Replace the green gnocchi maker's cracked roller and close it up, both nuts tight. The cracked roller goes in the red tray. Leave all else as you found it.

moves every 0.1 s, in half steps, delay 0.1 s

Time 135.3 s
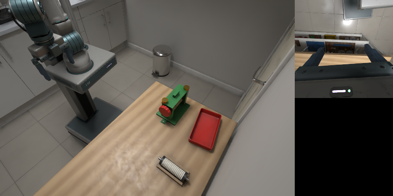C549 R413608384500600501551500586110e383524462

hold
B505500499
B517500496
B533500492
B547499489
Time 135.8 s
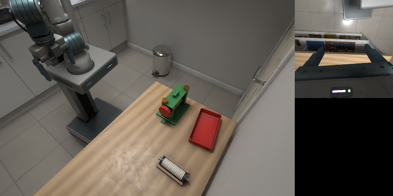C549 R415607382500600500551500586110e385524461

B555499487
B556499488
B549500490
B536500493
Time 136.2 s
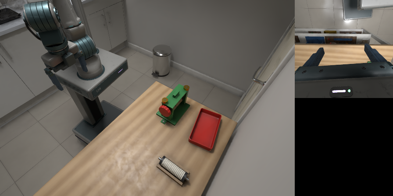C549 R432608369500600501554500584110e403524450

B519500495
hold
hold
hold
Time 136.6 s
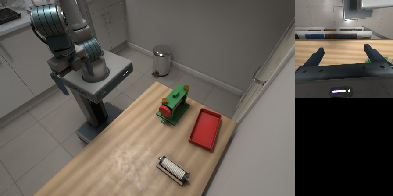C549 R437608364500600501555500583110e412524444

hold
hold
hold
R530506502500530500460
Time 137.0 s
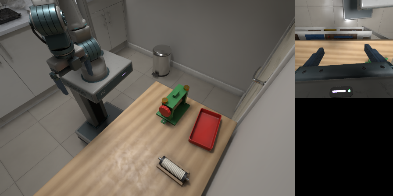C549 R437608365500600501555500583110e411524445

R564514502500560500460
R592522503500584500460
R604524503500596498470
R610524505500604498500
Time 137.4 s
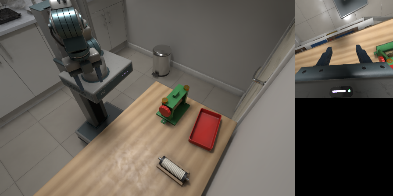C549 R450611365499600501586500551049e416524442

R612524505500608498500
R612524507500608498500
R612526507500608498500
R612526505500608498500
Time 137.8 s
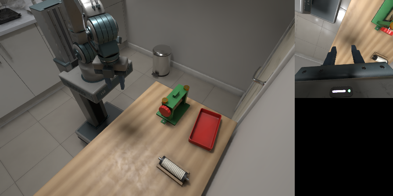C549 R473616366500600500598500478040e425524434

R612526505500608498500
R610524505500608498500
R610524505500608498500
R610524505500606498500
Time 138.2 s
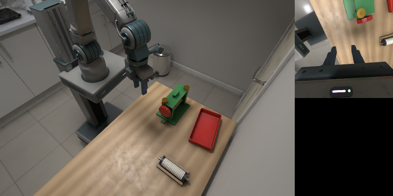C549 R496621367500600500554500416040e438526425

R604524505500600498500
R588520504500586500500
R570516504500570500500
R540508502500542498500
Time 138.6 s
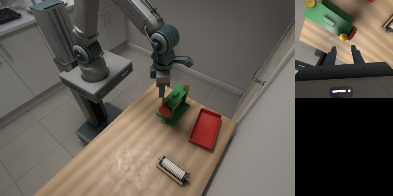C549 R516626368499600500491500400040e453531420

R514502500
hold
hold
hold
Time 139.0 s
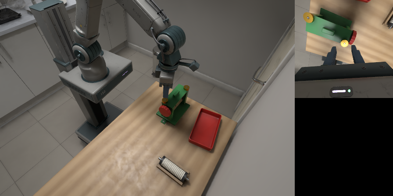C549 R519627368500600500479500402040e457533419

hold
R498500500
R498500500
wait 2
R496520498
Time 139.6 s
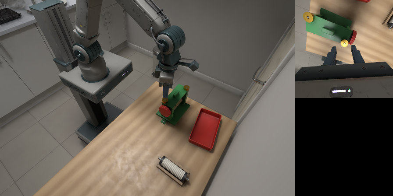C549 R519627368500600500479500402040e457532420

R494540498
R496552498
R498548498
R500542500
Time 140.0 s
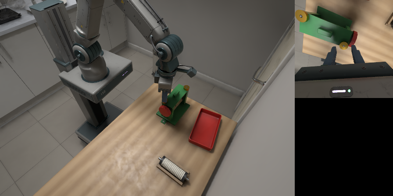C549 R518634368500600500479500402040e459534418

R500530500
R500516500
hold
hold
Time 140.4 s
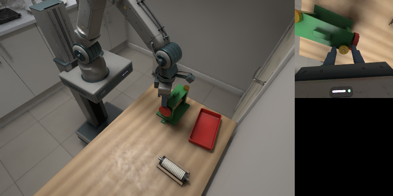C549 R518640368500600500479500402040e462535417

hold
R500500500500500500460
hold
R502500500
hold
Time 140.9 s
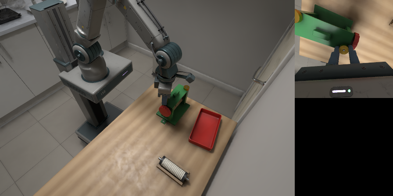C549 R518640368500600500479500402024e462535417

R502500500500476500500
R502500500498432500500
R500500500498396500500
R500500500498384502500
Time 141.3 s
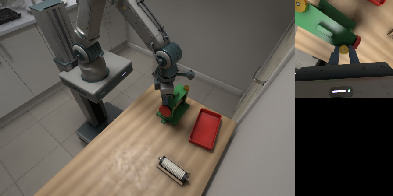C549 R518640368500600500509500400024e461535416

R500500500498382502500
R500500500500382500500
R500500500500382500500
R500500500500384500500
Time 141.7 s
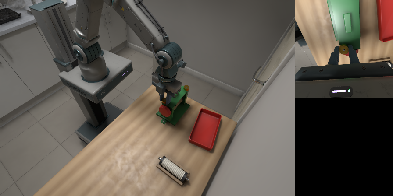C549 R519640368500600500581500441024e459535413

R500500500500384500500
R500500502498384502500
R498500502498382502500
R498500502500382502500
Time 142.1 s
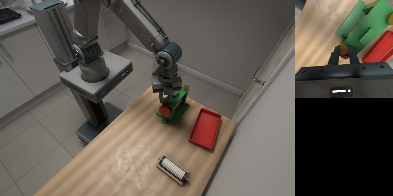C549 R519640368500600500598500520024e456535409

R498500502500384502500
R498502500500384502500e484504474
R498502500500382502500
R496502500500382502500
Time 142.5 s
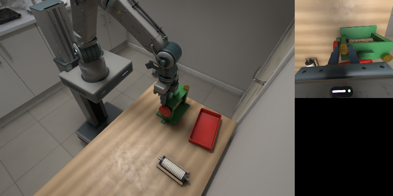C549 R519640368501600500551500586024e453536405

R496502500498384502500
R496502500498384502500
R496502498498384502500
R496502498498384502500
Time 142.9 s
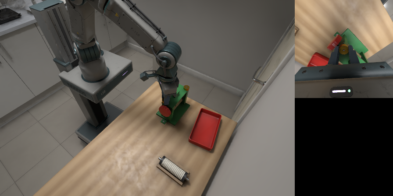C549 R519640368500600500470500595024e450536401

R496502498498384502500
R496502498498382502500e480512468
R496502498498382500500
R496502496500384500500
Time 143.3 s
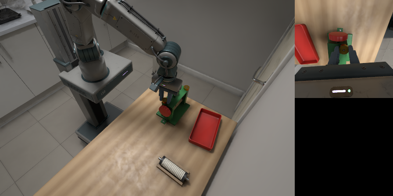C549 R519639368500600500409500541024e447538395

R496502496500384500500
R496502496498384500500
R498502496498408500500
R498502496500452500500
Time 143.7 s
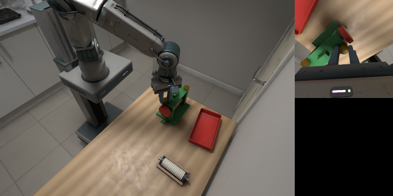C549 R519639368500600500408500462024e443541388

hold
hold
hold
R500500498500500500500
hold
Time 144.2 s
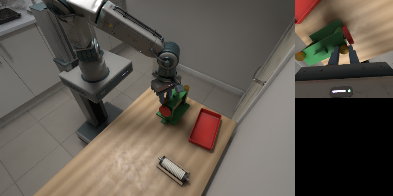C549 R519639368500600500413500450024e442542387

hold
hold
R500500500500500500500
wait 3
R498502498500550500510
R498502498500596500500
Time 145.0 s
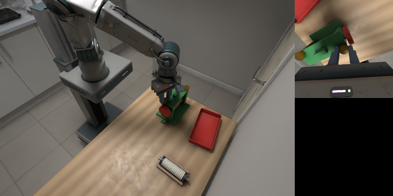C549 R519639368500600500414500449024e442542387

R498502498500618500500
R500500500500618500500
R500500500500616500500
R500498500500616500500
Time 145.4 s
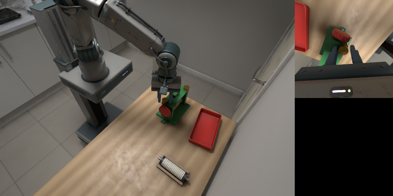C549 R518640368500600500402500522034e446539393

R500498500500616500500
R500498498500618500500
R500500500500618500500
R500500500500616498500
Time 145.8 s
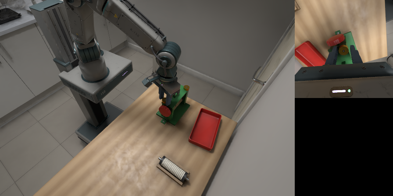C549 R518640368500600500451500587034e449537399

R500500500500616498500
R500500500500616500500
R500500500502616500500e512498514
R500500500502616500500
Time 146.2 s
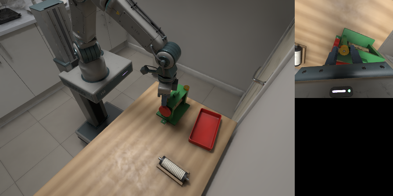C549 R518640368500600500532500595034e453536404

R498500498500618500500
R502500500500618500500
R502498502500616498500
R500498500500616498500
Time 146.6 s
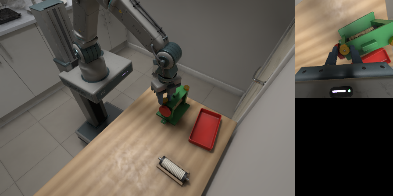C549 R519640368499600500592500540034e455535408

R498500500500616500500
R500502500500616500500
R500500500500616500500
R500500500500618498500
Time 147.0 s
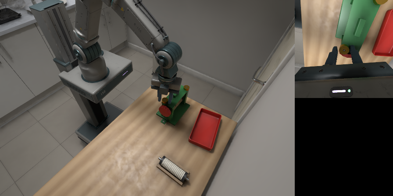C549 R519640368500600500591500459034e458535412

R500500500500618498500
R500500500500616500500e508500512
R500500500502616500500
R500500500500610498500
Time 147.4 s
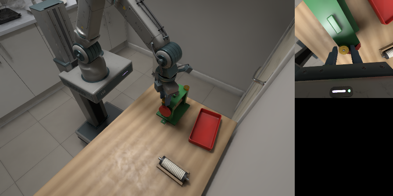C549 R519640368500600500531500405034e461535415

R500500500500570498500
R500498502500528500500
hold
hold
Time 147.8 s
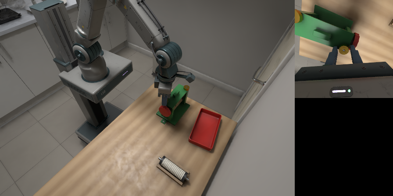C549 R518640368500600500478500402034e462535417

hold
hold
R500500500500452500466
R500500500500406500500
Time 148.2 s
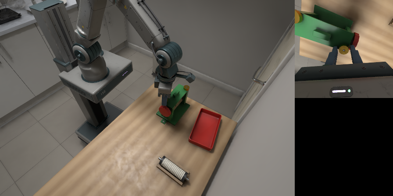C549 R519640368500600500481500402034e462535417

R500500498500384500500
R498500500500384500500
R498500500498384500500
R498500500498384502500
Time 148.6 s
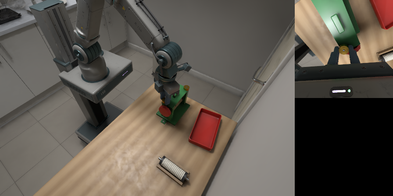C549 R519640368500600500558500419025e460535414

R498500500498384502500
R498500500500382502500
R498500500500382502500
R498500500500384502500
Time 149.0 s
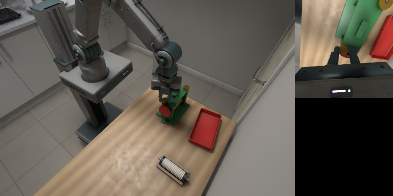C549 R519639368500600500599500489025e457535411

R498500500500384502500e484502476
R498500500500382502500
R498500500500382502500
R498500500498384502500
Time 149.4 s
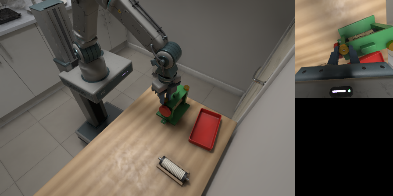C549 R519639368501600500575499566025e454535407

R498500500498384502500
R498500500498384502500
R498500500498382502500
R498500500498382502500
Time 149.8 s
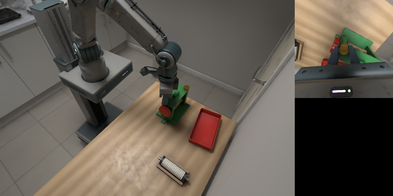C549 R519639368500600501501499600025e451536403

R498500500498384502500
R498500500498384500500e480508474
R498500500498382500500
R498500500500382500500
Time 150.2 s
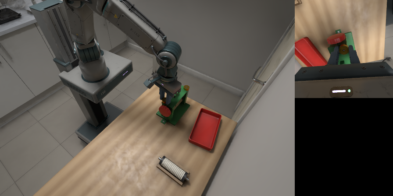C549 R519639368500600500426500568025e448537398

R498500500500384500500
R498500500500384500500
R498500500500384500500
R498500500500390500500
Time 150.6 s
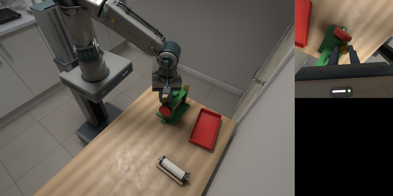C549 R519639368500600500400500491025e445540392

R498500500500428500500
hold
hold
hold
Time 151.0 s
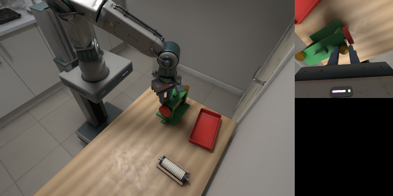C549 R519639368500600500413500451025e442542388

R498500500500548500510
R498500500500594500509e512488524
R500498502500616500500
R500498500500616500500
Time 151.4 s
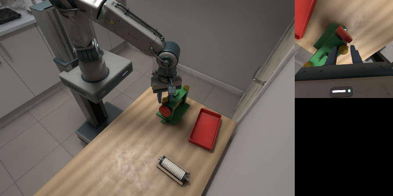C549 R518639368500600500400500490034e444540390

R500500500500616500500
R500500500500618500500
R500500500500618500500
R502498500500616498500
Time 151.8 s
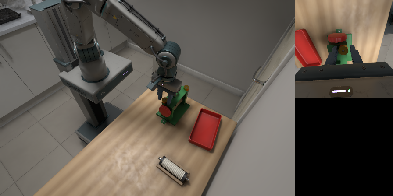C549 R518639368500600500426500568034e447538397

R500500500500616498500
R500500500500616500500
R500500500500618500500
R500500500500618500500
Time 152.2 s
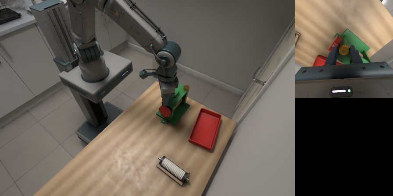C549 R518639368500600500500500600034e451536402

R500500500500616500500
R500500500502616498500
R500500500500616498500
R500500500500616500500e510498512
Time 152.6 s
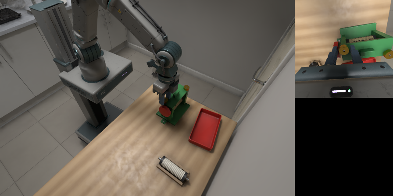C549 R519639368500600500575500566034e454535407

R500500500500616500500
R500500498502618500500
R500500500500618498500
R500500500500616498500
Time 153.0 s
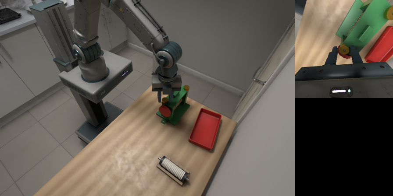C549 R518639368500600500599500489034e456535410

R500500500500616498500
R500500500502616500500
R500500500500616500500
R500500500500616500500
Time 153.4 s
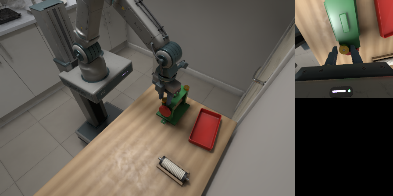C549 R518639368500600500559500419034e459535414

R500500500500618498500
R500500500500610498500
R500500500500570500500
R500500500500528500500
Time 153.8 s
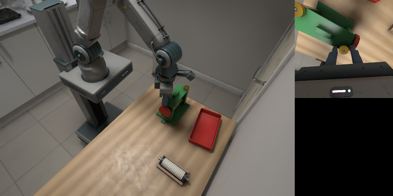C549 R519639368500600500484500401034e462535418

hold
hold
R500500500500452500466
R500500500500406502500
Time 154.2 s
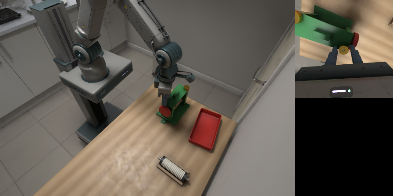C549 R519639368500600500481500402029e462535418

R498500500500384502500
R498500500500384500500e482498478
R498500500500382500500
R498500500498382500500
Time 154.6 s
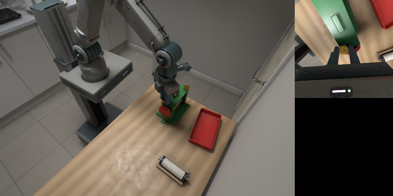C549 R519639368500600500558500419026e460535415

R498500500498384502500
R498500500498384502500
R498500500500382500500
R498500500500382502500
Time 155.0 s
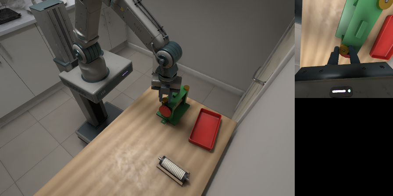C549 R519639368500600500599500489026e457535411

R498500500500384502500
R498500500500384502500
R498500500498384502500e484504476
R498500500498382502500
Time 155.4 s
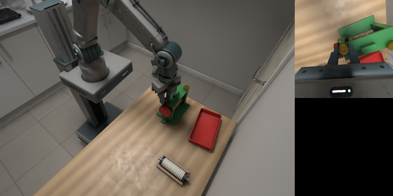C549 R519639368500600500575499566026e455535408

R498500500498382502500
R498500500498382502500
R498500500498384502500
R498500500498384502500
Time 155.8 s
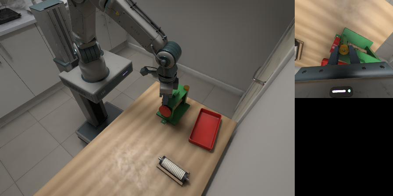C549 R519639368500600500501500600026e451536403

R498500500498384502500
R498500500498382502500
R498500500498382500500
R498500500498384500500e480510470
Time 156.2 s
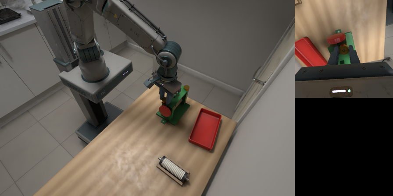C549 R519639368500600500426500567026e449537398

R498500500498384500500
R498500500500384500500
R498500500500382500500
R498500500500390500500
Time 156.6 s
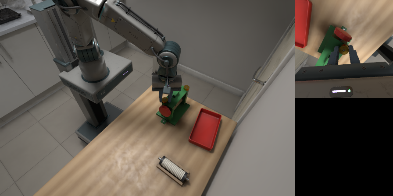C549 R519639368500600500400500491026e445540392

R498500500500430500500
R498500500500472500500
hold
hold
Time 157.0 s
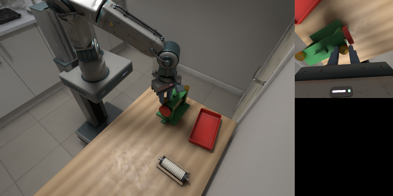C549 R519639368500600500413500450026e442542388

R498500500500548500510
R498500500500594500508
R498500500500618500500
R500498500500618500500
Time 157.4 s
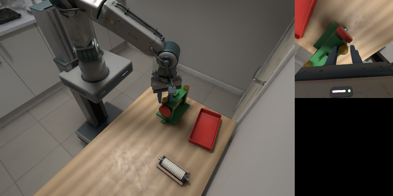C549 R518639368500600500401500490034e444540390

R502498500500618500500
R502498500500618500500
R500500500500618500500
R500500500500616498500
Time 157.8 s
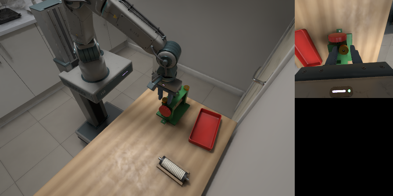C549 R519639368500600500426500568034e448537397

R500500500500616498500
R500500500500616500500
R500500500502616500500e512498516
R500500500500616500500
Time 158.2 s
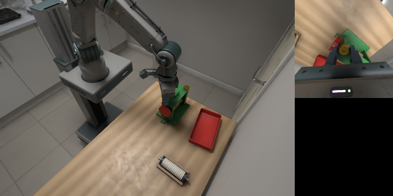C549 R519639368500600500501500600034e451536403

R498500500500618500500
R500500502500618500500
R500500500500616498500
R500500498500616498500
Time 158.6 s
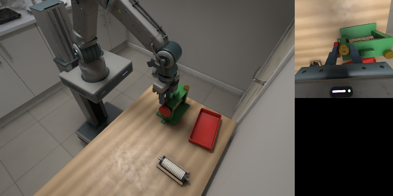C549 R519639368500600500575500566034e454535407

R500500500500616498500
R500500500502616500500
R500500500502616500500
R500500500500618500500
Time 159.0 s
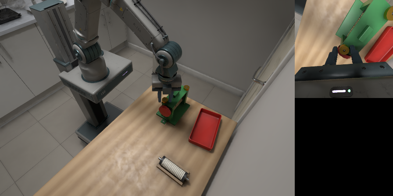C549 R518639368500600500599500489034e456535411

R500500500500618500500
R500500500500616498500e508498512
R500500500500616498500
R500500500500616500500
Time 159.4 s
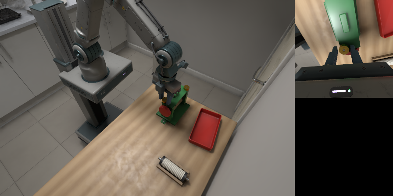C549 R518639368500600500559500419034e459535414

R500500500500616500500
R500500500500610500500
R500500500500572498500
R500500500
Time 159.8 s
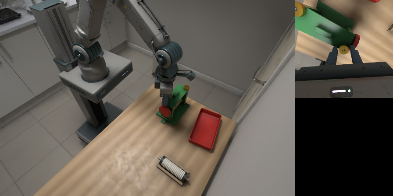C549 R518639368500600500484500401034e462535417

R500500500500504500500
hold
R500500500
R500500500500492500466
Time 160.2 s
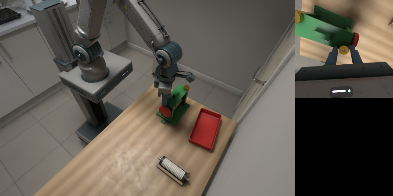C549 R519639368500600500478500402034e462535418

R500500500500452500500
R500500500500410500500
R500500500500388500500
R500500500498384502500
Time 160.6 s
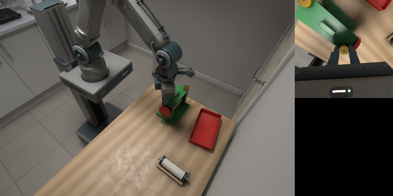C549 R519639368500600500520500402025e461535417

R500500500498384502500
R500500500500384500500
R500500500500382500500
R498500500500382500500e482500478
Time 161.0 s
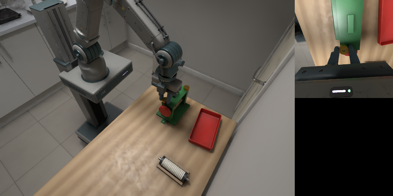C549 R519639368500600500586500449025e459535413

R498500500500384500500
R498498500500384500500
R498498500498382502500
R498498500498382502500
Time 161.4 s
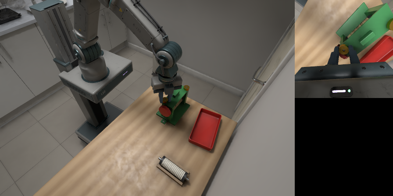C549 R519639368500600500595500530025e456535409

R498498500500384502500
R498498500500384502500
R498498500500384500500
R498498500500384502500e482504474
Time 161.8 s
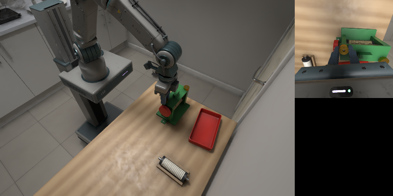C549 R519639368500600500541500591024e453535406

R498498500498382502500
R498498500500382502500
R498498500500382502500
R498498500498384500500
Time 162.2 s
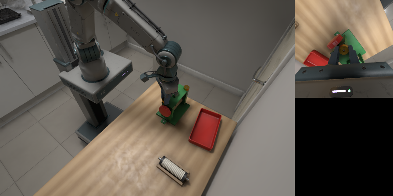C549 R519639368500600500460500592024e450536400

R498500500498384500500
R498500500500384502500
R498500500500382502500
R498500500500382500500
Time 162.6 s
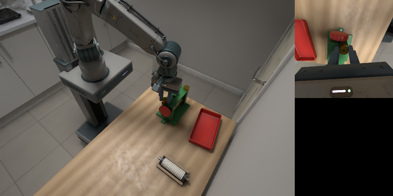C549 R519639368500600500405500532024e447538396

R498500500500384500500e478516466
R498500500498392500500
R498500500500430500500
R498500500500472500500
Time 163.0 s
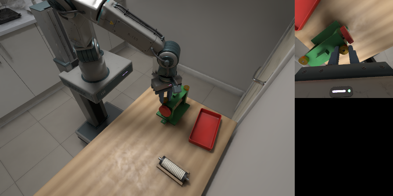C549 R519639368500600500410500455024e443541389

hold
hold
R498500500500546500510
R498500500500594500500
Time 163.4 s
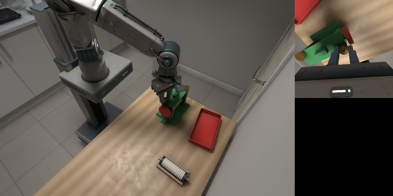C549 R519639368500600500412500452024e442541388

R498500500500618500500
R500498500500618500500
R502498500500618500500
R502498500500616500500
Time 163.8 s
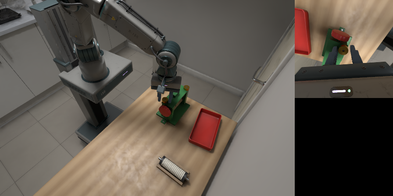C549 R518639368500600500405500532034e446538394

R500500500500616500500
R500500500500616498500
R500500500500618498500
R500500500500618500500
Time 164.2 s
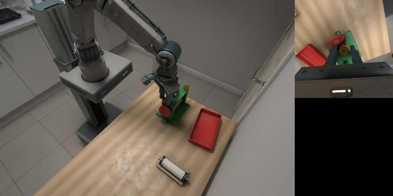C549 R519639368500600500460500592034e449537400

R500500500502616500500e512496514
R500500500502616500500
R498500500500616500500
R500500502500616500500
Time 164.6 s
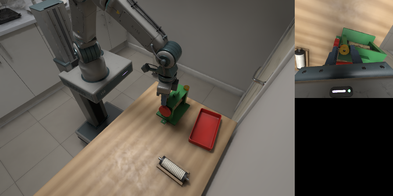C549 R518639368500600500541500591034e452536404

R500500500500616498500
R500500498500618498500
R500500500500618500500
R500500502500616500500
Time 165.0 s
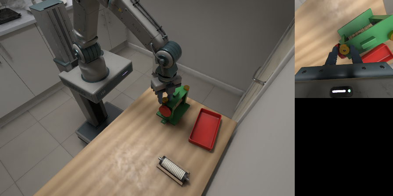C549 R518639368500600500595500530034e455535409

R500500500500616500500
R500500500500616498500
R500500500500616498500
R500500500500608498500e506500510
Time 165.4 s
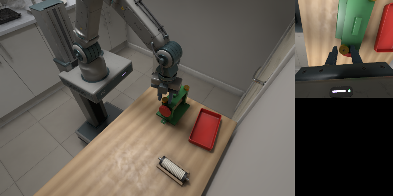C549 R519639368500600500587500450034e458535413

R500500500500570500500
R500500498500528500500
hold
hold
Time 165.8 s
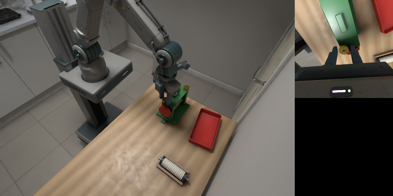C549 R519639368500600500559500419034e459535414

R498498500500454500466
R500498500500408500500
R500498500500384502500
R498498500500382502500
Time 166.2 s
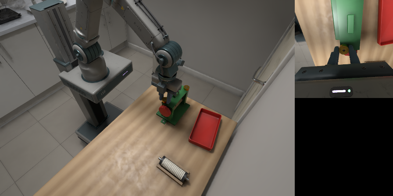C549 R519639368500600500586500449025e458535413

R498498500500382502500
R498496500500384500500
R498496500500384502500
R498496500498384502500
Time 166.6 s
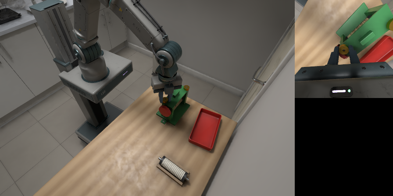C549 R519639368500600500595500530025e455535409

R498496500500384500500
R498496500500382502500
R498494500498382502500
R498494500498382500500e482504478
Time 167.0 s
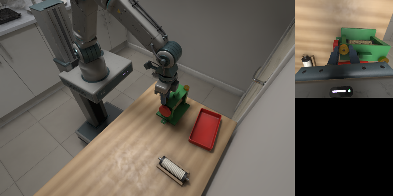C549 R519639368500600500541500591025e453535406

R498494500498384500500
R498494500498384500500
R498492500498384502500
R498492500498382502500
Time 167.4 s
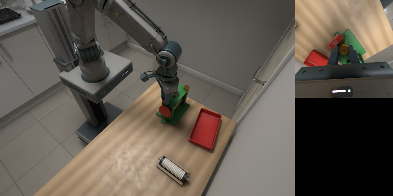C549 R519639368500600500460500592025e450536401

R498492500498382500500
R498492500500384500500
R498492500500384500500e478510470
R498490500500384500500e478512468
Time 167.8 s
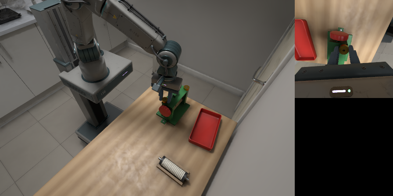C549 R519639368500600500405500532025e447538396

R498490500500384500500e478512468
R498490500498390500500
R500500500500428500500
hold
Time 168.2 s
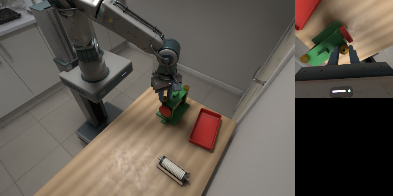C549 R519637368500600500411500455025e443540390

hold
hold
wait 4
R500486500500502500500
R496472498500512500500
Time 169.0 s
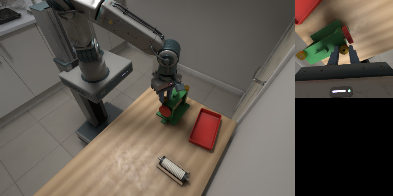C549 R519637368500600500413500451025e442541389

R480464492500544500500
R460468482500576500500
R444480474500596500500
R436494470500602500500
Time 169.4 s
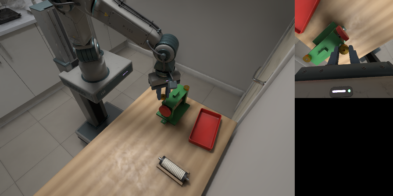C549 R515631366500600500402500478025e440537394

R436508470500606500500
R438520470500606500500
R444534472500606500500
R448546476500606500500
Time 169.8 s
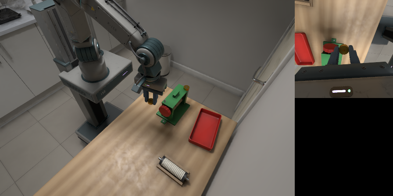C549 R502632360500600500414500551025e436533402

R452552478500606500500
R454554478500606500500
R458556480500606500500
R462560482500608500500
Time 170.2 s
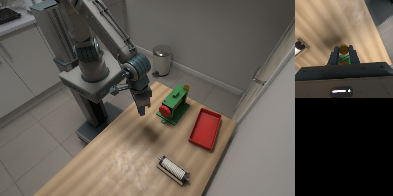C549 R492643355500600500473500596025e437533402

R470564486500608500500
R476568488500606500500
R484570492500600500500e528522470
R492568496500588500500
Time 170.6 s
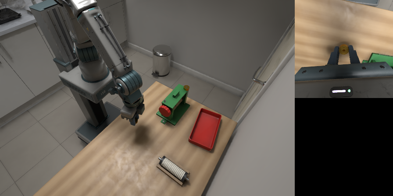C549 R485656352500600500547500588025e442536397

R496556498498554500500
R500542500498520500500
R500522502
R500508500
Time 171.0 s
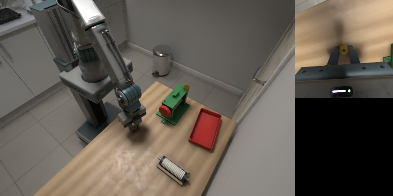C549 R484668351499600500579501561025e448540392

hold
R500504500502500500500
hold
R498504500500500500500
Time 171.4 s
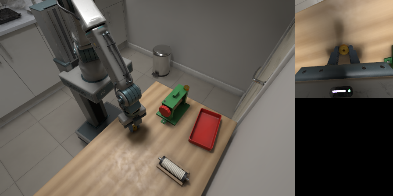C549 R484669351500600500579500561025e448541392

hold
hold
R500500500
hold
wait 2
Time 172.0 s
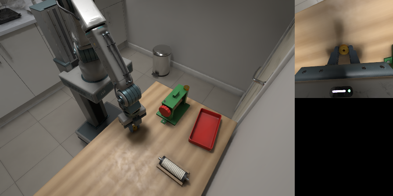C549 R484669351500600500579500561025e448541392

R500500500500500500515
hold
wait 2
R500498500
R500476500
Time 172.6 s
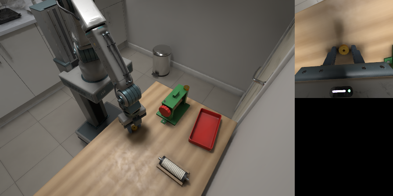C549 R484669351500600500579500561040e448541392

R500448500500504500500
R506420504500526500500
R516404512500556498500
R532400518500574498500
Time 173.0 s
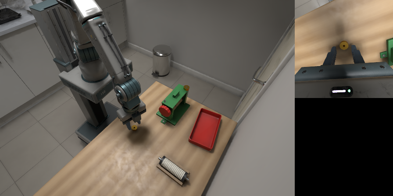C549 R484659352500600500583501555040e445537398

R544404526502578500500
R556412532502578500500
R564420536500580500500
R576444544500580498500
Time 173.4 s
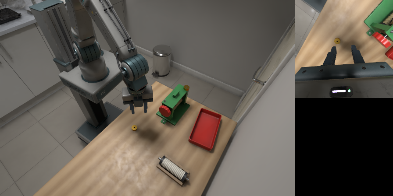C549 R493639356500600500600500504040e444531411

R588470550500580498500
R596490555502580500500
R598498555502580500500
R596500557500580498500
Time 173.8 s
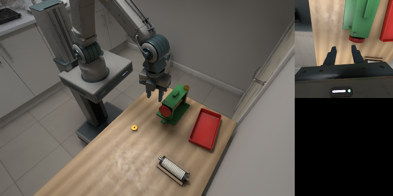C549 R510631366500600500586500449040e450531415

R596500555500580498500
R596502557500580498500
R596504555500580498500
R586514550500574498500e556526508
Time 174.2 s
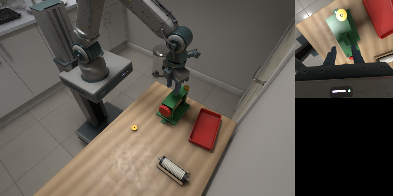C549 R530631378500600500545500411040e461535418

R572526540500564500500
R544538524500542500500
R520542510
R502528502
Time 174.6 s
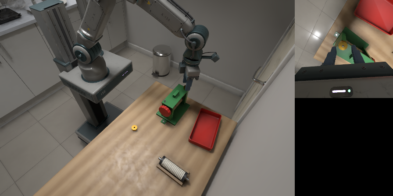C549 R545636386499600500502500400040e472540420

hold
R500502500
hold
R500500500500500500460
R498500500
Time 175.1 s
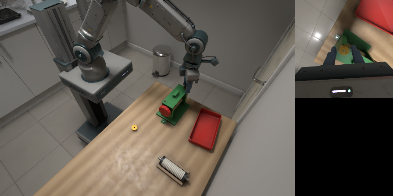C549 R545640387499600500501500400040e474541419

R498498500500498500500
R498500500500462500500
R496500500500418500500
R496500500500390500500
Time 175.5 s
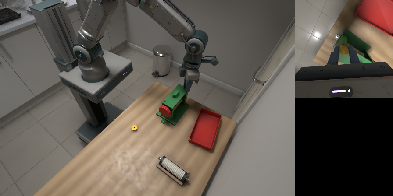C549 R545640386500600500510500401025e474541419

R496500500500384500500
R498500500500382502500
R498500500500382502500
R498500498500382502500
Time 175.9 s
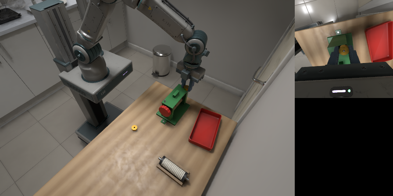C549 R545640387500600500579500438025e472541414

R498500498500382502500e486504468
R498500498498382502500
R498500498498384502500
R498500500500384502500
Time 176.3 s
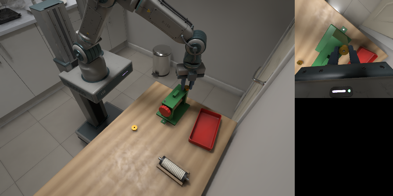C549 R545640387500600500598500518025e469542408

R498500500500384502500
R498500500500384502500e490510466
R500500500498384502500
R500500500498382502500
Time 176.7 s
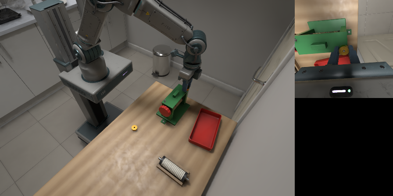C549 R545640387500600500553500585025e467543403

R500500500498382502500
R500500500500382500500
R500500500500384500500e488516464
R500500500500384500500
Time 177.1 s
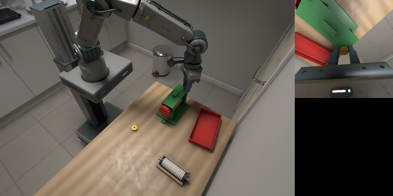C549 R545640386500600500472500596025e465546396

R500500500500384500500
R498500500500384500500
R498500502500384500500
R498500502500382500500e490526460
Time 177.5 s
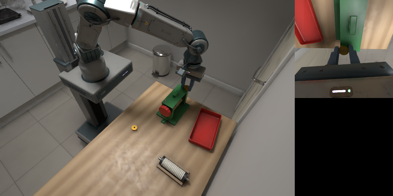C549 R545640386500600500410500544025e463549389

R498500502500382502500
R498500502500384502500
R498500502500386502500
R498500502500420502500
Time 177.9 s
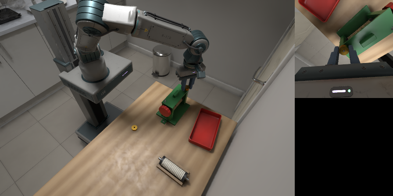C549 R545639386500600500407500463025e461554381

hold
R496500502500492500500
hold
hold
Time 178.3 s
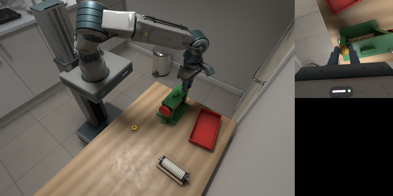C549 R545639386500600500426500433025e461557378

R498498500500500500500
hold
hold
hold
R500500500500500500500
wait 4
R498500500502550502510
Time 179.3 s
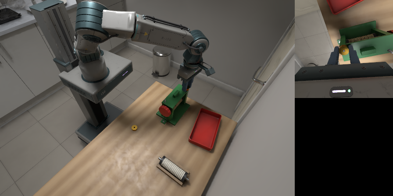C549 R545639386501600499427500431025e461557378

R496500502502596500509
R496500502500618500500
R498498500500618500500
R502500500500618500500e510478534
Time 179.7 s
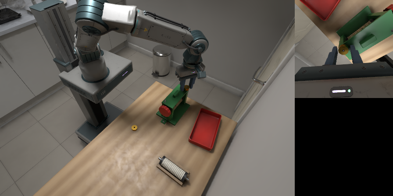C549 R545639387500600500402500478034e461553384

R502500500500616500500
R500500500500616500500
R500498500500616500500
R500500500500616500500
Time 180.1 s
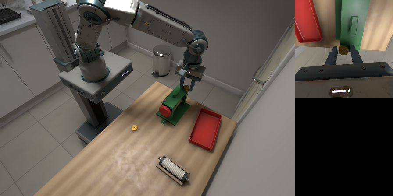C549 R545640387500600500419500558034e464548391

R500500500500616498500
R500498500500618498500e508488530
R498498500500618500500
R500500498500616500500
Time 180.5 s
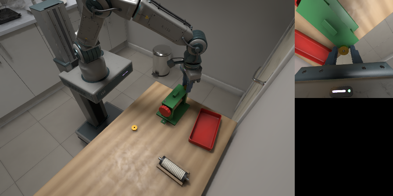C549 R545640387500600500489500599034e465545398

R500500500500616500500
R500500500500616500500
R500498500500616498500
R500500500500616498500
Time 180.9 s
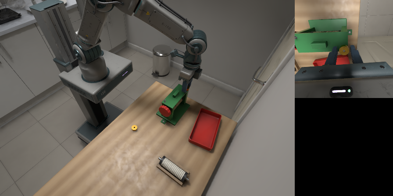C549 R545640386499600500566501575034e468543405

R500500500502618498500e508496522
R500500500502618500500
R500500500500616500500
R500500502500616500500
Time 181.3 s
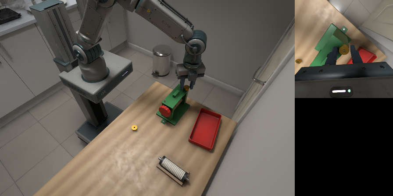C549 R545640386500600500600500500034e470542410

R500500502500616498500
R498500498500616498500
R500500500500616500500
R500500500500618500500e510500518
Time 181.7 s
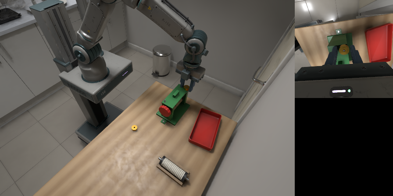C549 R545640386500600500568500426034e472541416

R500500500500610500500
R498500498500570498500
R500500500500528500500
hold
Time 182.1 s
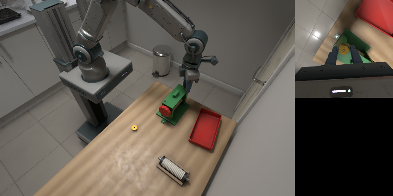C549 R545640386500600500503500400034e474541420

hold
R498500500500452500466
R498498500500406500500
R500498498500384500500
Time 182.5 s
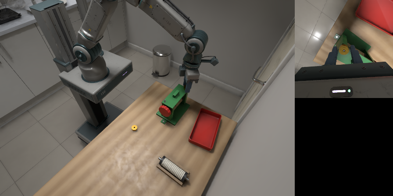C549 R545640387500600500512500401029e474541419

R500498500500384500500
R500498500500382500500
R500498500500382500500
R500498500498384502500
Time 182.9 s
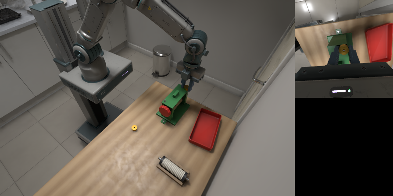C549 R545640386500600500581500442025e471541414

R500498500498384502500e488504470
R500498502500382500500
R498498502502382500500
R498498502500384502500
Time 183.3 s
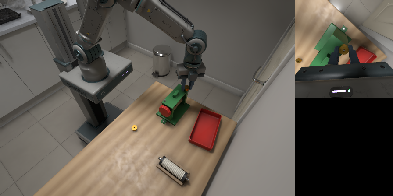C549 R545640386500600499598500522024e469542408

R498498500500384502500
R498500500500384502500
R498500500500384502500
R498500500500384502500e488512466
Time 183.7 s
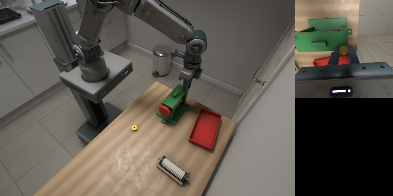C549 R545640386500600500550500587024e467543403

R498500500500382502500
R498500500498382502500
R498500500498384502500
R498500498498384502500
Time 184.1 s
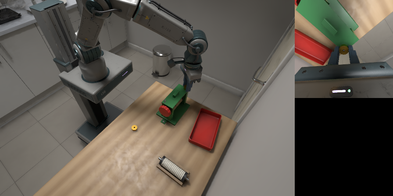C549 R545639387500600500468500595024e465546396

R498500498500382500500e488518460
R498500498500382500500
R498500498500384502500
R498500498500384502500
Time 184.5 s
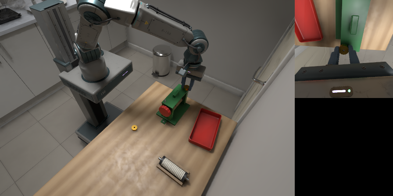C549 R545639387500600500408500540024e463549389

R500500498500384500500e492528460
R500500498500384500500
R500500498500390500500
R500500498500430500500
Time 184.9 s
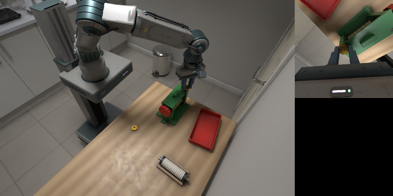C549 R545639387500600500409500459024e461554381

R500500498500472500500
hold
hold
R500500498500548500510
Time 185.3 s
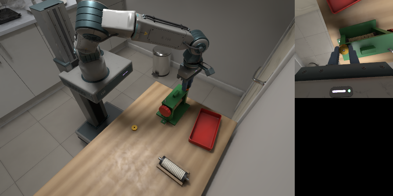C549 R545639387500600500426500432024e461557379

R500500498500594500500e506478528
R500500498500618500500
R500500498500620500500
R500500498500620500500
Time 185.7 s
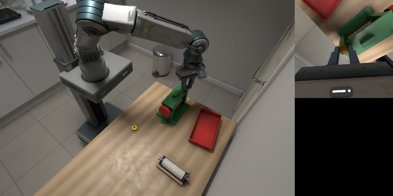C549 R545639387500600500403500477024e462553383

R500500498500620500500e508478536
R500498498500620500500
R500498500500618500500
R500498502500618500500
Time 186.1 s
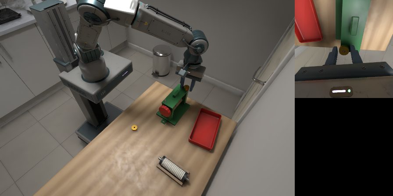C549 R545639386500600500419500558034e463548391

R500500502500618500500
R500500502500616500500
R500500500500616500500e508490528
R500498498500616500500
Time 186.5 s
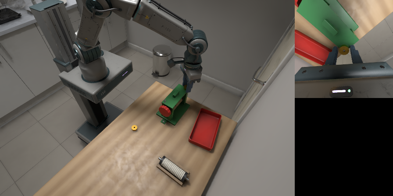C549 R545639386500600500489500599034e466545399

R500500498500616500500
R500500500500616498500
R500500502500618498500
R498500500500618500500
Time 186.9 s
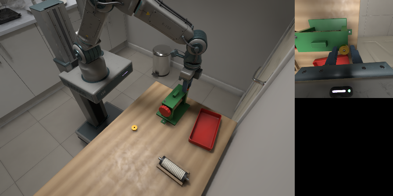C549 R545639386500600500566500575034e468543405

R500500500500616500500
R500498500500616500500e508496520
R500498500500616498500
R500500500500616498500
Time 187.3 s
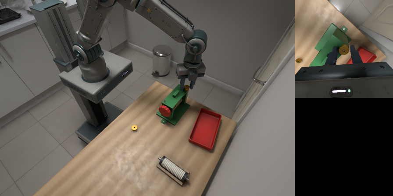C549 R545639387500600500600500501034e470542410

R500502502500616498500
R500500502502616500500
R498500498502618500500
R500500498500618500500
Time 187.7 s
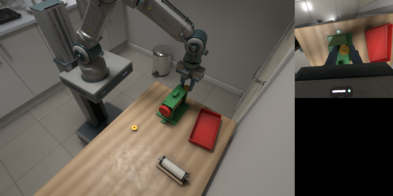C549 R545640387500600500568500427034e472541416

R500500500500608500500
R500500502500570498500
hold
R498500500500504500500
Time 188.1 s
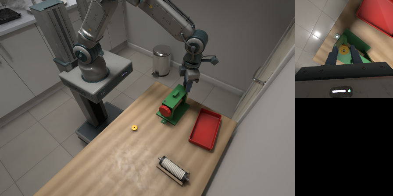C549 R545640386500600500503500400034e474541420

hold
hold
R500500500500454500466
R500498500498406500500e490500476
R500498498498384500500
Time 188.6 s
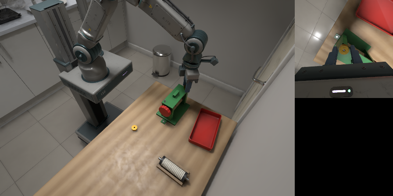C549 R545640387500600500512500401034e474541420

R500498500500384502500
R500498500500384502500
R500498500500382500500
R500498500500382500500
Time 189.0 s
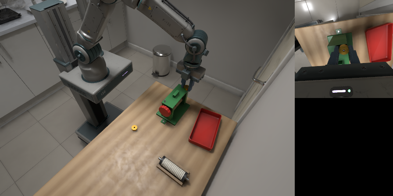C549 R545640386499600500581500442025e471542414

R500498500500384500500
R498498500500384500500e486504468
R498498502500382500500
R498498502500382502500
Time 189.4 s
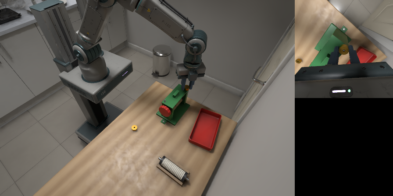C549 R545640386500600500598500521025e469542409

R498498502500384502500
R498498500500384502500
R498498500498384500500
R498498500498382500500e488510466
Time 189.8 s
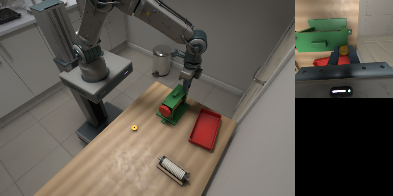C549 R545639386500600500550500587025e467543403

R498498500498382502500
R498498500500384502500
R498500500500384502500
R498500500500384500500
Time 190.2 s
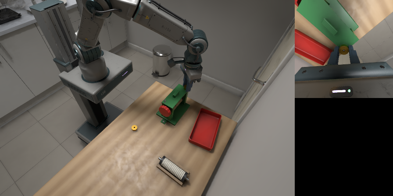C549 R545639387500600500469500595025e465546396

R498500500500384500500
R498500500500382502500e490522460
R498500500500382502500
R498500500500384500500
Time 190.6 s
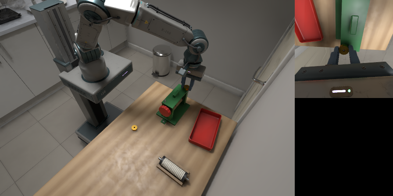C549 R545639387500600500408500540025e463549389

R498500500500384500500
R500500500500384502500
R500500500500390502500e494530462
R500500500500428500500
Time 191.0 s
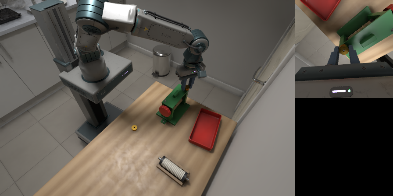C549 R545639387500600500409500459025e461554382

hold
hold
hold
R500500500500546500510
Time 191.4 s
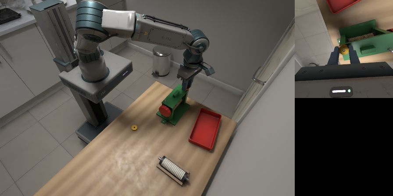C549 R545639387500600500426500433025e461557379

R500500500500594500509
R500500500500616500500
R500498500500616500500
R500498500500616498500e506478534
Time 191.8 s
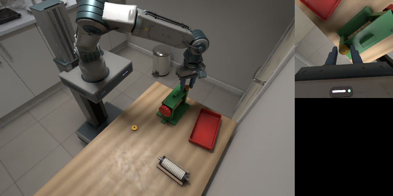C549 R545639387500600500402500479034e462553384

R500498500500616498500
R498500500500618500500
R500500500500618500500
R500500500500616500500
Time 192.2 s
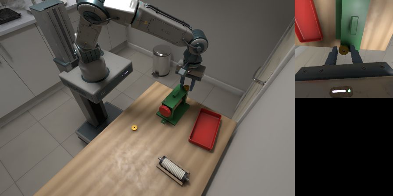C549 R545639386500600500419500558034e463548391

R500500500500616500500
R500498500500616498500
R500500500500616498500e508490526
R498498500500616500500
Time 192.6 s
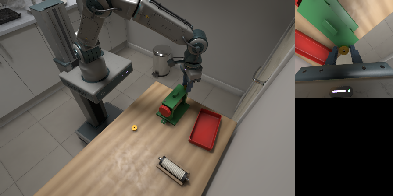C549 R545639387500600500489500599034e466545399

R500500498502618500500
R502500500500618500500
R500500500500616500500
R498500502500616498500
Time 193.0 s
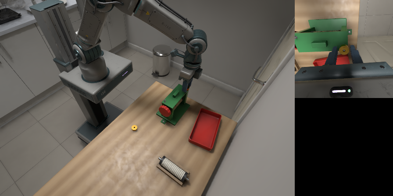C549 R545639386500600500567500575034e468543405

R498500500500616498500
R500498500500616498500
R502500500502616500500e510498520
R500500500502618500500
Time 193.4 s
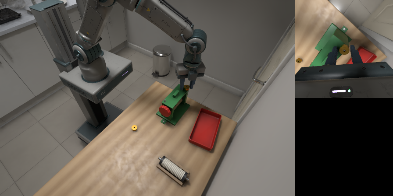C549 R545639386500600500600500501034e470542411

R498500500500618500500
R500500500500616498500
R500500500500616498500
R500500498500616500500
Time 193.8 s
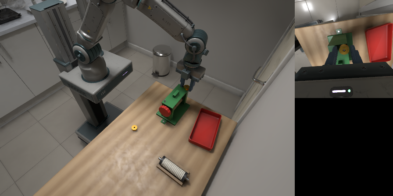C549 R545639387500600500568500426034e472541416

R500500500500608500500
R500500502500570500500e504500510
R498500500500528500500
hold
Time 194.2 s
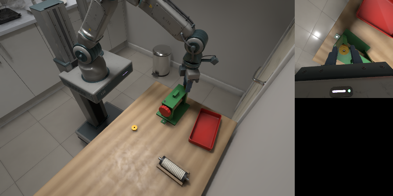C549 R545639387500600500503500400034e474541420

R500500500
R500500500500492500466
R500500500500454500500
R500500500500412500500
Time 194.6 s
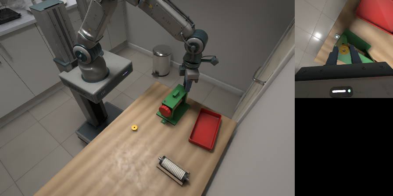C549 R545639386500600500503500400026e473541420

R500500500500388500500
R500500500500382500500
R500500500498382502500
R500500500498384502500
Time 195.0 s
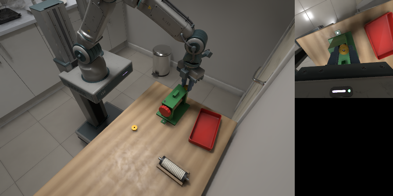C549 R545639386500600500567500426026e472541416

R500500500500384500500e488502470
R500500500500382500500
R500500502500382502500
R498500502500384502500
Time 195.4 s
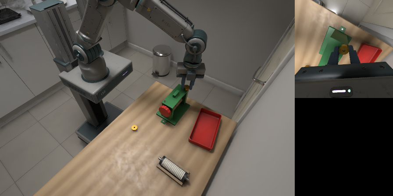C549 R545639386500600500600500501026e470542410

R498500502500384502500
R498500500500382502500e488508468
R498500500500382502500
R498500500498384502500
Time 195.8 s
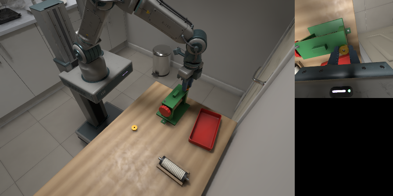C549 R545639386500600500566500575026e467543405

R498500500498384502500
R498500500498384502500
R498500500498384502500e490514464
R498500500498382500500
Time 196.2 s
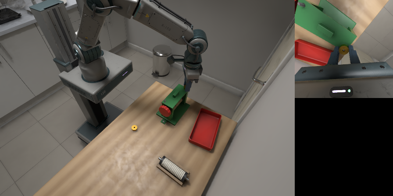C549 R545639387500600500489500599026e466545399

R498500500500382500500
R498500500500384500500
R498500500500384500500
R498500500500384502500
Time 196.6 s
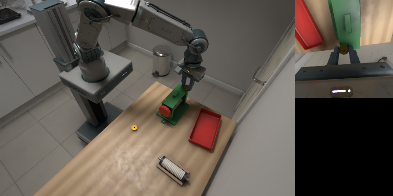C549 R545639387500600500419500558026e463548391

R500500500498384500500e492526462
R500500500498382500500
R500500500500382502500
R500500500500390500500
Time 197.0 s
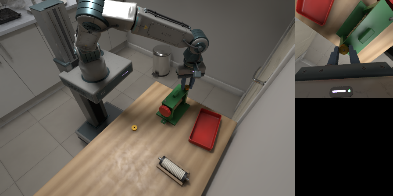C549 R545639387500600500402500479026e462553384

R500500500500430500500
hold
R500500500500496500500
hold
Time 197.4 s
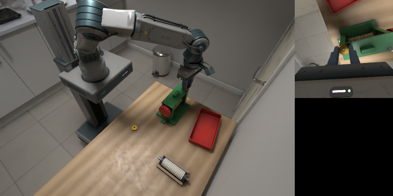C549 R545639387500600500426500433026e461556379

hold
R500500500500546500510
R500500500500592500508
R500500500500616500500e506476532
R500500500500618500500
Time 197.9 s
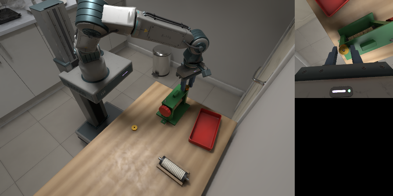C549 R545639387500600500409500458034e461554382

R500500498500618500500
R500498500500616500500
R500498500500616498500
R498500500500616498500
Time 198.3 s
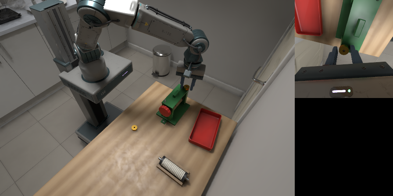C549 R545639387500600500408500540034e463549390

R500500500500616500500
R500500500500616500500e510488528
R500498500500618500500
R498500500500618500500
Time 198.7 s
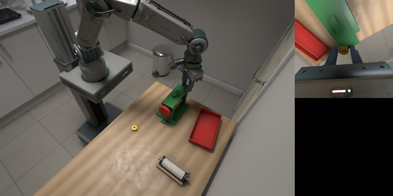C549 R545639387500600500468500595034e465545397

R500498500500616498500
R500500500500616498500
R500500500502616498500
R500500500502616500500
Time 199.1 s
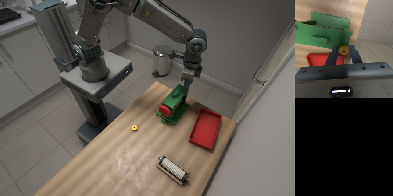C549 R545639386500600499549500587034e467543404

R500500500500616500500
R500500500500616500500e508496522
R500500500500616498500
R500500498500618498500
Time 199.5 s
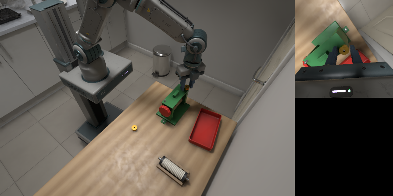C549 R545639387500600500598500522034e469542409

R500498500500618500500
R500500502502608500500
R500500500500570500500
hold
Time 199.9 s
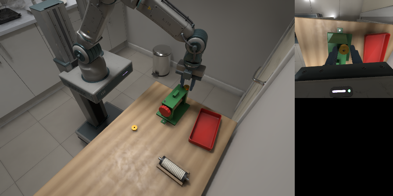C549 R545639387500600500583500444034e471541414

R500500500500504500500
hold
R500500500500492500466
R498498500500454500500
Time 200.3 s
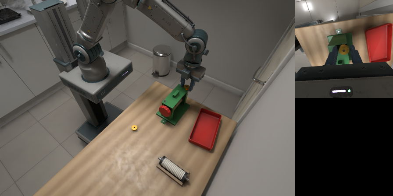C549 R545639386500600500575500434034e472541415

R498498500500410500500
R498498500500388500500
R500498500500384500500e488502470
R500496500500384500500
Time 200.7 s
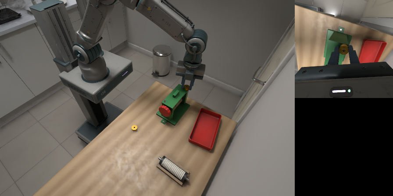C549 R545639386500600500598500480024e470541412

R498496500498382500500
R498496500498382500500
R498496500498382502500
R498496500500384502500e488510468
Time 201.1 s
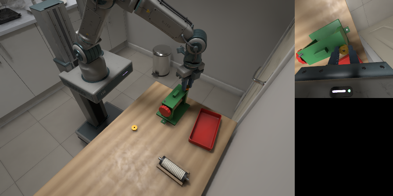C549 R545639386500600500580500560024e468542406

R498494500500384502500
R498494500498384502500
R498494500498384500500
R498494500500384500500
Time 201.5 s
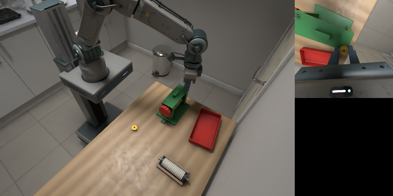C549 R545639386500600500510500600024e466544400

R498494500500382502500e490514464
R498492500498382500500
R498492500500384500500
R498492500498384500500
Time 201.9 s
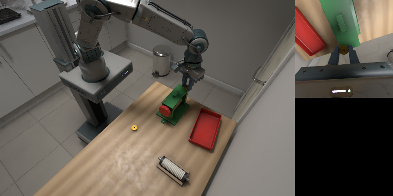C549 R545639387500600500432500574024e464547393

R498492500498384500500e490522464
R500492500500382500500e490524460
R500492500500382500500e492524462
R500492500500384500500e494524464
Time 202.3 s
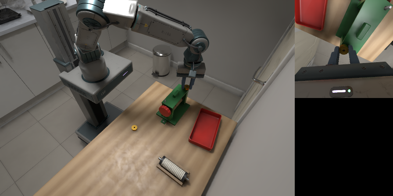C549 R545638387500600500400500499024e462551386

R500490500500392500500e494526468
R500490500500430500500
R500490500500472500500
hold
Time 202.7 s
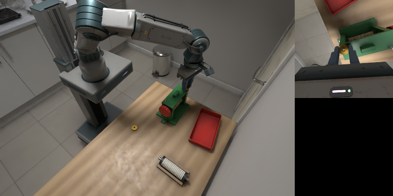C549 R545638387500600500425500434024e461556379

hold
R500492500500548500510
R500492500500594500500
R498496502500616500500
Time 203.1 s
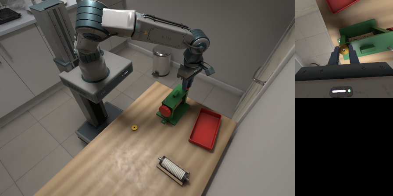C549 R545638386500600500419500441034e461555380

R500504502500618500500
R500504500500618500500e508480534
R500502500500616500500
R498504500500616500500
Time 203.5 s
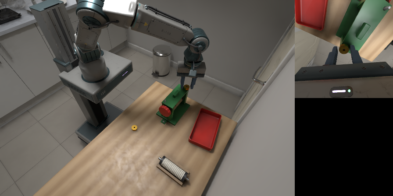C549 R545638387500600500402500520034e462550388

R498502500500616500500
R500502500500616500500
R500502500500610500500
R500500500500570500500
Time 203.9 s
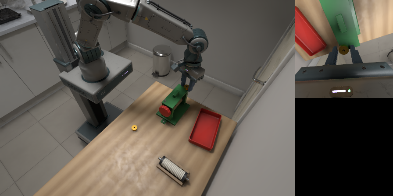C549 R545638387500600500449500586034e464546395

R500500500500528500500
hold
hold
R500498500500452500466e492506480
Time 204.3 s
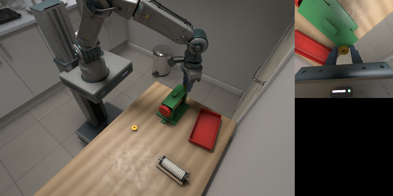C549 R545639387500600500479500598034e465545398

R498496500500406500500
R498496500500384500500
R498496500500384500500
R498496500500382500500
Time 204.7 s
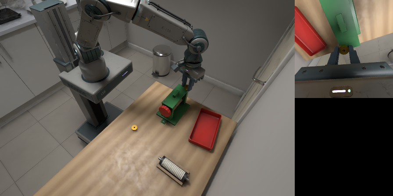C549 R545639387500600500433500574026e464547393

R498494500500382500500e490522460
R500496500500384502500
R500498500500384500500
R500498500500384500500
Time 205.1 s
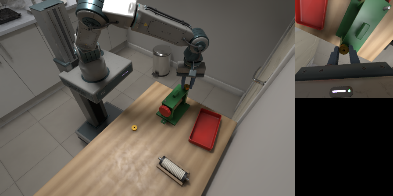C549 R545638387500600500400500499026e462551386

R500498500500390500500
R500498500500430500500
R500500500500472500500
hold
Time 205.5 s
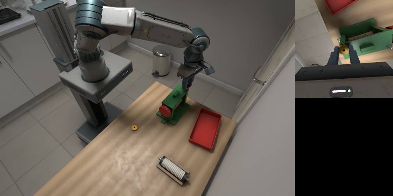C549 R545637386500600500425500434026e461555380

hold
R498486502500502500500
R494472506500506500500e490490504
R478466518500522500500
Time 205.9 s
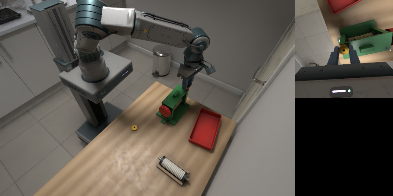C549 R545636387500600500426500433026e460555380

R460470532500540500500
R438480548500556500500
R424494560500564500500
R420516562502570500500
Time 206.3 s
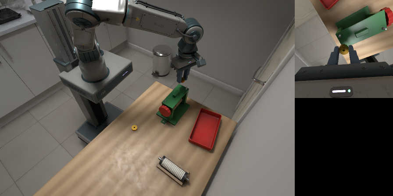C549 R537631393500600500411500454026e453547386

R424536558502572500500
R438564548502574500500
R452586538500574500500
R466600528500574500500
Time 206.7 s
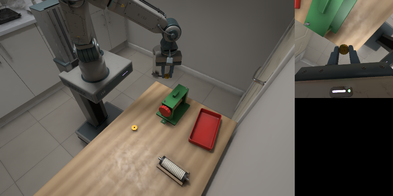C549 R522638404500600500400500503026e445536399

R474602520500572500500
R484596512500564500500
R494586506500552500500
R498566502500530500500
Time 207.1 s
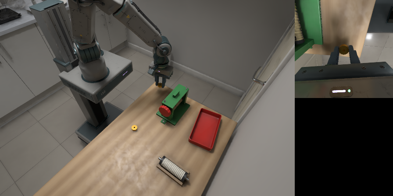C549 R516659409500600500414500551026e454538401

R498546500
R498522500500502500500
hold
hold
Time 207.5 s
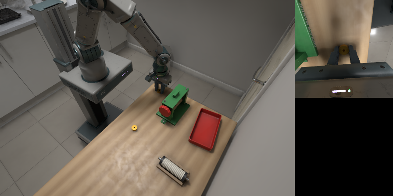C549 R516669409500600500422500562026e461542400

R500500500
hold
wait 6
R500500500500500500510
hold
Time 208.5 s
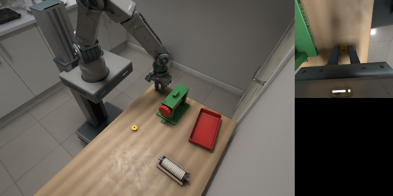C549 R516669409500600500422500562026e461542400

hold
hold
hold
R500482500
R500452500
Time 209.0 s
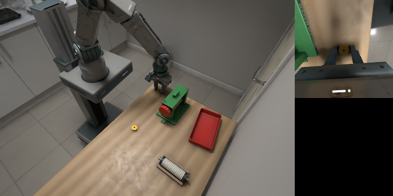C549 R516668409500600500422500562036e461542400

R502422494
R506404488
R512396476
R516396466
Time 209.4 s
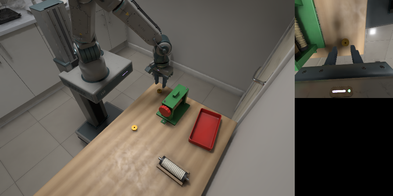C549 R517652408500600500422500562036e452536404

R524404452
R532416436
R540444420
R545476406
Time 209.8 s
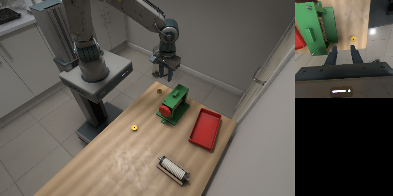C549 R522633397500600500422500562036e445533407

R545506406
R540524418e532544434
R528536444e526538448
R512542472
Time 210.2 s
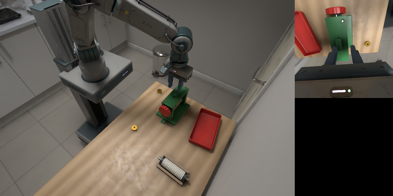C549 R531634379500600500422499562036e451540395

R504534494
hold
hold
hold
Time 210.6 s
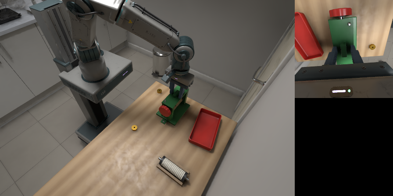C549 R532640377500600500422500562036e454543391

R500500500500500500464
hold
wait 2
R498496500
R500486500
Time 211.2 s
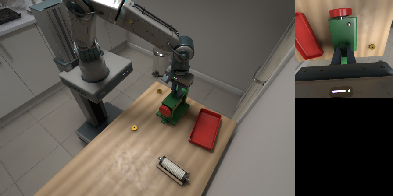C549 R532640377500600500422500562013e454543391

R500474500
R500464500
R492460502
R472460508
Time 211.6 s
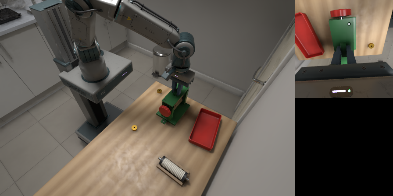C549 R532636377500600500422500562013e453542392

R448464514
R422476524
R408496525
R408524525
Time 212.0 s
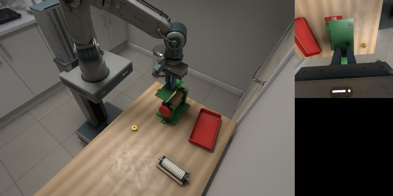C549 R522629380500600500422500563013e444535400

R418550522
R434572520
R446586516
R458596512
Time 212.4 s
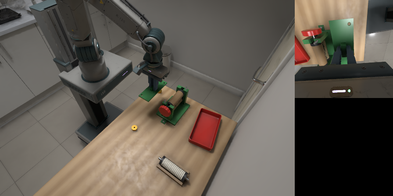C549 R505638385500600500422500563013e436530408

R468598506
R482590504
R492578502
R498560502
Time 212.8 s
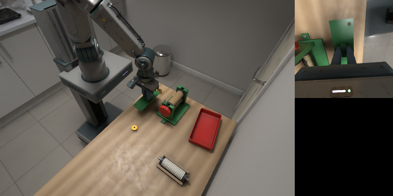C549 R498658387500600500422500563013e440534400

R500542502
R500520500
hold
hold
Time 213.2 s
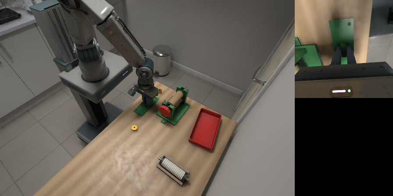C549 R498667387500600500422500562013e446538395

R500500498500500500539
hold
R500500500
hold
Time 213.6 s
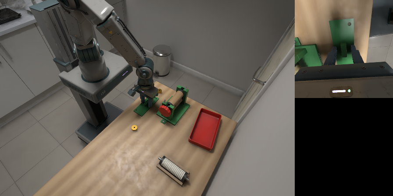C549 R498667387500600500422500562051e446538395

R500492500e492498500
R500466500e476488512
R502438500
R510414498
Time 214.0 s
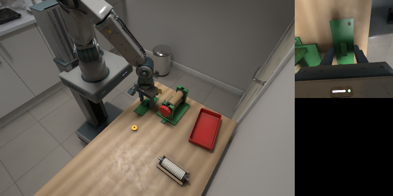C549 R498665387500600500422500562052e444537396

R520402494
R530398488
R542402486
R558414480
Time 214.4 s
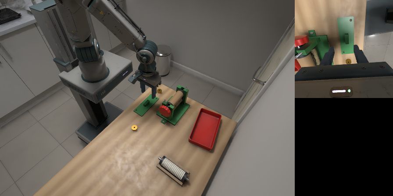C549 R501646385500600500422500562052e436531405

R572432474
R586462468
R594494467
R588528468
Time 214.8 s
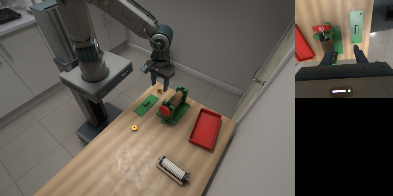C549 R516631381500600500422500562052e440533402

R572552474
R540570486
R514578494e528532466
R500566500e516524474
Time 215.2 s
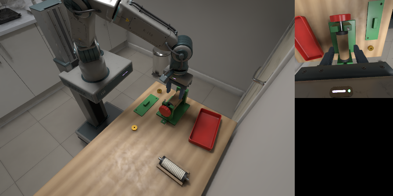C549 R530640375499600500422499562052e453543391

R498546500
R500524500
R500508500
hold
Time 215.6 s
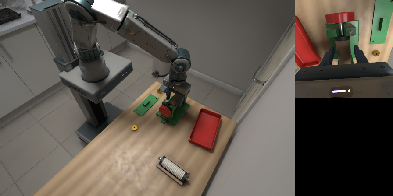C549 R530651375500600500422500562052e456547387

hold
R498500500500500500460
R498500500500500500460
R500498500500500500463
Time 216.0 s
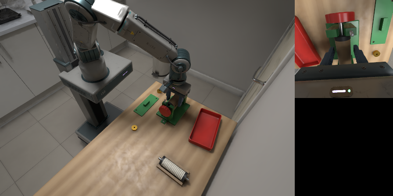C549 R530651375500600500422500562037e456547387

hold
R500494500
R500478500
R500456500
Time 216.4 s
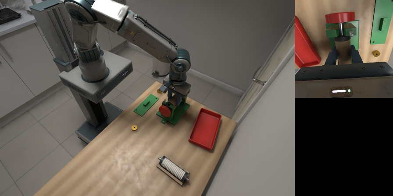C549 R530651375500600500422500562035e456547387

R500434502
R496420498
R484416482
R468424462
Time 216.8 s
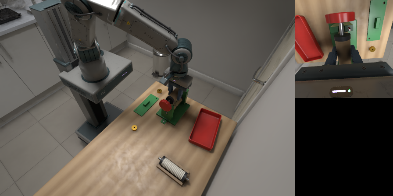C549 R530639375500600500422500562035e452543391

R450452438498500502500
R438478422
R432496414498500502500
R430498414498500502500e460502482
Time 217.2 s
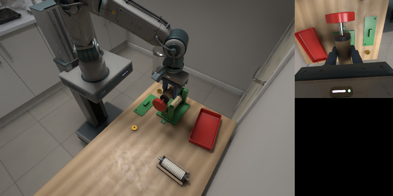C549 R521628364499600499422500562035e444539393

R430500414496500502500e462504480
R430504416
R434518418498500502500
R442538428498500502500
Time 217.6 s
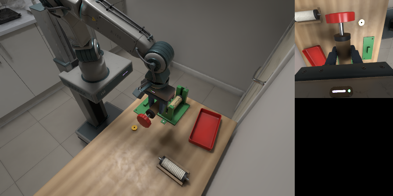C549 R507628346499600498422500562035e436540389

R464568456496500502500
R486594484496500502500
R500606500
R502606500498500502500
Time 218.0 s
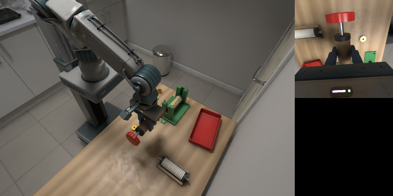C549 R499641336497600496422500562035e435544382

R500594500498500502500
R500578502e518534468
R500560502
R500540500
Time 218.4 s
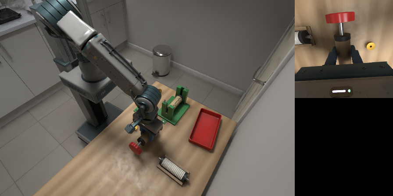C549 R499661336496600495422500562035e440551375

R500518500
R500504500
hold
hold
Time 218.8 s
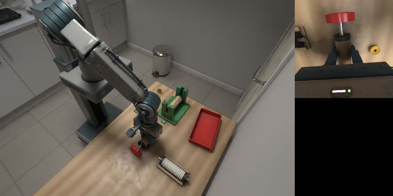C549 R499667336496600495422500562035e441554372

R500500500500500500517
hold
hold
hold
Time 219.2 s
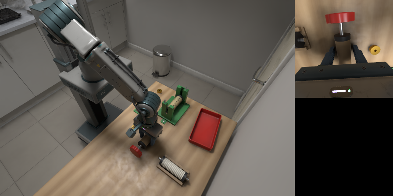C549 R499667336496600495422500562052e441554372

R500494502
R500468502
R502438504
R510414514
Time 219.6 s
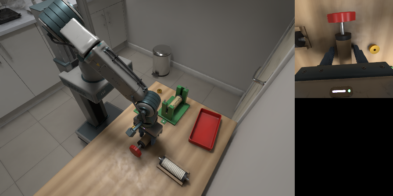C549 R499665336496600495422500562052e440553373

R522408528
R536410544502500498500
R544418554504500498500
R548424560
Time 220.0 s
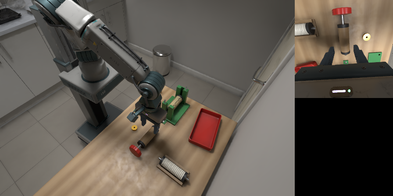C549 R503647341497600495422501562052e439545382

R552432566502500498500
R558450572502500498500e518486528
R564470578e524494518
R568488582504500498500
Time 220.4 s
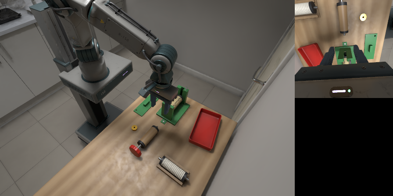C549 R514633355498600496422501562052e441540390

R568500584
R564518582
R556540570502500498500
R534570542
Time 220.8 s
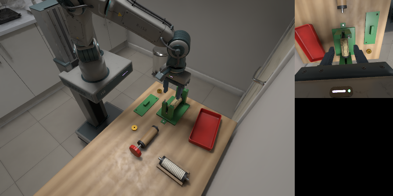C549 R527632372499600498422500562052e449541393

R512592514502500498500
R502596500502500498500
R500586498
R500566500
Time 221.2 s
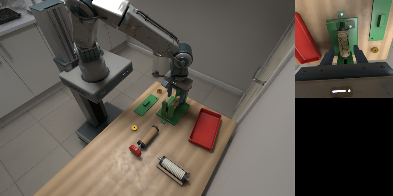C549 R532649377500600499422500562052e457546389

R500546500
R500522500
hold
hold
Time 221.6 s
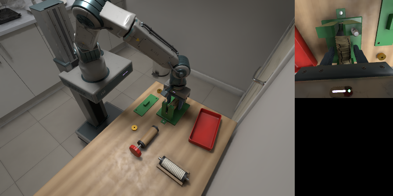C549 R532660377500600500422500562052e461550386

hold
hold
hold
R500500498
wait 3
R500498500500500500460
R500498500500500500460
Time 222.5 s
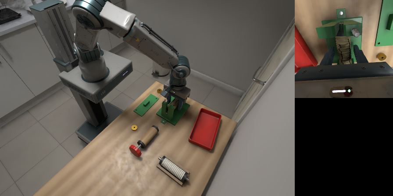C549 R532660377500600500422500562052e460550386

R500500500500500500466
hold
R500494500
R500476500
R500452500
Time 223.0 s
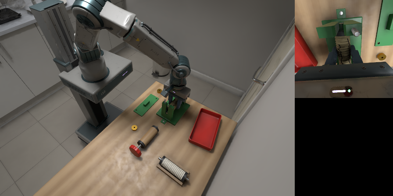C549 R532659377500600500422500562034e460550386

R498430502
R498412502e468472518
R500398500e466470522
R506394494
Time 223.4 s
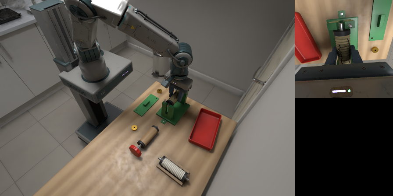C549 R532644377500600499422500562035e456545389

R532414474500494498500
R558446450498490496500
R578488434496488494500
R582518432494488494500
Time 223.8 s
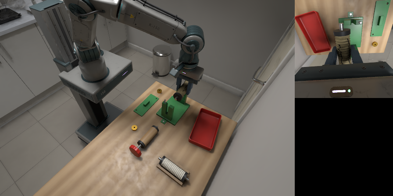C549 R540628370502600499419502558034e455544390

R578544436494488492500
R572562440494490492500
R566572442494490492500
R562572448496490494500
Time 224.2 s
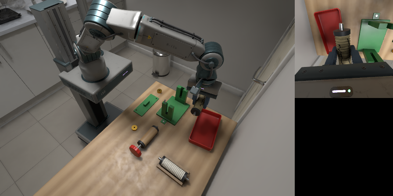C549 R556638357507600496415508552034e467557382

R552564458496490494500
R538552470496492494500
R518528484
hold
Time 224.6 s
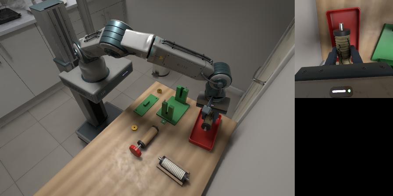C549 R565650349511599494412512546034e477571378

hold
hold
R500524500
R500548500
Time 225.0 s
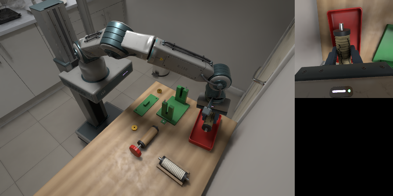C549 R566651349511599494412513546034e477572378

R500562500e506528486
R500558500
R500546500
R500532500
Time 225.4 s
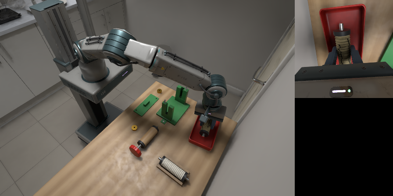C549 R566663349511599494412513546034e479577375

R498516500
R498506500
hold
hold
R500500500500500500516
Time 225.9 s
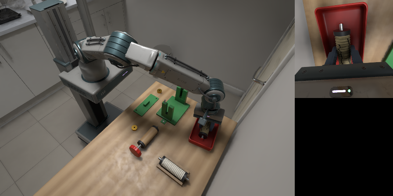C549 R566666349511599494412513546034e479578375

hold
hold
hold
R500494500
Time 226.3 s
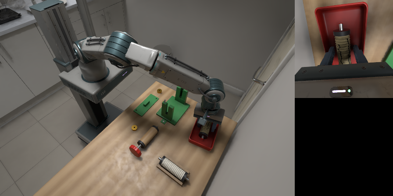C549 R566666349511599494412513546050e479578375

R498470500
R494442496500506500500
R474430474502536502500
R454438450502568502500
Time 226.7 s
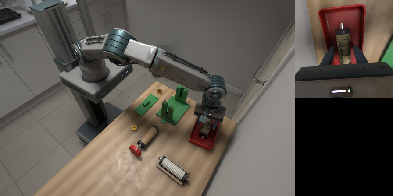C549 R565660349511599494413513547050e478576376

R436462430504584502500
R426482422504586502500
R422496416504588502500
R422498416504588502500e476502480
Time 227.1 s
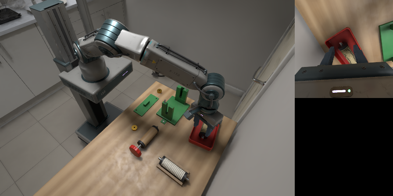C549 R553652336506600492449510586050e473570376

R422500420506588502500e476508476
R422500420506586500500e478510476
R424500420504584500500e478514478
R428500426504582500500
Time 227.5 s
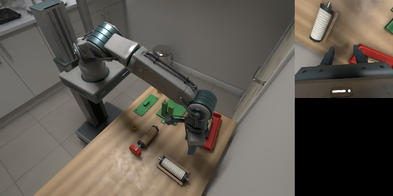C549 R537652319500600494510506599050e468570372

R440500434504572498500
R454500450502556498500
R472498472500532500500
hold
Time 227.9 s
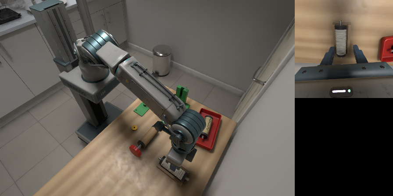C549 R525652305498600497558503582050e465574367

R500500500
hold
R500504500
R502520500
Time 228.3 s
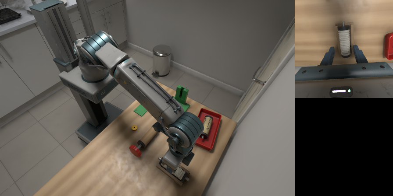C549 R523652304498600497562504578050e465574367

R502540500
R502552500
R502550500
R502540502
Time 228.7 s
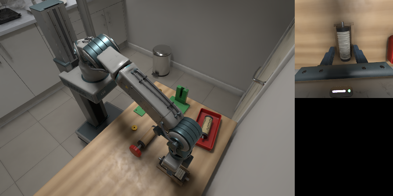C549 R524658304497600498562504579050e465577366

R500530502
R500516500
hold
hold
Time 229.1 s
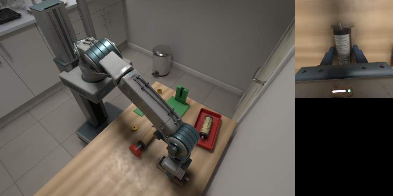C549 R524665304498600497562504579050e466579365

hold
R500498500500500500460
R500500500500500500460
R500500500500500500466
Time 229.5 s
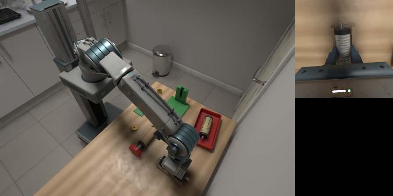C549 R524665304498600497562504579034e466579365

hold
R500482500
R500452500500498498500
R502422514500484498500
R502408536500460500500
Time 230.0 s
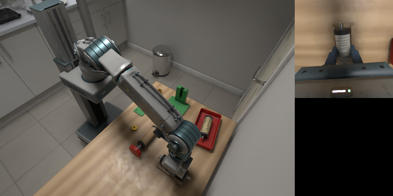C549 R524659304498600497561503580034e466578366

R508412562502442500500
R510422582502436500500e466428534
R509436594502436500500
R509442600502436500500
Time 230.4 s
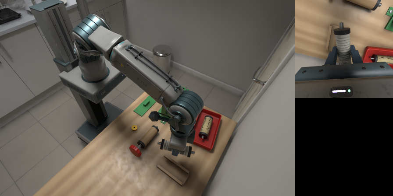C549 R526642318500600497524503597034e460564372

R511446602502434500500
R513448604502434502500
R511456606502436502500
R513468610502436500500
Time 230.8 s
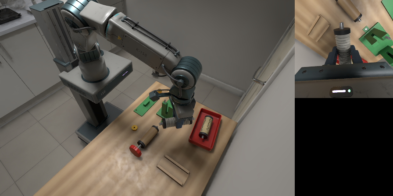C549 R528631339500600498477502597034e454551381

R511482612502436500500
R511492612502436502500
R513502608502440502500e492482522
R511510602502450502500
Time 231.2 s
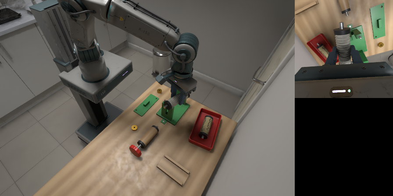C549 R530628362500600499436501577034e451543389

R508520580502466500500
R506530552502484500500
R504530526
R500516508500500500500
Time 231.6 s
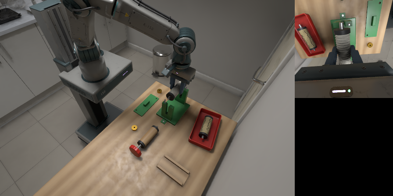C549 R532633377500600500421500562034e451542392

hold
hold
hold
R502510500
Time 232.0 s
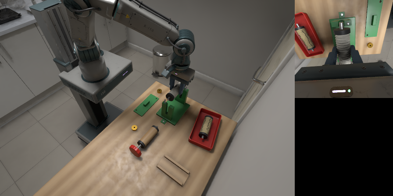C549 R532634377500600500421500562034e452542392

R504520500
R504526500
R500526500
R498526500
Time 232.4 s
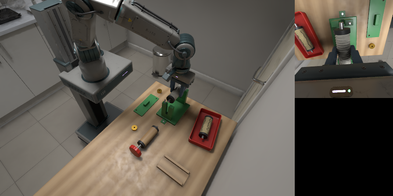C549 R532638377500600500421500562034e453543391

R500530500
R500540500
R500548500
R500556500
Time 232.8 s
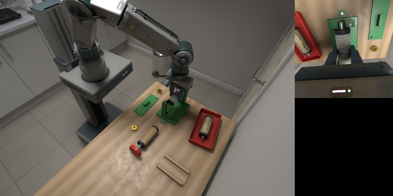C549 R532646377500600500421500562034e455545389

R500558500
R500552500
R500540500
R500522500
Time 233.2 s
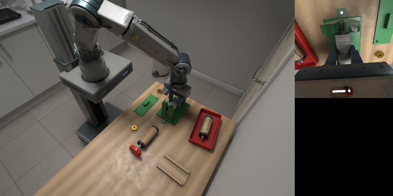C549 R532657377500600500421500562034e459549386

hold
hold
R500500500
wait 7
R500500500500500500518
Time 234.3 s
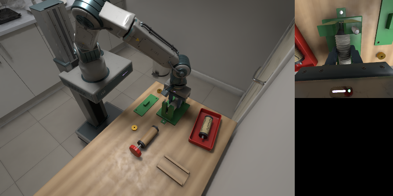C549 R532659377500600500421500562034e460550385

hold
hold
hold
R500492500
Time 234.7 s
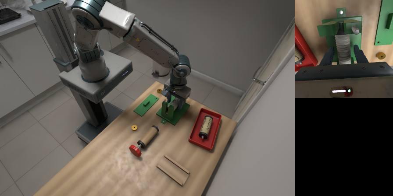C549 R532659377500600500421500562052e460550385

R500468500
R500438500
R498410500
R494398494498500502500
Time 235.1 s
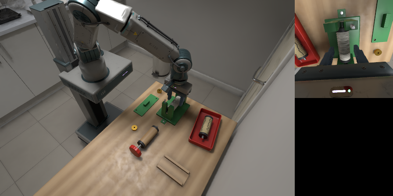C549 R532650378500600500421500562052e458548387

R482404478
R466422458498500502500
R446454434
R434482418498500502500
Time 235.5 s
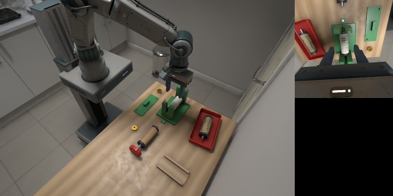C549 R527632371499600498421500562052e450541393

R428504410e458500480
R430516412498500502500e462506474
R434538418498500502500e470514468
R440560426496500504500e480520464
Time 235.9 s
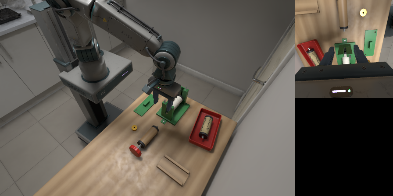C549 R513633353498600497421500562052e441540390

R446572432
R450572440
R458562448498500502500
R468548460
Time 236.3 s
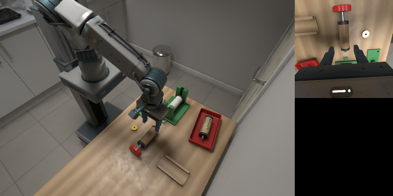C549 R502647340496600496421500562052e438545381

R482526478
hold
hold
hold
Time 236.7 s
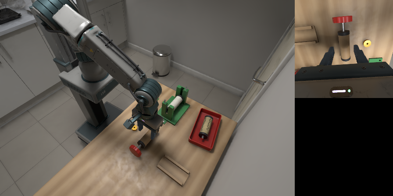C549 R499652336496600495421500562052e437548378

hold
R500504500
R500522502
R500542502
R498554502
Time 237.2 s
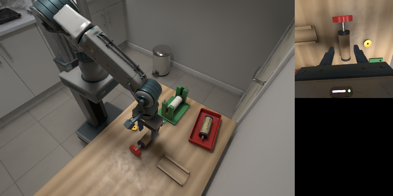C549 R499654336496600495421500562052e438549377

R498554500
R500544502
R500534502
R500518502
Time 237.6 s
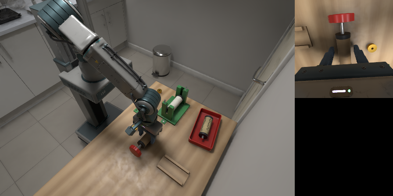C549 R499664336496600495421500562052e440553374

R498506500
hold
hold
R500500500498500500460
R500500500498500500460
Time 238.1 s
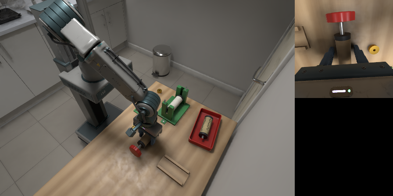C549 R499667336496600495421500562052e441554373

R500500500500500500462
hold
R500482500
R500454500
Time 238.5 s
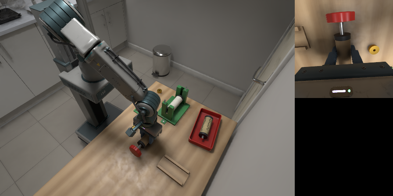C549 R499667336496600495422500562035e441554373

R500424500
R500402502502502498500
R502392500
R500388500502500498500e472468534
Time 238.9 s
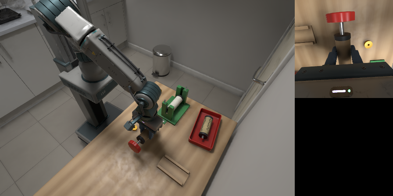C549 R499653337496600495422500562035e438548378

R508398512
R522410528502500498500
R542436550502500498500
R558466570504500498500
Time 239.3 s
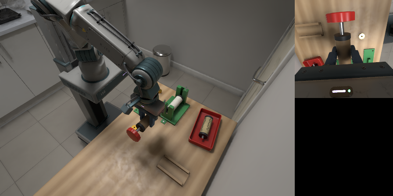C549 R501632339498600496422501562035e434541386

R568488582
R570498586
R570500586502500498500
R570500586
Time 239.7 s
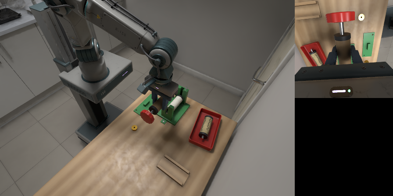C549 R514628355498600498422500562035e440539391

R566506580504500498500
R560516572
R544528554
R524538530500498498500e520514488
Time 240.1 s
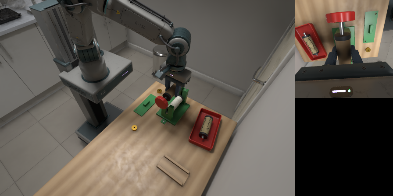C549 R527630371499600500422500562035e448540394

R508534510
hold
R500502500
hold
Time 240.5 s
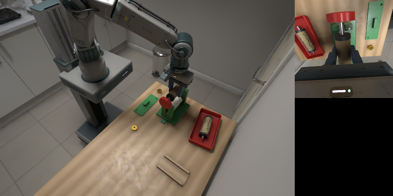C549 R530636375500600500421500562035e451542392

hold
R500508500
R500518500
R500524500
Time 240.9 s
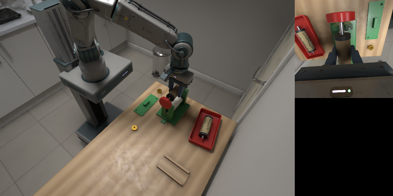C549 R530636375500600500421500562035e451542391

R500522500
R500522500
R500524500
R500530500
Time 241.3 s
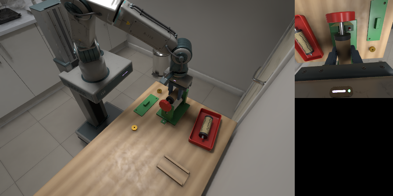C549 R530641375500600500421500562035e453544390

R498536500
R498538500
R500532500
R502518500
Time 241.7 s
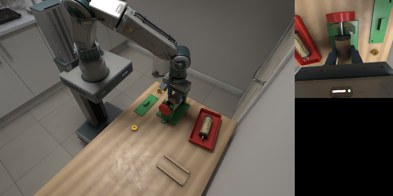C549 R530649375500600500421500562035e455546388

hold
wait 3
R500500500
hold
hold
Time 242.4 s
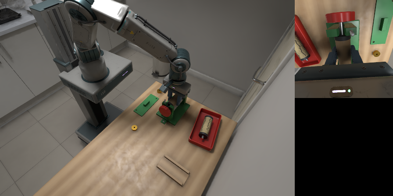C549 R531651375500600500421500562035e456547387

hold
R500498500
hold
hold
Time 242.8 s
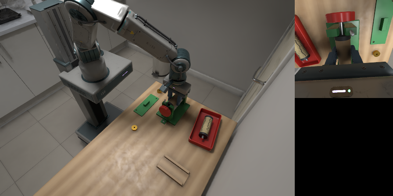C549 R531651375500600500421500562035e456547387

hold
R500500500500500500511
hold
hold
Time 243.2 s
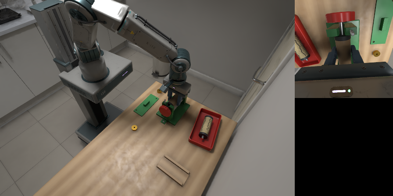C549 R531651375500600500421500562045e456547387

hold
R500494500
R498472500
R496444500
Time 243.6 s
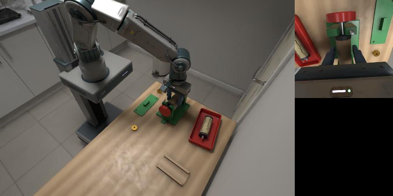C549 R531650375500600500421500562046e456547387

R494420502
R486414506
R454434516
R424462528
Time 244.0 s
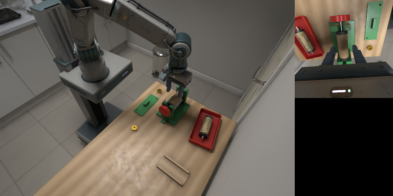C549 R528634376501600500421501562046e450541393

R406488533
R408512533
R420544530
R434568522
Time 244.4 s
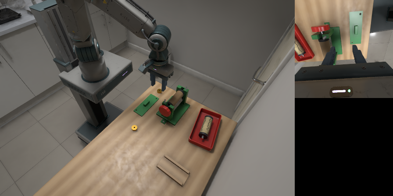C549 R510633383501600500421501562046e438532405

R448582518
R458582514
R472574510e512516464
R484558506
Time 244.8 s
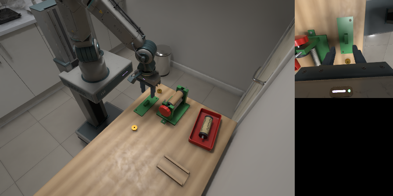C549 R499650386500600500421500562046e437531406

R492534502
hold
hold
hold
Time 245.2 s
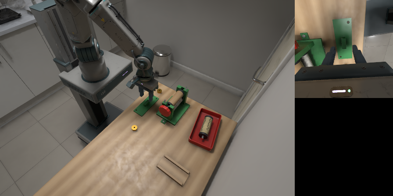C549 R498656387500600500421500562046e439534401

R500526500500502500500
R500552500
R500558500
R500544500
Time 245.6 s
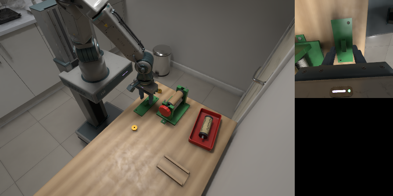C549 R498662387500600500422500562046e441536398

R498524502
hold
R500500498
hold
R500500500500500502460
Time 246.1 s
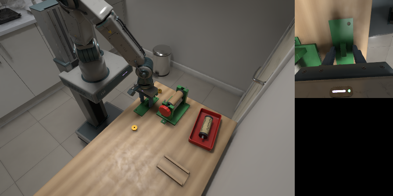C549 R498667387500600500422500562046e445538395

R500500500500500502460
R500500500500500500460
R500500500500500500487
R500494500
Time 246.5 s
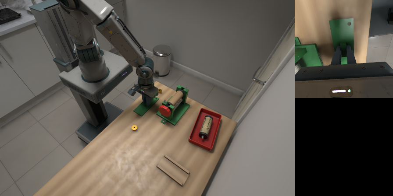C549 R498667387500600500422500562013e445538395

R500470500
R502442500
R506416498
R514404496
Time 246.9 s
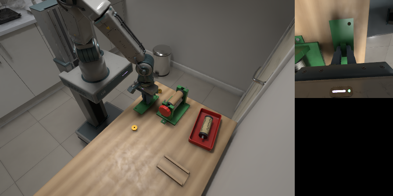C549 R498661387499600500422500562013e442536398

R526400492
R538402490
R548408488
R558418484500500498500e504502496
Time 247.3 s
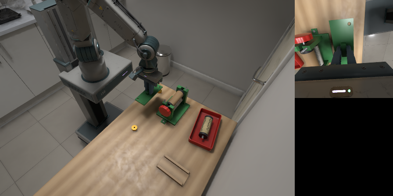C549 R503641385499600500422500562013e436530408

R574442478
R586470472
R590492474
R582502478
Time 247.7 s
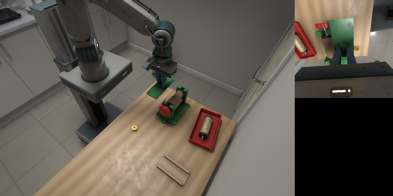C549 R517629381500600500422500562013e440533402

R562512484
R542518488
R520512492
R506502498500500500500
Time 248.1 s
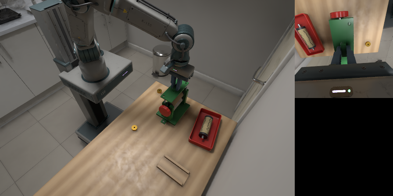C549 R531631378500600500422500562013e451540394

hold
hold
R500508500
R500516502
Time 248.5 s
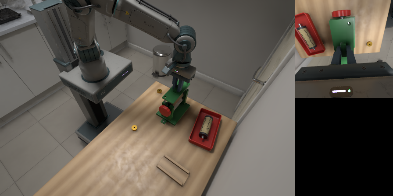C549 R532631377500600500422500562013e452541394

hold
R500504500
hold
hold
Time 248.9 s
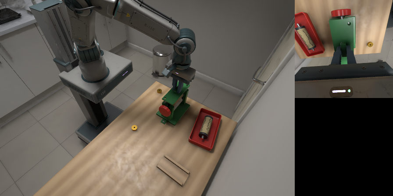C549 R532633377500600500422500562013e452542393

R500500500500498500500
hold
R498504500
R498508500
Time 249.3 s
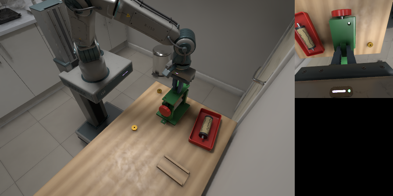C549 R532634377500600500421500562013e452542393

R500510500
R500508500
R500508500
R500508500
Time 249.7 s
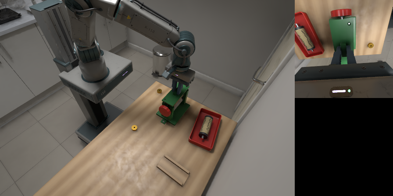C549 R532636377500600500421500562013e453542392

R500510500
R500510500
R500508500
R500508502
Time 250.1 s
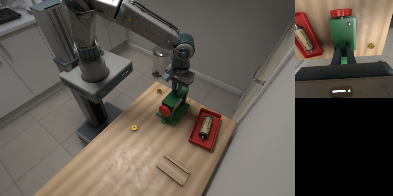C549 R532638377500600500421500562013e453543392

R500510502
R500510500
R500506500
R500504500
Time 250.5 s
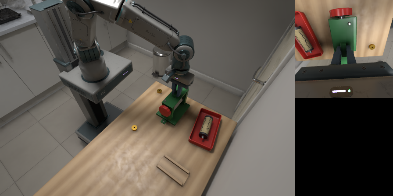C549 R532640377500600500421500562013e454543391

hold
R500500500
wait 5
R500500500500500500529
hold
hold
hold
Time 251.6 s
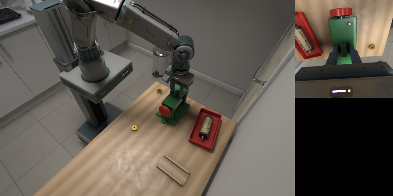C549 R532640378500600500421500562042e454543391

hold
R496480504
R492454512
R480450540500486500500
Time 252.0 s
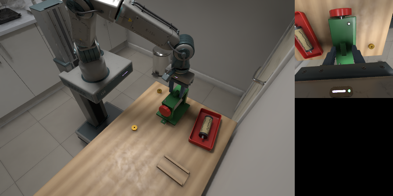C549 R532637378500600500421500562042e453543392

R466466572500468500500
R458492590500456500500
R453510594500452500500
R460540582500452500500
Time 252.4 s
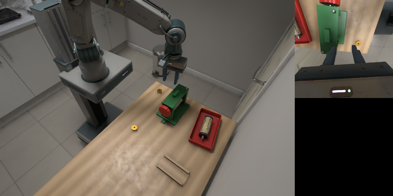C549 R524632393500600500409500542042e447536400

R468568568500452500500
R474586554502454500500
R478590546502456500500
R484582532500460500500e534528464
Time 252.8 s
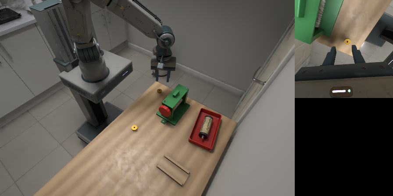C549 R518646406500600500400500509042e446535402

R492572518500466500500
R496548506500478500500
R498520502
hold
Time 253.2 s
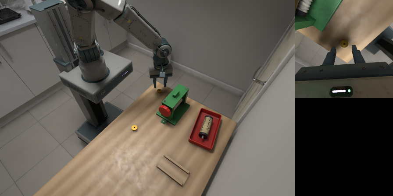C549 R516659409500600500401500488042e452540396

hold
R500524498
R498546498
R498550498
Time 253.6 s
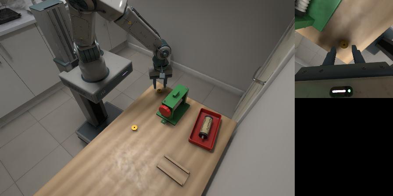C549 R516662409500600500401500488042e454541395

R500538498
R498522500
hold
R500500500
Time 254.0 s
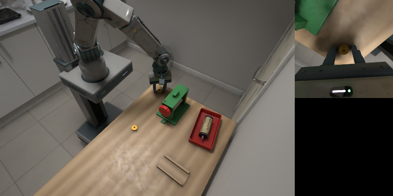C549 R515669409500600500401500488042e459544393

hold
R500500500500500500460
R500500500500500500460
R500500500500500500474
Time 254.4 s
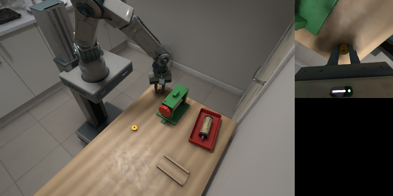C549 R515669409500600500401500488026e459544393

hold
R500494500
R500470500
R502442498
R506418496500492500500
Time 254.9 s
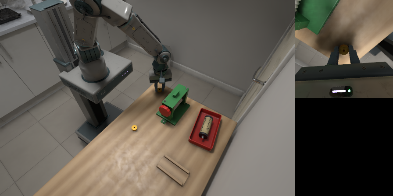C549 R516665409500600500401500488026e457543394

R512404490500484500500
R524402482500474500500
R532404474500466502500
R542410466500462502500e484506478
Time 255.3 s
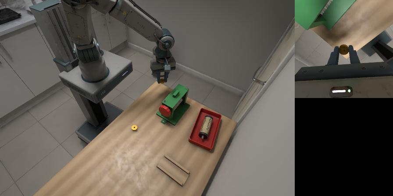C549 R519645407500600500403500475026e448537397

R550418460500462500500
R562444450500464500500
R572468444500464500500
R574490442500466500500
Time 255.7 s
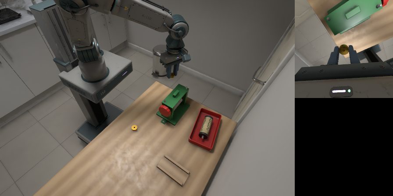C549 R530631398500600500413500450026e447540392

R568500446500470500500
R554508458500476500500
R540512470498484500500
R520508484
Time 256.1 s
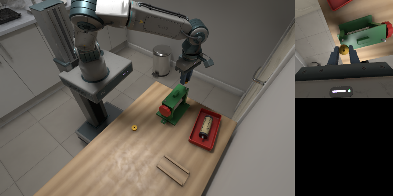C549 R544631388500600501425500434026e458551383

hold
hold
hold
R500506500
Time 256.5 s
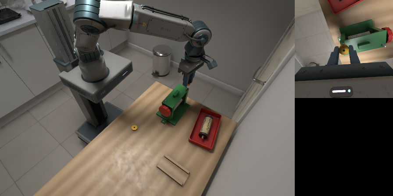C549 R545631387500600500426500433026e460553382

R500512502
R500518502
R500516500
hold
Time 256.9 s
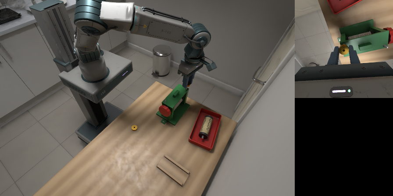C549 R545634387500600499426499433026e460553382

hold
R498500500
hold
R500500500
R500500500
R500504500
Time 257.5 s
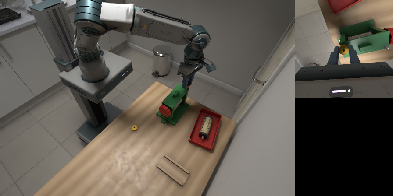C549 R545635387500600500426500433026e460553382

R498506500
R500508500
R500510500
R500510500
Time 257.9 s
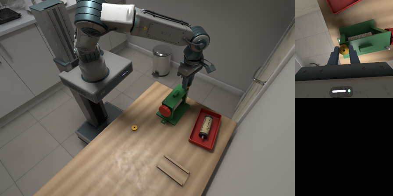C549 R545636387500600500426500433026e461554381

R498510500
R500510500
R500510500
R500510500
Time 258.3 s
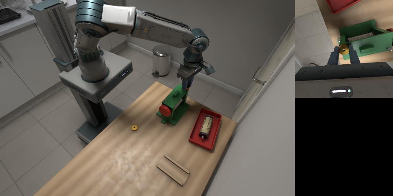C549 R545638387500600500426500433026e461554381

R500500500
hold
hold
hold
hold
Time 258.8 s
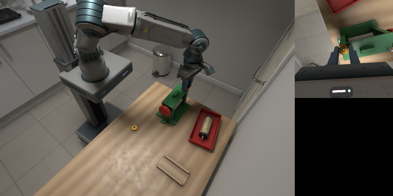C549 R545639387500600500426500433026e461555381

hold
R500500500502546500500
R500500500502592500500
R500500500500614500500
R500500498500616500500
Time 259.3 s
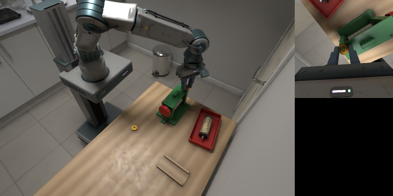C549 R545639387500600500405500468026e462553384

R498500498500616500500
R498500498500618500500
R498500498500618500500e506482532
R498500498498616500500
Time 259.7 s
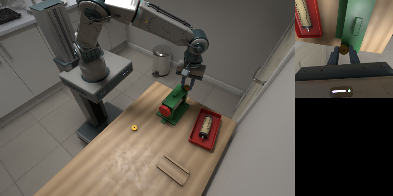C549 R545639387500600501413500549026e464548392

R498500498498616500500
R498500498500618500500
R496500500500618500500
R496500500500616500500
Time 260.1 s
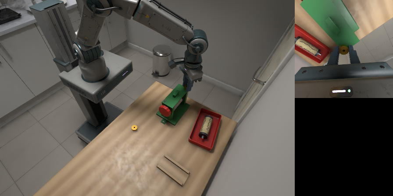C549 R545639387500600501478499598026e466545398

R496500500500616500500
R496500500500616500500e508492524
R496500500500616500500
R496500500500616500500
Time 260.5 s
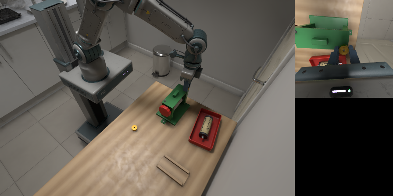C549 R545639386500600500558500582026e468542405

R496500500500618500500
R496500502502618500500
R496500502502616500500
R498500502502616498500
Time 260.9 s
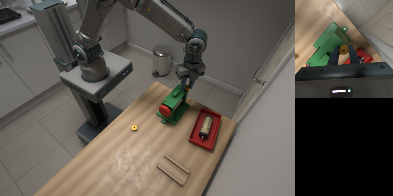C549 R545639386500600500599500512026e470541411

R498500502500616498500
R498500502500618498500
R498500502500618498500e508500520
R498502502500616498500
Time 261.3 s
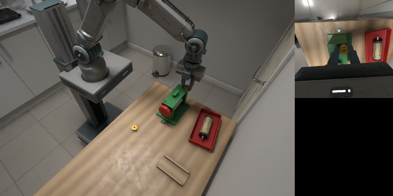C549 R545639386500600500575500434026e472541416

R498502502500616498500
R500502502500608500500
R500502500500570500500
R500502500500528500500
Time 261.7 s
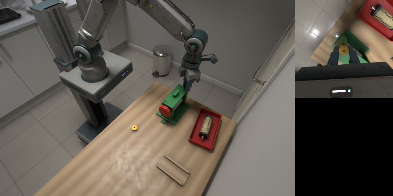C549 R545639386500600500507500400026e474541421

hold
hold
R500502500500454500510
R500502500500408500508
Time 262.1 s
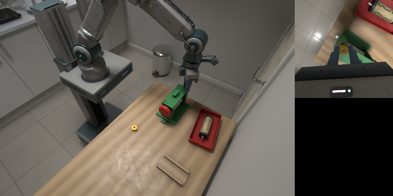C549 R545639386500600500503500400026e474541422

R500500500500384500500
R500498500500382500500
R500498500500382500500
R500500500498382502500
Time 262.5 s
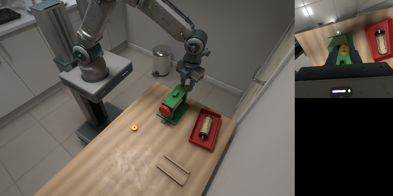C549 R545639387500600500575500434034e472541417

R500500500498384502500e488502470
R500500500500384500500
R498500498500384500500
R498500500500382500500
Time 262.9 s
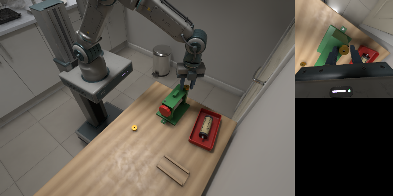C549 R545639386500600500599500511034e470541411

R500500502500382502500
R500500500500384502500
R500500500500384500500
R500498500500384500500
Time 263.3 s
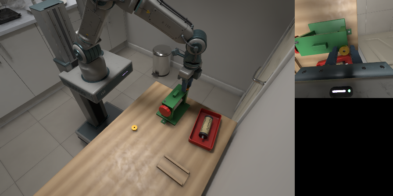C549 R545639387500600500558500581034e468542406

R500500500500384500500e488510466
R502500500500384500500
R500500500498384500500
R500500500498382500500
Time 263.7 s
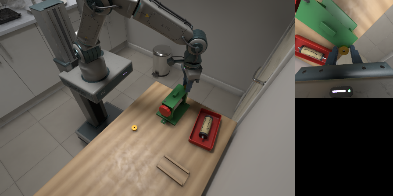C549 R545639386500600500479500598034e466544400

R500500500500382500500
R500500498500384502500e490518462
R498500500500384502500
R500500502500384500500
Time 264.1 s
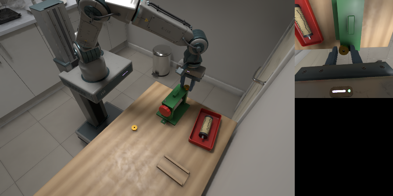C549 R545639386500600500413500549034e464547393

R500500500500384500500
R500500500500384500500
R500500500500382500500e490528460
R500500500500390500500
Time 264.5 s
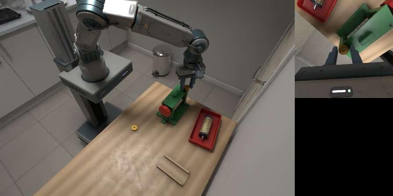C549 R545639387500600500405500469034e462551386

R500500500500430500500
R500500500500472500500
hold
hold
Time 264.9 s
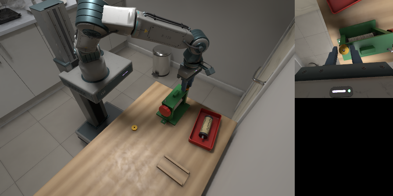C549 R545639387500600500427500432034e461555381

R500500500500548500466
R500500500500594500500
R500498502500616500500
R498498500500618500500
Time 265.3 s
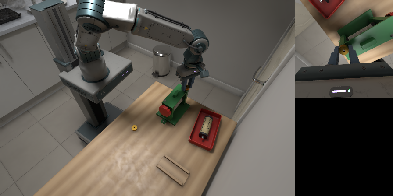C549 R545639387500600500405500468024e462553384

R498498500500618500500e508478534
R498498500500616500500
R498498500500616500500
R498498500500616500500
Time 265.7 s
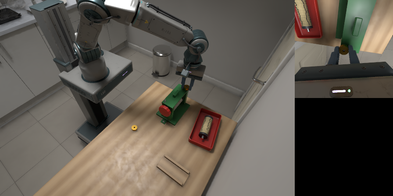C549 R545639387500600500413500549024e463548391

R498498500500618500500
R498498500500618500500
R498498500500616500500
R498498500500616500500e508490526
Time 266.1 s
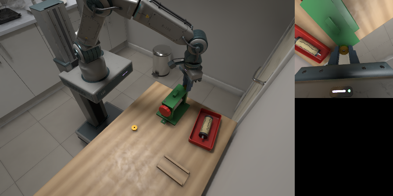C549 R545639387500600500478500598024e466545399

R498498500500618500500
R498498500500618500500
R498498500500616500500
R498498500500616500500
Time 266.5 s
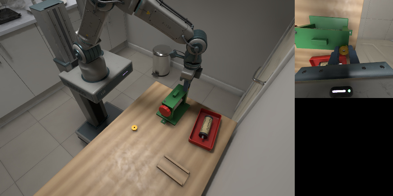C549 R545639386500600500558500581024e468543405

R498498500500616498500
R498498500500618498500
R498498500500618498500
R498498500502616500500
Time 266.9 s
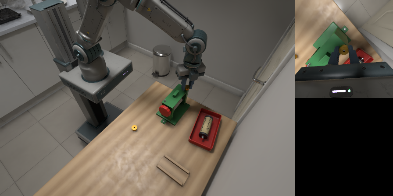C549 R545639386500600500599500511024e470541411

R498498500502616498500e506498520
R498498500500616498500
R498498500500618498500
R498498500500618498500
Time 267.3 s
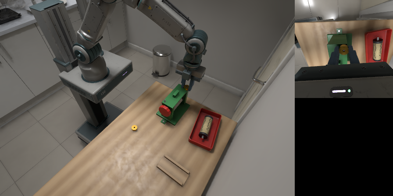C549 R545640386500600500575500434024e472541416

R498498500500616498500
R498498500500608500500
R498498500500570500500
R498498500500528500500
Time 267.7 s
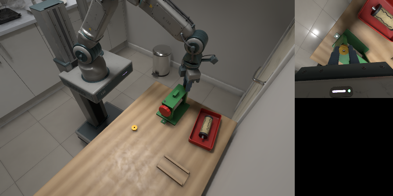C549 R545640386500600500507500400024e474541421

hold
R498498500500500500500
R498498500500492500510
R498498500500454500500
R498498500500410500500
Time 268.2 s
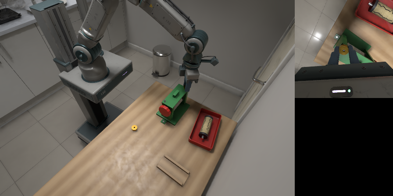C549 R545640386500600500503500400026e475541422

R500500500500388500500e486498470
R502500500500384500500
R500500500498384500500
R500500500498382500500
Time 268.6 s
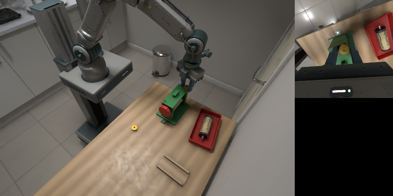C549 R545639386500600500568500426034e472541417

R500500500500382502500
R500500498500384502500
R500500500500384500500
R500500500500384500500
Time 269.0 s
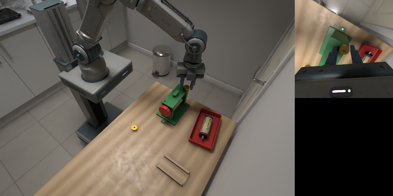C549 R545639386500600500600500501034e470541412

R500500500500384500500e488506468
R500500500500384502500
R498500500498382500500
R500500500498382500500
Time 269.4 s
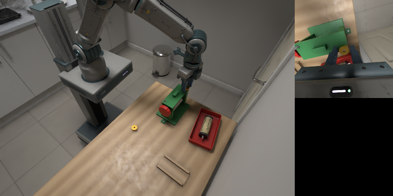C549 R545639386500600500566500575034e468542406

R500500500500384500500
R500500500500384502500e490512464
R500500500500384500500
R500500500500384500500
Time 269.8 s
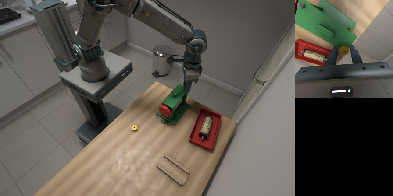C549 R545639387500600500489500599034e466544400

R500500500500384500500
R500500500498382500500
R500500500498382500500
R500500500500384500500e490522462
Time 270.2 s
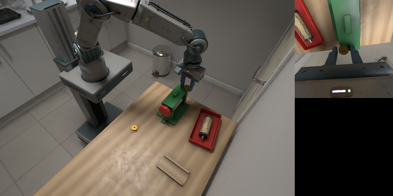C549 R545639387500600500419500558034e464547393

R500500500500384502500
R500500498500384500500
R500500502500384500500
R500502502500390500500e492528462
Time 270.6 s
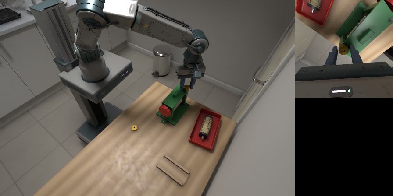C549 R545639386500600500402500478034e462551386

R500500500500430500500
R500500498500472500500
hold
hold
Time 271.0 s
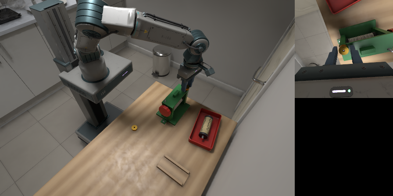C549 R545639386500600500426500432034e461555381

R500500500500548500466
R500500500500594500500
R498498502500616500500
R498498500500616500500
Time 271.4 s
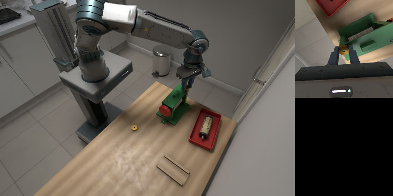C549 R545639387500600500409500459025e462553384

R498498500500616500500
R498498500500618500500
R498498500500618500500e508484530
R498498500500616500500
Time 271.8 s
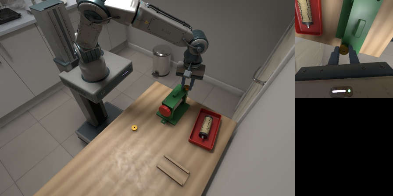C549 R545639387500600500408500540024e464548392

R498498500500616500500
R498498500500618498500
R498498500500618498500
R498498500500616500500
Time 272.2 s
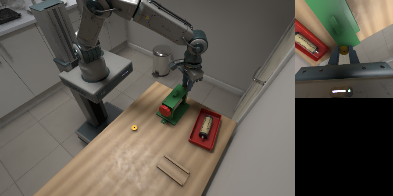C549 R545639387500600500468500595024e466545398

R498498500500616500500
R498498500500618500500
R498498500500618500500
R498498500500616498500
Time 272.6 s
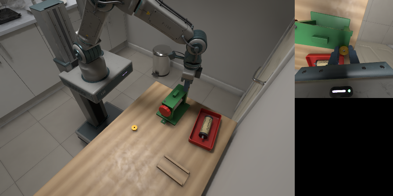C549 R545640386500600500549500587024e468543405

R498498500500616498500e506494520
R498498500502616498500
R498498500502618498500
R498498500500618498500
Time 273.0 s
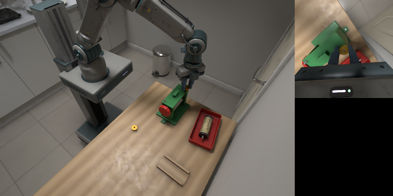C549 R545640386500600500598500522024e470542410

R500498500500616500500
R500500500500616498500
R500500500500616498500
R500500500500618498500
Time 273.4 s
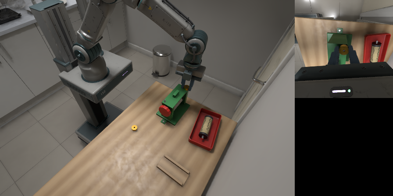C549 R545640386500600500582500442024e472541416

R500500500500618498500
R500500500500608498500
R500500500500570498500
hold
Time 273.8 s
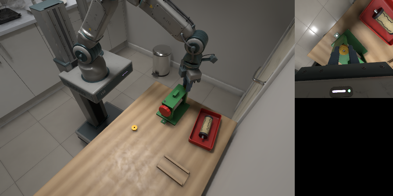C549 R545640386500600500514500401024e475541421

hold
R500500500500500500500
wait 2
R500500500500454500510
R500500500500406500500e486498474
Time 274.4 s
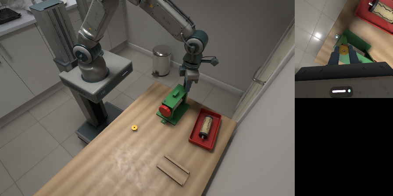C549 R545640386500600500501500400024e475541422

R498498500500384500500
R498498498500384500500
R500500500498384500500
R500500500498384500500
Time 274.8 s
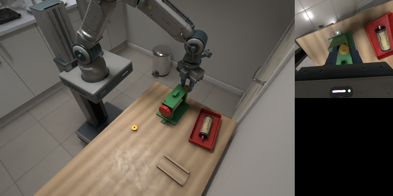C549 R545640386500600500568500426034e472541417

R500500500500384502500
R500500500500382502500
R500500500500382500500
R500500500500384500500e486504468
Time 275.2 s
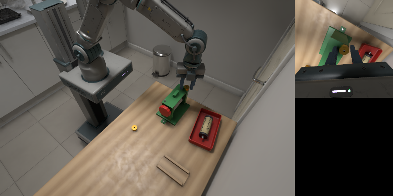C549 R545640387500600500600500501034e471542412

R498500500500384500500
R500500498500384502500
R500498500498384500500
R500500500498382500500
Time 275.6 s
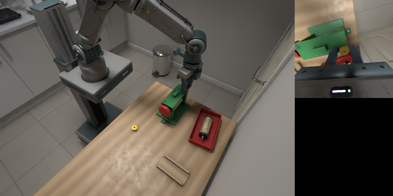C549 R545640386500600500566500575034e468542406

R500500500500382500500
R500500500500384502500
R500500500500384502500e490512464
R500500500500384500500
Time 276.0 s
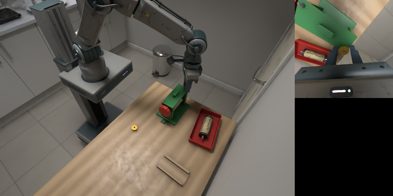C549 R545639386500600500489500599034e466544400

R500500498500384500500
R500500500500384500500
R500500502500382500500
R500500500500382500500e488522462
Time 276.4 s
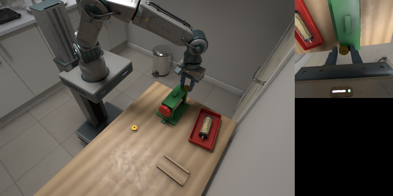C549 R545639387500600500419500558034e464547393

R498500500498384500500
R500500500500384500500
R500500502500384500500
R500502500500392500500
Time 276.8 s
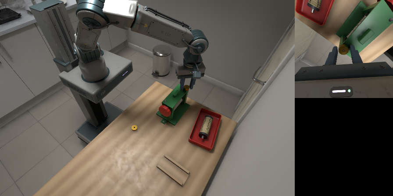C549 R545639387500600500402500478034e462551386

R500500500500430500500e496520474
R500500500500472500500
hold
hold
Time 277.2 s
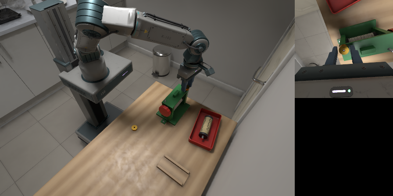C549 R545639387500600500426500432034e461555381

R500500500500546500466
R500500500500594500500
R500500500500616500500
R500500500500618500500
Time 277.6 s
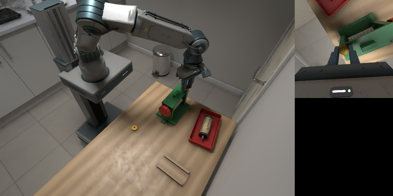C549 R545639387500600500409500458024e462553384

R500500500500616500500
R500498500500616500500
R498498500500616500500e506482530
R498498500500618500500
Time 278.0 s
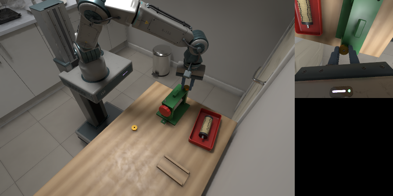C549 R545640387500600500408500540024e464548392

R498498500500618500500
R498500500500616498500
R498500500500616498500
R498500500500618500500
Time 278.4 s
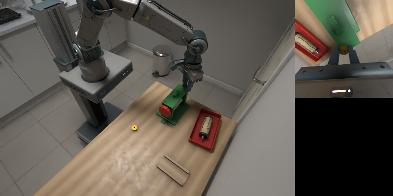C549 R545640387500600500468500595024e466545398

R498500500500618500500
R498500500500616500500
R498500500500616500500
R498500500502616500500e508496522
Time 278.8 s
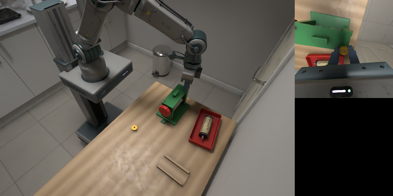C549 R545640386500600500549500587024e468543405

R498500500502616500500
R498500500500616498500
R500500500500618498500
R500500500502618498500
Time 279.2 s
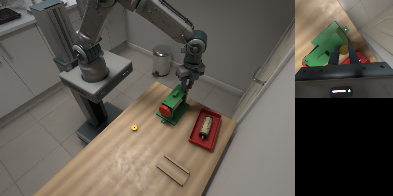C549 R545640386500600500597500522024e470542411

R500500500502616498500
R500500500500616498500
R500500500500618498500e508498520
R500500500500618498500
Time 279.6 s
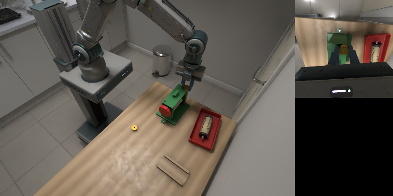C549 R545640386500600500582500442024e473541416

R500500500500616498500
R500500500500608498500
R500500500500570498500
R500500500500528498500
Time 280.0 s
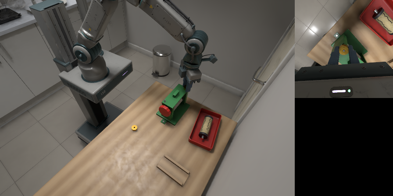C549 R545640386500600500514500401024e475541421

hold
R500500500500500500500
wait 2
R500500500500454500510
R500500500500408500500
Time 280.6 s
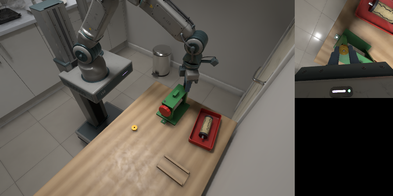C549 R545640386500600500501500400024e475541422

R500500500500384500500
R500500500498382500500
R500500500498382500500
R500498500500384502500
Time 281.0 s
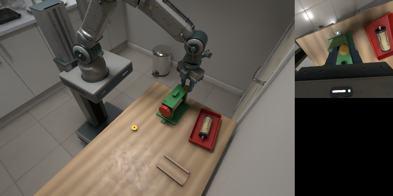C549 R545640386500600500568500427034e473541417

R500500500500384502500e488504468
R500500500500384500500
R498500498500384500500
R500498500500384500500
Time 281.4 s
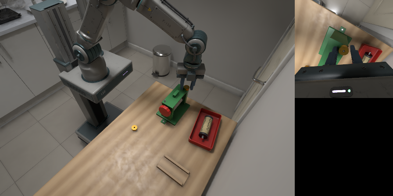C549 R545640386500600500600500501034e470542412

R500500500500384502500
R500500500498384502500
R500500500500382500500
R500500500500382500500e486508466
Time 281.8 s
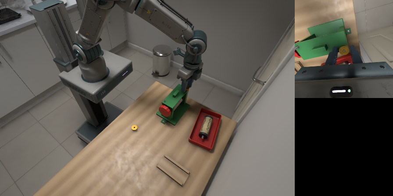C549 R545640386500600500567500575034e469542406

R500500498500384500500
R498500500500384500500
R500500502500384500500
R500500500498384500500
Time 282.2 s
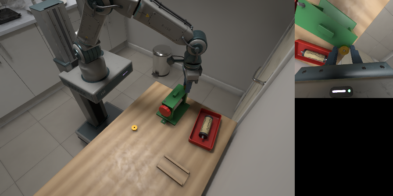C549 R545640386500600500489500599034e466544400

R500500498498384500500
R498500500500382502500e490518462
R498500502500382502500
R500500500500392500500
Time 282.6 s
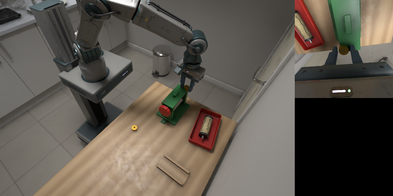C549 R545640387500600500419500558034e464547393

R500500500500430500500
hold
hold
hold
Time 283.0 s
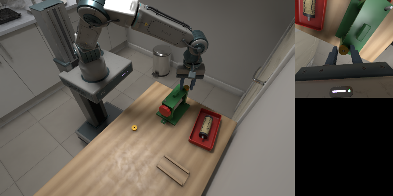C549 R545640386500600500400500510034e463549389

R500498500500546500466
R500500500500592500500
R500500502500616498500
R500500502500618498500e508484530
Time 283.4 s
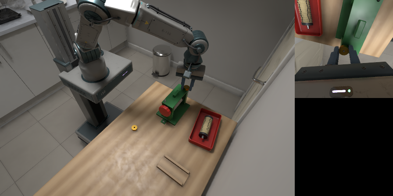C549 R545640386500600500408500540026e464548392

R500500502500616500500
R500500502500616500500
R500500500500616500500
R502500500500618498500
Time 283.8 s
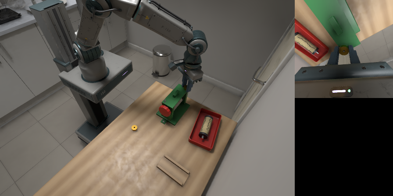C549 R545640386500600500468500595026e466545398

R502500500500618498500
R502500500500616498500
R502500500500616500500
R502500498500616498500
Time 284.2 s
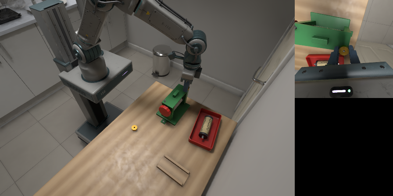C549 R545640387500600500549500587026e468543405

R500500498500616498500e506496522
R500500498500616498500
R500500498500616498500
R500500498500618498500
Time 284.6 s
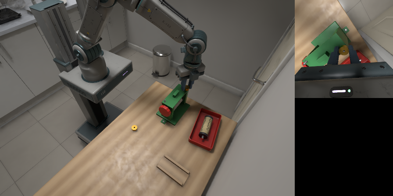C549 R545640387499600500597501523026e470542410

R500500498500618498500
R500500498500616498500
R498500498500616498500
R498500498500616498500
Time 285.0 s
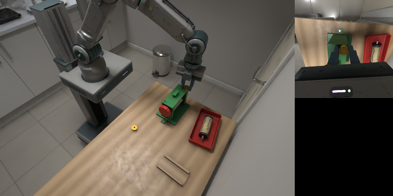C549 R545640387499600500582501443026e473542416

R498500498500618498500
R502500502500458500500
hold
hold
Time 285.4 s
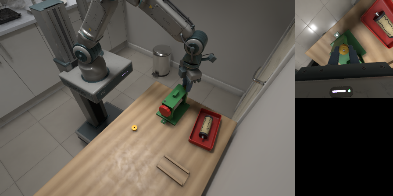C549 R545640386500600500541500409024e474541419

R502500502
hold
R502500502500506500500
R502500502500520500500
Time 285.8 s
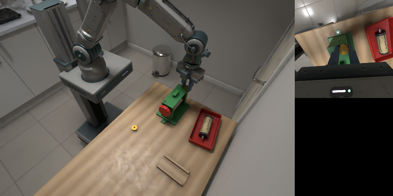C549 R545640386500600500567500425024e473541418

R502500502500524500500
hold
hold
hold
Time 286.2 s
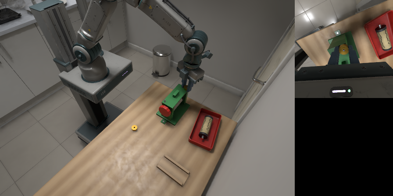C549 R545640386500600500557500418024e474541419

R502500502500536500500
R502500502500568500500
R502500502500554500500
R502500502500522500500
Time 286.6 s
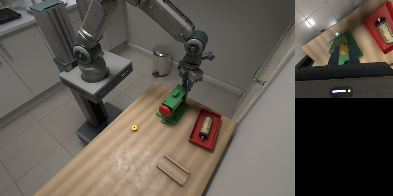C549 R545640386500600500537500407024e474541420

hold
hold
R502500502500516500500
R502500502500526500500
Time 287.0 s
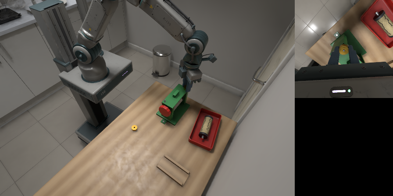C549 R545640386499600500528500404024e475542421

R502500502500522500500
hold
hold
R502500502500502500518
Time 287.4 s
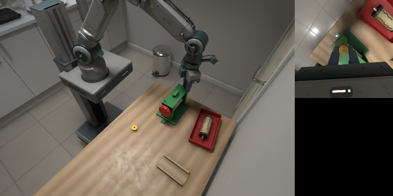C549 R545640386499600500517500401024e475542422

hold
hold
R500500500
R498494498
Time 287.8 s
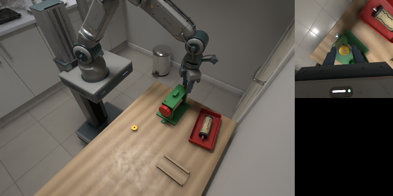C549 R545640387499600500516500401042e475542422

R494472496
R484450490500494498500
R454452474500470500500
R426470458500442500500
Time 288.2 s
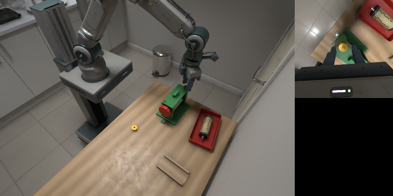C549 R544635386500600500517500402042e472540422

R410486446500428500500
R406494443500424500500
R406498443500422502500
R408500443500422502500
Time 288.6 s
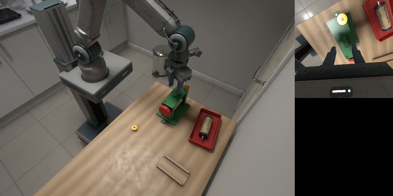C549 R527631376500600500559500420042e460534419

R406500443500422502500
R406502445500422502500
R410514448500422500500
R414530450500424500500
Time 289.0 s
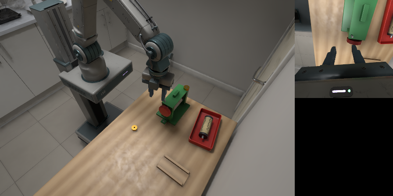C549 R508631364500600500593501463042e450531416

R424554454498424502500
R436572462498422502500
R448584468500424502500
R454584472500428500500e496520442
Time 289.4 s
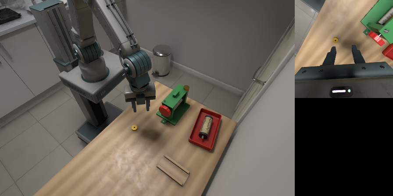C549 R492641355500600500598500517042e446532411

R468576482500438500500
R482562490500450500500
R496538496498470500500
R500514500
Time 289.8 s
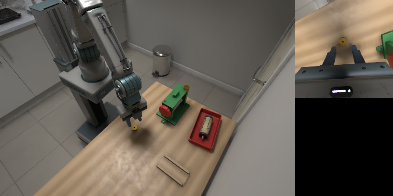C549 R485657351500600500581500559042e447536400

hold
hold
R496524502502502502500
R492546504502504502500
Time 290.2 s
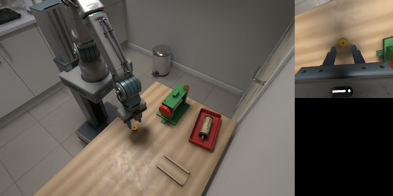C549 R485658351500600500578500562042e447536399

R494552504
R498540502
R500522500
hold
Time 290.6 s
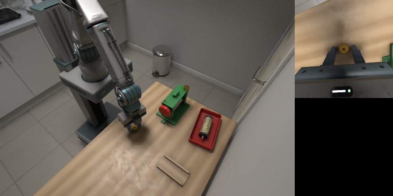C549 R484667352499600501579500561042e450540394

hold
hold
R500500500500500500460
R500500500500500500460
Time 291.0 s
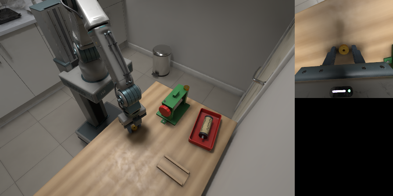C549 R484668351499600500579500561042e451540394

R500500500500500500473
hold
R500484500
R500456500
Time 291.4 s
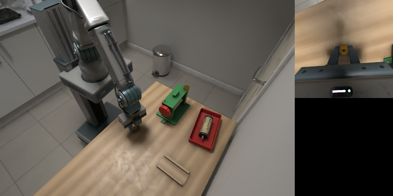C549 R484668351499600501579500561025e451540393

R504432502500488500500
R508424506500468500500
R516428508500442500500
R520436510500418500500
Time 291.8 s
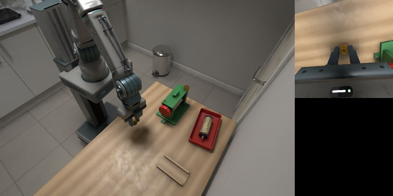C549 R485655352499600500569500572025e446536400

R524446512500404500500
R530450512500398500500
R534454514502396502500
R536456516500396502500
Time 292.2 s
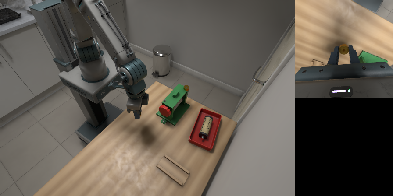C549 R491643354500600500507500600025e441533404

R536458518500398500500
R538456518500398500500
R540460518500398500500
R542464518502396500500
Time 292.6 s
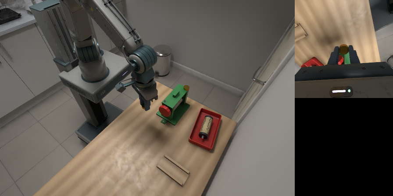C549 R498634358499600500438500579025e440532406

R546474522502396500500
R550486522500398500500
R554496524500398500500e508516470
R554500524500398500500
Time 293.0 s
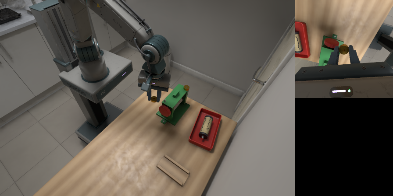C549 R508630363499600500401499516025e440533404

R550504522500406500500
R544508520500424498500
R532510516500450500500
R514504508500478500500
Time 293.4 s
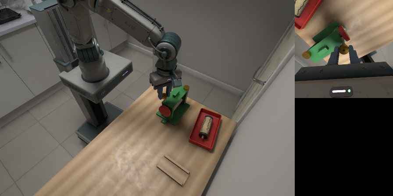C549 R518631367499600500410500456025e443536397

hold
hold
R500500500
R500506500
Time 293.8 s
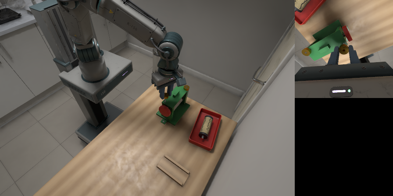C549 R519631368499600500412499452025e444537396

R500512502
R500516502500500498500
R500516502
R498514502
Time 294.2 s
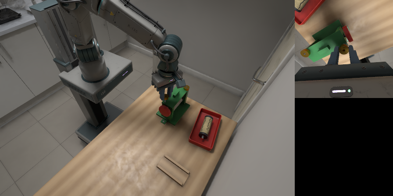C549 R519634368500600500412500452025e444538396

hold
hold
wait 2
R500502498
R500504498
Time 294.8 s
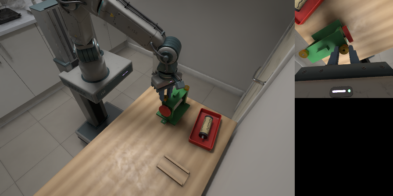C549 R519635368500600500412500452025e444538395

R500506500
R500508500
R500510500
R500510500
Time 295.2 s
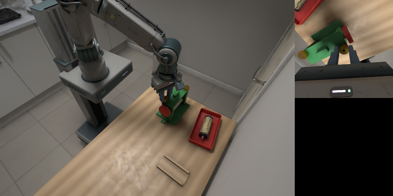C549 R519637368500600500412500452025e445538395

R500508500
R500508500
R500510500
hold
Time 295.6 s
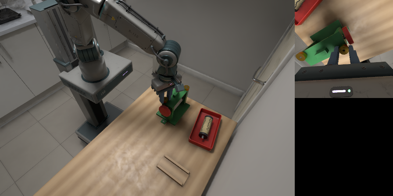C549 R519638368500600500412500452025e445539394

R500500500
hold
hold
hold
hold
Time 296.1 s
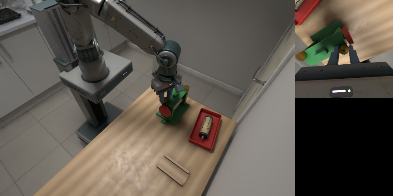C549 R519638368500600500412500452025e445539394

hold
R502500502502546500500
R502500500502592500500
R502500500500614500500
R502500500500616500500
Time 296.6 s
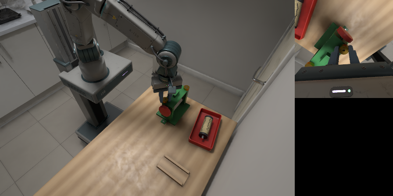C549 R519638368500600501400500491024e447538396

R502500500500616500500
R502500500500616500500
R502500498500616498500
R502500498500618498500
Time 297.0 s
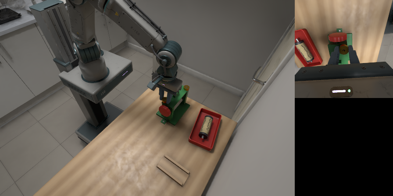C549 R519639368500600500427500568024e450536401

R502500498500618500500
R502500498500616500500
R500500498500616498500
R500500498500618498500
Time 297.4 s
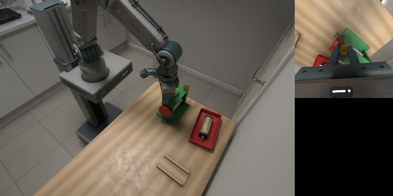C549 R519639368500600500501500600024e453536406

R500500498502618498500
R500500498502616498500
R500502498502616500500
R500502498502618500500
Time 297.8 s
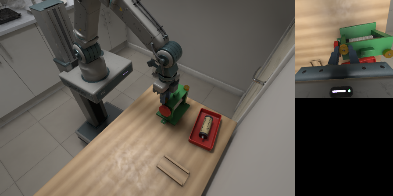C549 R519639368500600500575500566024e456535410

R500502498500618498500
R500502500500616498500
R500502500500616498500
R500502500500618498500
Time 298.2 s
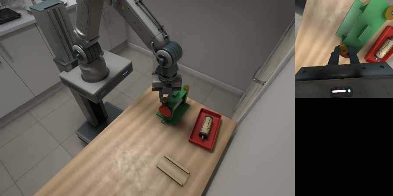C549 R519639368500600500599500489024e459535414

R500502500502618498500
R500502500502616498500
R500502500500616498500
R500502500500616500500e510502512
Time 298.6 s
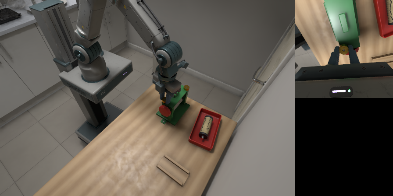C549 R519639368500600501558500418024e462535417

R502502500500618500500
R502502500500610498500
R502502500500570498500
R502502500500528500500
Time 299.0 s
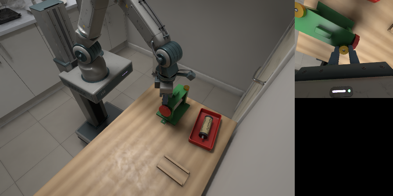C549 R519639368500600500483500401024e464536420

hold
hold
R500500500500500500500
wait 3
R502502500500452500510
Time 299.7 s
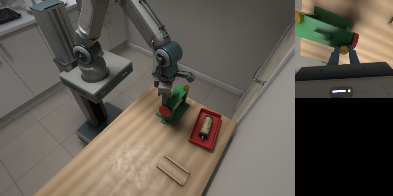C549 R519639368500600500477500403024e464536421

R502502500500404500500
R502502500500382500500
R500500500500382500500
R498498500500384500500
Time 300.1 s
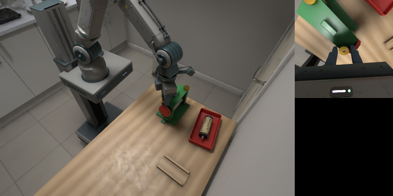C549 R519639368500600500530500405034e463535419

R500500498498384500500
R500500498498384500500
R500500500500382500500
R500500500500382502500
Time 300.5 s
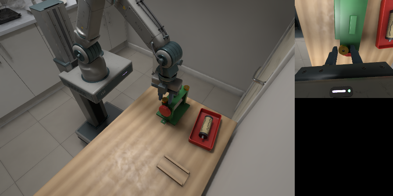C549 R519639368500600500591500458034e460535415

R500500500500384502500
R500500500498384500500
R500498500500384500500
R498498500500384500500
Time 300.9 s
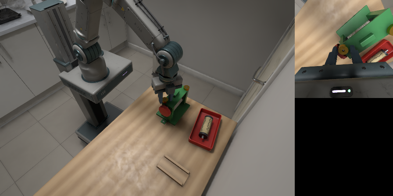C549 R519639368500600500592500539034e457535412

R500500500500382500500
R500500500498382500500
R500500500498384500500
R500500500500384500500
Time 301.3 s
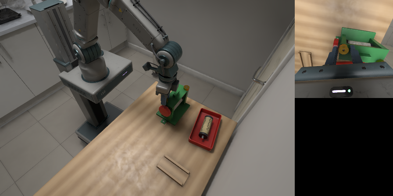C549 R519639368500600500532500595034e455535408

R500500500500384502500
R500500500498382500500e484504474
R500500500498382500500
R498500498500384500500
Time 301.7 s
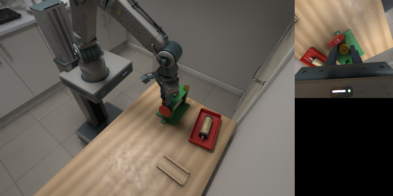C549 R519639368500600500451500587034e452536404

R500500500500384500500
R500500500500384500500
R500500500498384500500
R500500500498384500500
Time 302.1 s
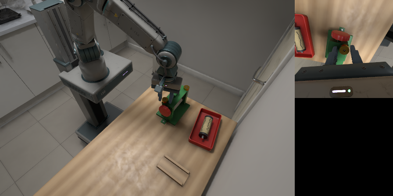C549 R519639368500600501403500523034e449537399

R500500502500390500500
R500498500500430500500
R500500500500472500500
hold
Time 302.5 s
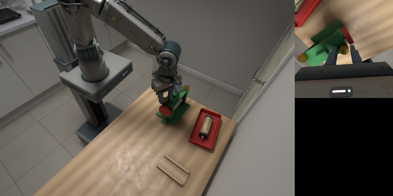C549 R519639368500600500411500453034e446539394

hold
R500500500500548500466
R500500500500594500500
R500500500500616500500
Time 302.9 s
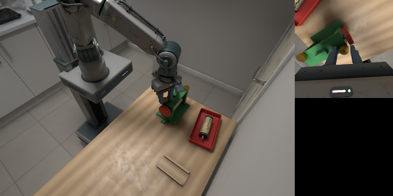C549 R519639368500600500408500461028e446538395

R502500500502616500500
R502500500502616500500
R502498500500616500500
R502498500500618500500
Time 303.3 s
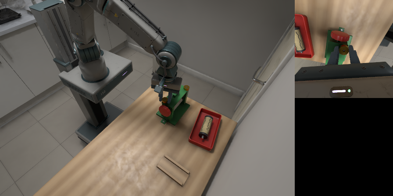C549 R519639368500600501409500542025e450537400

R502498500500618500500
R502498500500618498500
R504498500500616498500
R504498500500616500500
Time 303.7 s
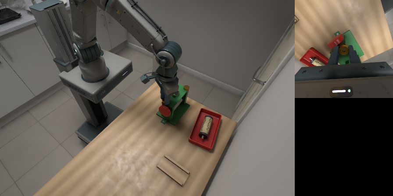C549 R519639368500600500471500596025e453536405

R504498500500616498500
R504500498500618498500
R504500498500618498500
R504500498500616498500
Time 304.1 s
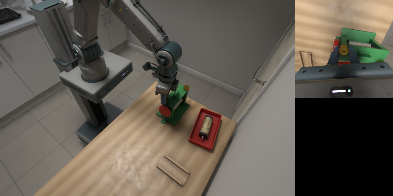C549 R519639368500600500551500586025e456535409

R504500498500616498500
R504500498500618498500
R502500498500618498500e506500510
R502500498500616498500
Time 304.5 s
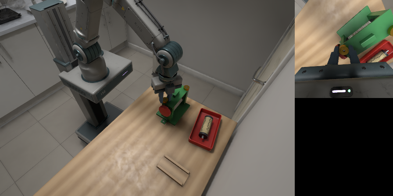C549 R519639368499600500598501519025e459535413

R502500498500616496500
R502500498500618498500
R502500498500618498500
R502500498500616498500
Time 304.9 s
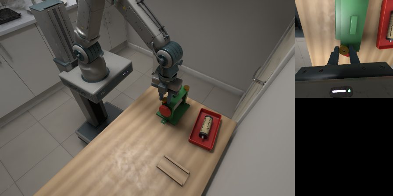C549 R519639368499600501580501440025e461535415

R500500498500616498500
R500500498500618498500
R500500498500610500500
R500500498500570500500
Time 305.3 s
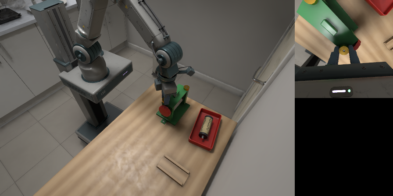C549 R519639368500600501509501400025e464536419

R500500500500528500500
hold
hold
R500500500500452500510
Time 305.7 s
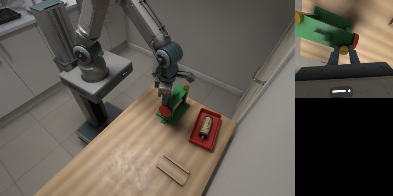C549 R519639368500600500478500403025e465536421

R500500500500406500509
R500500498498384500500
R500498500498384500500
R500498500500384500500
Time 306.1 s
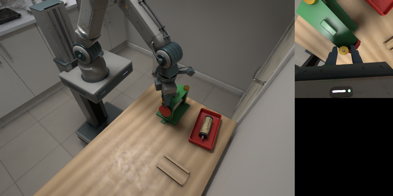C549 R519639368500600500530500405034e463535419

R500500500500384500500
R500500498500384500500
R500500500498382502500
R500500500498382500500
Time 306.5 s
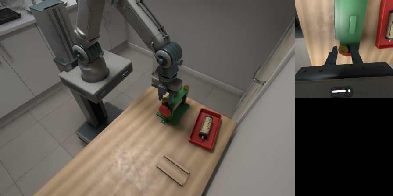C549 R519639368500600501591500458034e460535415

R500500500500384500500
R498500500500384500500
R500500500500384502500
R500500500498382500500
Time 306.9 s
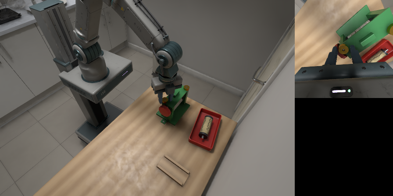C549 R519639368500600501592499539034e458535412

R500500500498382500500
R498500500500384500500
R500500500500384502500
R500500500500384500500
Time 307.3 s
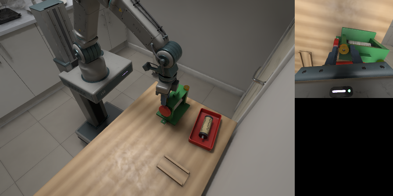C549 R519639368500600500532500595034e455535408

R500500500498384500500e482504476
R498500500498384500500
R500500500500382500500
R500500500500382500500
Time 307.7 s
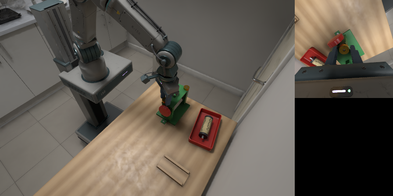C549 R519639368500600500452500588034e452536403

R500500500500384500500
R500500500498384500500
R500500500498384500500
R500500500500382500500
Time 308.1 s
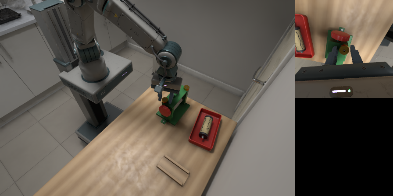C549 R519639368500600500403500523034e449537399

R500500500500390500500
R500500500500430500500
hold
R500500500500496500500
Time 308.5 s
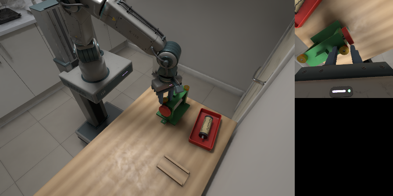C549 R519639368500600500412500453034e446539394

hold
hold
R500500500500546500466
R500500500500594500500
R502500500500616500500
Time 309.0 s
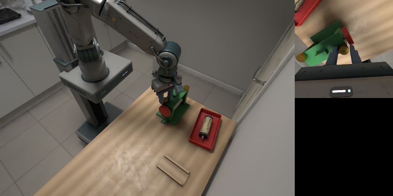C549 R519639368500600501408500461026e446539395

R502500500500616500500
R502500500500616500500
R502500500500618500500
R502500500500618498500
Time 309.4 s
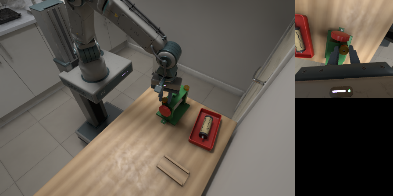C549 R519639368500600500409500542026e450537400

R504500500500616498500
R504500500502616498500
R504500500502616498500
R504500500500618498500
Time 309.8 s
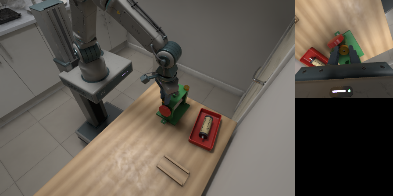C549 R518639368500600500470500596026e453536405

R504500498500618500500
R504500498502618498500
R504500498500616498500
R504500498500616498500
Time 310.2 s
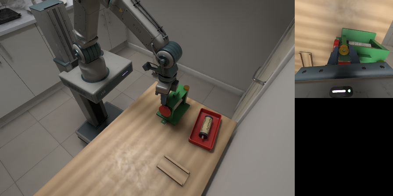C549 R518639368500600500551500586026e456535409

R504500498500616498500
R504500498500618498500
R504500498500618498500
R504500496500618498500e508500510
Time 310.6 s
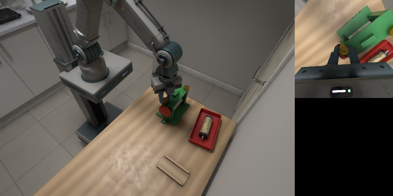C549 R519639368499600500598501520026e459535413

R504500496500616498500
R502500496500616498500
R502500496500616498500
R502500498500618498500
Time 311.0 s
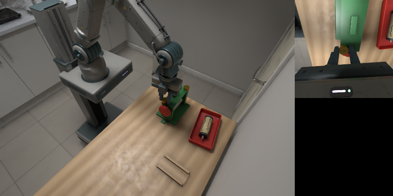C549 R519639368499600501580501440026e461535416

R502500498500618498500
R502500498500618498500
R502500498500608498500
R502500498500570500500
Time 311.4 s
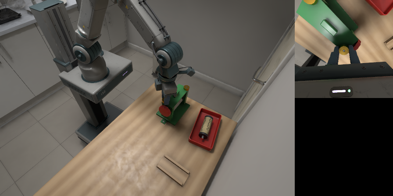C549 R519639368500600501509501400026e464536419

R502500498500528500500
hold
hold
R500500500500500500500
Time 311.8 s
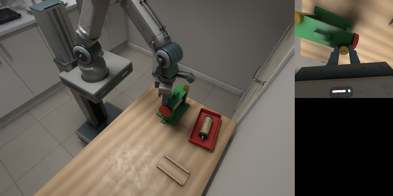C549 R519639368500600501477501403026e465536421

hold
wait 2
R500500498498452500510
R500500498498406500508
R500500498500384500500
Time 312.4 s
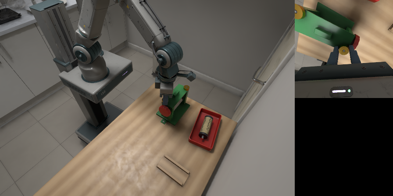C549 R519639368500600500499500400036e465536421

R500500500500382500500
R500500500498382500500
R500500500498384500500
R500500500500384500500
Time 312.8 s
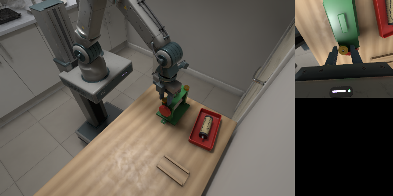C549 R519639368500600500573500432034e462535417

R500500500500382500500
R500500500500382500500
R500500500498384502500
R500500500498384502500
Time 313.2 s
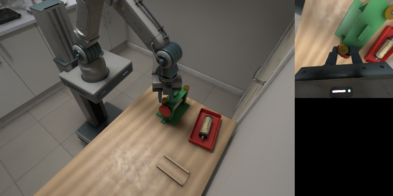C549 R519639368501600500600499509034e459535413

R500500500500384500500
R498500500500384500500
R498500500500384500500
R500500500498382502500
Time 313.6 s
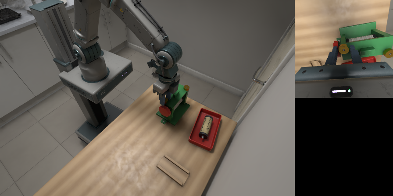C549 R519639368500600500560500580034e456535410

R500500500498382500500
R500500500500384500500
R500498500500384500500
R500498500500384500500
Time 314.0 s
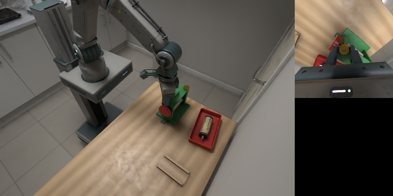C549 R519639368500600501481500598034e454536406

R500500500498384500500e482504474
R498500500498382500500
R498500500498382500500
R500500500500384502500
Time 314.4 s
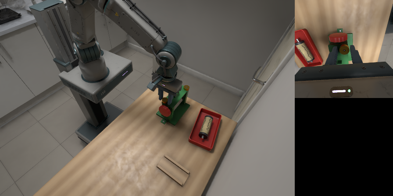C549 R519639368501600500414500551034e450536401

R500500500500384502500
R500500500500384500500
R500500500500390500500
R500500500500430500500
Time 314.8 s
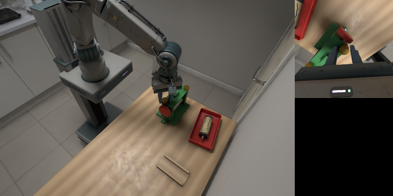C549 R519639368500600501404500471034e447538396

R502500500500472500500
R500500500
hold
hold
R500500500
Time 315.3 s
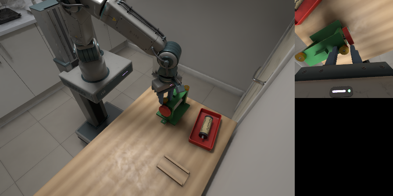C549 R519639368500600500413500451034e446539394

R500500500500526498466
R500500500500570498500
R500500500500604500500
R500500502500614500500
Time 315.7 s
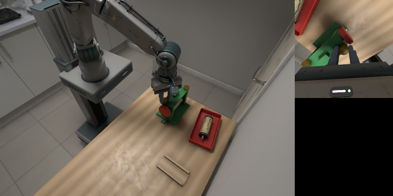C549 R519639368501600500402501481024e447538396

R502500502502616500500
R502500502502616500500
R502500500502618500500
R504500500500618500500
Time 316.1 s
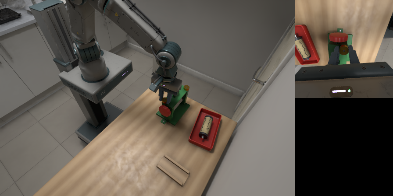C549 R519639368500600500420500560024e450536401

R504500500500616500500
R504500500500616498500
R504500500500618498500
R504500498502618498500
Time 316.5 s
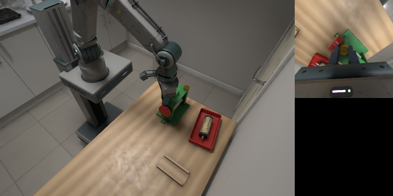C549 R518639368500600500491500600024e453536406

R506500498502616498500
R506500498500616498500
R506500498500616498500
R506500496500618498500
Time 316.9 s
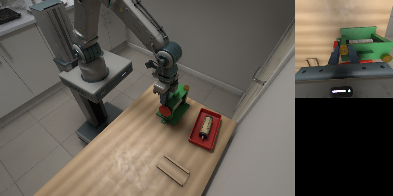C549 R518639368500600501568500573024e456535410

R504500496500618498500
R504500496500616498500
R504500496500616498500
R504500496500618498500
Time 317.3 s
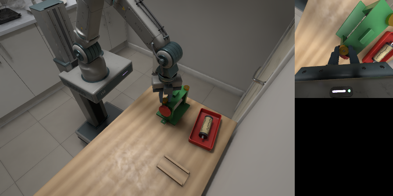C549 R519639368499600501600501499024e459535413

R504500496500618498500
R502500496500616498500e508502512
R502500496500616498500
R502500496500618498500
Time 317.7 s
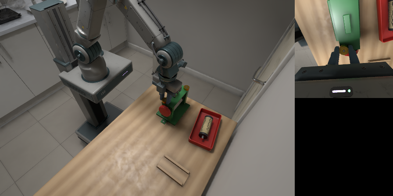C549 R519640368500600501566501425024e462535417

R502500496500618498500
R502500498500616500500
R502500498500592500500
R502500498500548500500
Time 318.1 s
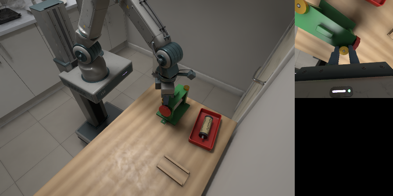C549 R519640368500600501490501401024e465536420

hold
hold
R500500498500452500510
R500500498498406500500
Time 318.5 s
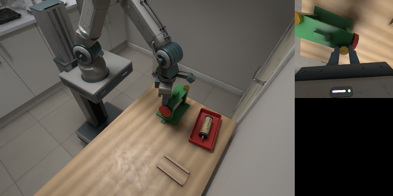C549 R519640368500600501480500402024e466536421

R500500498498384500500
R500500500500382500500
R500500500500382500500
R500500500500382500500
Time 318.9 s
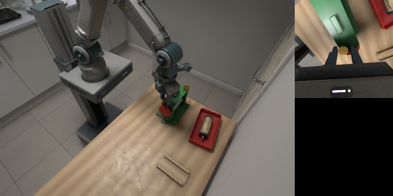C549 R519640368500600500558500418034e463536418

R498500500498384500500
R500500500498384500500
R500500500500384502500
R500500500500382502500
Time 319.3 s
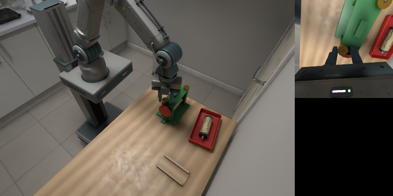C549 R519640368501600500599499488034e460535415

R500500500500384500500
R500500500500384500500
R498500500498384500500
R500500500498382500500
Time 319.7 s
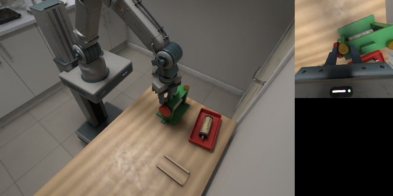C549 R519640368500600501576499565034e457535411

R500500500498382500500e484502476
R500500500500384502500
R498500500500384502500
R500500502500384500500
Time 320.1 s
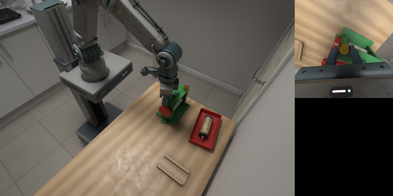C549 R519640368500600500502500600034e454536406

R500500502500384500500
R500500500498384500500
R500500500498382500500
R498500500500390500500
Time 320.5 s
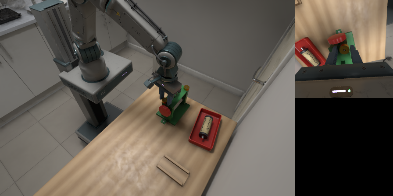C549 R519639368500600500427500569034e452536403

R498500498500430500500
R500500498500472500500
hold
hold
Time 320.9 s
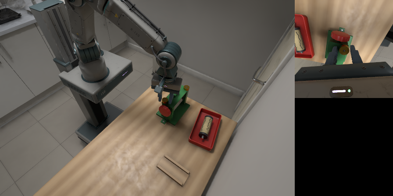C549 R519639368500600500405500532034e450537400

R500500500500548500466
R500500500500594500500
R504498500500616498500
R504498500500616498500
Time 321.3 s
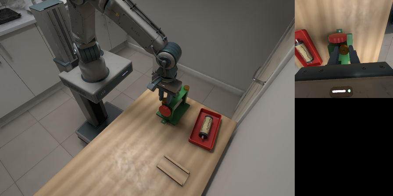C549 R519640368500600500427500568025e451537401

R504498500500618498500
R504498500500618500500
R504498498500618500500
R504498498500618498500
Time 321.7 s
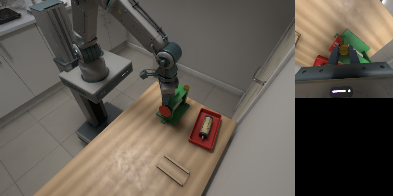C549 R518640368499600500501500600025e454536406

R504498498500618498500
R504498498500616498500
R504498498500616498500
R504498498500618498500
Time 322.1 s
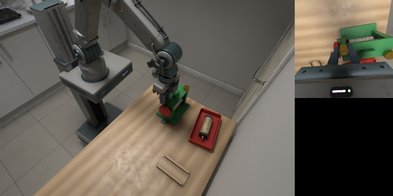C549 R519640368499600500575500566025e457535410

R504498496500618498500
R504498496500618498500
R504498496500618498500
R504498496500618498500
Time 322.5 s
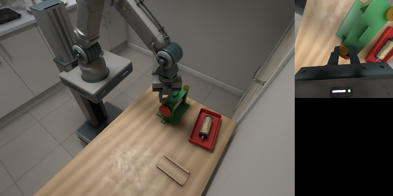C549 R519640368499600501599501489025e460535414

R504498496498616498500
R504498496498616498500e508500512
R502500496500618498500
R502500496500618498500
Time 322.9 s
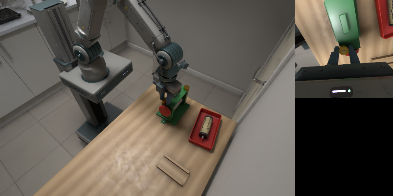C549 R519640368499600501559501419025e462536417

R502500498498618498500
R502500498500618500500
R502500498500618500500
R502500498500610500500
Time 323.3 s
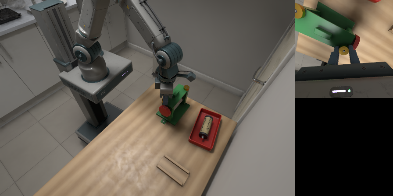C549 R519640368500600501479501402025e465536420

R500500500500482500500
hold
hold
hold
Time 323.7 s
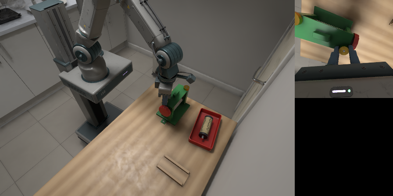C549 R519640368500600501477501403025e466536421

hold
R500500500500512500500
R500500500500522500500
R500500500500522500500
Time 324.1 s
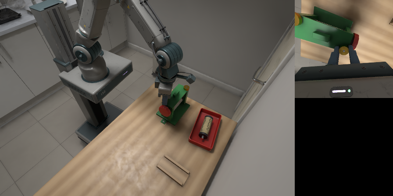C549 R519640368500600501474501403025e466536421

hold
hold
R500500500500504500535
hold
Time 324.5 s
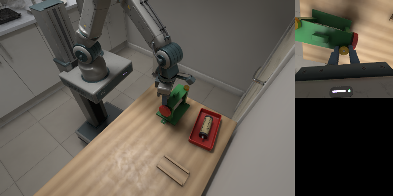C549 R519640368500600501468501405025e466536422

hold
hold
R500496500
R500472500
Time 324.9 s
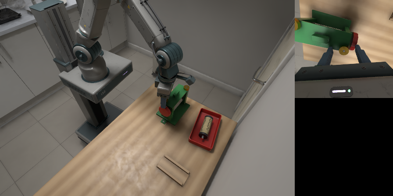C549 R519640368500600501467501406060e466536422

R496444502
R484424512
R466420524
R448432538
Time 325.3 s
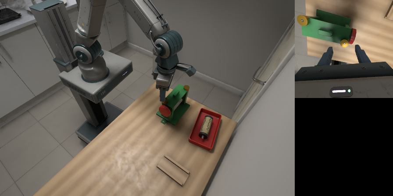C549 R517628369500600500467500406060e461533424

R438450546
R440466544
R452476536
R472488520
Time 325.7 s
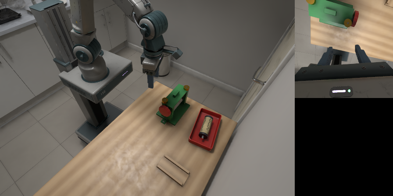C549 R505618378500600500467500406060e445527430

hold
hold
hold
hold
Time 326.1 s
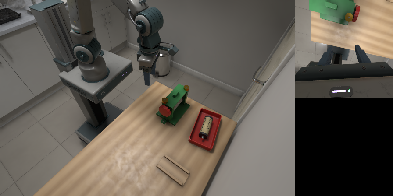C549 R503618380500600500467500406060e440526432

hold
hold
hold
hold
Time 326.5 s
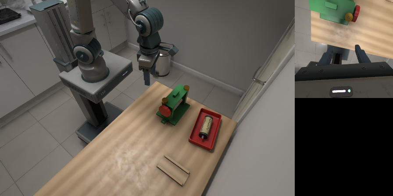C549 R503618380500600500467500406060e440526432

hold
hold
hold
hold
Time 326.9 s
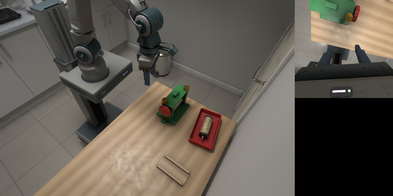C549 R503618380500600500467500406060e440526431

done
